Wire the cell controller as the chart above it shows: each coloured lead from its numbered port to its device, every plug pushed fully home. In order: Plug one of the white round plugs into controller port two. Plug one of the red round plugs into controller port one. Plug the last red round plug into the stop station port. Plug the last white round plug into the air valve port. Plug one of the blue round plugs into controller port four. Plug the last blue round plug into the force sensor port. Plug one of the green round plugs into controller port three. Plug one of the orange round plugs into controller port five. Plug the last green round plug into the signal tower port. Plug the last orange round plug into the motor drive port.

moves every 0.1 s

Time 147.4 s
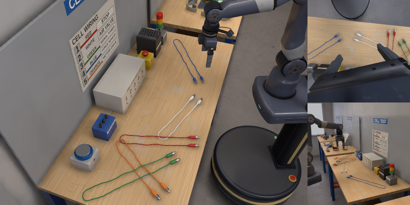C547 R557708509500600500504500400110e638625510

hold
B503501495
B511502483
R499500500 B521503467
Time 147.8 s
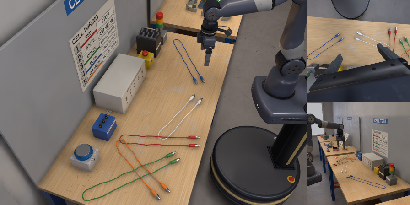C547 R555708512500600500500500400110e636625510

B530505453
B537506441
B542506434
B544506431
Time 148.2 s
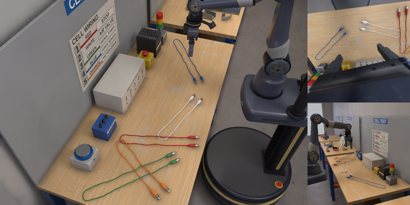C547 R540708531500600500482500402110e621625514

B542506435
B536505442
B529504452
B521503466
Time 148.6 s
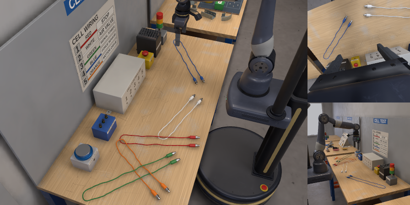C547 R530708550501600500466500406110e607625521

B511502483
hold
hold
hold
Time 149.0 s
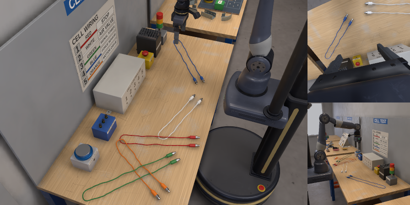C547 R529708552500600500465500406110e605625522

hold
R501501500
R501506500e501506500
R501514500e500515500
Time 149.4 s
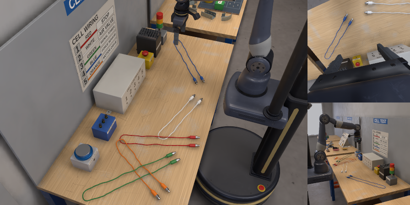C547 R529710552500600500465500406110e604626522

R501521500e500521500
R501523500e500522500
R500522501e500522500
R500517501e501520500
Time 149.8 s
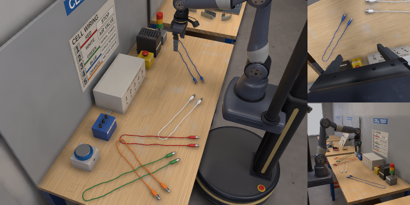C547 R529719552500600500465500406110e604635522

Re501512500
R501501500
hold
hold
hold
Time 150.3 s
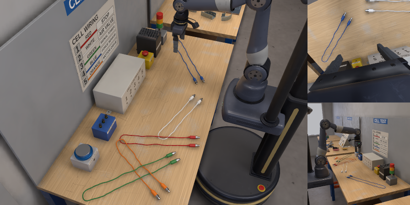C547 R529721552500600500465500406110e604638522

R505509492500502500460
R509518484500505501460
R512520477501514503460
R514518473502524505460
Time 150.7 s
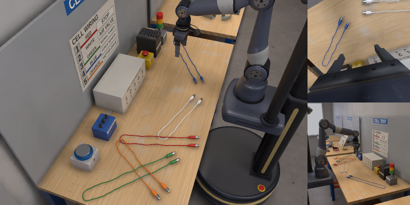C547 R532726548499600500459500409095e608637520

R514517474503529505460
R513518476504530504460
R512520478504530504460
R511521480504530504467
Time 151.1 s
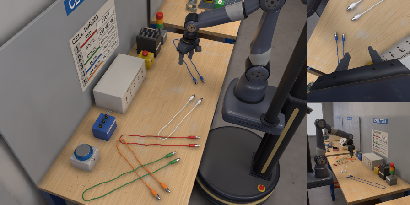C547 R538735535494599509421501438054e614636516

R511523481504530503500
R510525482505530502500
R509526484505530502500
R509527484505531502500
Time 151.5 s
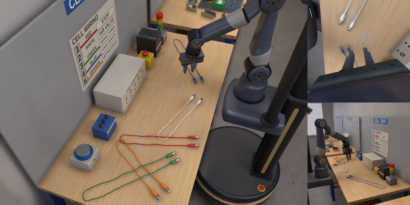C547 R542746527496598519402500479030e611637515

R509527485505530501500
R508528486505530500500
R508529487505531499500
R507529488505530499500
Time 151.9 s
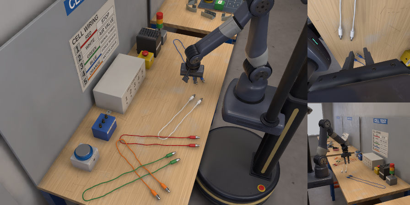C547 R546758521507596526403500523030e598639512

R507529489505528499500
R506528490504525498500
R504525493502518499500
R503520496501510500500
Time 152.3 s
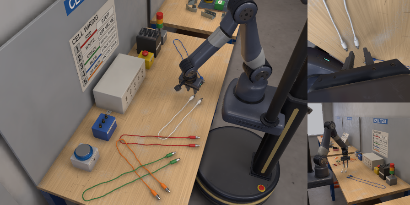C547 R548770517519594528417500556030e584645508

R503512498
hold
R500500501500500500500
R500499501
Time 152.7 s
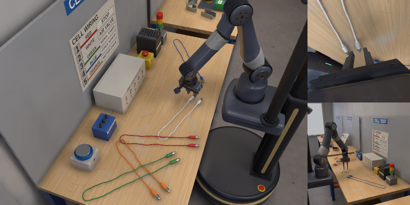C547 R548774516520594528419500559030e581647508

hold
hold
hold
R501499501
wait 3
R501501501
R501503501500501500500
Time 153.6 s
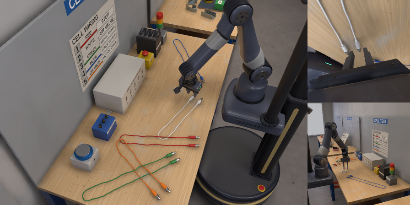C547 R548774516520594528419500559030e581647508

R501505501
R500506500500502500500
R501506501
R501505501499502500500
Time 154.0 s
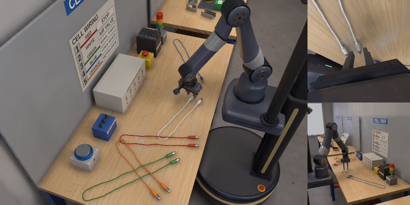C547 R548776516521594528421500561030e578648507

R501505501
R501505500500501500500
R501505500
R501505501500501500500
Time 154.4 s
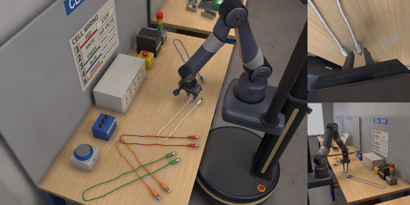C547 R549778516521594527422500562030e576649507

R500505501
R500505501
R501504500
R501504500
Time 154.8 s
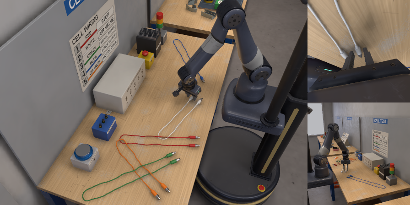C547 R549781516522594527422500563030e574650507

R501503500
R500503501
R501503501
R501503501
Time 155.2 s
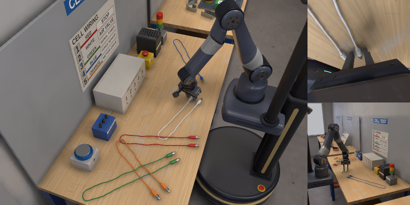C547 R549782516522594527422500563030e573651507

R501502500
R500502500
R500500501
hold
hold
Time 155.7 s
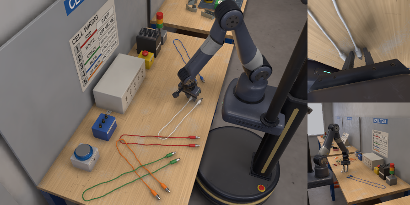C547 R549783517522594527422500563030e573651507

R501500500
hold
hold
R501500500500500500470
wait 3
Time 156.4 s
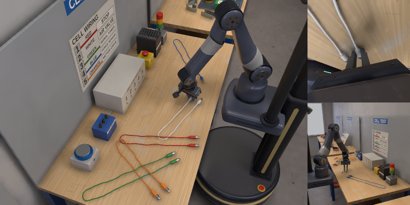C547 R549783516522594527422500563015e573651507

hold
hold
hold
hold
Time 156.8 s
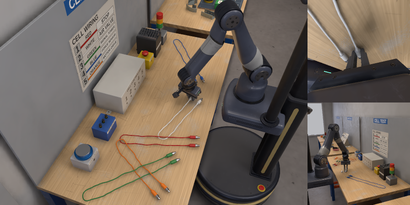C547 R549783516522594527422500563014e573651507

R500485501500499500500
R499469500500496500500
R495455499500487500500
R489448498500476500500
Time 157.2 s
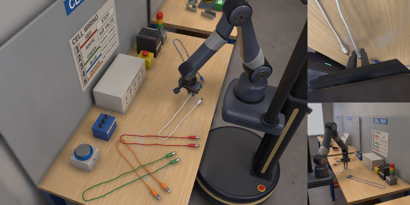C547 R547771516519594529417500555014e583646508

R482450496500470500500
R474457494500469500500
R465467492500469500500
R458475490500468500500
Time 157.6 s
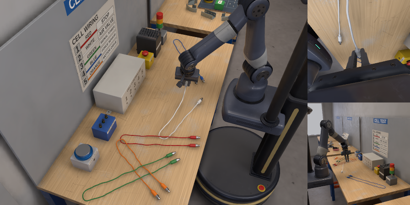C547 R536753513504594533401500513014e595641508

R453484489500468500500
R451491488500468500500
R452500488500468501500
R452506487500468501500
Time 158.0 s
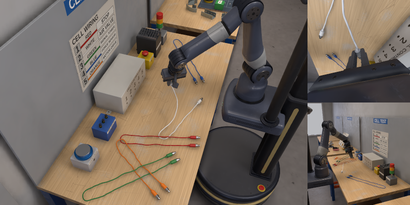C547 R515749508489594532406500466014e588643506

R454514488500469501500
R456521490500468501500
R459528492500468501500
R463532494500469500500
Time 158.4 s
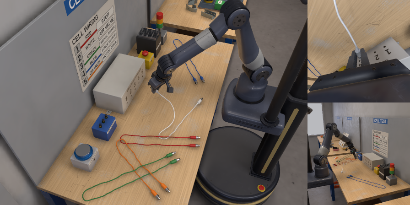C547 R498755504477594525428501431014e576650504

R464535498499470500500
R467535501499474501500
R475529504500483501500
R483521505500492501500
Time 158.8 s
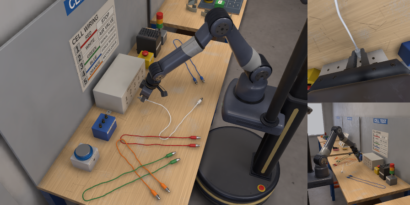C547 R482772503469594513463501407014e562659505

R492510504
hold
R501499500
hold
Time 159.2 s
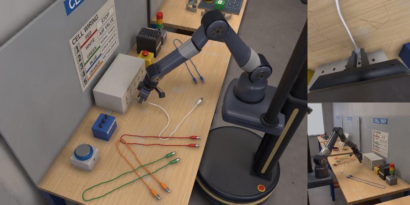C547 R479774504468594512465500406014e560662506

hold
hold
hold
hold
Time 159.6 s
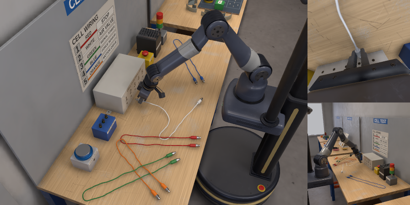C547 R479775504468594512465500406014e560662506

R498498507
R494498512
R492498513
R492498511
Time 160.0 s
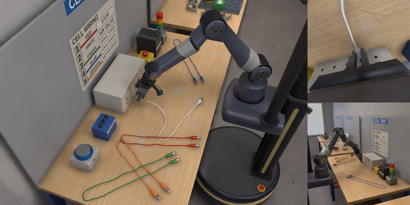C547 R477774508468594512465500406014e559663508

R494500507
R495501505
R496502504
R495502504
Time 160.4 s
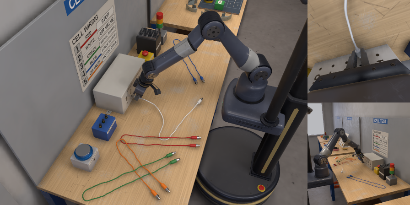C547 R474775510468594512465500406014e557664509

R494501503
R493500503
R491500504
R489500505
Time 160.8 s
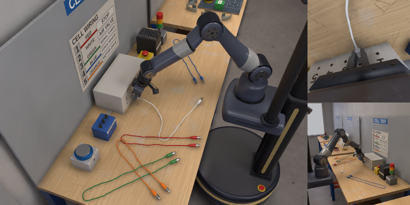C547 R472775510469594512465500406014e556666509

hold
hold
R498500501
R502500500
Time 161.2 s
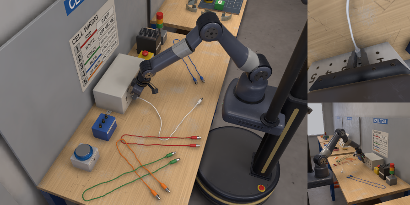C547 R471775511468594512465500406014e555666509

R503500500
hold
hold
R502500500500500499510
R502500500500500499507
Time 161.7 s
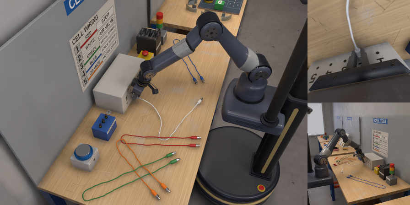C547 R472775511468594512465500406018e555666509

R502499500
hold
R504492499499499500509
R509481495499498500500
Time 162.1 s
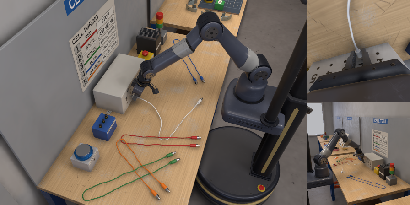C547 R472775510468594512465500406021e556665509

R516473490500491500500
R522474482500480500500
R524480479500472500500
R522487479500470500500
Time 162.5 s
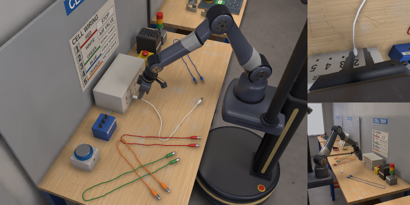C547 R480764503466594503491500400030e566656509

R521493480500469500500
R521496480500469500500
R521496480500469500500
R521497480500469500500
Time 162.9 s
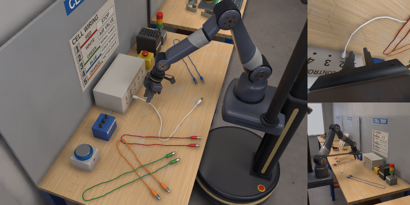C547 R489762494468594488536500407030e572652509

R520498479500469500500
R521499479500469500500
R521498480500470500500
R521499480500470500500
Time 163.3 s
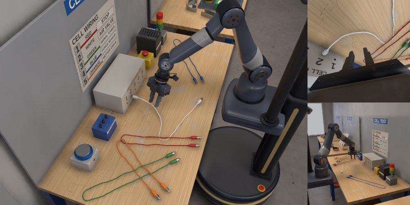C547 R498761485477594475574501432030e574650508

R521499480500469499500
R520499480500469499500
R520499480499469500500
R521500480499469500500
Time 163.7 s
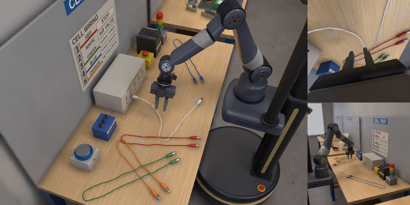C547 R506761476491594468596500472030e575650507

R522500480500469500500
R521501480500470500500
R521501480500470500500
R521500480500469500500
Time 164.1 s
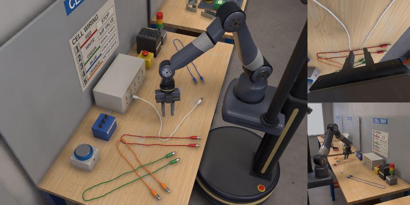C547 R515762467506594467598500518030e574651503

R521500480500470500500
R521502481500470500500
R520502481500470500500
R520502481500470500500
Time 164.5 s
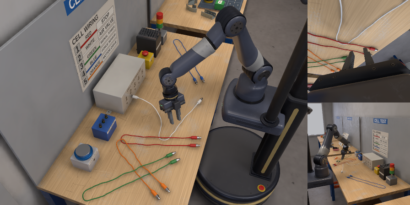C547 R524763458520594473580500560030e573653497

R521503480500469499500
R521503481499469499500
R521504481499470500500
R520505481500470500500
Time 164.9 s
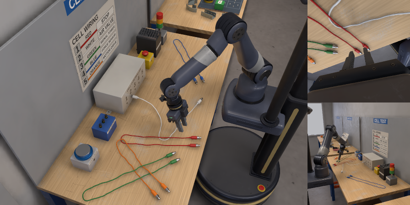C547 R532764450530594485545500589030e573655489

R521508480500471500500
R522511479500472500500
R519515482500479500500
R513518487500488500500
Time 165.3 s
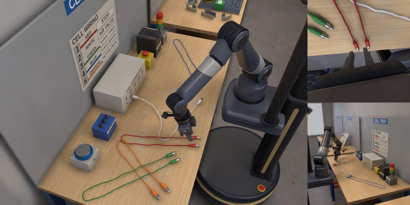C547 R541769441534594499506499600030e573659480

R507514494499495500500
R503506498499498500500
hold
hold
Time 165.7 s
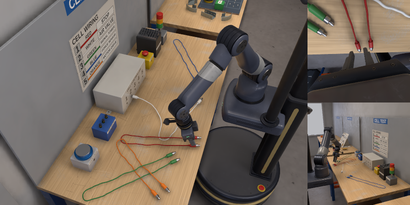C547 R543773439534594500501500600030e573661477

hold
R502505501500501500500
R503512501500502500500
R503515500500503500500
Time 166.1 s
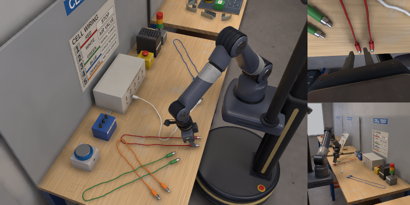C547 R543777439534594499503500600030e572662477

R502513500
R501511501
R501509501
R500507501
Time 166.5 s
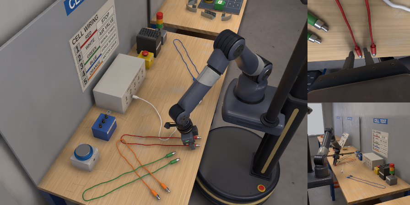C547 R544781439534594499504500600030e570664475

R500504500
R500502500
R501502501
R501501501
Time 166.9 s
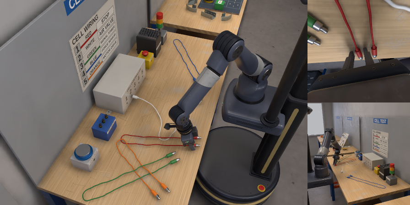C547 R544783439534594499504500600030e569665475

hold
R501500501500500500470
hold
hold
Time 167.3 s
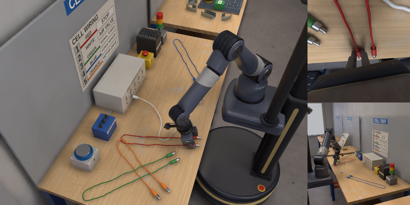C547 R544783439534594499504500600015e569665475

hold
hold
hold
hold
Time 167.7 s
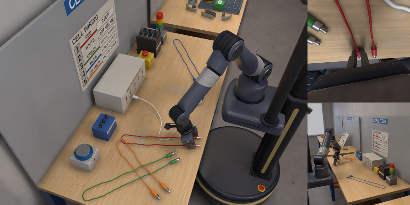C547 R544783439534594499504500600014e569665475

hold
hold
R500486500500501500500
R499471501500504500500
R498459503500514501500
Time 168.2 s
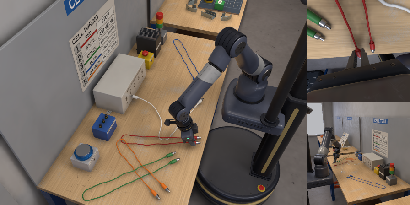C547 R543775439534594497509500600014e571662477

R496455505500524500500
R494459507500529500500
R492466508500530499500
R490470509500531500500
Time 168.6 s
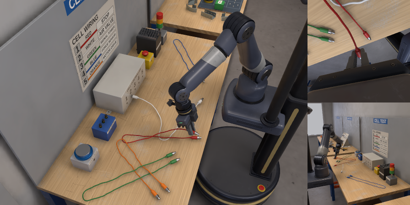C547 R540760441530594485545500589014e579652487

R488472511500530500500
R485474513500530500500
R482477515500530500500
R479481517500530500500
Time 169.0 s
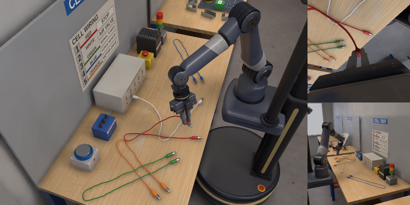C547 R534749447520594473580500560014e585647495

R478485519500530500500
R477488519500530500500
R476490520500530500500
R476492521500530501500
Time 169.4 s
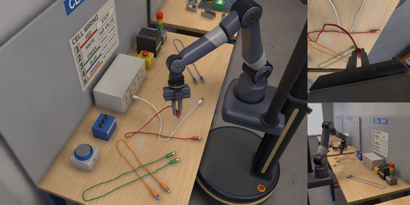C547 R522743456505594467599499512014e587644501

R476494521500530501500
R476497521500530500500
R475499522500531500500
R475502522500531500500
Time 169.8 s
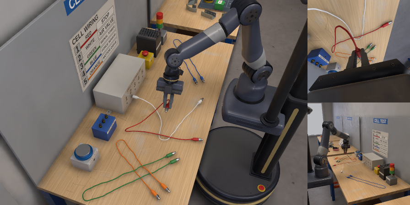C547 R511742465489594468594499467014e587644504

R475504522500531501500
R476507521500530501500
R477509520500530500500
R477512520500530500500
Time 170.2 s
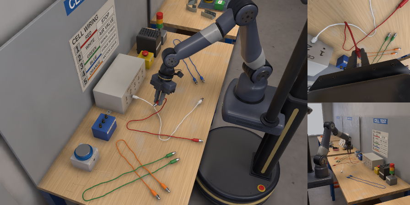C547 R500746473476594476570499429014e584645505

R478514519500530500500
R479516518500531500500
R480518518501531500500
R481520517501530500500
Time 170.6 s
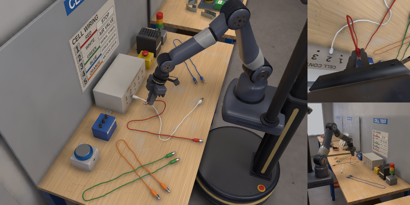C547 R491754481469594490531500405014e578649504

R482521515500530501500
R482522514500531501500
R482523514500531500500
R480526513500529500500
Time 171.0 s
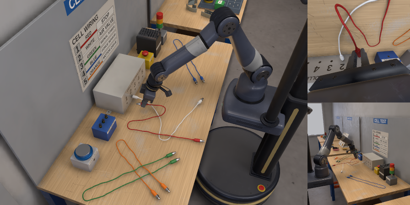C547 R482764487467594505486500401014e568655501

R479528513500526501500
R482525511500517501500
R487519508500508501500
R494510504
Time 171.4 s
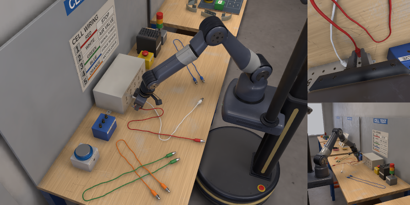C547 R475774491468594512466500406014e558665500

hold
R501499501
hold
hold
hold
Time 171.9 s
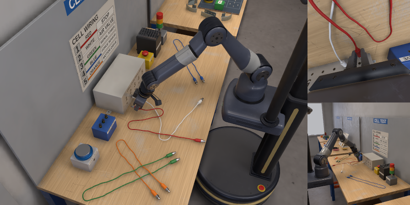C547 R475774491468594512466500406014e557665500

hold
hold
hold
hold
hold
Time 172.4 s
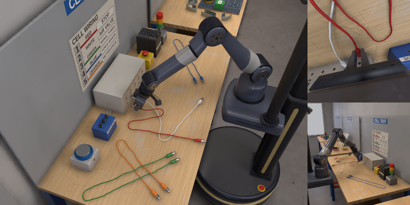C547 R475774491468594512466500406014e557665500

hold
hold
hold
hold
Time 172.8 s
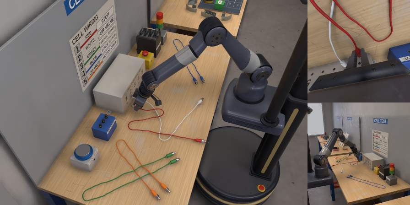C547 R475774491468594512466500406014e557665500

hold
hold
hold
hold
R498498506500501500500
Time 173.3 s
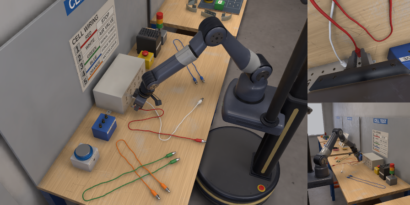C547 R475774491468594512466500406014e557665500

R494497511
R492498513
R492498510
R494499507
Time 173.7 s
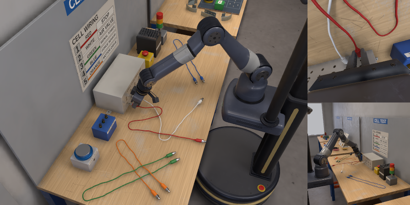C547 R472774495468594512465500406014e556666502

R495501505
R495502504
R495502504
R494500503
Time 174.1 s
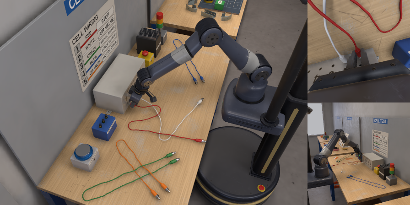C547 R469775497468594512465500406014e554668502

R493499503
R490499504
R489499505
hold
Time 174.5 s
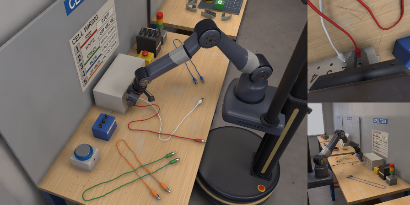C547 R467775498470595512465501406014e553670503

hold
R498499501
R502499500
R503499500
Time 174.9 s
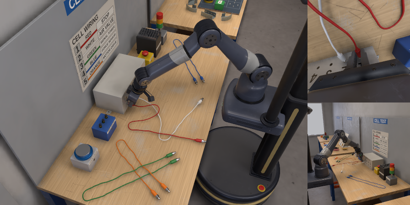C547 R467775498469594512465500406014e553670503

hold
hold
R502499500500500500510
R502499500500500500507
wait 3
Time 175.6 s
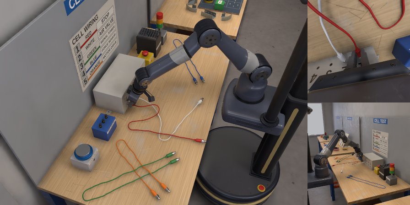C547 R467775498468594512465500406018e553669503

hold
hold
hold
R505492499500499500509
R510480497500498500500
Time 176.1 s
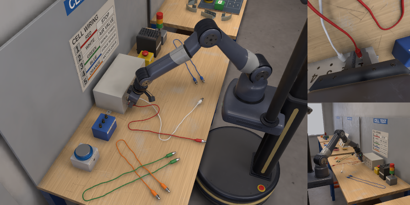C547 R468774497468594512466500406026e554668503

R518473492499491500500
R525475486500480500500
R528481484500472500500
R528487484500469500500
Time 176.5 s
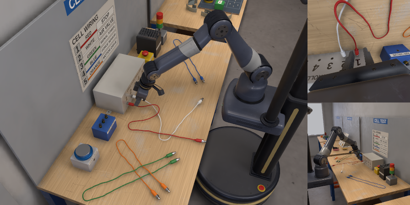C547 R477764492466594503491500400030e564658503

R526492485500469500500
R525495485500469500500
R526497485500469500500
R526498484500469500500
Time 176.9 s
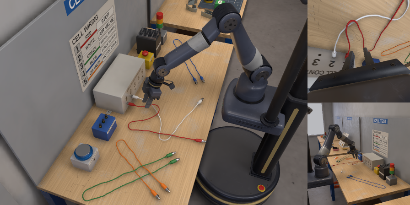C547 R488762485468594488537500407030e571653505

R526499484500469499500
R526498484500469499500
R526499485500469500500
R526499484500469500500
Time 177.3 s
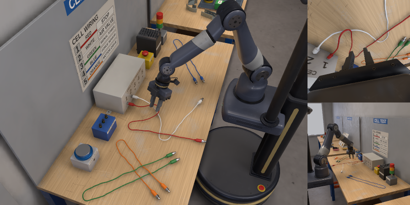C547 R499761478477594475574500433030e575650505

R526499484500469500500
R526499485499469500500
R527500485499469500500
R527500484500469500500
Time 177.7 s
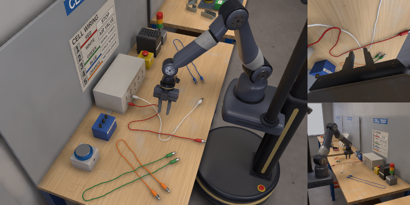C547 R510762471491594467596500473030e577649504

R526500484500469500500
R526500485500469500500
R526501485500469500500
R526501485500469500500
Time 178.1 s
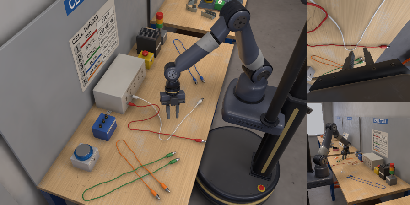C547 R521762464506594467598500520030e577649501

R526502485500469499500
R526502485500469500500
R525503486500470500500
R526504486500470500500
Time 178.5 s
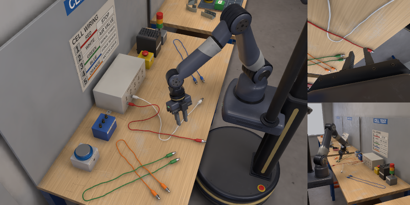C547 R532763457521594473579500562030e577650496

R526505485500470500500
R526505485500469500500
R525508486500470500500
R526511485500472500500
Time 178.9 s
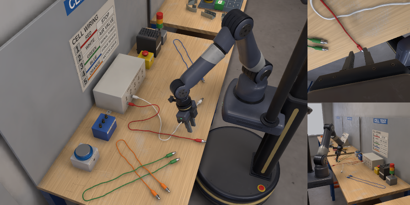C547 R543766450530594486543500590030e578652489

R523515487500479499500
R517518491500488500500
R509515495500494500500
R504506499
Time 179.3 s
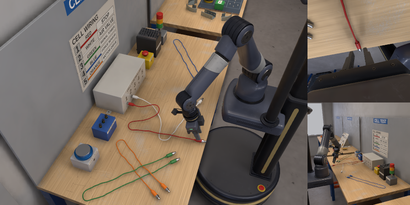C547 R550773446533594493522499598030e577655483

hold
hold
hold
R502506500
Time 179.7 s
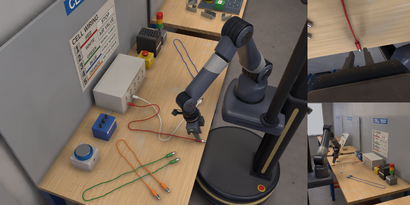C547 R550773446533594493522499598030e577655483

R503512500499501500500
R503515500
R502514500500501500500
R502512500
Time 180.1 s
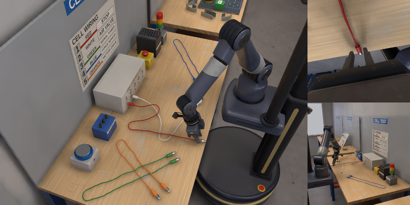C547 R551779446533594492523500597030e575658481

R501509501
R501506501
R501504501
R501503501
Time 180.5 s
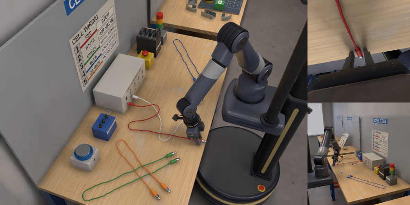C547 R552782446533594492523500597030e573659480

R500502501
hold
R500501500500500500470
hold
hold
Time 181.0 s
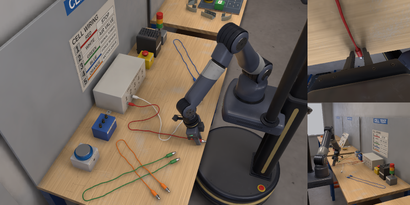C547 R551783446534594493523499597022e573660480

hold
R501501501
hold
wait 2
R501486502
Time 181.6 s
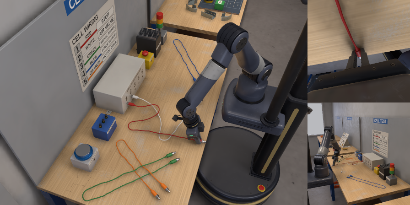C547 R551783446533594493523500597014e573659480

R501469503500502500500
R499451506500509501500
R498442510500516500500
R497442515500523499500
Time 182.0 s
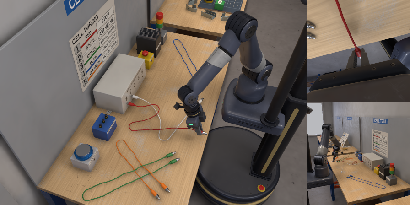C547 R551764448531594488535500594014e583650489

R495446519500528499500
R493452526500530500500
R492457532500530500500
R490463537500530500500
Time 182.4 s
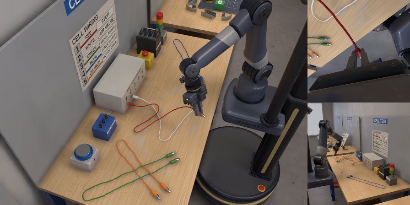C547 R548743458523594475572500569014e598640503

R489469541500530500500
R488474546500530500500
R487479548500530500500
R486484549501530500500
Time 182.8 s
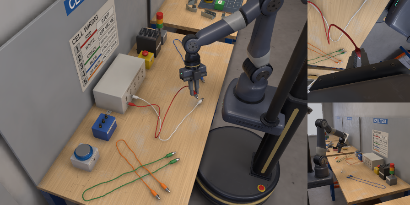C547 R543732475512594468593500536014e610637512

R486487551501530500500
R485490552501530500500
R485493553501530500500
R484497553501530500500
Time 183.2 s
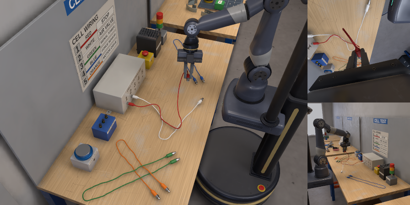C547 R536727499495594466599500486014e616636515

R485500553500530500500
R485504553500530500500
R485507552501530500500
R484511551501530500500
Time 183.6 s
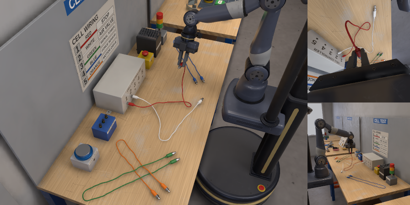C547 R530728522481594471583499444014e614637517

R485515551501531500500
R485519551501531500500
R486522550501530500500
R486526548501530500500
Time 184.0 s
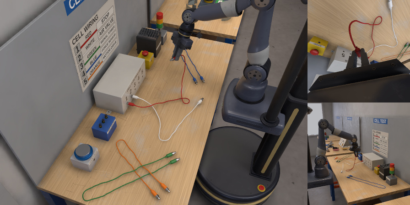C547 R524735543471594482549499413014e607638522

R486529545501531500500
R486532543501531500500
R486535541501530500500
R485539539501530500500
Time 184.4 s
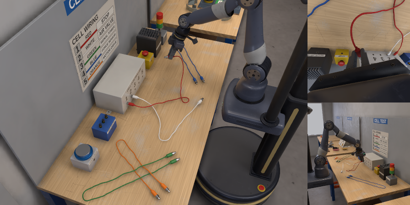C547 R518749562467594497506499400014e596642530

R483542535501530500500
R481545531501525501500
R480545526501518501500
R483537517501510500500
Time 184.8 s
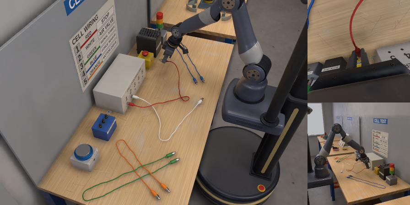C547 R510767575468594510469499405014e580651540

R487527509501504500500
R493514503
hold
R501500499500500500500
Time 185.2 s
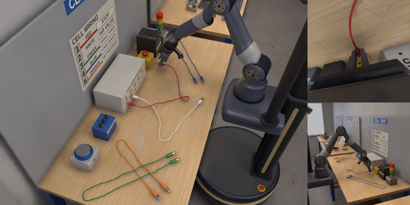C547 R506774578468594512465500406014e574655543

hold
hold
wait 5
R497498505
R493497511
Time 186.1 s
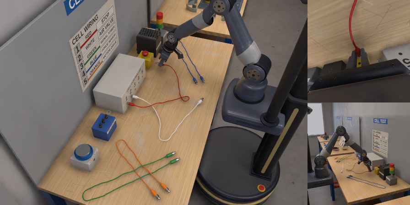C547 R506774578468594512465500406014e574656543

R491497512
R491498510
R493500507
R495501505
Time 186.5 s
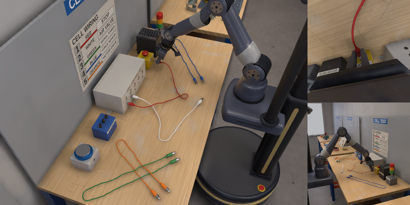C547 R502774583469594512465500406014e572658545

R495502503
R495502503
R494501503
R493499503
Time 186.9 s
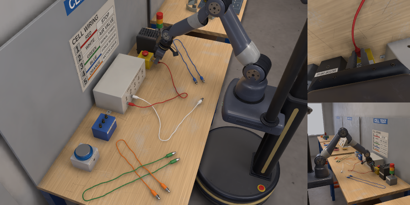C547 R500775584469594512465500406014e570660546

R490498503
R489498503
R490499503
R493499502
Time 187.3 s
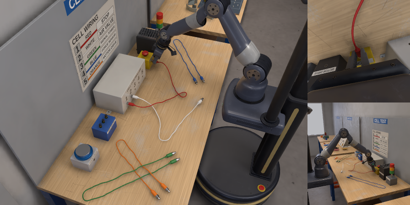C547 R498775585470595511465500406014e569661547

R499499500
R503498499
R503498498
R503498498
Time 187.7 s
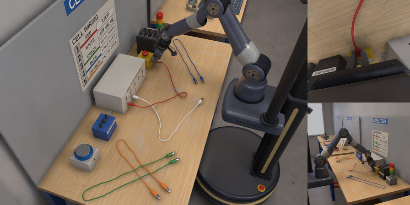C547 R498775585468594512465500406014e569661547

R503498498
hold
hold
R501499500500500500500
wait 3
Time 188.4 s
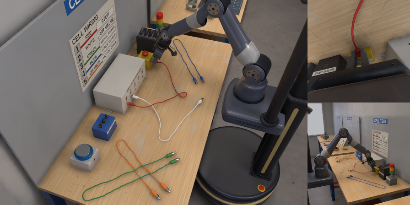C547 R498775585468594512465500406014e569661547

R501499499500500500510
R501499499500500500507
hold
hold
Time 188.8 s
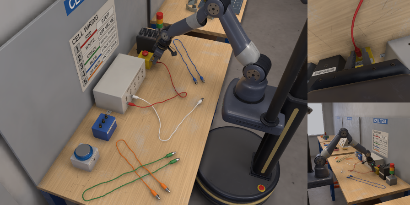C547 R498775584468594512465500406021e569661547

R504494499500500500509
R510482494500501500500
R518473486500506500500
R526471474500516501500
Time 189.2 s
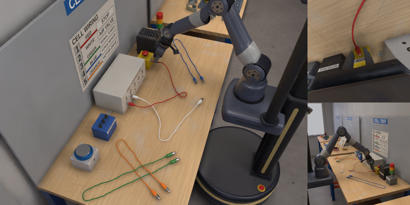C547 R502768582469594513461500408030e574655543

R532477464500525500500
R533485459499529500500
R533493458499531500500
R533498459500531500500
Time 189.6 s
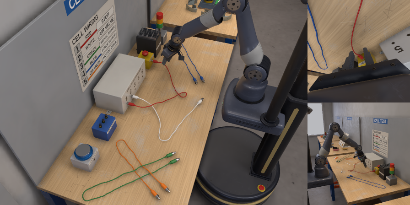C547 R515762565476594524428500430030e585646530

R533499458500532500500
R533499457499532500500
R532500458499532500500
R532501459499532500500
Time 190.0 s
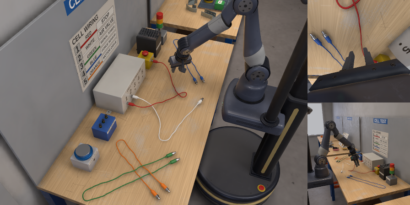C547 R529761547489594533405500470030e590642520

R533503457499532499500
R532504457499531499500
R532505458499532500500
R533507458499532500500
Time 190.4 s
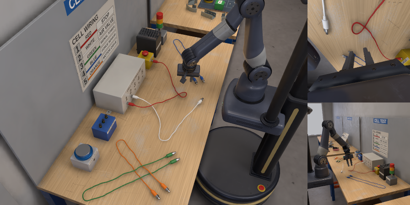C547 R543763529505594534401499517030e593641513

R532510458499531499500
R531515459499529499500
R526519465499523500500
R517520477499514500500
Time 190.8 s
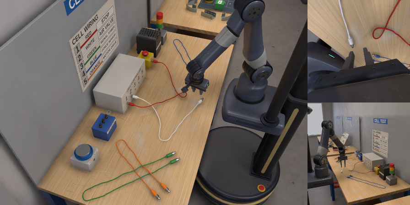C547 R556768512518594530416499554030e590642506

R509517488
R504510496
R501503499499501500500
hold
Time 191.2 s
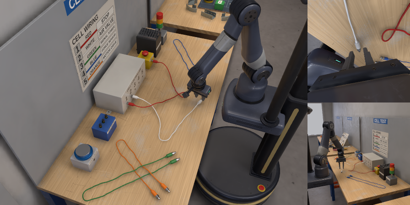C547 R558773509520594528419499558030e586644504

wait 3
R500500501
hold
R500500501
hold
hold
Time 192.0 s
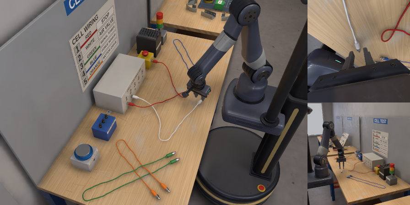C547 R558773509520594528419500559030e586644504

R502506501500502500500
R502512501500503500500
R502514501499503500500
R502513501499503500500
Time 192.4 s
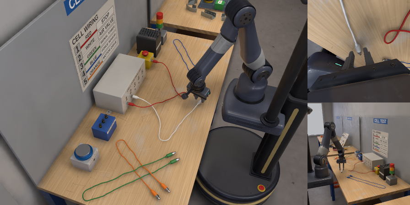C547 R559778509521594526422500562030e582646504

R502512501500502500500
R501510500
R500507500
R500504500
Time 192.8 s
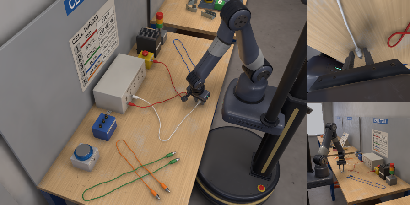C547 R559782509522594527422500563030e578649503

R500503501
R501502501
hold
hold
R501500500500500500470
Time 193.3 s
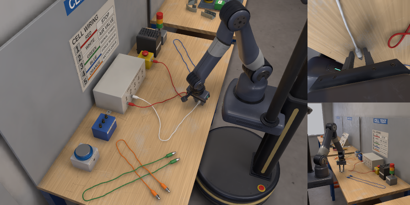C547 R559783509521594527422500563030e577649502

hold
hold
hold
hold
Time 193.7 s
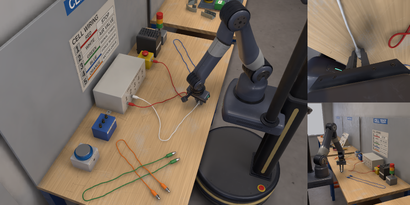C547 R559783509522594527422500563014e577649502

hold
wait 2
R499486501
R498469500500498500500
R496452498500493500500
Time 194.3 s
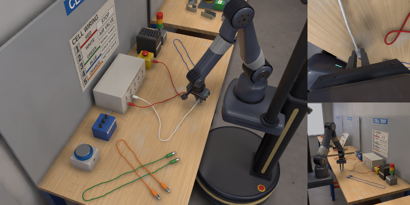C547 R558776509521594527422500562014e583646504

R492441495500487500500
R486439491500482500500
R479441487500478499500
R471447482501476499500
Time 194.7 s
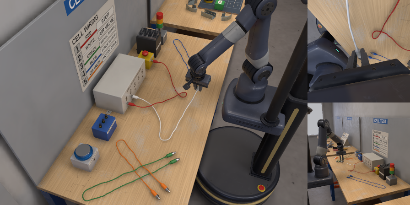C547 R552751505513594531409500540014e603639508

R464453476501475500500
R457462470500475500500
R452472468500475500500
R448480465500474500500
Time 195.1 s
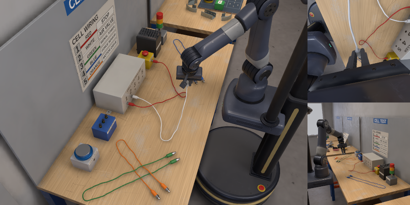C547 R534734493501594534400500505014e601639505

R448486463500475500500
R448493464500475500500
R447499463500475501500
R447506463500475501500
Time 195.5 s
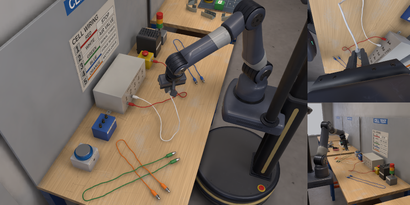C547 R511730476489594533405501467014e587646495

R448513464499475501500
R449521465499475500500
R451527467500475501500
R453534468500475501500
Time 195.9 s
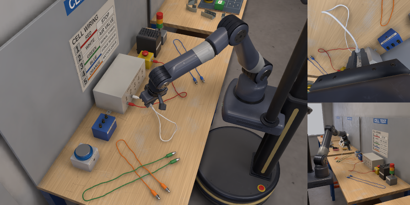C547 R492737463480594527421501439014e572657486

R456539471499475501500
R458545476499475501500
R461548481499476501500
R464549488499480501500
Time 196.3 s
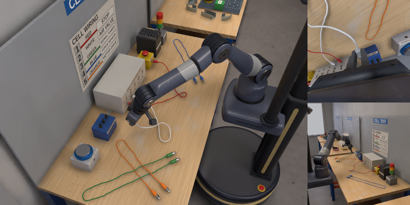C547 R471757450471594517452501412014e558673479

R468547494499485501500
R477538499500491501500
R485525502500496501500
R493512503
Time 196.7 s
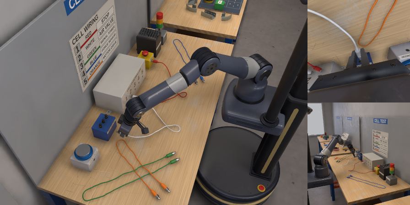C547 R461772448468594512465501406014e549687478

hold
hold
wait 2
R502499500
hold
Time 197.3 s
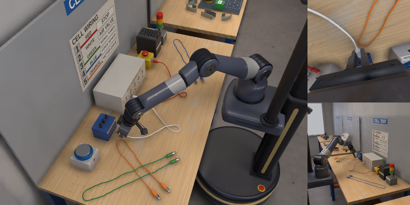C547 R459774449468594512466500406014e549688478

hold
hold
R498498506
R495498511
R493498512
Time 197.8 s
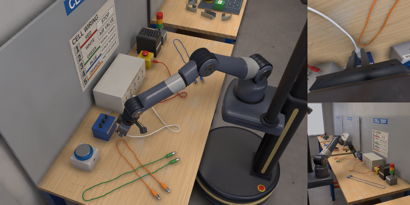C547 R459774450468594512465500406014e548688479

R493499510
R494500507
R495500504
R496501503
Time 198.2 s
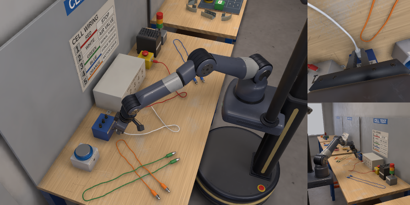C547 R456774454468594512465500406014e547690480

R496502504
R494501504
R492498504
R490498504
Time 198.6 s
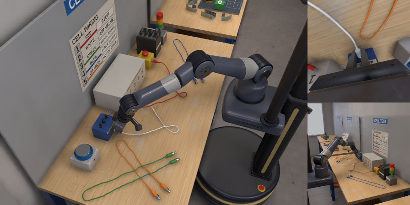C547 R453775455469594512465500406014e545693481

R489499505
hold
hold
R499499501
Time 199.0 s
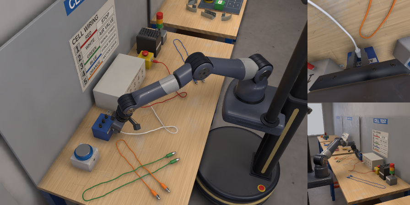C547 R452775455469594512465501406014e544695481

R503499500
hold
R503498500500500500500
hold
hold
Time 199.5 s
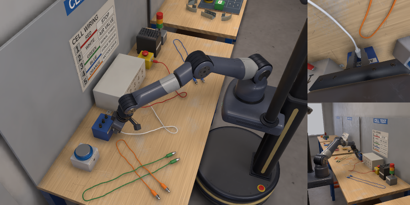C547 R452775455468594512466500406014e545693481

R501498501
hold
hold
R502499500
R501499501
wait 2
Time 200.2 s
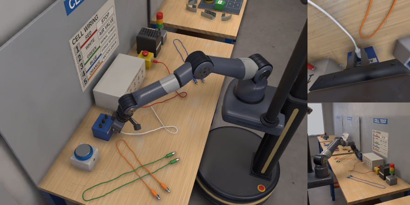C547 R452775455468594512466500406014e545694481

hold
R501499500500500500510
R501499500500500500507
hold
hold
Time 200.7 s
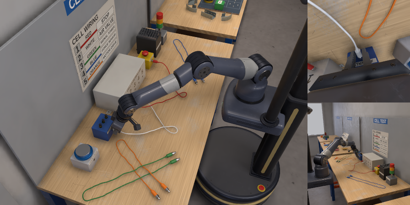C547 R452775455468594512466500406021e545694481

R503495501500500500509
R510484503500499500500
R518474507500497500500
R530472518500491500500
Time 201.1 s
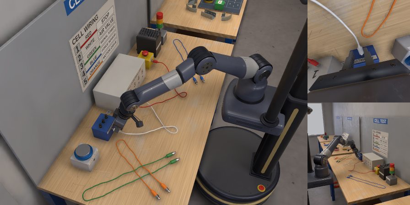C547 R455769456468594511468500405030e548686482

R540476530500484500500
R545483539500477500500
R546490542500472500500
R547495544500469499500
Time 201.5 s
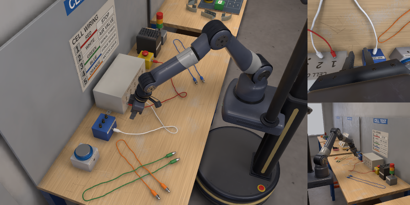C547 R473762471465594500499500400030e562662495

R548497545500468499500
R547499545500469499500
R547499545501469500500
R547500545501468500500
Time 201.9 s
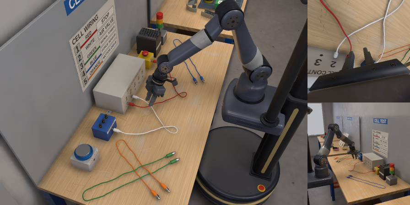C547 R491761488468594486539500408030e575650508

R547500545500468499500
R547501545500468499500
R546501545501469500500
R547502545501468500500
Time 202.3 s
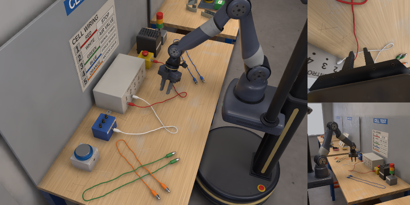C547 R511761507477594474576500435030e584645519

R547503545501468499500
R547504546501468499500
R546505545501468499500
R546507545500468499500
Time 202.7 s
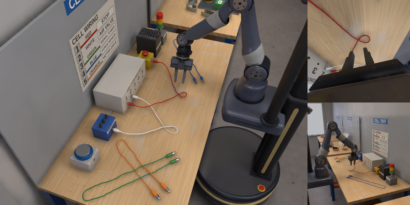C547 R533763529493594466598501482030e589644528

R546509545501469499500
R545512544501473499500
R541515540501478499500
R530518529501486498500
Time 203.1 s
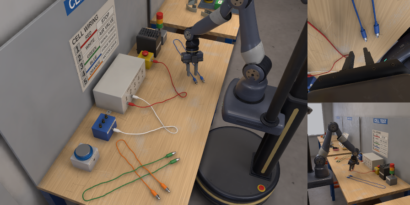C547 R552768547506594466598501522030e590645538

R517518518
R508512508501498499500
R503505503
hold
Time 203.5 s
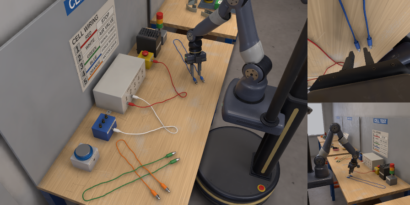C547 R557773552509594467596500527030e588647542

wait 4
R500500500
hold
R500500500
hold
hold
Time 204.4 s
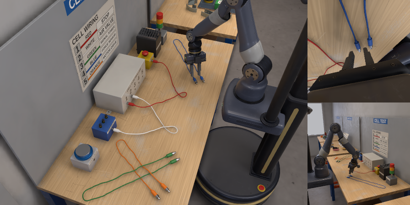C547 R556773552509594467596500527030e588648542

R500506499
R500512499500501500500
R500514499500502500500
R500513499
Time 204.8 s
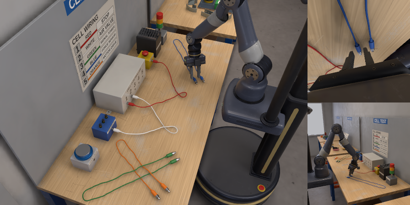C547 R556778551509594467597500525030e585649544

R501512499
R501510500
R501507500
R500504500
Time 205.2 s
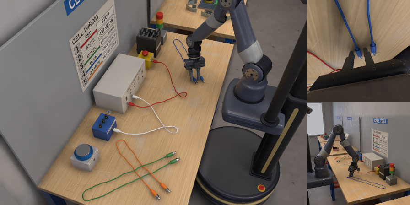C547 R556782551509594467597500525030e582652546

R501503500
R501502500
hold
R500500500500500500470
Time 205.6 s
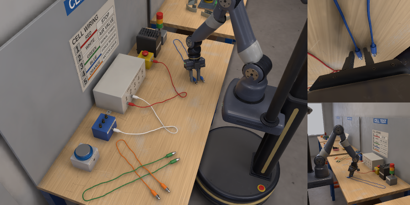C547 R556783551509594467597500525029e582652547

hold
hold
hold
hold
hold
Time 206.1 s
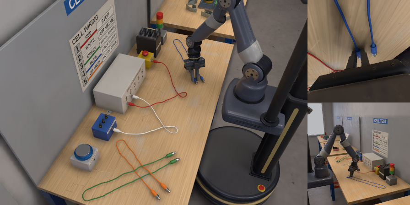C547 R556783551509594467597500525014e582652547

R500485499500502500500
R499469499500505500500
R496457497500514500500
R491451496500524500500
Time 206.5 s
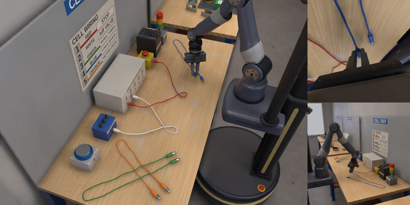C547 R555771551505594467599500515014e590646541

R485453493499530500500
R479459491499532500500
R472467488499533500500
R467475486500532501500
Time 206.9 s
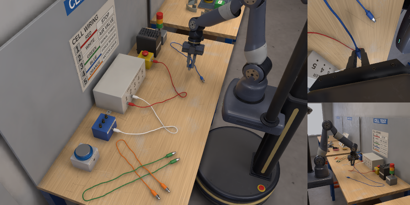C547 R544752546488594469593500463014e601640530

R463482484500532501500
R461487483499532501500
R458492482499532501500
R458498483500532500500
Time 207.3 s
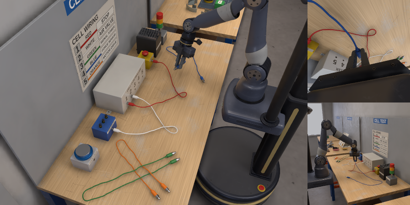C547 R527748539475594478566500425014e602639525

R459505483500532500500
R460511483499532501500
R463517484499532501500
R464522486500533501500
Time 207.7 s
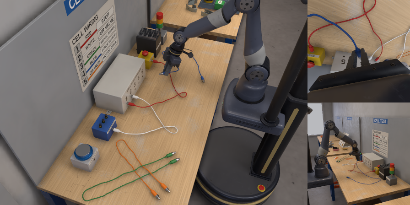C547 R512752532468594490529500404014e593642523

R466526489500532500500
R467530492500532500500
R469533496500531500500
R471533499500527501500
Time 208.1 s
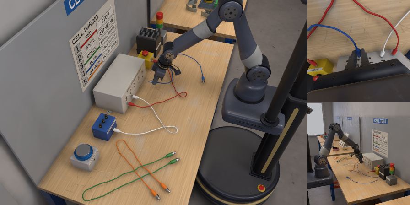C547 R496767529467594508478500403014e576649520

R476528502500518501500
R483520504500508501500
R492511504500503500500
hold
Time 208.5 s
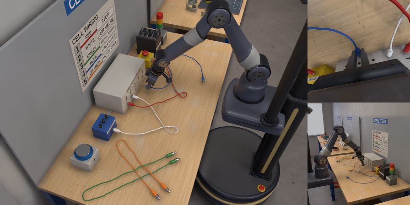C547 R489774530468594512466500406014e565657519

hold
R501499500
R500499501
R498499506
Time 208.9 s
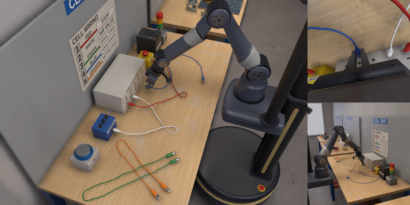C547 R489774530468594512466500406014e565657519

R495498511
R493498512
R492498510
R493499507
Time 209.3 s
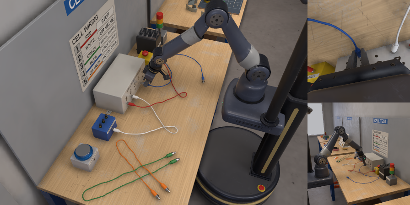C547 R485774534468594512466500406014e564658521

R495501504
R496502503
R495502503
R494501504
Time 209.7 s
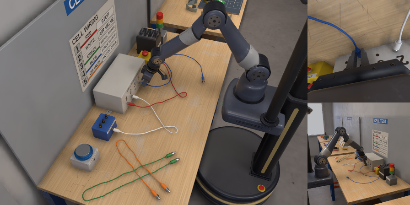C547 R483775536468594512466500406014e562660522

R493499503500500501500
R490499504
R489499504
R490499504
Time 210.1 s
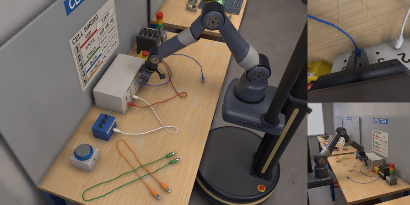C547 R481775536469595511466500406014e560661523

hold
R499499501
R502499499
R503499499
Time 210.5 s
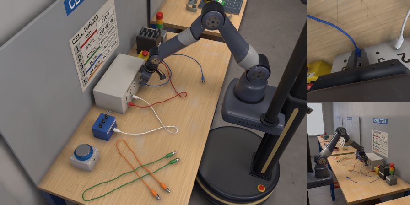C547 R481775536468594512466500406014e561661523

hold
hold
R503498500500500500510
R503498499500500500506
hold
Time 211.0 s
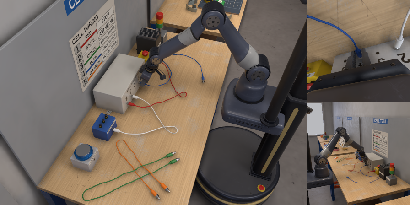C547 R481775536468594512466500406021e561661522

hold
R505493501500499500510
R510481500
R522472501500492500500
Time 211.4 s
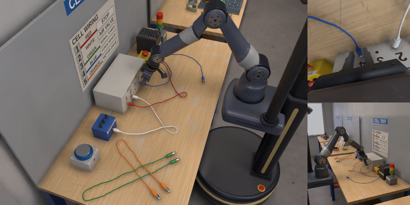C547 R483771536468594512467500406030e564658522

R536472504500481500500
R545478508500473500500
R548487509500470500500
R549494510500469500500
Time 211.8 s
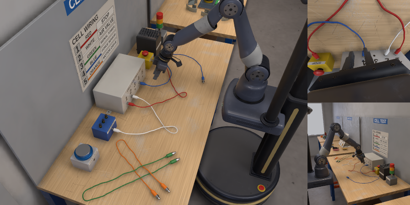C547 R501762539465594500501500400030e580647525

R548498511500468499500
R548499511500468499500
R548499511500468500500
R548500511500468500500
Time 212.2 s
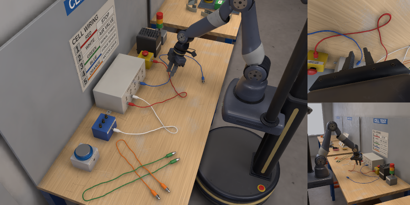C547 R519761543469594486541500409030e591643529

R549502511500468499500
R549503511501469499500
R549504511501468500500
R548505512500468500500
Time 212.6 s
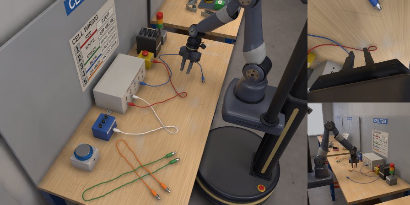C547 R542762548479594472581501442030e598642533

R548507512500468499500
R547511511501469499500
R546516511501472499500
R537519509501478499500
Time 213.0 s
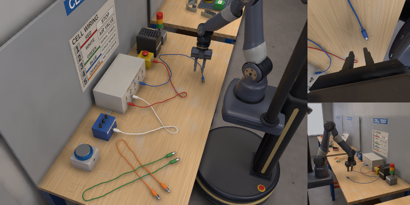C547 R562767552493594466598501482030e600642538

R523521506501487499500
R511517503
R505508501500499499500
hold
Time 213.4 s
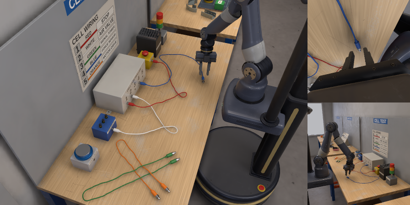C547 R568773554497594466600500494030e598644543

hold
hold
R500506500
R500512500500499500500
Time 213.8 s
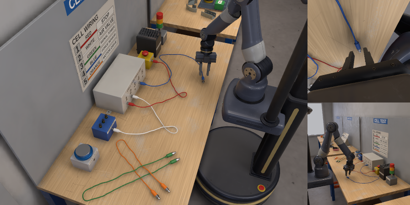C547 R568774554498594466600500494030e597645544

R500515499
R500514500
R500512500
R500510500
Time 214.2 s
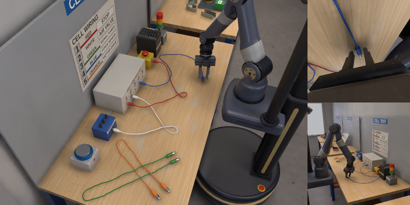C547 R568780554498594466600500495030e593648548

R500507500
R500504500
R500502500
R501502500
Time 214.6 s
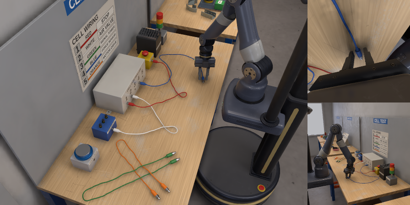C547 R568783554498594466600500495030e591649550

hold
hold
R501501500500500500470
hold
hold
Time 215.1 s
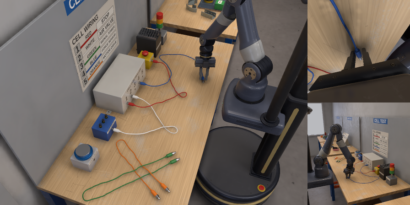C547 R568783554498594466600500495023e591649550

hold
hold
hold
hold
hold
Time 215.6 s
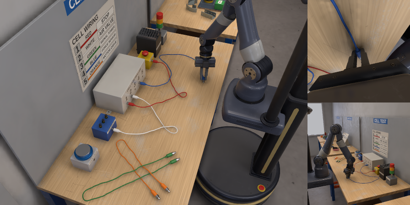C547 R568783554499594466600500495014e591649550

R499488499
R498473499500502500500
R498455498500508500500
R496444497500515500500
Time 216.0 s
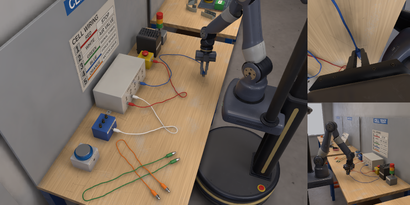C547 R567768553495594466599500486014e598644542

R493439495500519500500
R489440493499521500500
R482441489499522500500
R475445485499522500500
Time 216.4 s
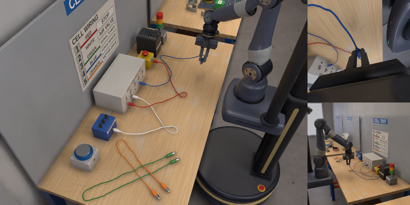C547 R561743550485594470590500456014e616637522

R467452481499522500500
R460460477499522500500
R453470474499522500500
R450478472499521501500
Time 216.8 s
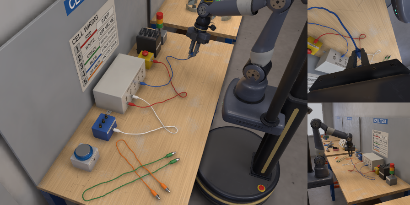C547 R546728541478594475574500432014e623636515

R450487472499519501500
R454494474499516501500
R464498480499511501500
R476499486
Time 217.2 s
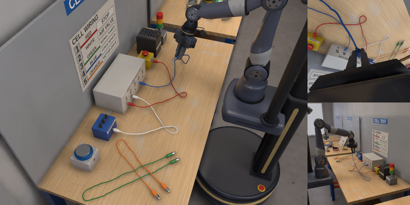C547 R526725530472594481556500417014e617636517

R488500493
hold
hold
hold
B500502500
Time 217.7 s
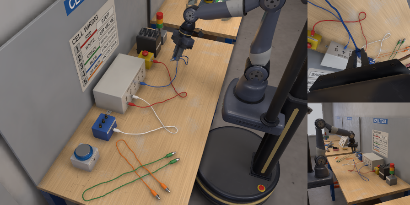C547 R524725529472594481556500417014e615636517

B500509500
B500518500
B500528501
B500537501
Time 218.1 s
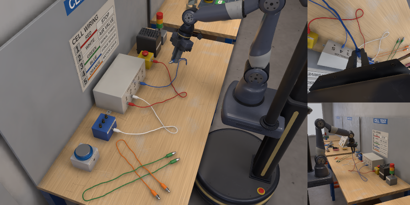C547 R521725522471594480556500417014e612636510

R500500499501501500500 B500545501
B500552501
B501558501
B501563501
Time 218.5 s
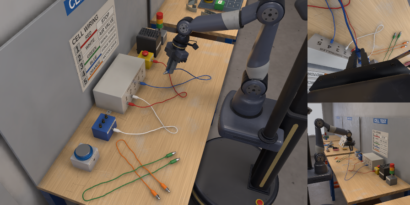C547 R515725505471594481555500417014e605636490

B500567502
B500568502
B500570502
B500568501
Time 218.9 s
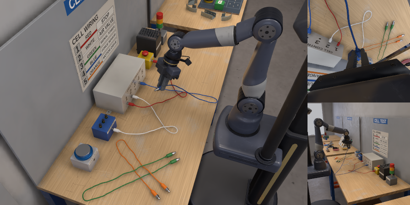C547 R503725473472594481556500417014e595636462

B500567501
B500563502
B500559502
B500553501
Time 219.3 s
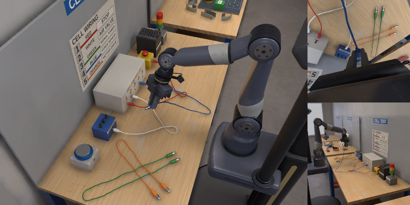C547 R494725446472594481556500417014e585636436

B500545501
B500536501
B501529500
B501519500
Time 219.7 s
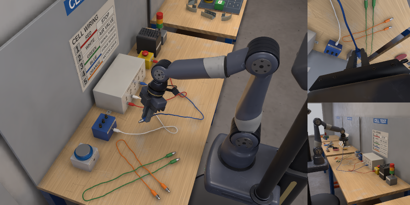C547 R488725431472594481556500417014e579636420

B500509500
hold
R501499501
hold
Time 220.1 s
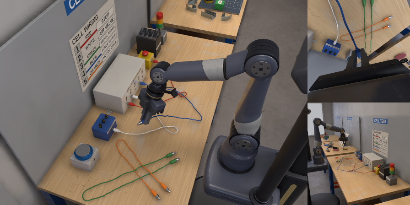C547 R487725429472594481556500417014e579636418

hold
hold
R490500494
R477501487500503500500
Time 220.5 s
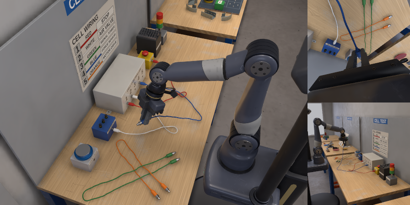C547 R487725428472594481556500417014e577637418

R464506478500511500500
R458513471500518500500
R458525468500523501500
R463535471499526501500
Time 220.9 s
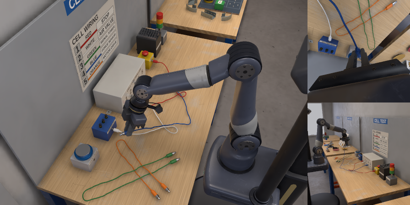C547 R469731416469594489535501406014e563639418

R467544476499527501500
R471550481499527501500
R473553485500527501500
R474554490500526501500
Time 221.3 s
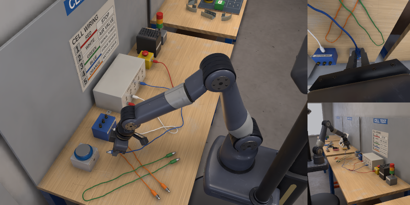C547 R457749408466594500501500400014e544647412

R476551495500524501500
R479545500499520501500
R484534503499513500500
R490522504500506500500
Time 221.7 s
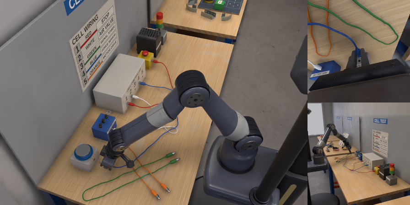C547 R446771406468594511468500405014e527659408

R496510503
hold
R501499501
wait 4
R502498501
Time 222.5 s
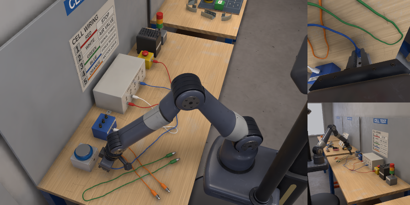C547 R445774407468594512466500406014e524661408

hold
hold
hold
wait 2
R497499505
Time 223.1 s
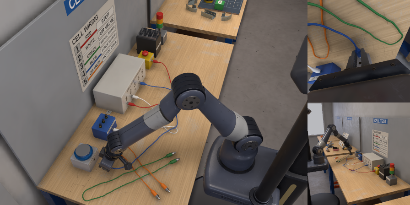C547 R445774407468594512466500406014e525660408

R494498510
R492498512
R493499510
R494500506
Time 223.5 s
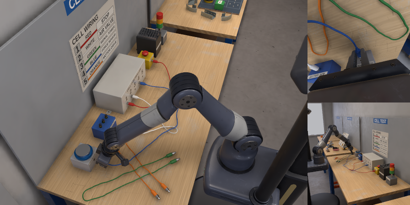C547 R441774411468594512466500406014e523662410

R495501504
R495502504
R495502504
R494500504
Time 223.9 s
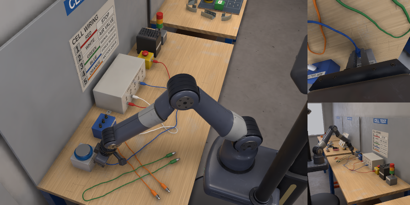C547 R439775412468594512466500406014e521664411

R493498503
R490499504
R489499504
R490499504500500502500
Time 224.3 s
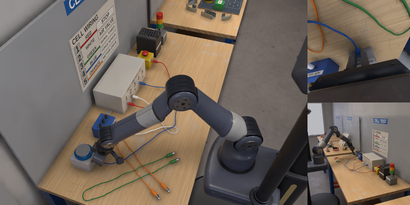C547 R436775413469595511466500406014e519665411

R495499502
R499499501
R503499500
R504499499
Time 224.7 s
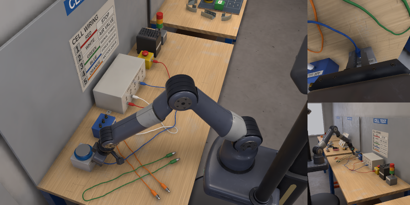C547 R436775413468594511466500406014e520665412

hold
hold
R501499501
hold
hold
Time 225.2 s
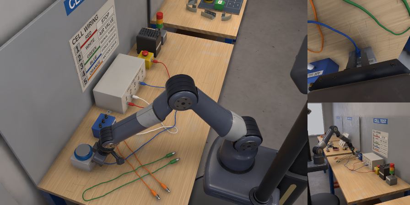C547 R436775413468594512466500406014e520665411

R502499500
R502499500500500500510
R502499500500500500507
hold
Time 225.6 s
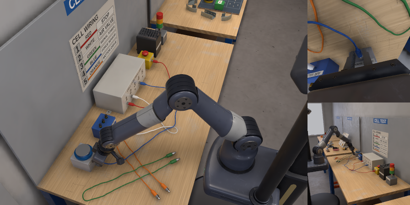C547 R437775413468594512466500406021e520665411

hold
R503494500500501500509
R509483499500502500500
R518474499500507500500
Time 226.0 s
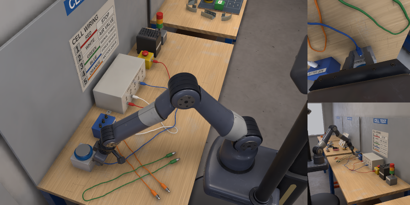C547 R439771413468594513464500407030e522663411

R527472501500517500500
R533477504500526500500
R535485505500529500500
R535492506500530500500
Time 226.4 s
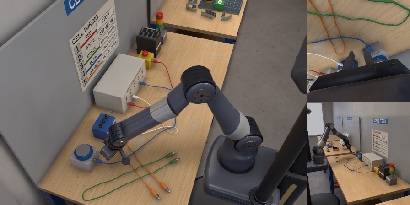C547 R451763414473594522436500423030e532654409

R534496507500530500500
R534498508500530500500
R535498508500531500500
R535499507500531500500
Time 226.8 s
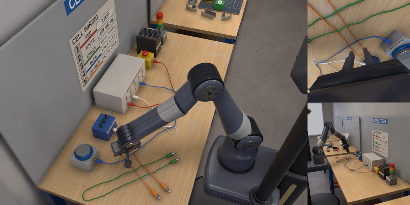C547 R467761417487594532406500465030e537651409

R535499507500531500500
R535500507499530500500
R535500507499530500500
R535501507500530499500
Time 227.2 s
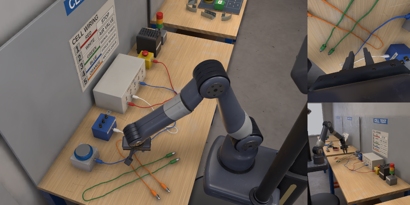C547 R482761420503594534400499509030e541648409

R535502507500530499500
R535503507500530500500
R535503507500530500500
R535504507500530499500
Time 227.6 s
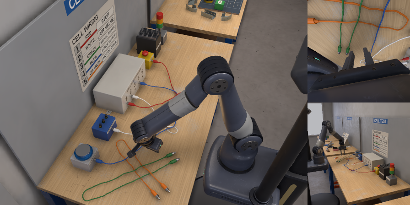C547 R497763423518594530415500552030e544646411

R533506507500530500500
R533509506500530500500
R533513506500528500500
R528516505500522500500
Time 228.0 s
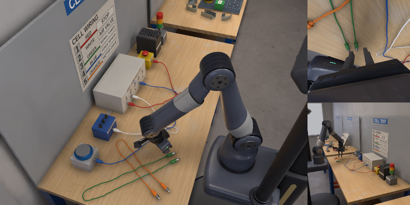C547 R511768425528594520444499583030e546645415

R519518504500514500500
R510516502499507500500
R504509501
R502502501500500500500
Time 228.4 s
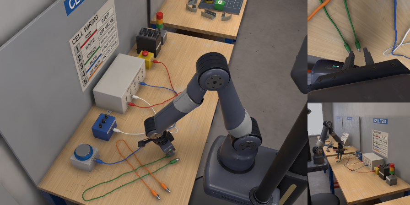C547 R515773426530594516452500588030e543647416

hold
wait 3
R499500500
hold
R500500501
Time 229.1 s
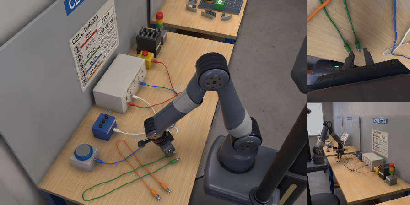C547 R514773426530594517452500588030e543647416

hold
hold
R501506500500502500500
R502512500500503500500
R502514501500503500500
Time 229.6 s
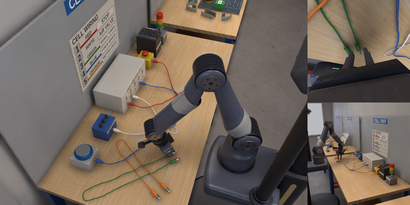C547 R515777426531594516454500589030e541648416

R501513501500503500500
R501512500
R501510500
R501507500
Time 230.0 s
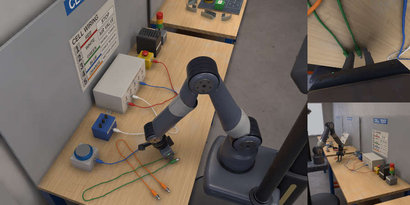C547 R515782426531594515456500590030e536651417

R501504501
R500503501
hold
R500501500
R501501500500500500470
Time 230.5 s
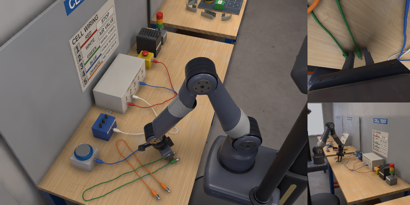C547 R515783426531594515456500590030e535652417

hold
hold
hold
hold
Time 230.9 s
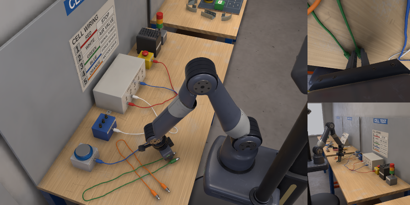C547 R515783426531594515456500590014e535652417

hold
hold
hold
hold
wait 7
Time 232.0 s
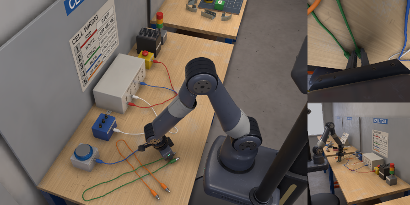C547 R515783426531594515456500590014e535652417

hold
hold
R500485502
R500467503500497501500
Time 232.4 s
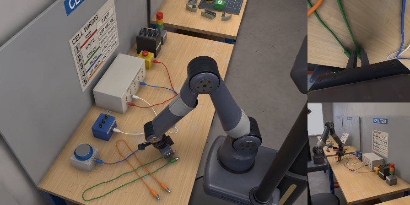C547 R515781426531594515456500590014e537651417

R500450507500488501500
R498442512500478500500
R496443519500472499500
R495449526500469499500
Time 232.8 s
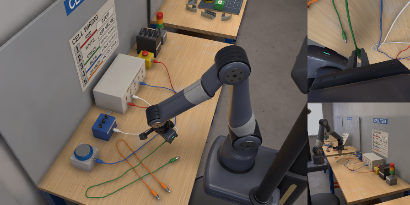C547 R513755432523594524429500570014e557641417

R493456536500468499500
R490463544501468500500
R488473549501468500500
R487480552501468500500
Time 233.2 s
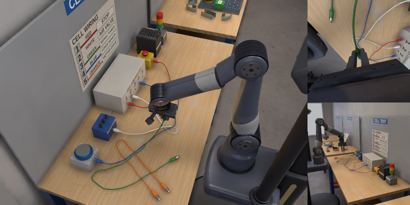C547 R509742448512594531406500535014e571637419

R486486556501467500500
R486492556501468500500
R486499557501467500500
R486506556501467500500
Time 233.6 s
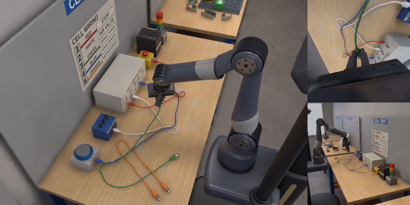C547 R503738475494594533402500481014e571638423

R486513554501468501500
R487519553500468501500
R487525551500467500500
R487531548501467500500
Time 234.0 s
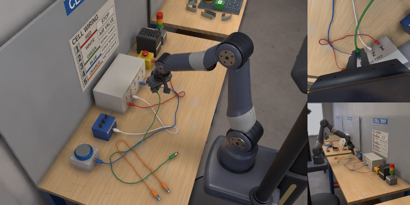C547 R497747497479594526422500437014e563641435

R486536543501468501500
R485540539500469501500
R482544534500472501500
R479545528501476501500
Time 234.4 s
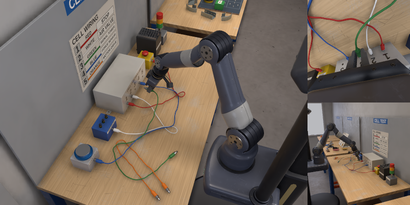C547 R490765513469594514456500410014e552652454

R481538518501485500500
R486526509500493500500
R492513503
hold
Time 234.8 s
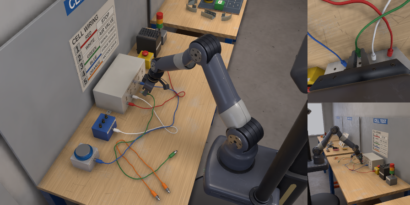C547 R484774517468594511466500406014e545661464

hold
hold
hold
hold
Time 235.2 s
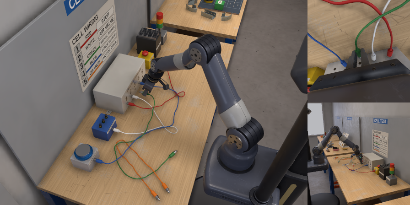C547 R484774517468594512466500406014e545661464

R501500499
hold
R501499499
hold
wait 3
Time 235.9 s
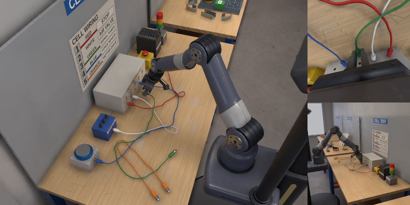C547 R485774517468594511466500406014e545661463

R497499505
R493498510
R491498511
R491499509
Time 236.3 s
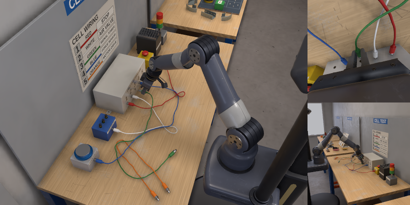C547 R482774520468594511466500406014e543663465

R493500506
R495501504
R495502503
R495503503
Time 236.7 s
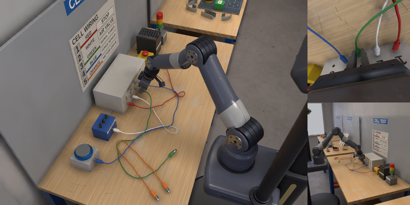C547 R479775522468594511466500406014e542666467

R494501503
R492499502
R490499503
R489500504501500501500
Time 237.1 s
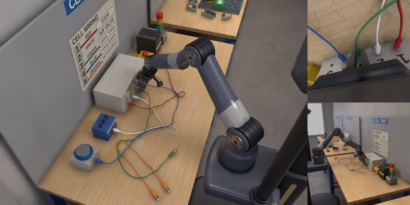C547 R477775523469594511466500406014e540668467

R490500503
R494500502
R499500500
R503500499
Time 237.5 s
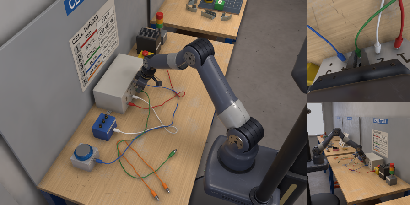C547 R476775523468594512466500406014e540668467

hold
R503499498
hold
hold
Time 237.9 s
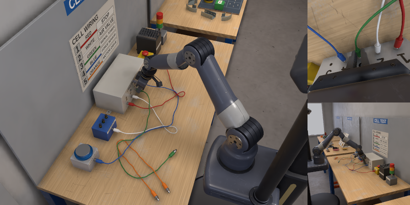C547 R476775523467594512466500406014e540667467

R501499499500500500500
hold
hold
hold
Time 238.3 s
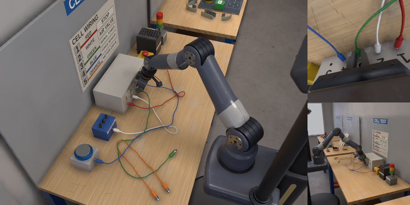C547 R476775523468594512466500406014e540667467

hold
R501499499
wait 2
R501499499500500500510
R501499499500500500507
hold
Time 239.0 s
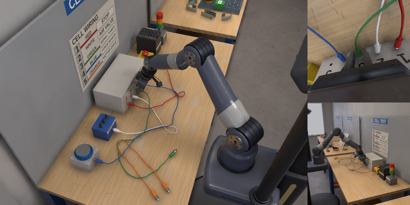C547 R476775523468594512465500406024e540667467

hold
R502496499500500500509
R507485493500499500500
R512475484500496500500
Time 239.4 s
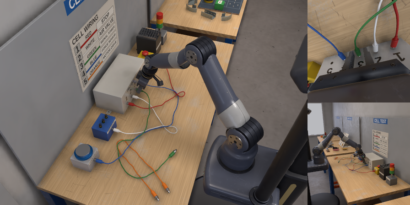C547 R478771521468594512467500406030e541665466

R516472466500488500500
R517476451499479500500
R515484444500473500500
R513492444500470500500
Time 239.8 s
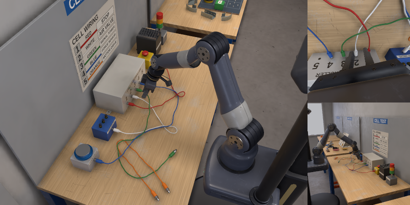C547 R484762501465594501498501400030e549654455

R512496445499468499500
R512498445499468499500
R512499444500468500500
R513499444500468500500
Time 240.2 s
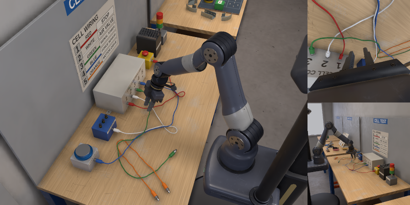C547 R489762477469594486544501410030e553648447

R512499445499468500500
R512500445499469500500
R512500445500469500500
R513500445500469500500
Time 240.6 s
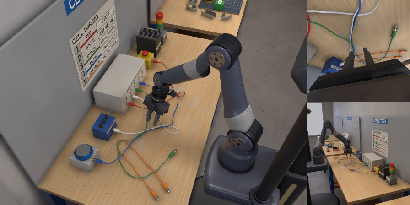C547 R494761453479594473580501440030e555645438

R513501445499468500500
R512501446499469499500
R512502446500469499500
R512503446500469500500
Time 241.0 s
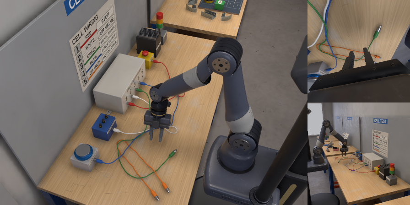C547 R500762430494594467598500483030e554643430

R513503446499469500500
R512504446499469500500
R512506447499469500500
R512508447499470500500
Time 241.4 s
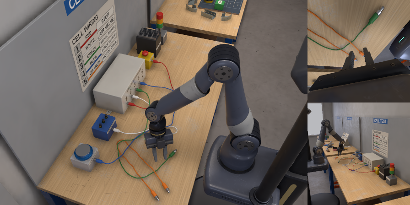C547 R505765407510594467596500529030e552643421

R512512447500473500500
R511515450500478500500
R508518465499487500500
R504517481499495500500
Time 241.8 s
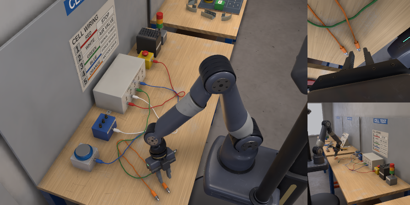C547 R509772389519594472584499554030e546646412

R502510493
hold
hold
hold
hold
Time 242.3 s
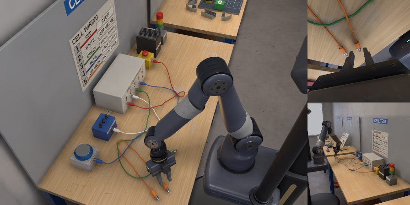C547 R509773388519594471584500554030e544647411

hold
R500500501
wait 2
R500500501
R500505500500501500500
R501511499500502500500
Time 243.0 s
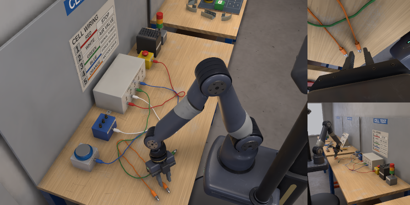C547 R509774388519594471584500554030e543647411

R502515499
R501514499500501500500
R501512500
R500509500
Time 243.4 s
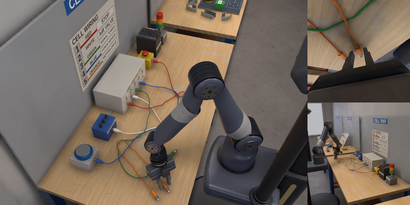C547 R509780387518594471585499552030e538650410

R501507501
R501504501
R501502501
R500502500
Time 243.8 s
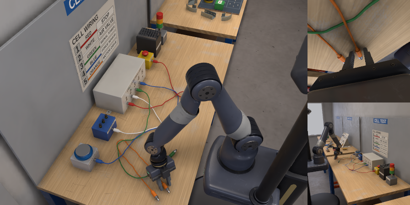C547 R509783387518594471585499552030e536652410

hold
R500501500500500501470
hold
hold
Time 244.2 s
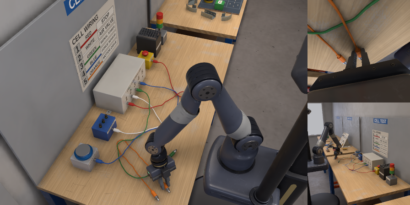C547 R509783387518594471585500552016e536652410

hold
hold
hold
R501486500499501500500
R501469502499502500500
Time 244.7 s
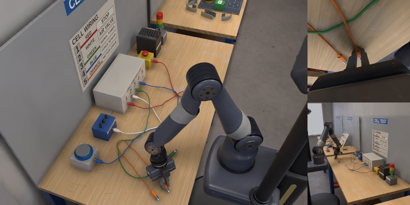C547 R509781387518594471586500552014e537651410

R501451507500506500500
R500441512500510500500
R500439519500516500500
R500441527500522499500
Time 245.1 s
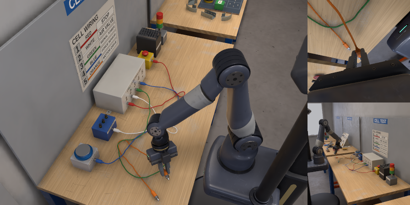C547 R509757392512594468593501538014e559640414

R499448537500525499500
R498454545500525500500
R498461552500525500500
R498469557500526499500
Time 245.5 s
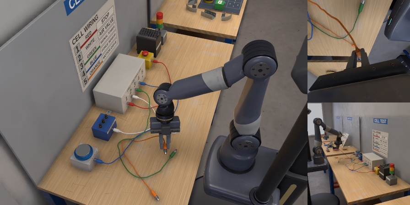C547 R508737410500594465600501502014e578636418

R497476561500526499500
R497481564501526500500
R497486564501525500500
R497490565501525499500
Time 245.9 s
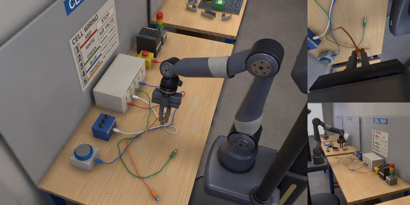C547 R507729433489594467595501469014e581636419

R497493567500526499500
R497496567500526500500
R497500567501526500500
R497504566501526500500
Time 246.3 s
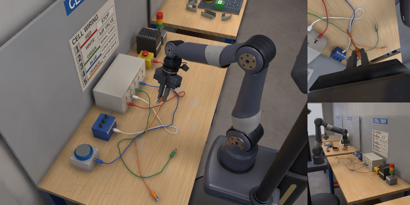C547 R505726461478594473577500436014e575637426

R497509566501526500500
R497512566501526500500
R497516564501526500500
R498521563501526500500
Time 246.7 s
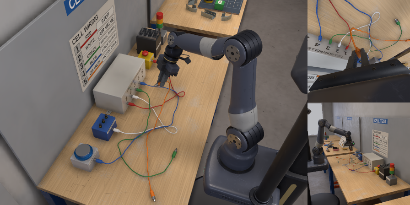C547 R504731492469594485543500410014e569641439

R498526562500526500500
R497530561500526500500
R496534557501526500500
R495537554501526500500
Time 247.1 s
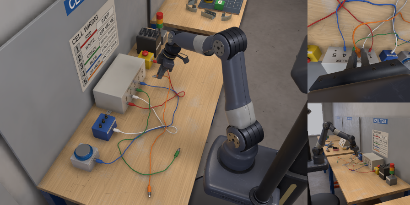C547 R503742514466594495511499401014e562649455

R494541551501526500500
R491545546501524500500
R487548539501519500500
R485546531501513500500
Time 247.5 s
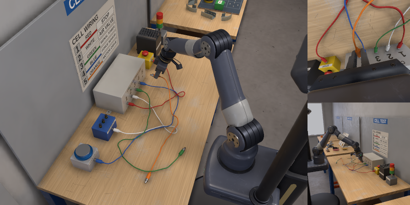C547 R498762537467594509473500404014e554661470

R486538520501508500500
R489526510
R494514504
hold
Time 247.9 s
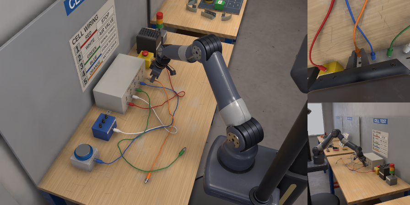C547 R494774543468594512466500406014e549670477

hold
hold
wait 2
R501499498
hold
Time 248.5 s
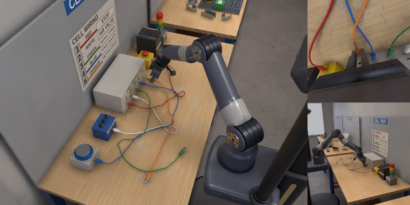C547 R494774543468594512466500406014e549670477

R501499499
hold
hold
R497498505
R494498510
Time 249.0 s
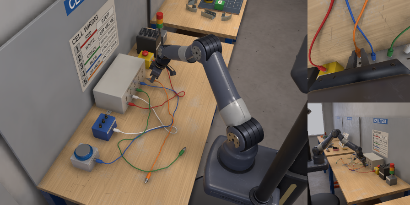C547 R494774543468594512466500406014e549671477

R492499510
R492499508
R492499506
R494501503
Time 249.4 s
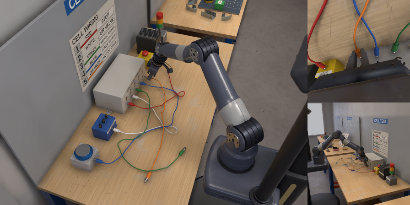C547 R490774547468594512466500406014e547675479

R495502503
R495502503
R494501502
R492499501
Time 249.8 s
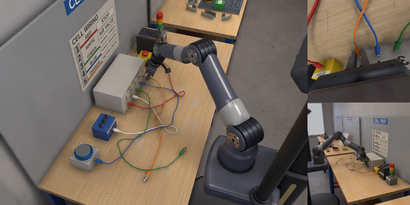C547 R487775549468594511466500406014e546677480

R490498503
R489498503
R491499503
hold
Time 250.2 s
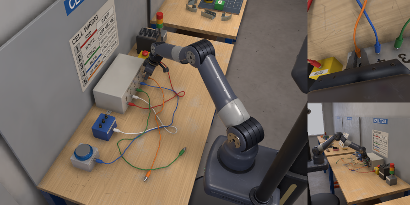C547 R485775549469595511466500406014e544679481

R500499500
R503499499
R504498498
hold
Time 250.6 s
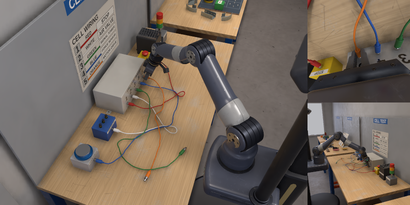C547 R485775549468594512466501406014e545678481

hold
R501498499500500500500
hold
hold
hold
R501499499
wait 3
R501499499500500500510
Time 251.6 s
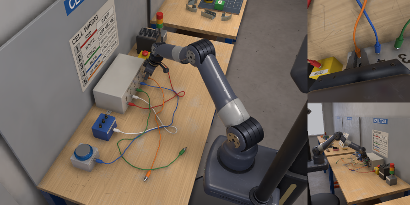C547 R485775549468594512466501406014e545678481

R501499499500500500507
hold
hold
R501499500500500500509
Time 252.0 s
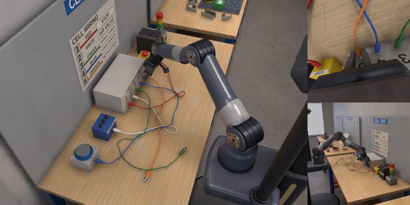C547 R485775549468594512466500406021e545678481

R504491496
R510479490500501500500
R516471477500506501500
R521472460500514501500
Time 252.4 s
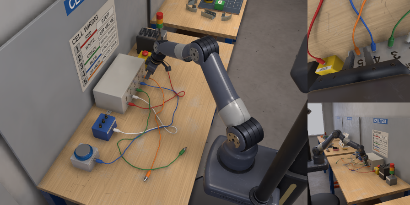C547 R488770547468594513464500407030e548670476

R523478447500522500500
R522487441499526499500
R521494439499529500500
R521497439500530500500
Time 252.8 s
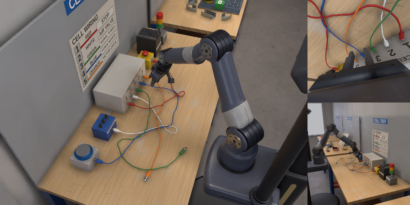C547 R498762521475594524431500427030e554652456

R521499438500530500500
R521500439499529500500
R521500439499530500500
R521500439499531500500
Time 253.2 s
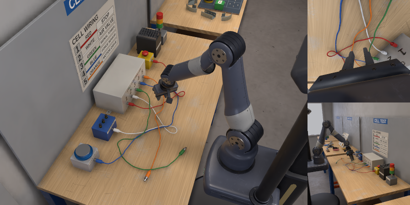C547 R507761494487594532407500464030e559643439

R520501439499530500500
R520502440499530500500
R521503439499530499500
R521505439499530499500
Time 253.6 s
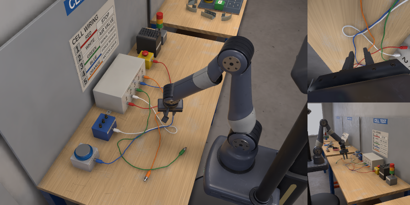C547 R516762468502594535400500507030e562640427

R521507438499531500500
R520508438499531500500
R519511441499527500500
R518516446499522500500
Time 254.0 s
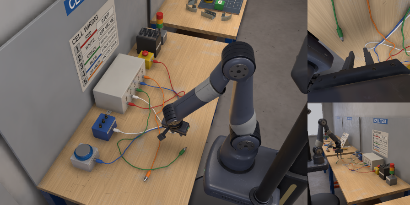C547 R525765442516594531412499548030e561640419

R514519459498515499500
R508519474498508499500
R504514488499504500500
R501506496
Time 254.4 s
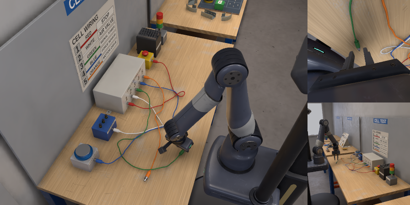C547 R529773430521594528420500560030e554642415

R500501499499500500500
hold
hold
R500504501500501500500
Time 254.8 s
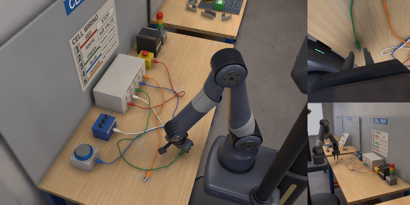C547 R529773429521594527420500560030e554642415

R501510501500502500500
R501514501500502500500
R501514501500502500500
R501513501
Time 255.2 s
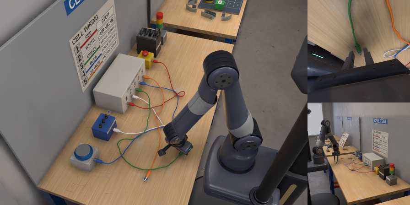C547 R529778429522594527422500563030e548645415

R501511501
R501508501
R501505500
R500503500
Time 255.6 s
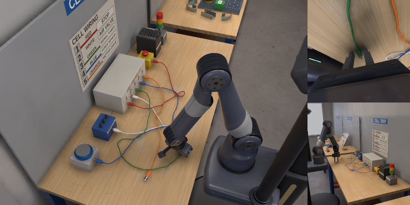C547 R530782430522594527422500563030e543647415

R500502500
hold
R501501501499500500470
hold
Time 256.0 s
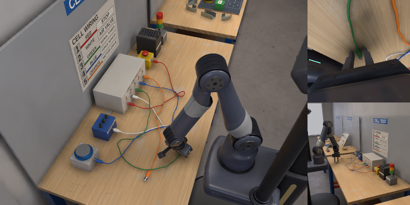C547 R529783430522594527422500563025e543647415

R501501500500500500500
hold
hold
hold
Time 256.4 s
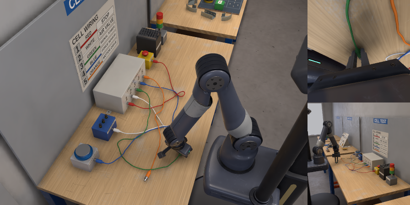C547 R529783430522594527422500563014e543647415

R502487500
R501470501500498500500
R500452503500493500500
R500441505500488500500
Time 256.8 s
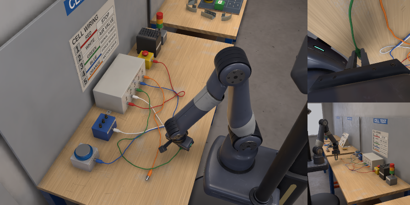C547 R529771430520594528419500559014e557641415

R500437507500484500500
R498436511500481500500
R496438518500481499500
R494441526501481499500
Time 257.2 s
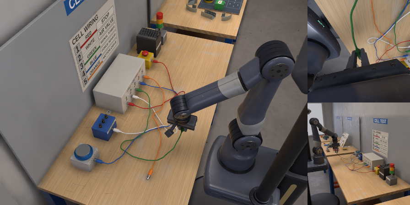C547 R528741436511594531406500533014e587636416

R492450538501481499500
R490460548501481500500
R487473557501481500500
R485485562501481500500
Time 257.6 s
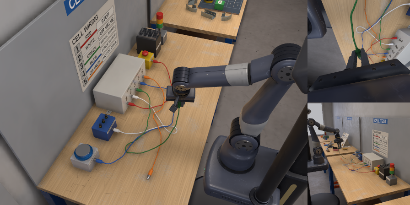C547 R523726457502594533400500505014e596637413

R484493565501480499500
R485497565502481500500
R486500562502483500500
R487500557501486500500
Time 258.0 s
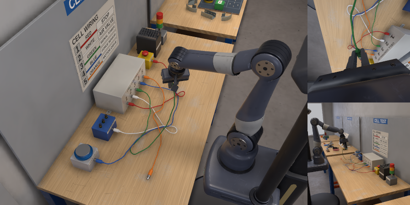C547 R517725483493594533402500479014e585636417

R490500544501491500500
R494500529
R497501515
R499501506500499500500
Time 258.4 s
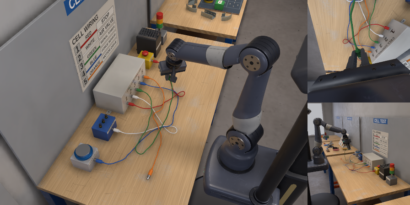C547 R514725494491594533404500474014e578637423

R500500501
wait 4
R500500500
hold
hold
hold
B500497500
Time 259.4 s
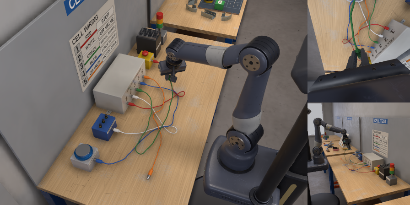C547 R514725494491594533404500473014e578637423

B500490500
B500479500
B501468499
B501457499
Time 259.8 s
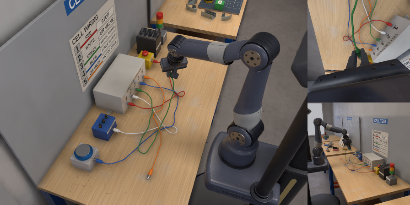C547 R517725501491594533404500473014e581637431

B501449499
B501443499
R500500501 B501438499
B501435499
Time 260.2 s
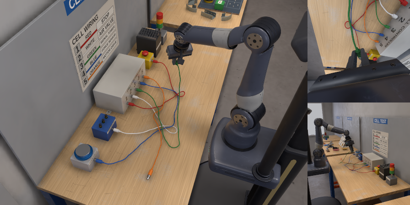C547 R525725525491594533404500473014e588637454

B501433499
B500434499
B500436499
B501442499
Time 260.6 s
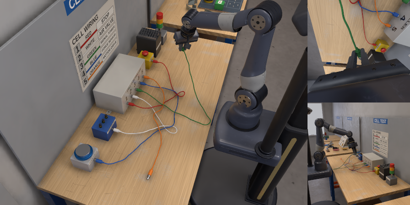C547 R535725552491594533404500474014e598637481

B501449499
B501457499
B501466499
B500476500
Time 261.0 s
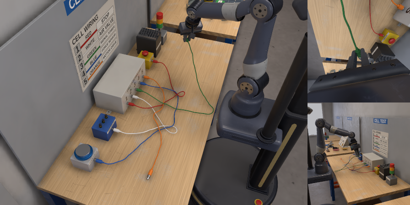C547 R541725571491594533403500474014e604637499

B500488500
hold
hold
hold
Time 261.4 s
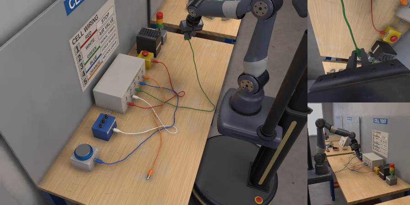C547 R542725573491594533403500474014e605637502

hold
hold
R500500502
R498500512
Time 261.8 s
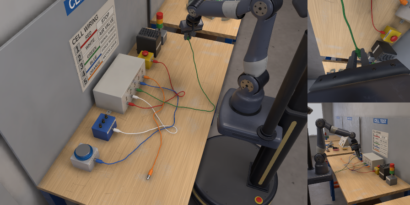C547 R542725574491594533403500474014e605637502

R495500525500498500500
R493502542500492500500
R492505554500485500500
R493512559500480500500
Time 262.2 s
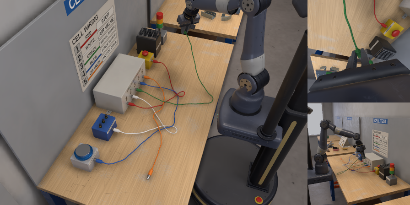C547 R539726590488594531407500463014e598639513

R495519557501478500500
R496527554501477501500
R496534549501478501500
R495540545501477501500
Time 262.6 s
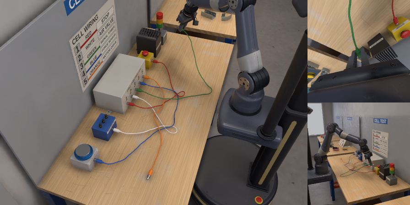C547 R537738613478594525424500435014e590648533

R494545541501477500500
R492549536501477500500
R489550530501478500500
R486549524500480501500
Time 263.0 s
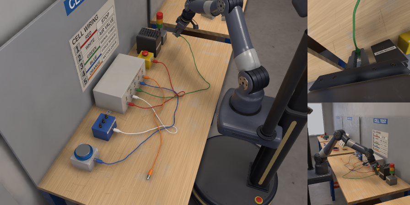C547 R532761631470594515454500411014e584663553

R484544518500483501500
R486533511501490500500
R490521505501496500500
R495510501
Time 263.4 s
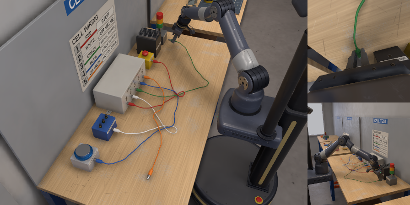C547 R527774635468594511466500406014e580676563

hold
hold
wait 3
R501498499
hold
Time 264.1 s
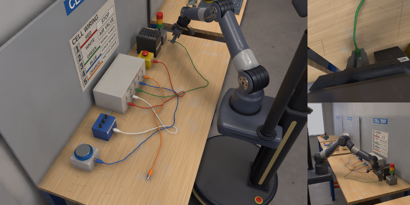C547 R527774635468594512466500406014e579677563

R501498499
hold
R500499499
hold
R502499503
R506499511
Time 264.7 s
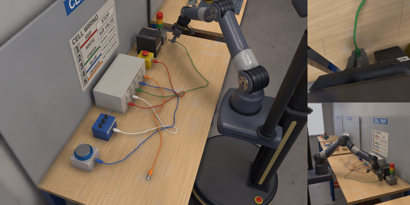C547 R527774636468594512466500406014e579677563

R509499516
R510500518
R510500518
R509499517
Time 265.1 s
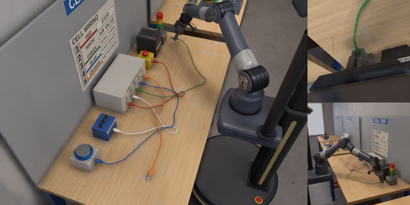C547 R531774644468594511466500406014e581682567

R507499513
R504499506
hold
hold
R500499499500499500500
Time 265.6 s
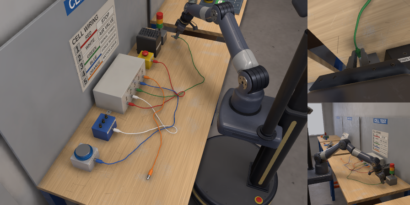C547 R533774647468594512466500406014e582685569

hold
hold
hold
R498499490
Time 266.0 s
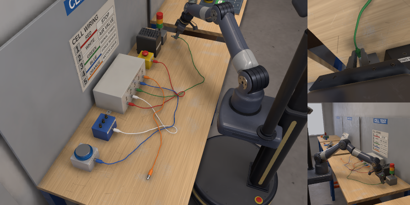C547 R533774647468594511466500406014e582685569

R495499482
R493498479
R494499479
R495499479
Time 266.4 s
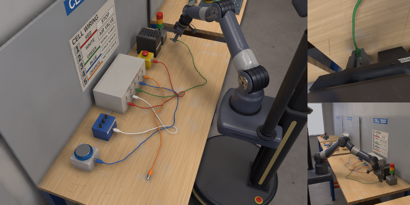C547 R530774638468594511466500406014e581679565

R495499480
R497499487
R499499495
hold
hold
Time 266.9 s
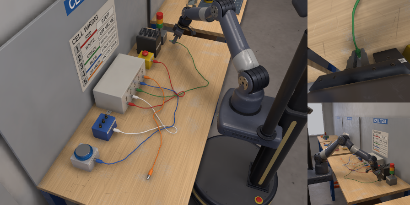C547 R529774634468594511466500406014e580676562

R495499506
R490498513
R488498514
R488498512
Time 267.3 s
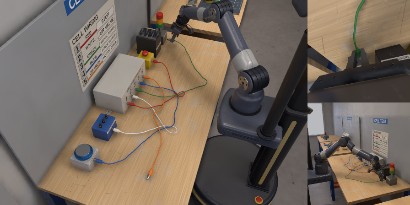C547 R526774638468594511467500406014e578680565

R490500507
R494501504
R495501503
R495502502
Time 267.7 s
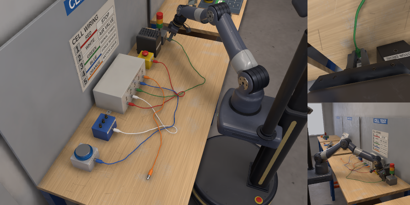C547 R521775641468594511466500406014e576684566

R494500502
R490499503501500501500
R487499504
R483499506
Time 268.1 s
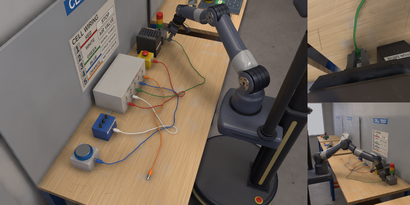C547 R521775641470595510467499406014e576686567

hold
hold
R489498503
R494498502
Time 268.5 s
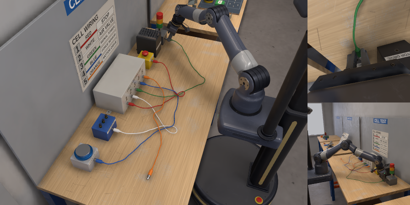C547 R521775641470595510467499406014e575687567

R494498501
hold
hold
hold
hold
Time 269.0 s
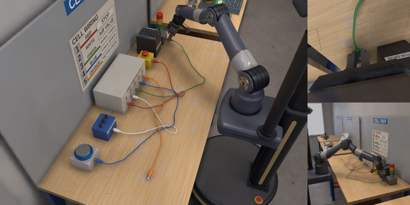C547 R521775641469595511466500406014e575686567

R501498498
R508498495
R514498491
R514497488
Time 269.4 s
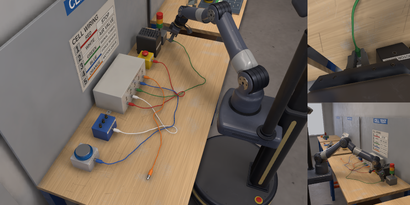C547 R524775639467594512466500406014e577682565

R510497487
R507498488
R504498492
R502499497
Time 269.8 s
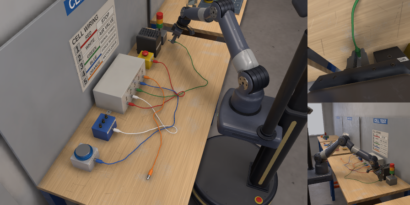C547 R527774635467594512466500406014e579677563

hold
hold
R497498505
R493497510
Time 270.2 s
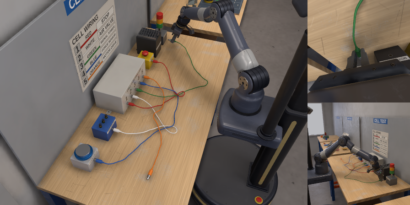C547 R526774637468594511467500406014e579678563

R491498511
R491499509
R492499506
R494500503
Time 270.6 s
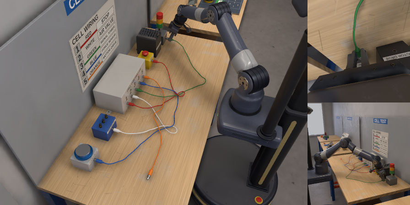C547 R522774640468594511467500406014e577683566

R495502503
R495503503
R493501502
R491498502
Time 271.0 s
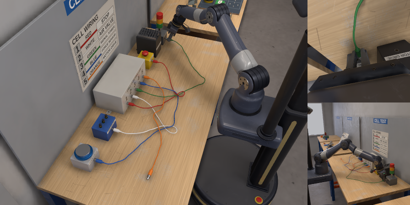C547 R521775641469594511466500406014e576685567

R487498504
R484498505
R484499505
hold
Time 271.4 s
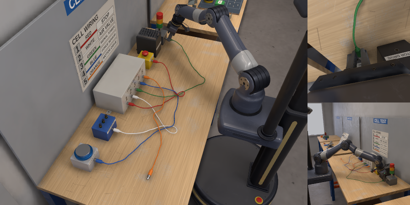C547 R521775641471595509467499406014e575688567

R489499503
R493499502
R493498501
R493498501
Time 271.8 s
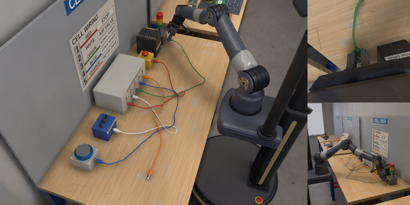C547 R521775641469595511466500406014e575686567

hold
hold
R500498499
R507498495
R512498491
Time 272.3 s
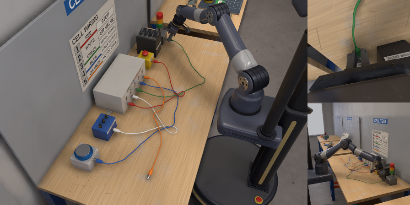C547 R521775641468594511467500406014e576684566

R513498488
R511498487
R508497488
R504498493
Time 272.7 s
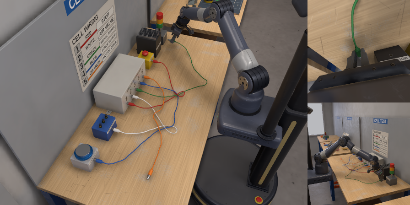C547 R526774636467594512467500406014e579678563

R502499497
hold
hold
R503504498499506499500
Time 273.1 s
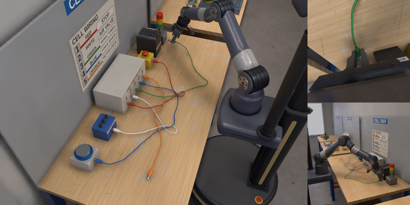C547 R526774635468594512466500406014e579677563

R505509497499513498500
R505515497499515498500
R505517497499513498500
R504514498500508498500
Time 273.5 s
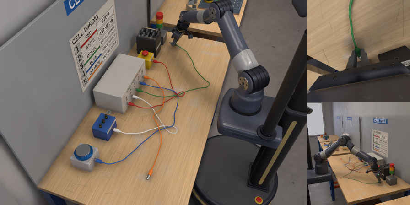C547 R528780634473595515449499414014e578678563

R502508499500503499516
R500503499500501500500
hold
hold
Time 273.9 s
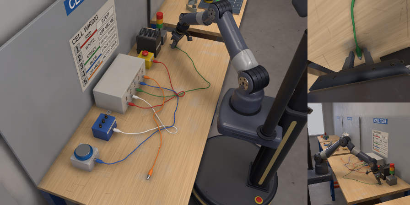C547 R529783634474595516446500416030e577679563

R501498500
R501494500
R501488499501500501500
R501484499501500502500
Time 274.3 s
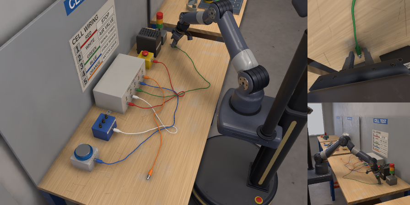C547 R529780634474595517446500416030e578677562

R501483499501500502500
R500484499
R501487499501500501500
R501491499
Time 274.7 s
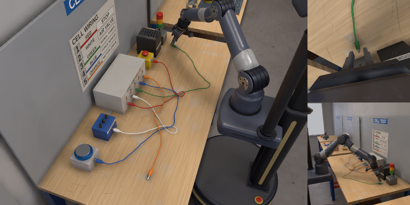C547 R529774634472594518446500416030e579674560

hold
hold
R500500500
R500501500
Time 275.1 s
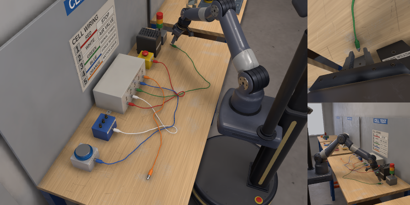C547 R529773634471594519446500416030e579673560

R501505499500504500500
R502511499500508500500
R502514499500508500500
R501514499500506500500
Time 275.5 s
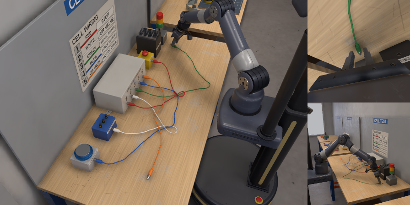C547 R529778634473594521438500421030e578674561

R501511499
R500509499500501501500
R500506500
R501504500
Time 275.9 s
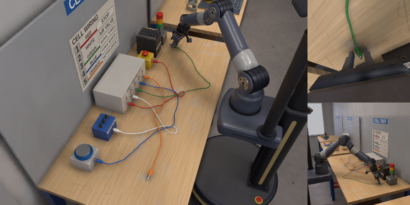C547 R529782634473594521437500422030e578677562

R501502499
R501501499
R500500499
R500499500500500500470
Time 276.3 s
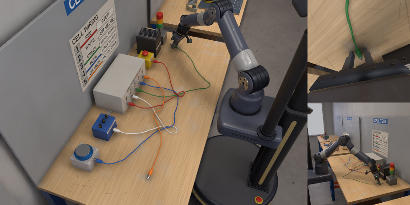C547 R529783634473594521437500422029e578677562

hold
hold
hold
hold
hold
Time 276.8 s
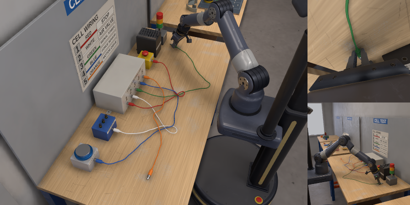C547 R529783634473594521437500422014e578677562

R502489498500497500500
R503479498500492500500
R502476499500484500500
R499481501500478500500
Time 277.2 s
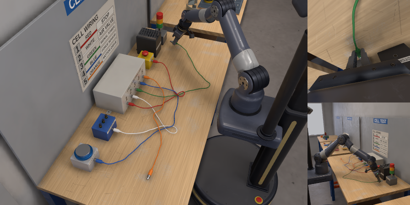C547 R530775634470594516451500413014e580674561

R494489503500481500500
R490498503500488500500
R493501501500494500500
hold
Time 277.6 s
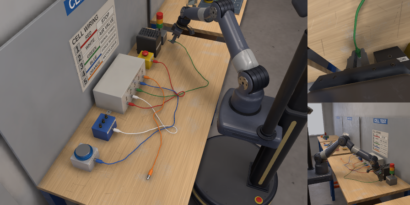C547 R527774635468594511466500406014e579677563

hold
hold
R497499505
R494498510
R492499511
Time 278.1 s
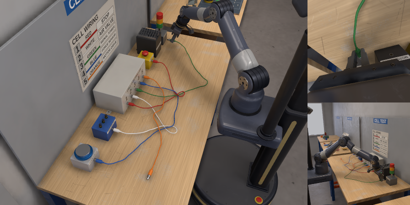C547 R525774638468594511466499406014e579679564

R492499508
R493499505501500500500
R494500503
R495502503
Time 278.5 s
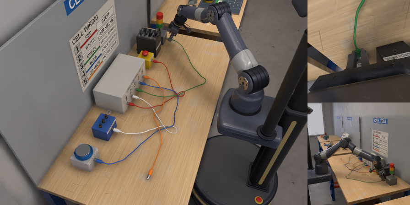C547 R522774640468594512466500406014e577683566

R495502503
R494501502
R490499502
R487499504
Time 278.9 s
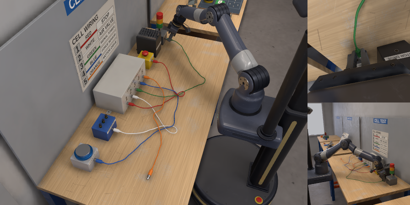C547 R521775641469595511466500406014e576685567

R484499505
R483499506
R484499505
R489499503
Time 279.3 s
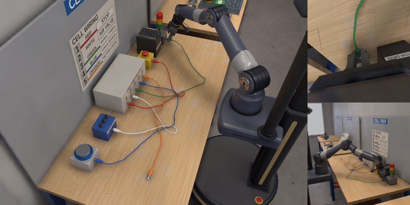C547 R521775641471595510466499406015e575687567

R493499502
R493498501
R493498501
hold
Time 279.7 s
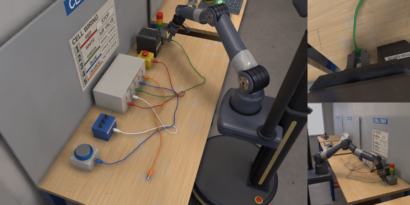C547 R521775641470595511466500406014e575686567

hold
R500498499
R507498495
R512498491
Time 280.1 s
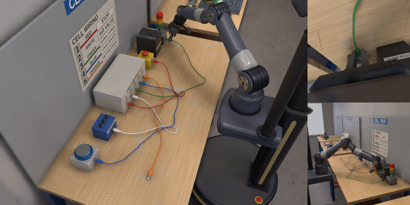C547 R522775640468594512466500406014e576683566

R513498488
R511497487
R508497488
R504498493
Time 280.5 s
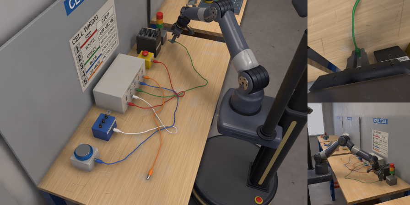C547 R527774635468594512466500406014e579677563

hold
hold
R497498505
R494498510
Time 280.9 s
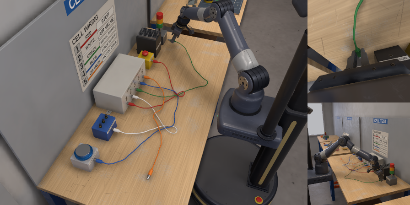C547 R526774637468594512466500406014e579678563

R492498510
R492499508
R493500506
R495503504
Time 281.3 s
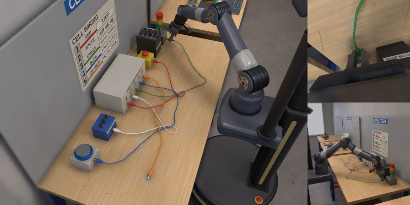C547 R522774640468594512466500406014e577682565

hold
hold
R501499499
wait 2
R499499500
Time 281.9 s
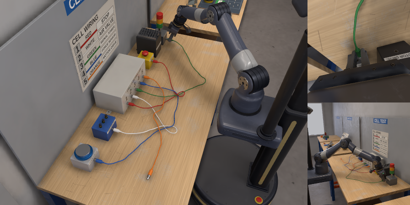C547 R522775641468594512466500406014e577683566

R498499500
R498499500
R498499500
R498499500
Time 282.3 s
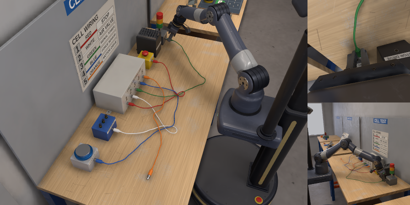C547 R521775641468594512466500406014e576684566

R498499500
hold
R497499500
hold
R498499501
R498499500
R497499499
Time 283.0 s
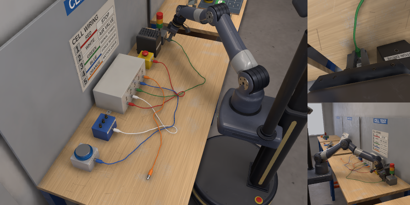C547 R521775641468594511466500406014e576685566

hold
R497498500
hold
R498498501
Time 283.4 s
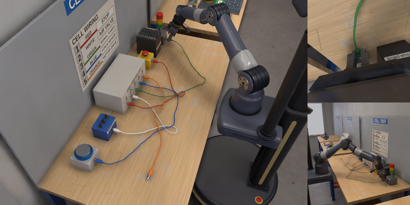C547 R521775641469594511466500406014e576685566

hold
R497499501
R498499502
R498500501
R497500501
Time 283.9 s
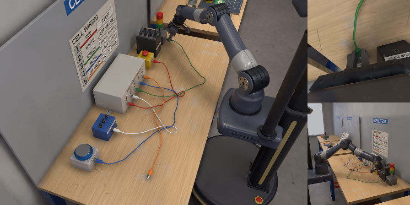C547 R521775641468594511466500406014e576685566

R497501500
R497501499
R497500498
hold
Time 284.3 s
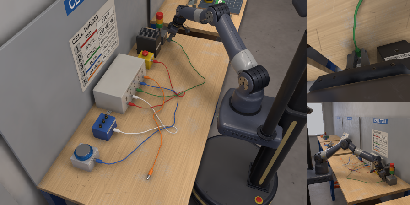C547 R521775641469594512466500406014e576685566

R497499498
R496498497
R496496498
R497495500
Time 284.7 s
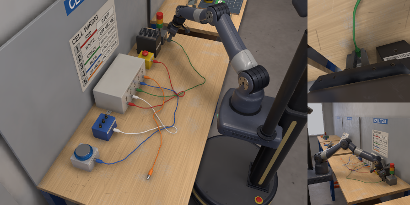C547 R521775640469594511466500406014e576684566

hold
R498495502
R498495503
hold
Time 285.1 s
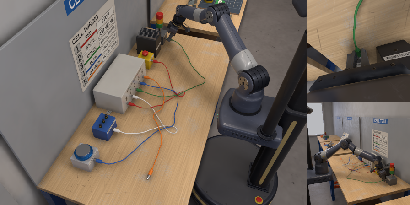C547 R521774641469594511466500406014e576685566

R498497503
R498498504
R498499504
R498500503
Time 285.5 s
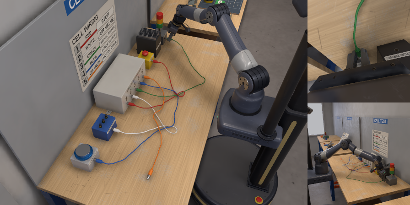C547 R521774641469594511466500406014e576685567

R498501503
R498501502
R498502501
R498502500
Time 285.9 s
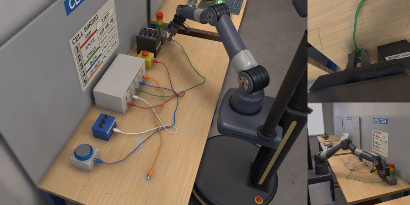C547 R521775642468594512466500406014e576685567

R497503499
R497502498
R496501497
R496501497
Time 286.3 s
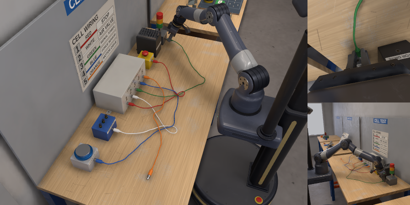C547 R521776642469594512466500406014e576685567

R496501496
R496499497500499501500
R497498497
R496497498
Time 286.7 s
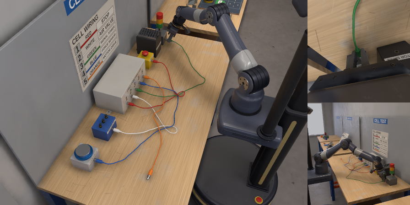C547 R521776641469594511466500406014e576685566

R496496498
R497496499
R497495499
R497495499
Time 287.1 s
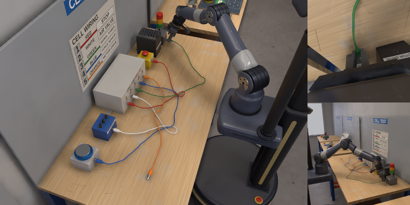C547 R521775640469594511466500406014e576684566

R496495500
R497495501
hold
R497495501
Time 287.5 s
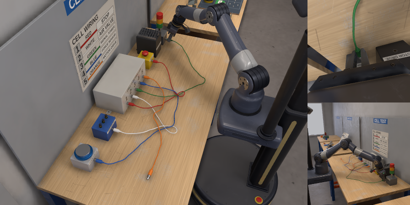C547 R521775640469594511466500406014e576684566

R497495501
R498494502
hold
R497496503
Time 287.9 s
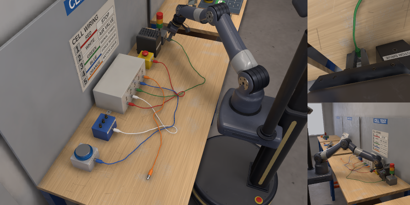C547 R521774641469594511466500406014e576684566

R498497503
R498498503
hold
R498499503
R499499504
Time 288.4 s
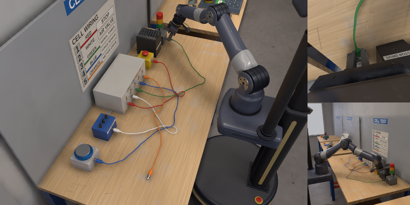C547 R521774641468594511467500406014e576685566

R499500504
hold
R498500502
R498501501
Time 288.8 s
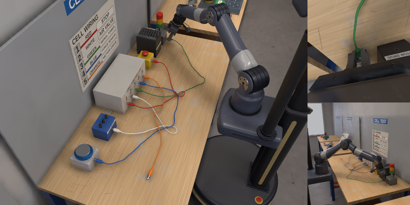C547 R521774642468594511467500406014e576685567

hold
R497501501
R498502501
R497502500
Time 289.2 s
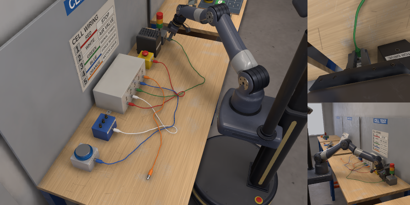C547 R521775642468594511466500406014e576685567

R497502500
R497502499
R497503499
R497502498
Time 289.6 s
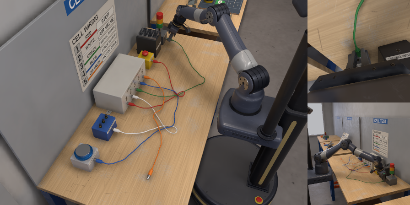C547 R521775642468594512466500406014e576686567

R497502498
R497501497
R496501497
hold
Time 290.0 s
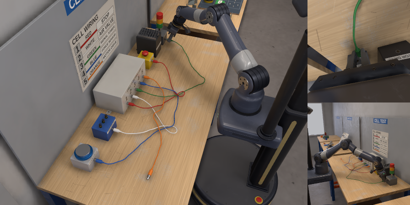C547 R521776641468594512466500406014e576685567

R497499498
R497499498
R496499497
hold
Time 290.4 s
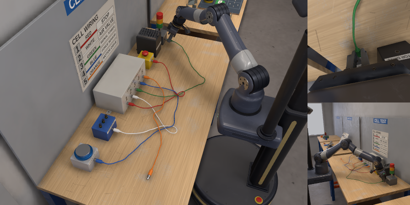C547 R521776641468594512466500406014e576685566

R496498498
R496497498
hold
R496497498
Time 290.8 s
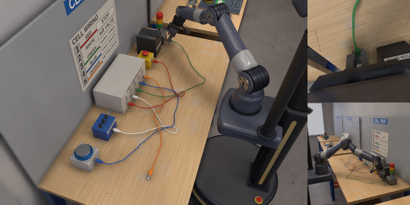C547 R521776640469594511466500406014e576685566

R496496498
R496495498
hold
hold
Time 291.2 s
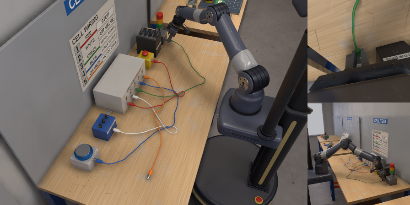C547 R521775640469594511466500406014e575684566

R497495500
hold
R497495500
R497495500
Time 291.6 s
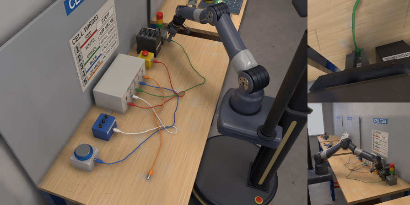C547 R521775640469594511466500406014e576684566

R497495501
hold
R497496502
R498495502
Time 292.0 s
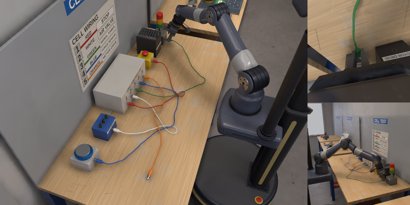C547 R521774640469594511467500406014e576684566

R498495503
hold
R498497503
hold
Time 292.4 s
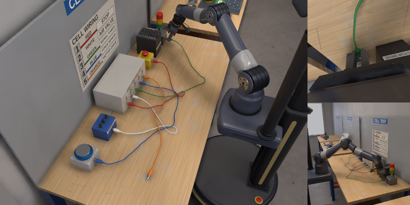C547 R521774641469594511467500406014e576684566

R498497503
R498498503
R498498503
R498498503
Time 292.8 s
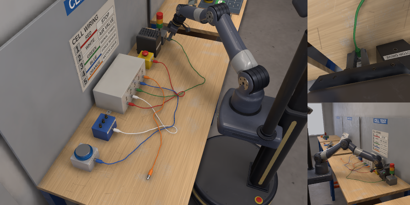C547 R521774641469594511467499406014e576685566

R498499503
R499499503
R498499503
R498500503
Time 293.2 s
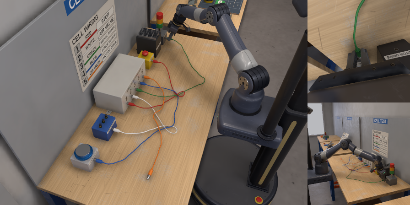C547 R521774642468594511467500406014e576685567

hold
R498500502
R498501502
hold
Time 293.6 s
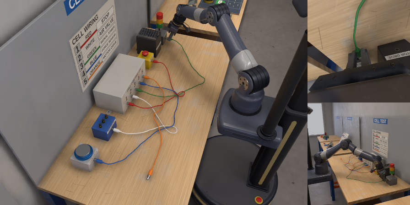C547 R521774642468594511467500406014e576685567

R498502501
hold
R498502501
hold
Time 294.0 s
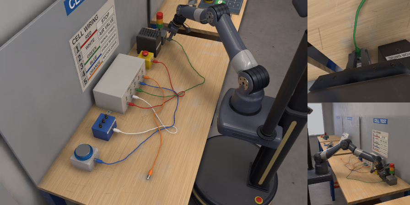C547 R521775642468594511466500406014e576686567

R497502500
hold
R497502499
R497502499
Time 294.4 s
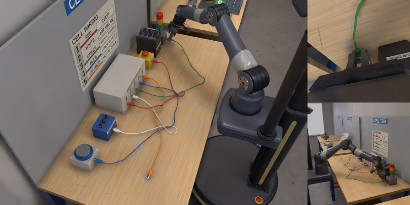C547 R521775642468594512466500406014e576686567

R497502498
hold
R497501498
R497501498
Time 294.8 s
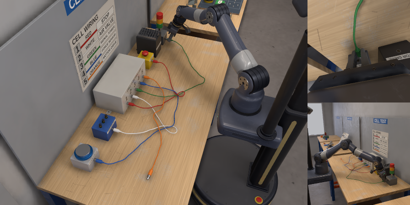C547 R521776642468594512466500406014e576686567

R497501498
R496501497
hold
hold
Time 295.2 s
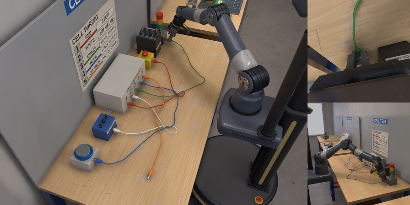C547 R521776641468594512466500406014e576685567

R497499498
R496499497
hold
R496499497
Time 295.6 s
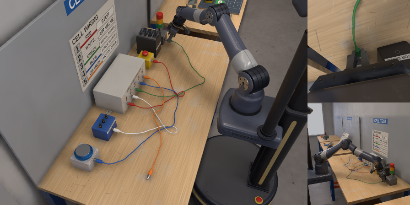C547 R521776641469594512466500406014e576685566

hold
R497498498
R496497498
hold
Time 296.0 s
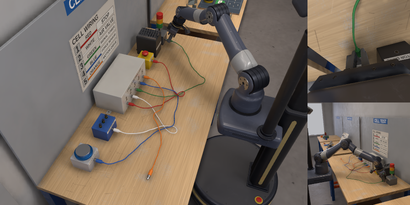C547 R521776640469594511466500406014e576685566

R496497498
R497496498
R496495499
R496496499
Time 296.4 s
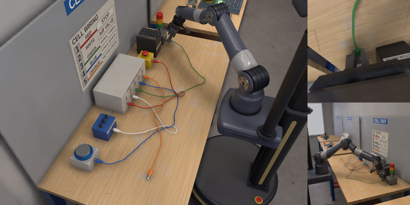C547 R521776640469594511466500406014e575684566

hold
R497495499
hold
R496495500
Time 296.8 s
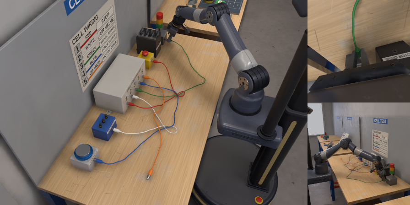C547 R520775640469594511466500406014e576684566

hold
R497496500
R497495501
R497494501
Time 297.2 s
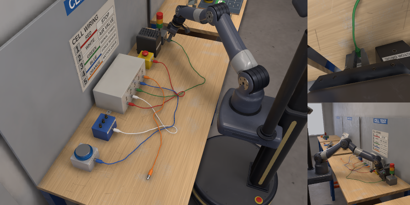C547 R520775640469594511466500406014e576684566

hold
hold
R498496502
R498495502
R497495502
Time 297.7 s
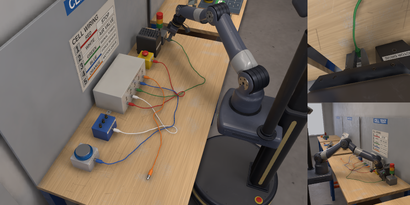C547 R521774640469594511466500406014e576684566

R497496502
R498497502
R498497503
R498497503
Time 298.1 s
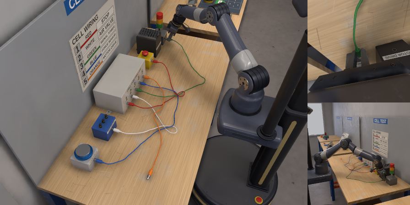C547 R521774640469594511467500406014e576684566

R498497503
R498497503
R498498503
R498499503
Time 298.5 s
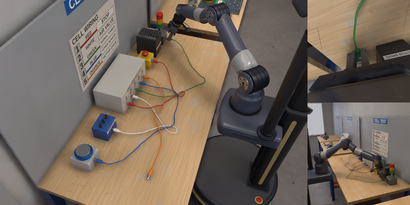C547 R521774641469594511467500406014e576684566

R499499503
R498499503
R498499503
hold
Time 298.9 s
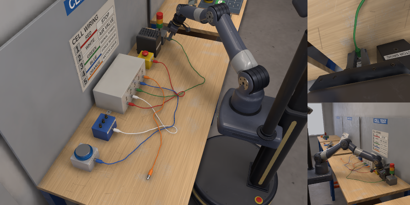C547 R521774642468594511467500406014e576685567

hold
hold
R502501499
R505503496502501502500
R509502491501501501500
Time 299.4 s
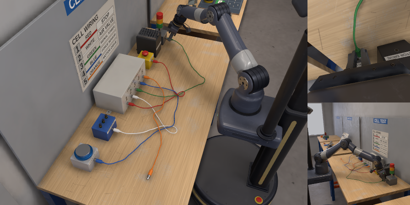C547 R522774641468594512466500406014e577683566

R511498488
R510497487
R508498488
R505498493
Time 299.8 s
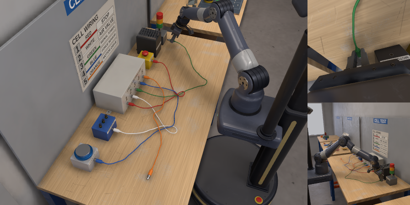C547 R526774636467594513466501406014e579678563

hold
hold
hold
R503500506
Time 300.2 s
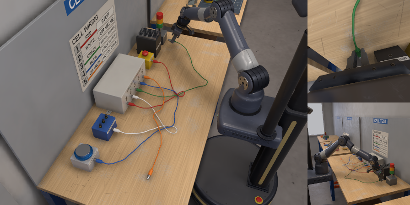C547 R526774636467594512466500406014e579677563

R506500512
R506500509499499500500
hold
hold
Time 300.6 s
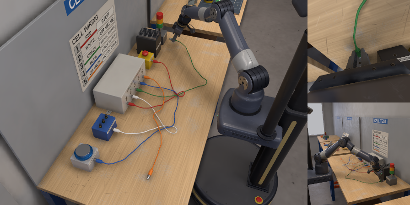C547 R528774639467594511466500406014e580680565

hold
R497498504
R494497509
R492498510501501499500
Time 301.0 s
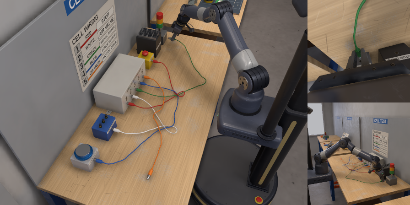C547 R526774642468594511466500406014e579682566

R492498508
R493499505
R495501503500500501500
R495502502
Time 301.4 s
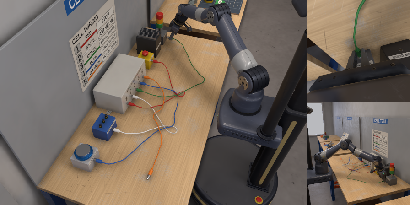C547 R523774644468594512466500406014e577685568

R494502502
R493501502
R492499502
R490498503
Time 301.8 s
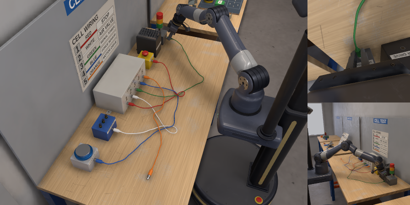C547 R521775645468594512466500406014e576688568

R489498503
R490498503
R494498502
R499498500
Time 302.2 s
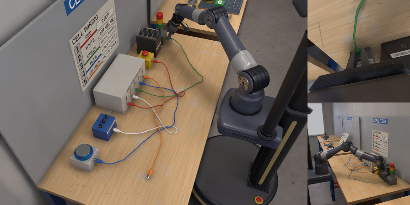C547 R520775646469594511466500406014e575691569

R503498498
R503498498
hold
hold
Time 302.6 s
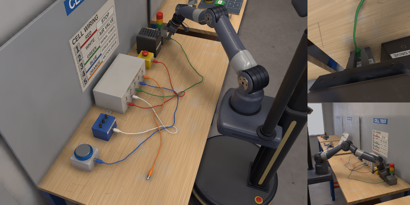C547 R520775646468594512465501406014e575689568

R502498498500499500510
R502498498500499500506
hold
hold
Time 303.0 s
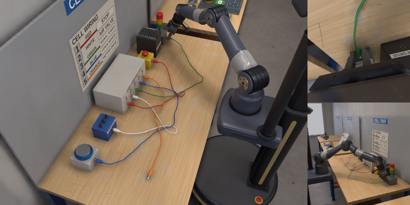C547 R520775645468594512466501406020e576689568

R502493495500500500510
R504481487
R504474471500499500500
R501475453500497500500
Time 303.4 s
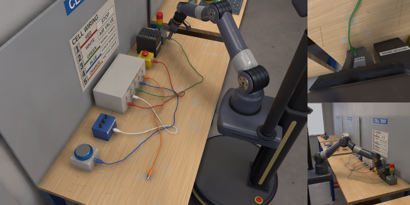C547 R521769640468594512466500406030e577680564

R498481441500494500500
R496488436499490500500
R494492435499488500500
R493495436500487500500
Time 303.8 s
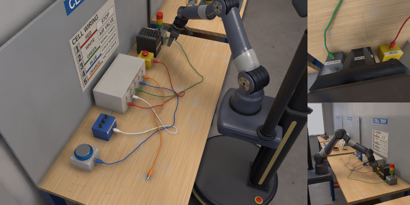C547 R519763610466594507481500402030e579662549

R492496434500486500500
R493497435499486500500
R492498435499487500500
R492499436500487500500
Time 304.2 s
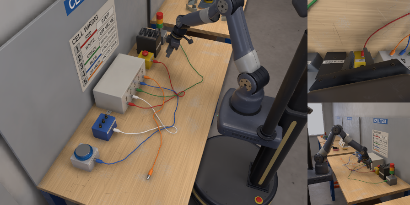C547 R516762582465594500501501400030e579653535

R492499436500487500500
R492499435499486499500
R492499436499486499500
R492500435499486500500
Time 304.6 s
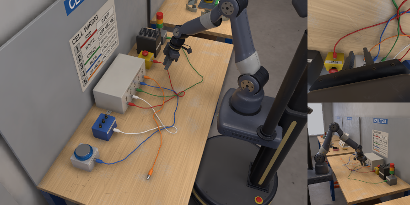C547 R512762557467594494519501402030e579647523

R492499436499487501500
R492499436499487500500
R492500437500487500500
R492500435500486500500
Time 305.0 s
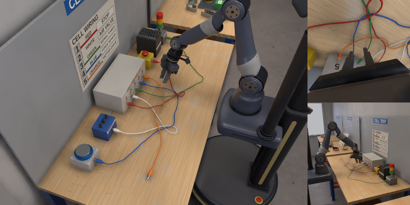C547 R509762526469594487540501408030e579644512

R492500435499486500500
R491500437499487500500
R491500437499487500500
R492500436499486500500
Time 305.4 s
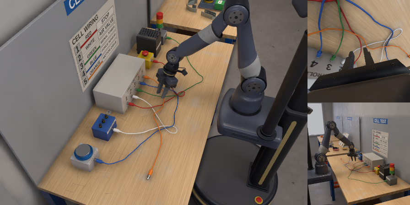C547 R505762502472594482555501417030e578644502

R492501436499486500500
R491501435499486501500
R490501435499487501500
R491502436499487500500
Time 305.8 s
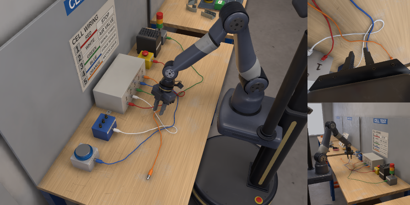C547 R501763470476594476573501431030e574645492

R491502436499487500500
R491502436499486500500
R492503437499486500500
R491504436499487500500
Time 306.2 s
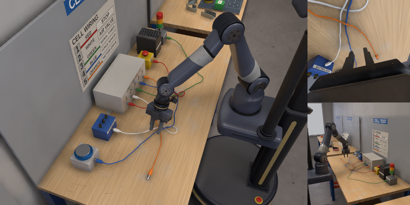C547 R498764443482594471585500448030e567650481

R491505436499488500500
R491506436499488501500
R492508438499490501500
R492510443499493500500
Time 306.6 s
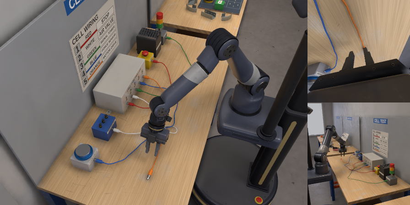C547 R495767419486594469592500461030e561658468

R494513454500495500500
R495515468
R497511483
R499505494
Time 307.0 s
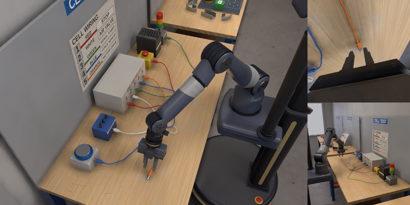C547 R493773403488594469594500465030e556666459

hold
hold
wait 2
R500499502
R500499503
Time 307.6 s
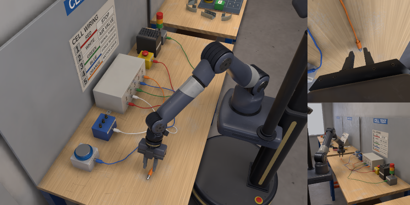C547 R492773404488594468594500465030e556666459

hold
hold
hold
R502506499
R503512498499501500500
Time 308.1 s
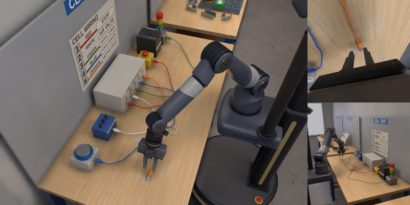C547 R492774404488594468594500465030e556667458

R503514498
R502513499500501500500
R501512500
R501510501
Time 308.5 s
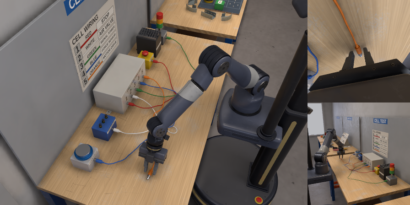C547 R493780403487594468593500464030e554669457

R501506501
R500503501
R500502500
R501502500
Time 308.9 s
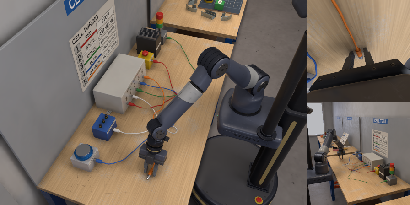C547 R493783403487594468593500464030e553671456

hold
hold
R501500501500500500470
hold
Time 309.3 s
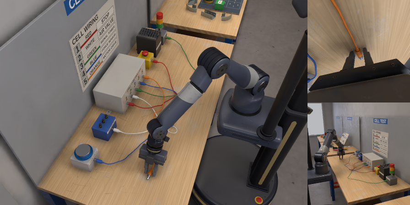C547 R493783403487594468593500464023e553671456

hold
hold
hold
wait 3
R501487510
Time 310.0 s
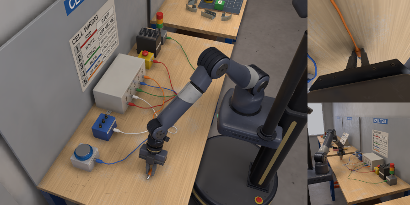C547 R493783403487594468593500463014e553671456

R501472521500501500500
R500457532500503500500
R501451539500505500500
R503449544500509500500
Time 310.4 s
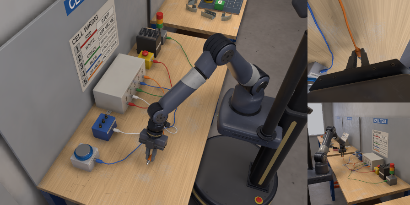C547 R493767415486594468591500460014e560659466

R504451546500512500500
R505454549500513499500
R506457553501513499500
R508461556501514500500
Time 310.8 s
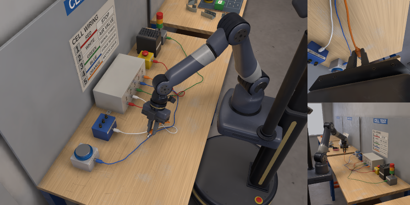C547 R495747436480594471583500444014e573647479

R509466558500514500500
R510471561500514500500
R510475563501515499500
R511479565501515499500
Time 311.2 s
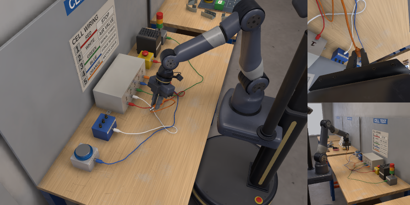C547 R499734462475594476569500427014e587640490

R512483565501514500500
R512486566500514500500
R512489567500514500500
R512492567501514500500
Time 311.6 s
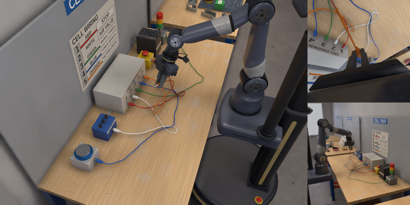C547 R504728490470594481552499415014e598637496

R512494567501515500500
R513498568501515499500
R513501568501514499500
R512503567501514500500
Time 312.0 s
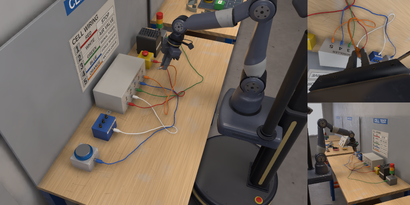C547 R509727518468594488533500406014e601637499

R512506567501514500500
R512510567501515500500
R511512567500515500500
R511516566500514500500
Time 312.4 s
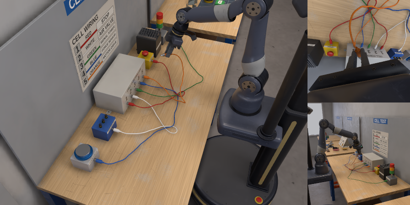C547 R514731546465594495513499401014e597638506

R511519565501514500500
R511523564501515500500
R511527562501514499500
R509531560501514499500
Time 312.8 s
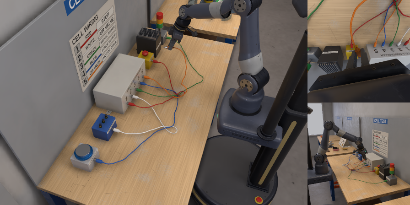C547 R519740573466594502492499400014e590643519

R508534559501514500500
R505539556501514500500
R502543553501513500500
R497546545501510500500
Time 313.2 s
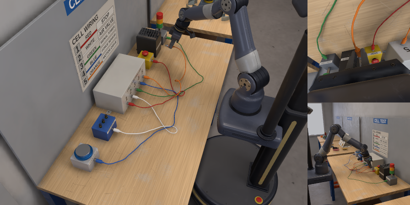C547 R521756597467594509473500404014e582652537

R492547538501507501500
R489539525501504501500
R490528513500502500500
R493514504
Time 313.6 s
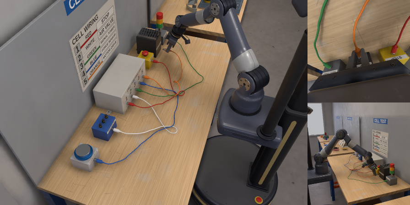C547 R517773609468594511466500406014e575664549

R498505501
hold
hold
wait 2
R500499499
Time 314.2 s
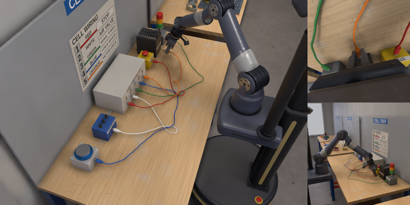C547 R517774609468594511466500406014e574665549

R500499498
hold
hold
hold
R498499505
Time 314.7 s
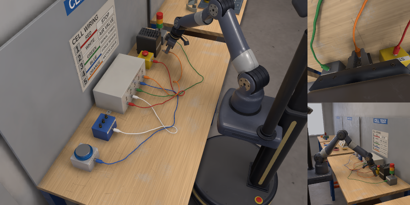C547 R516774609468594511466500406014e574665549

R495498510
R493498511
R492499509
R493500506
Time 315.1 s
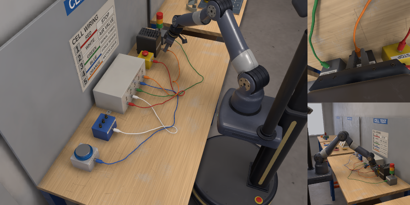C547 R513774613468594511466500406014e573668551

R495501503
R495502503
R495502503
R494501503
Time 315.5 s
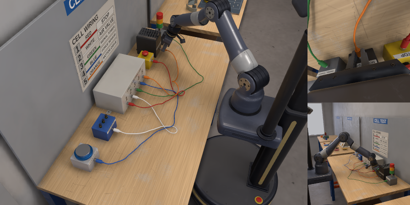C547 R511775614468594511466500406014e571670552

R492500503
R490500503
R488500504
hold
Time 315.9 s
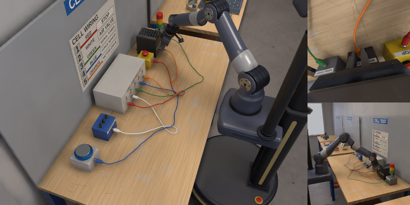C547 R509775615469594511466499406014e570672553

hold
R497500501
R501500500
R502500499
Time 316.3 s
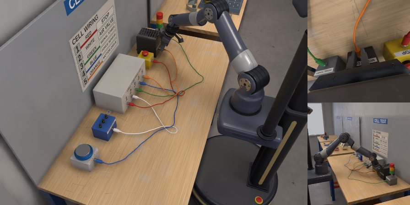C547 R509775615468594511466500406014e570672553

hold
hold
R502500499
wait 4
R501499499500500500500
hold
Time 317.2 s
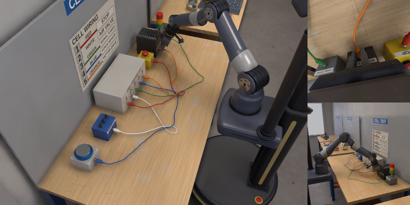C547 R509775615467594512466500406014e570672553

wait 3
R501499499
hold
hold
R501499499500500500510
R501499499500500500507
hold
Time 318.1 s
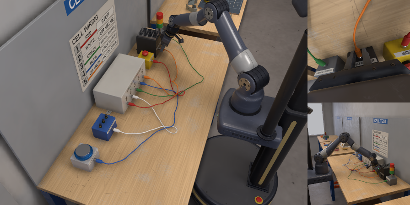C547 R509775615467594512466500406021e570671553

hold
R502496499500500500509
R506485497
R512472493500500500540
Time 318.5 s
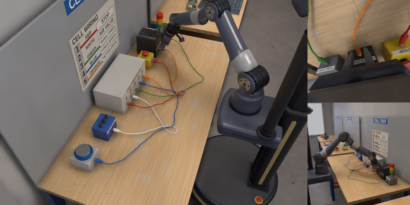C547 R510771614468594512466500406035e571670552

R521458485500500500540
R528451476500500500540
R534454467500500500540
R538462461500500500540
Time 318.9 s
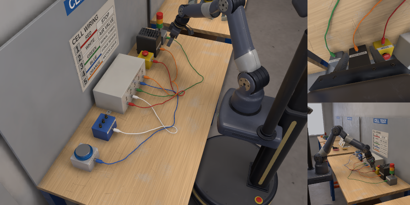C547 R523752603467594512466500406071e582654540

R540472460500500499540
R539479463500500499535
R529485474
R519489485
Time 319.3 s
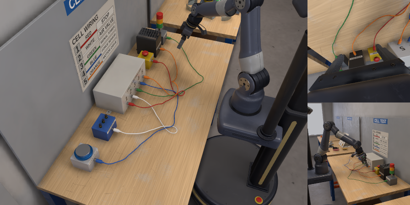C547 R537743590468594513466501406107e594643524

R509495493
hold
R501500500
hold
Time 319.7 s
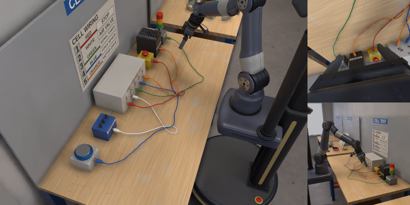C547 R538743589468594512466501406110e596642522

hold
hold
hold
hold
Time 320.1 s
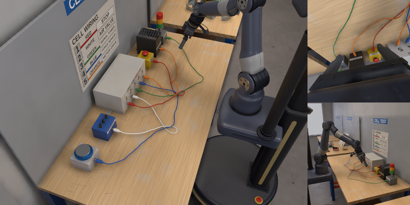C547 R538743589468594512466501406110e596642522

hold
hold
hold
hold
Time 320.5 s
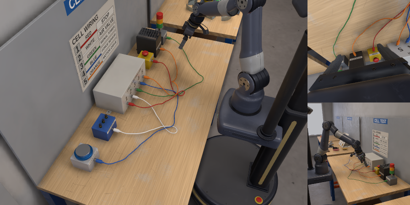C547 R538743589468594512466501406110e596642522

done
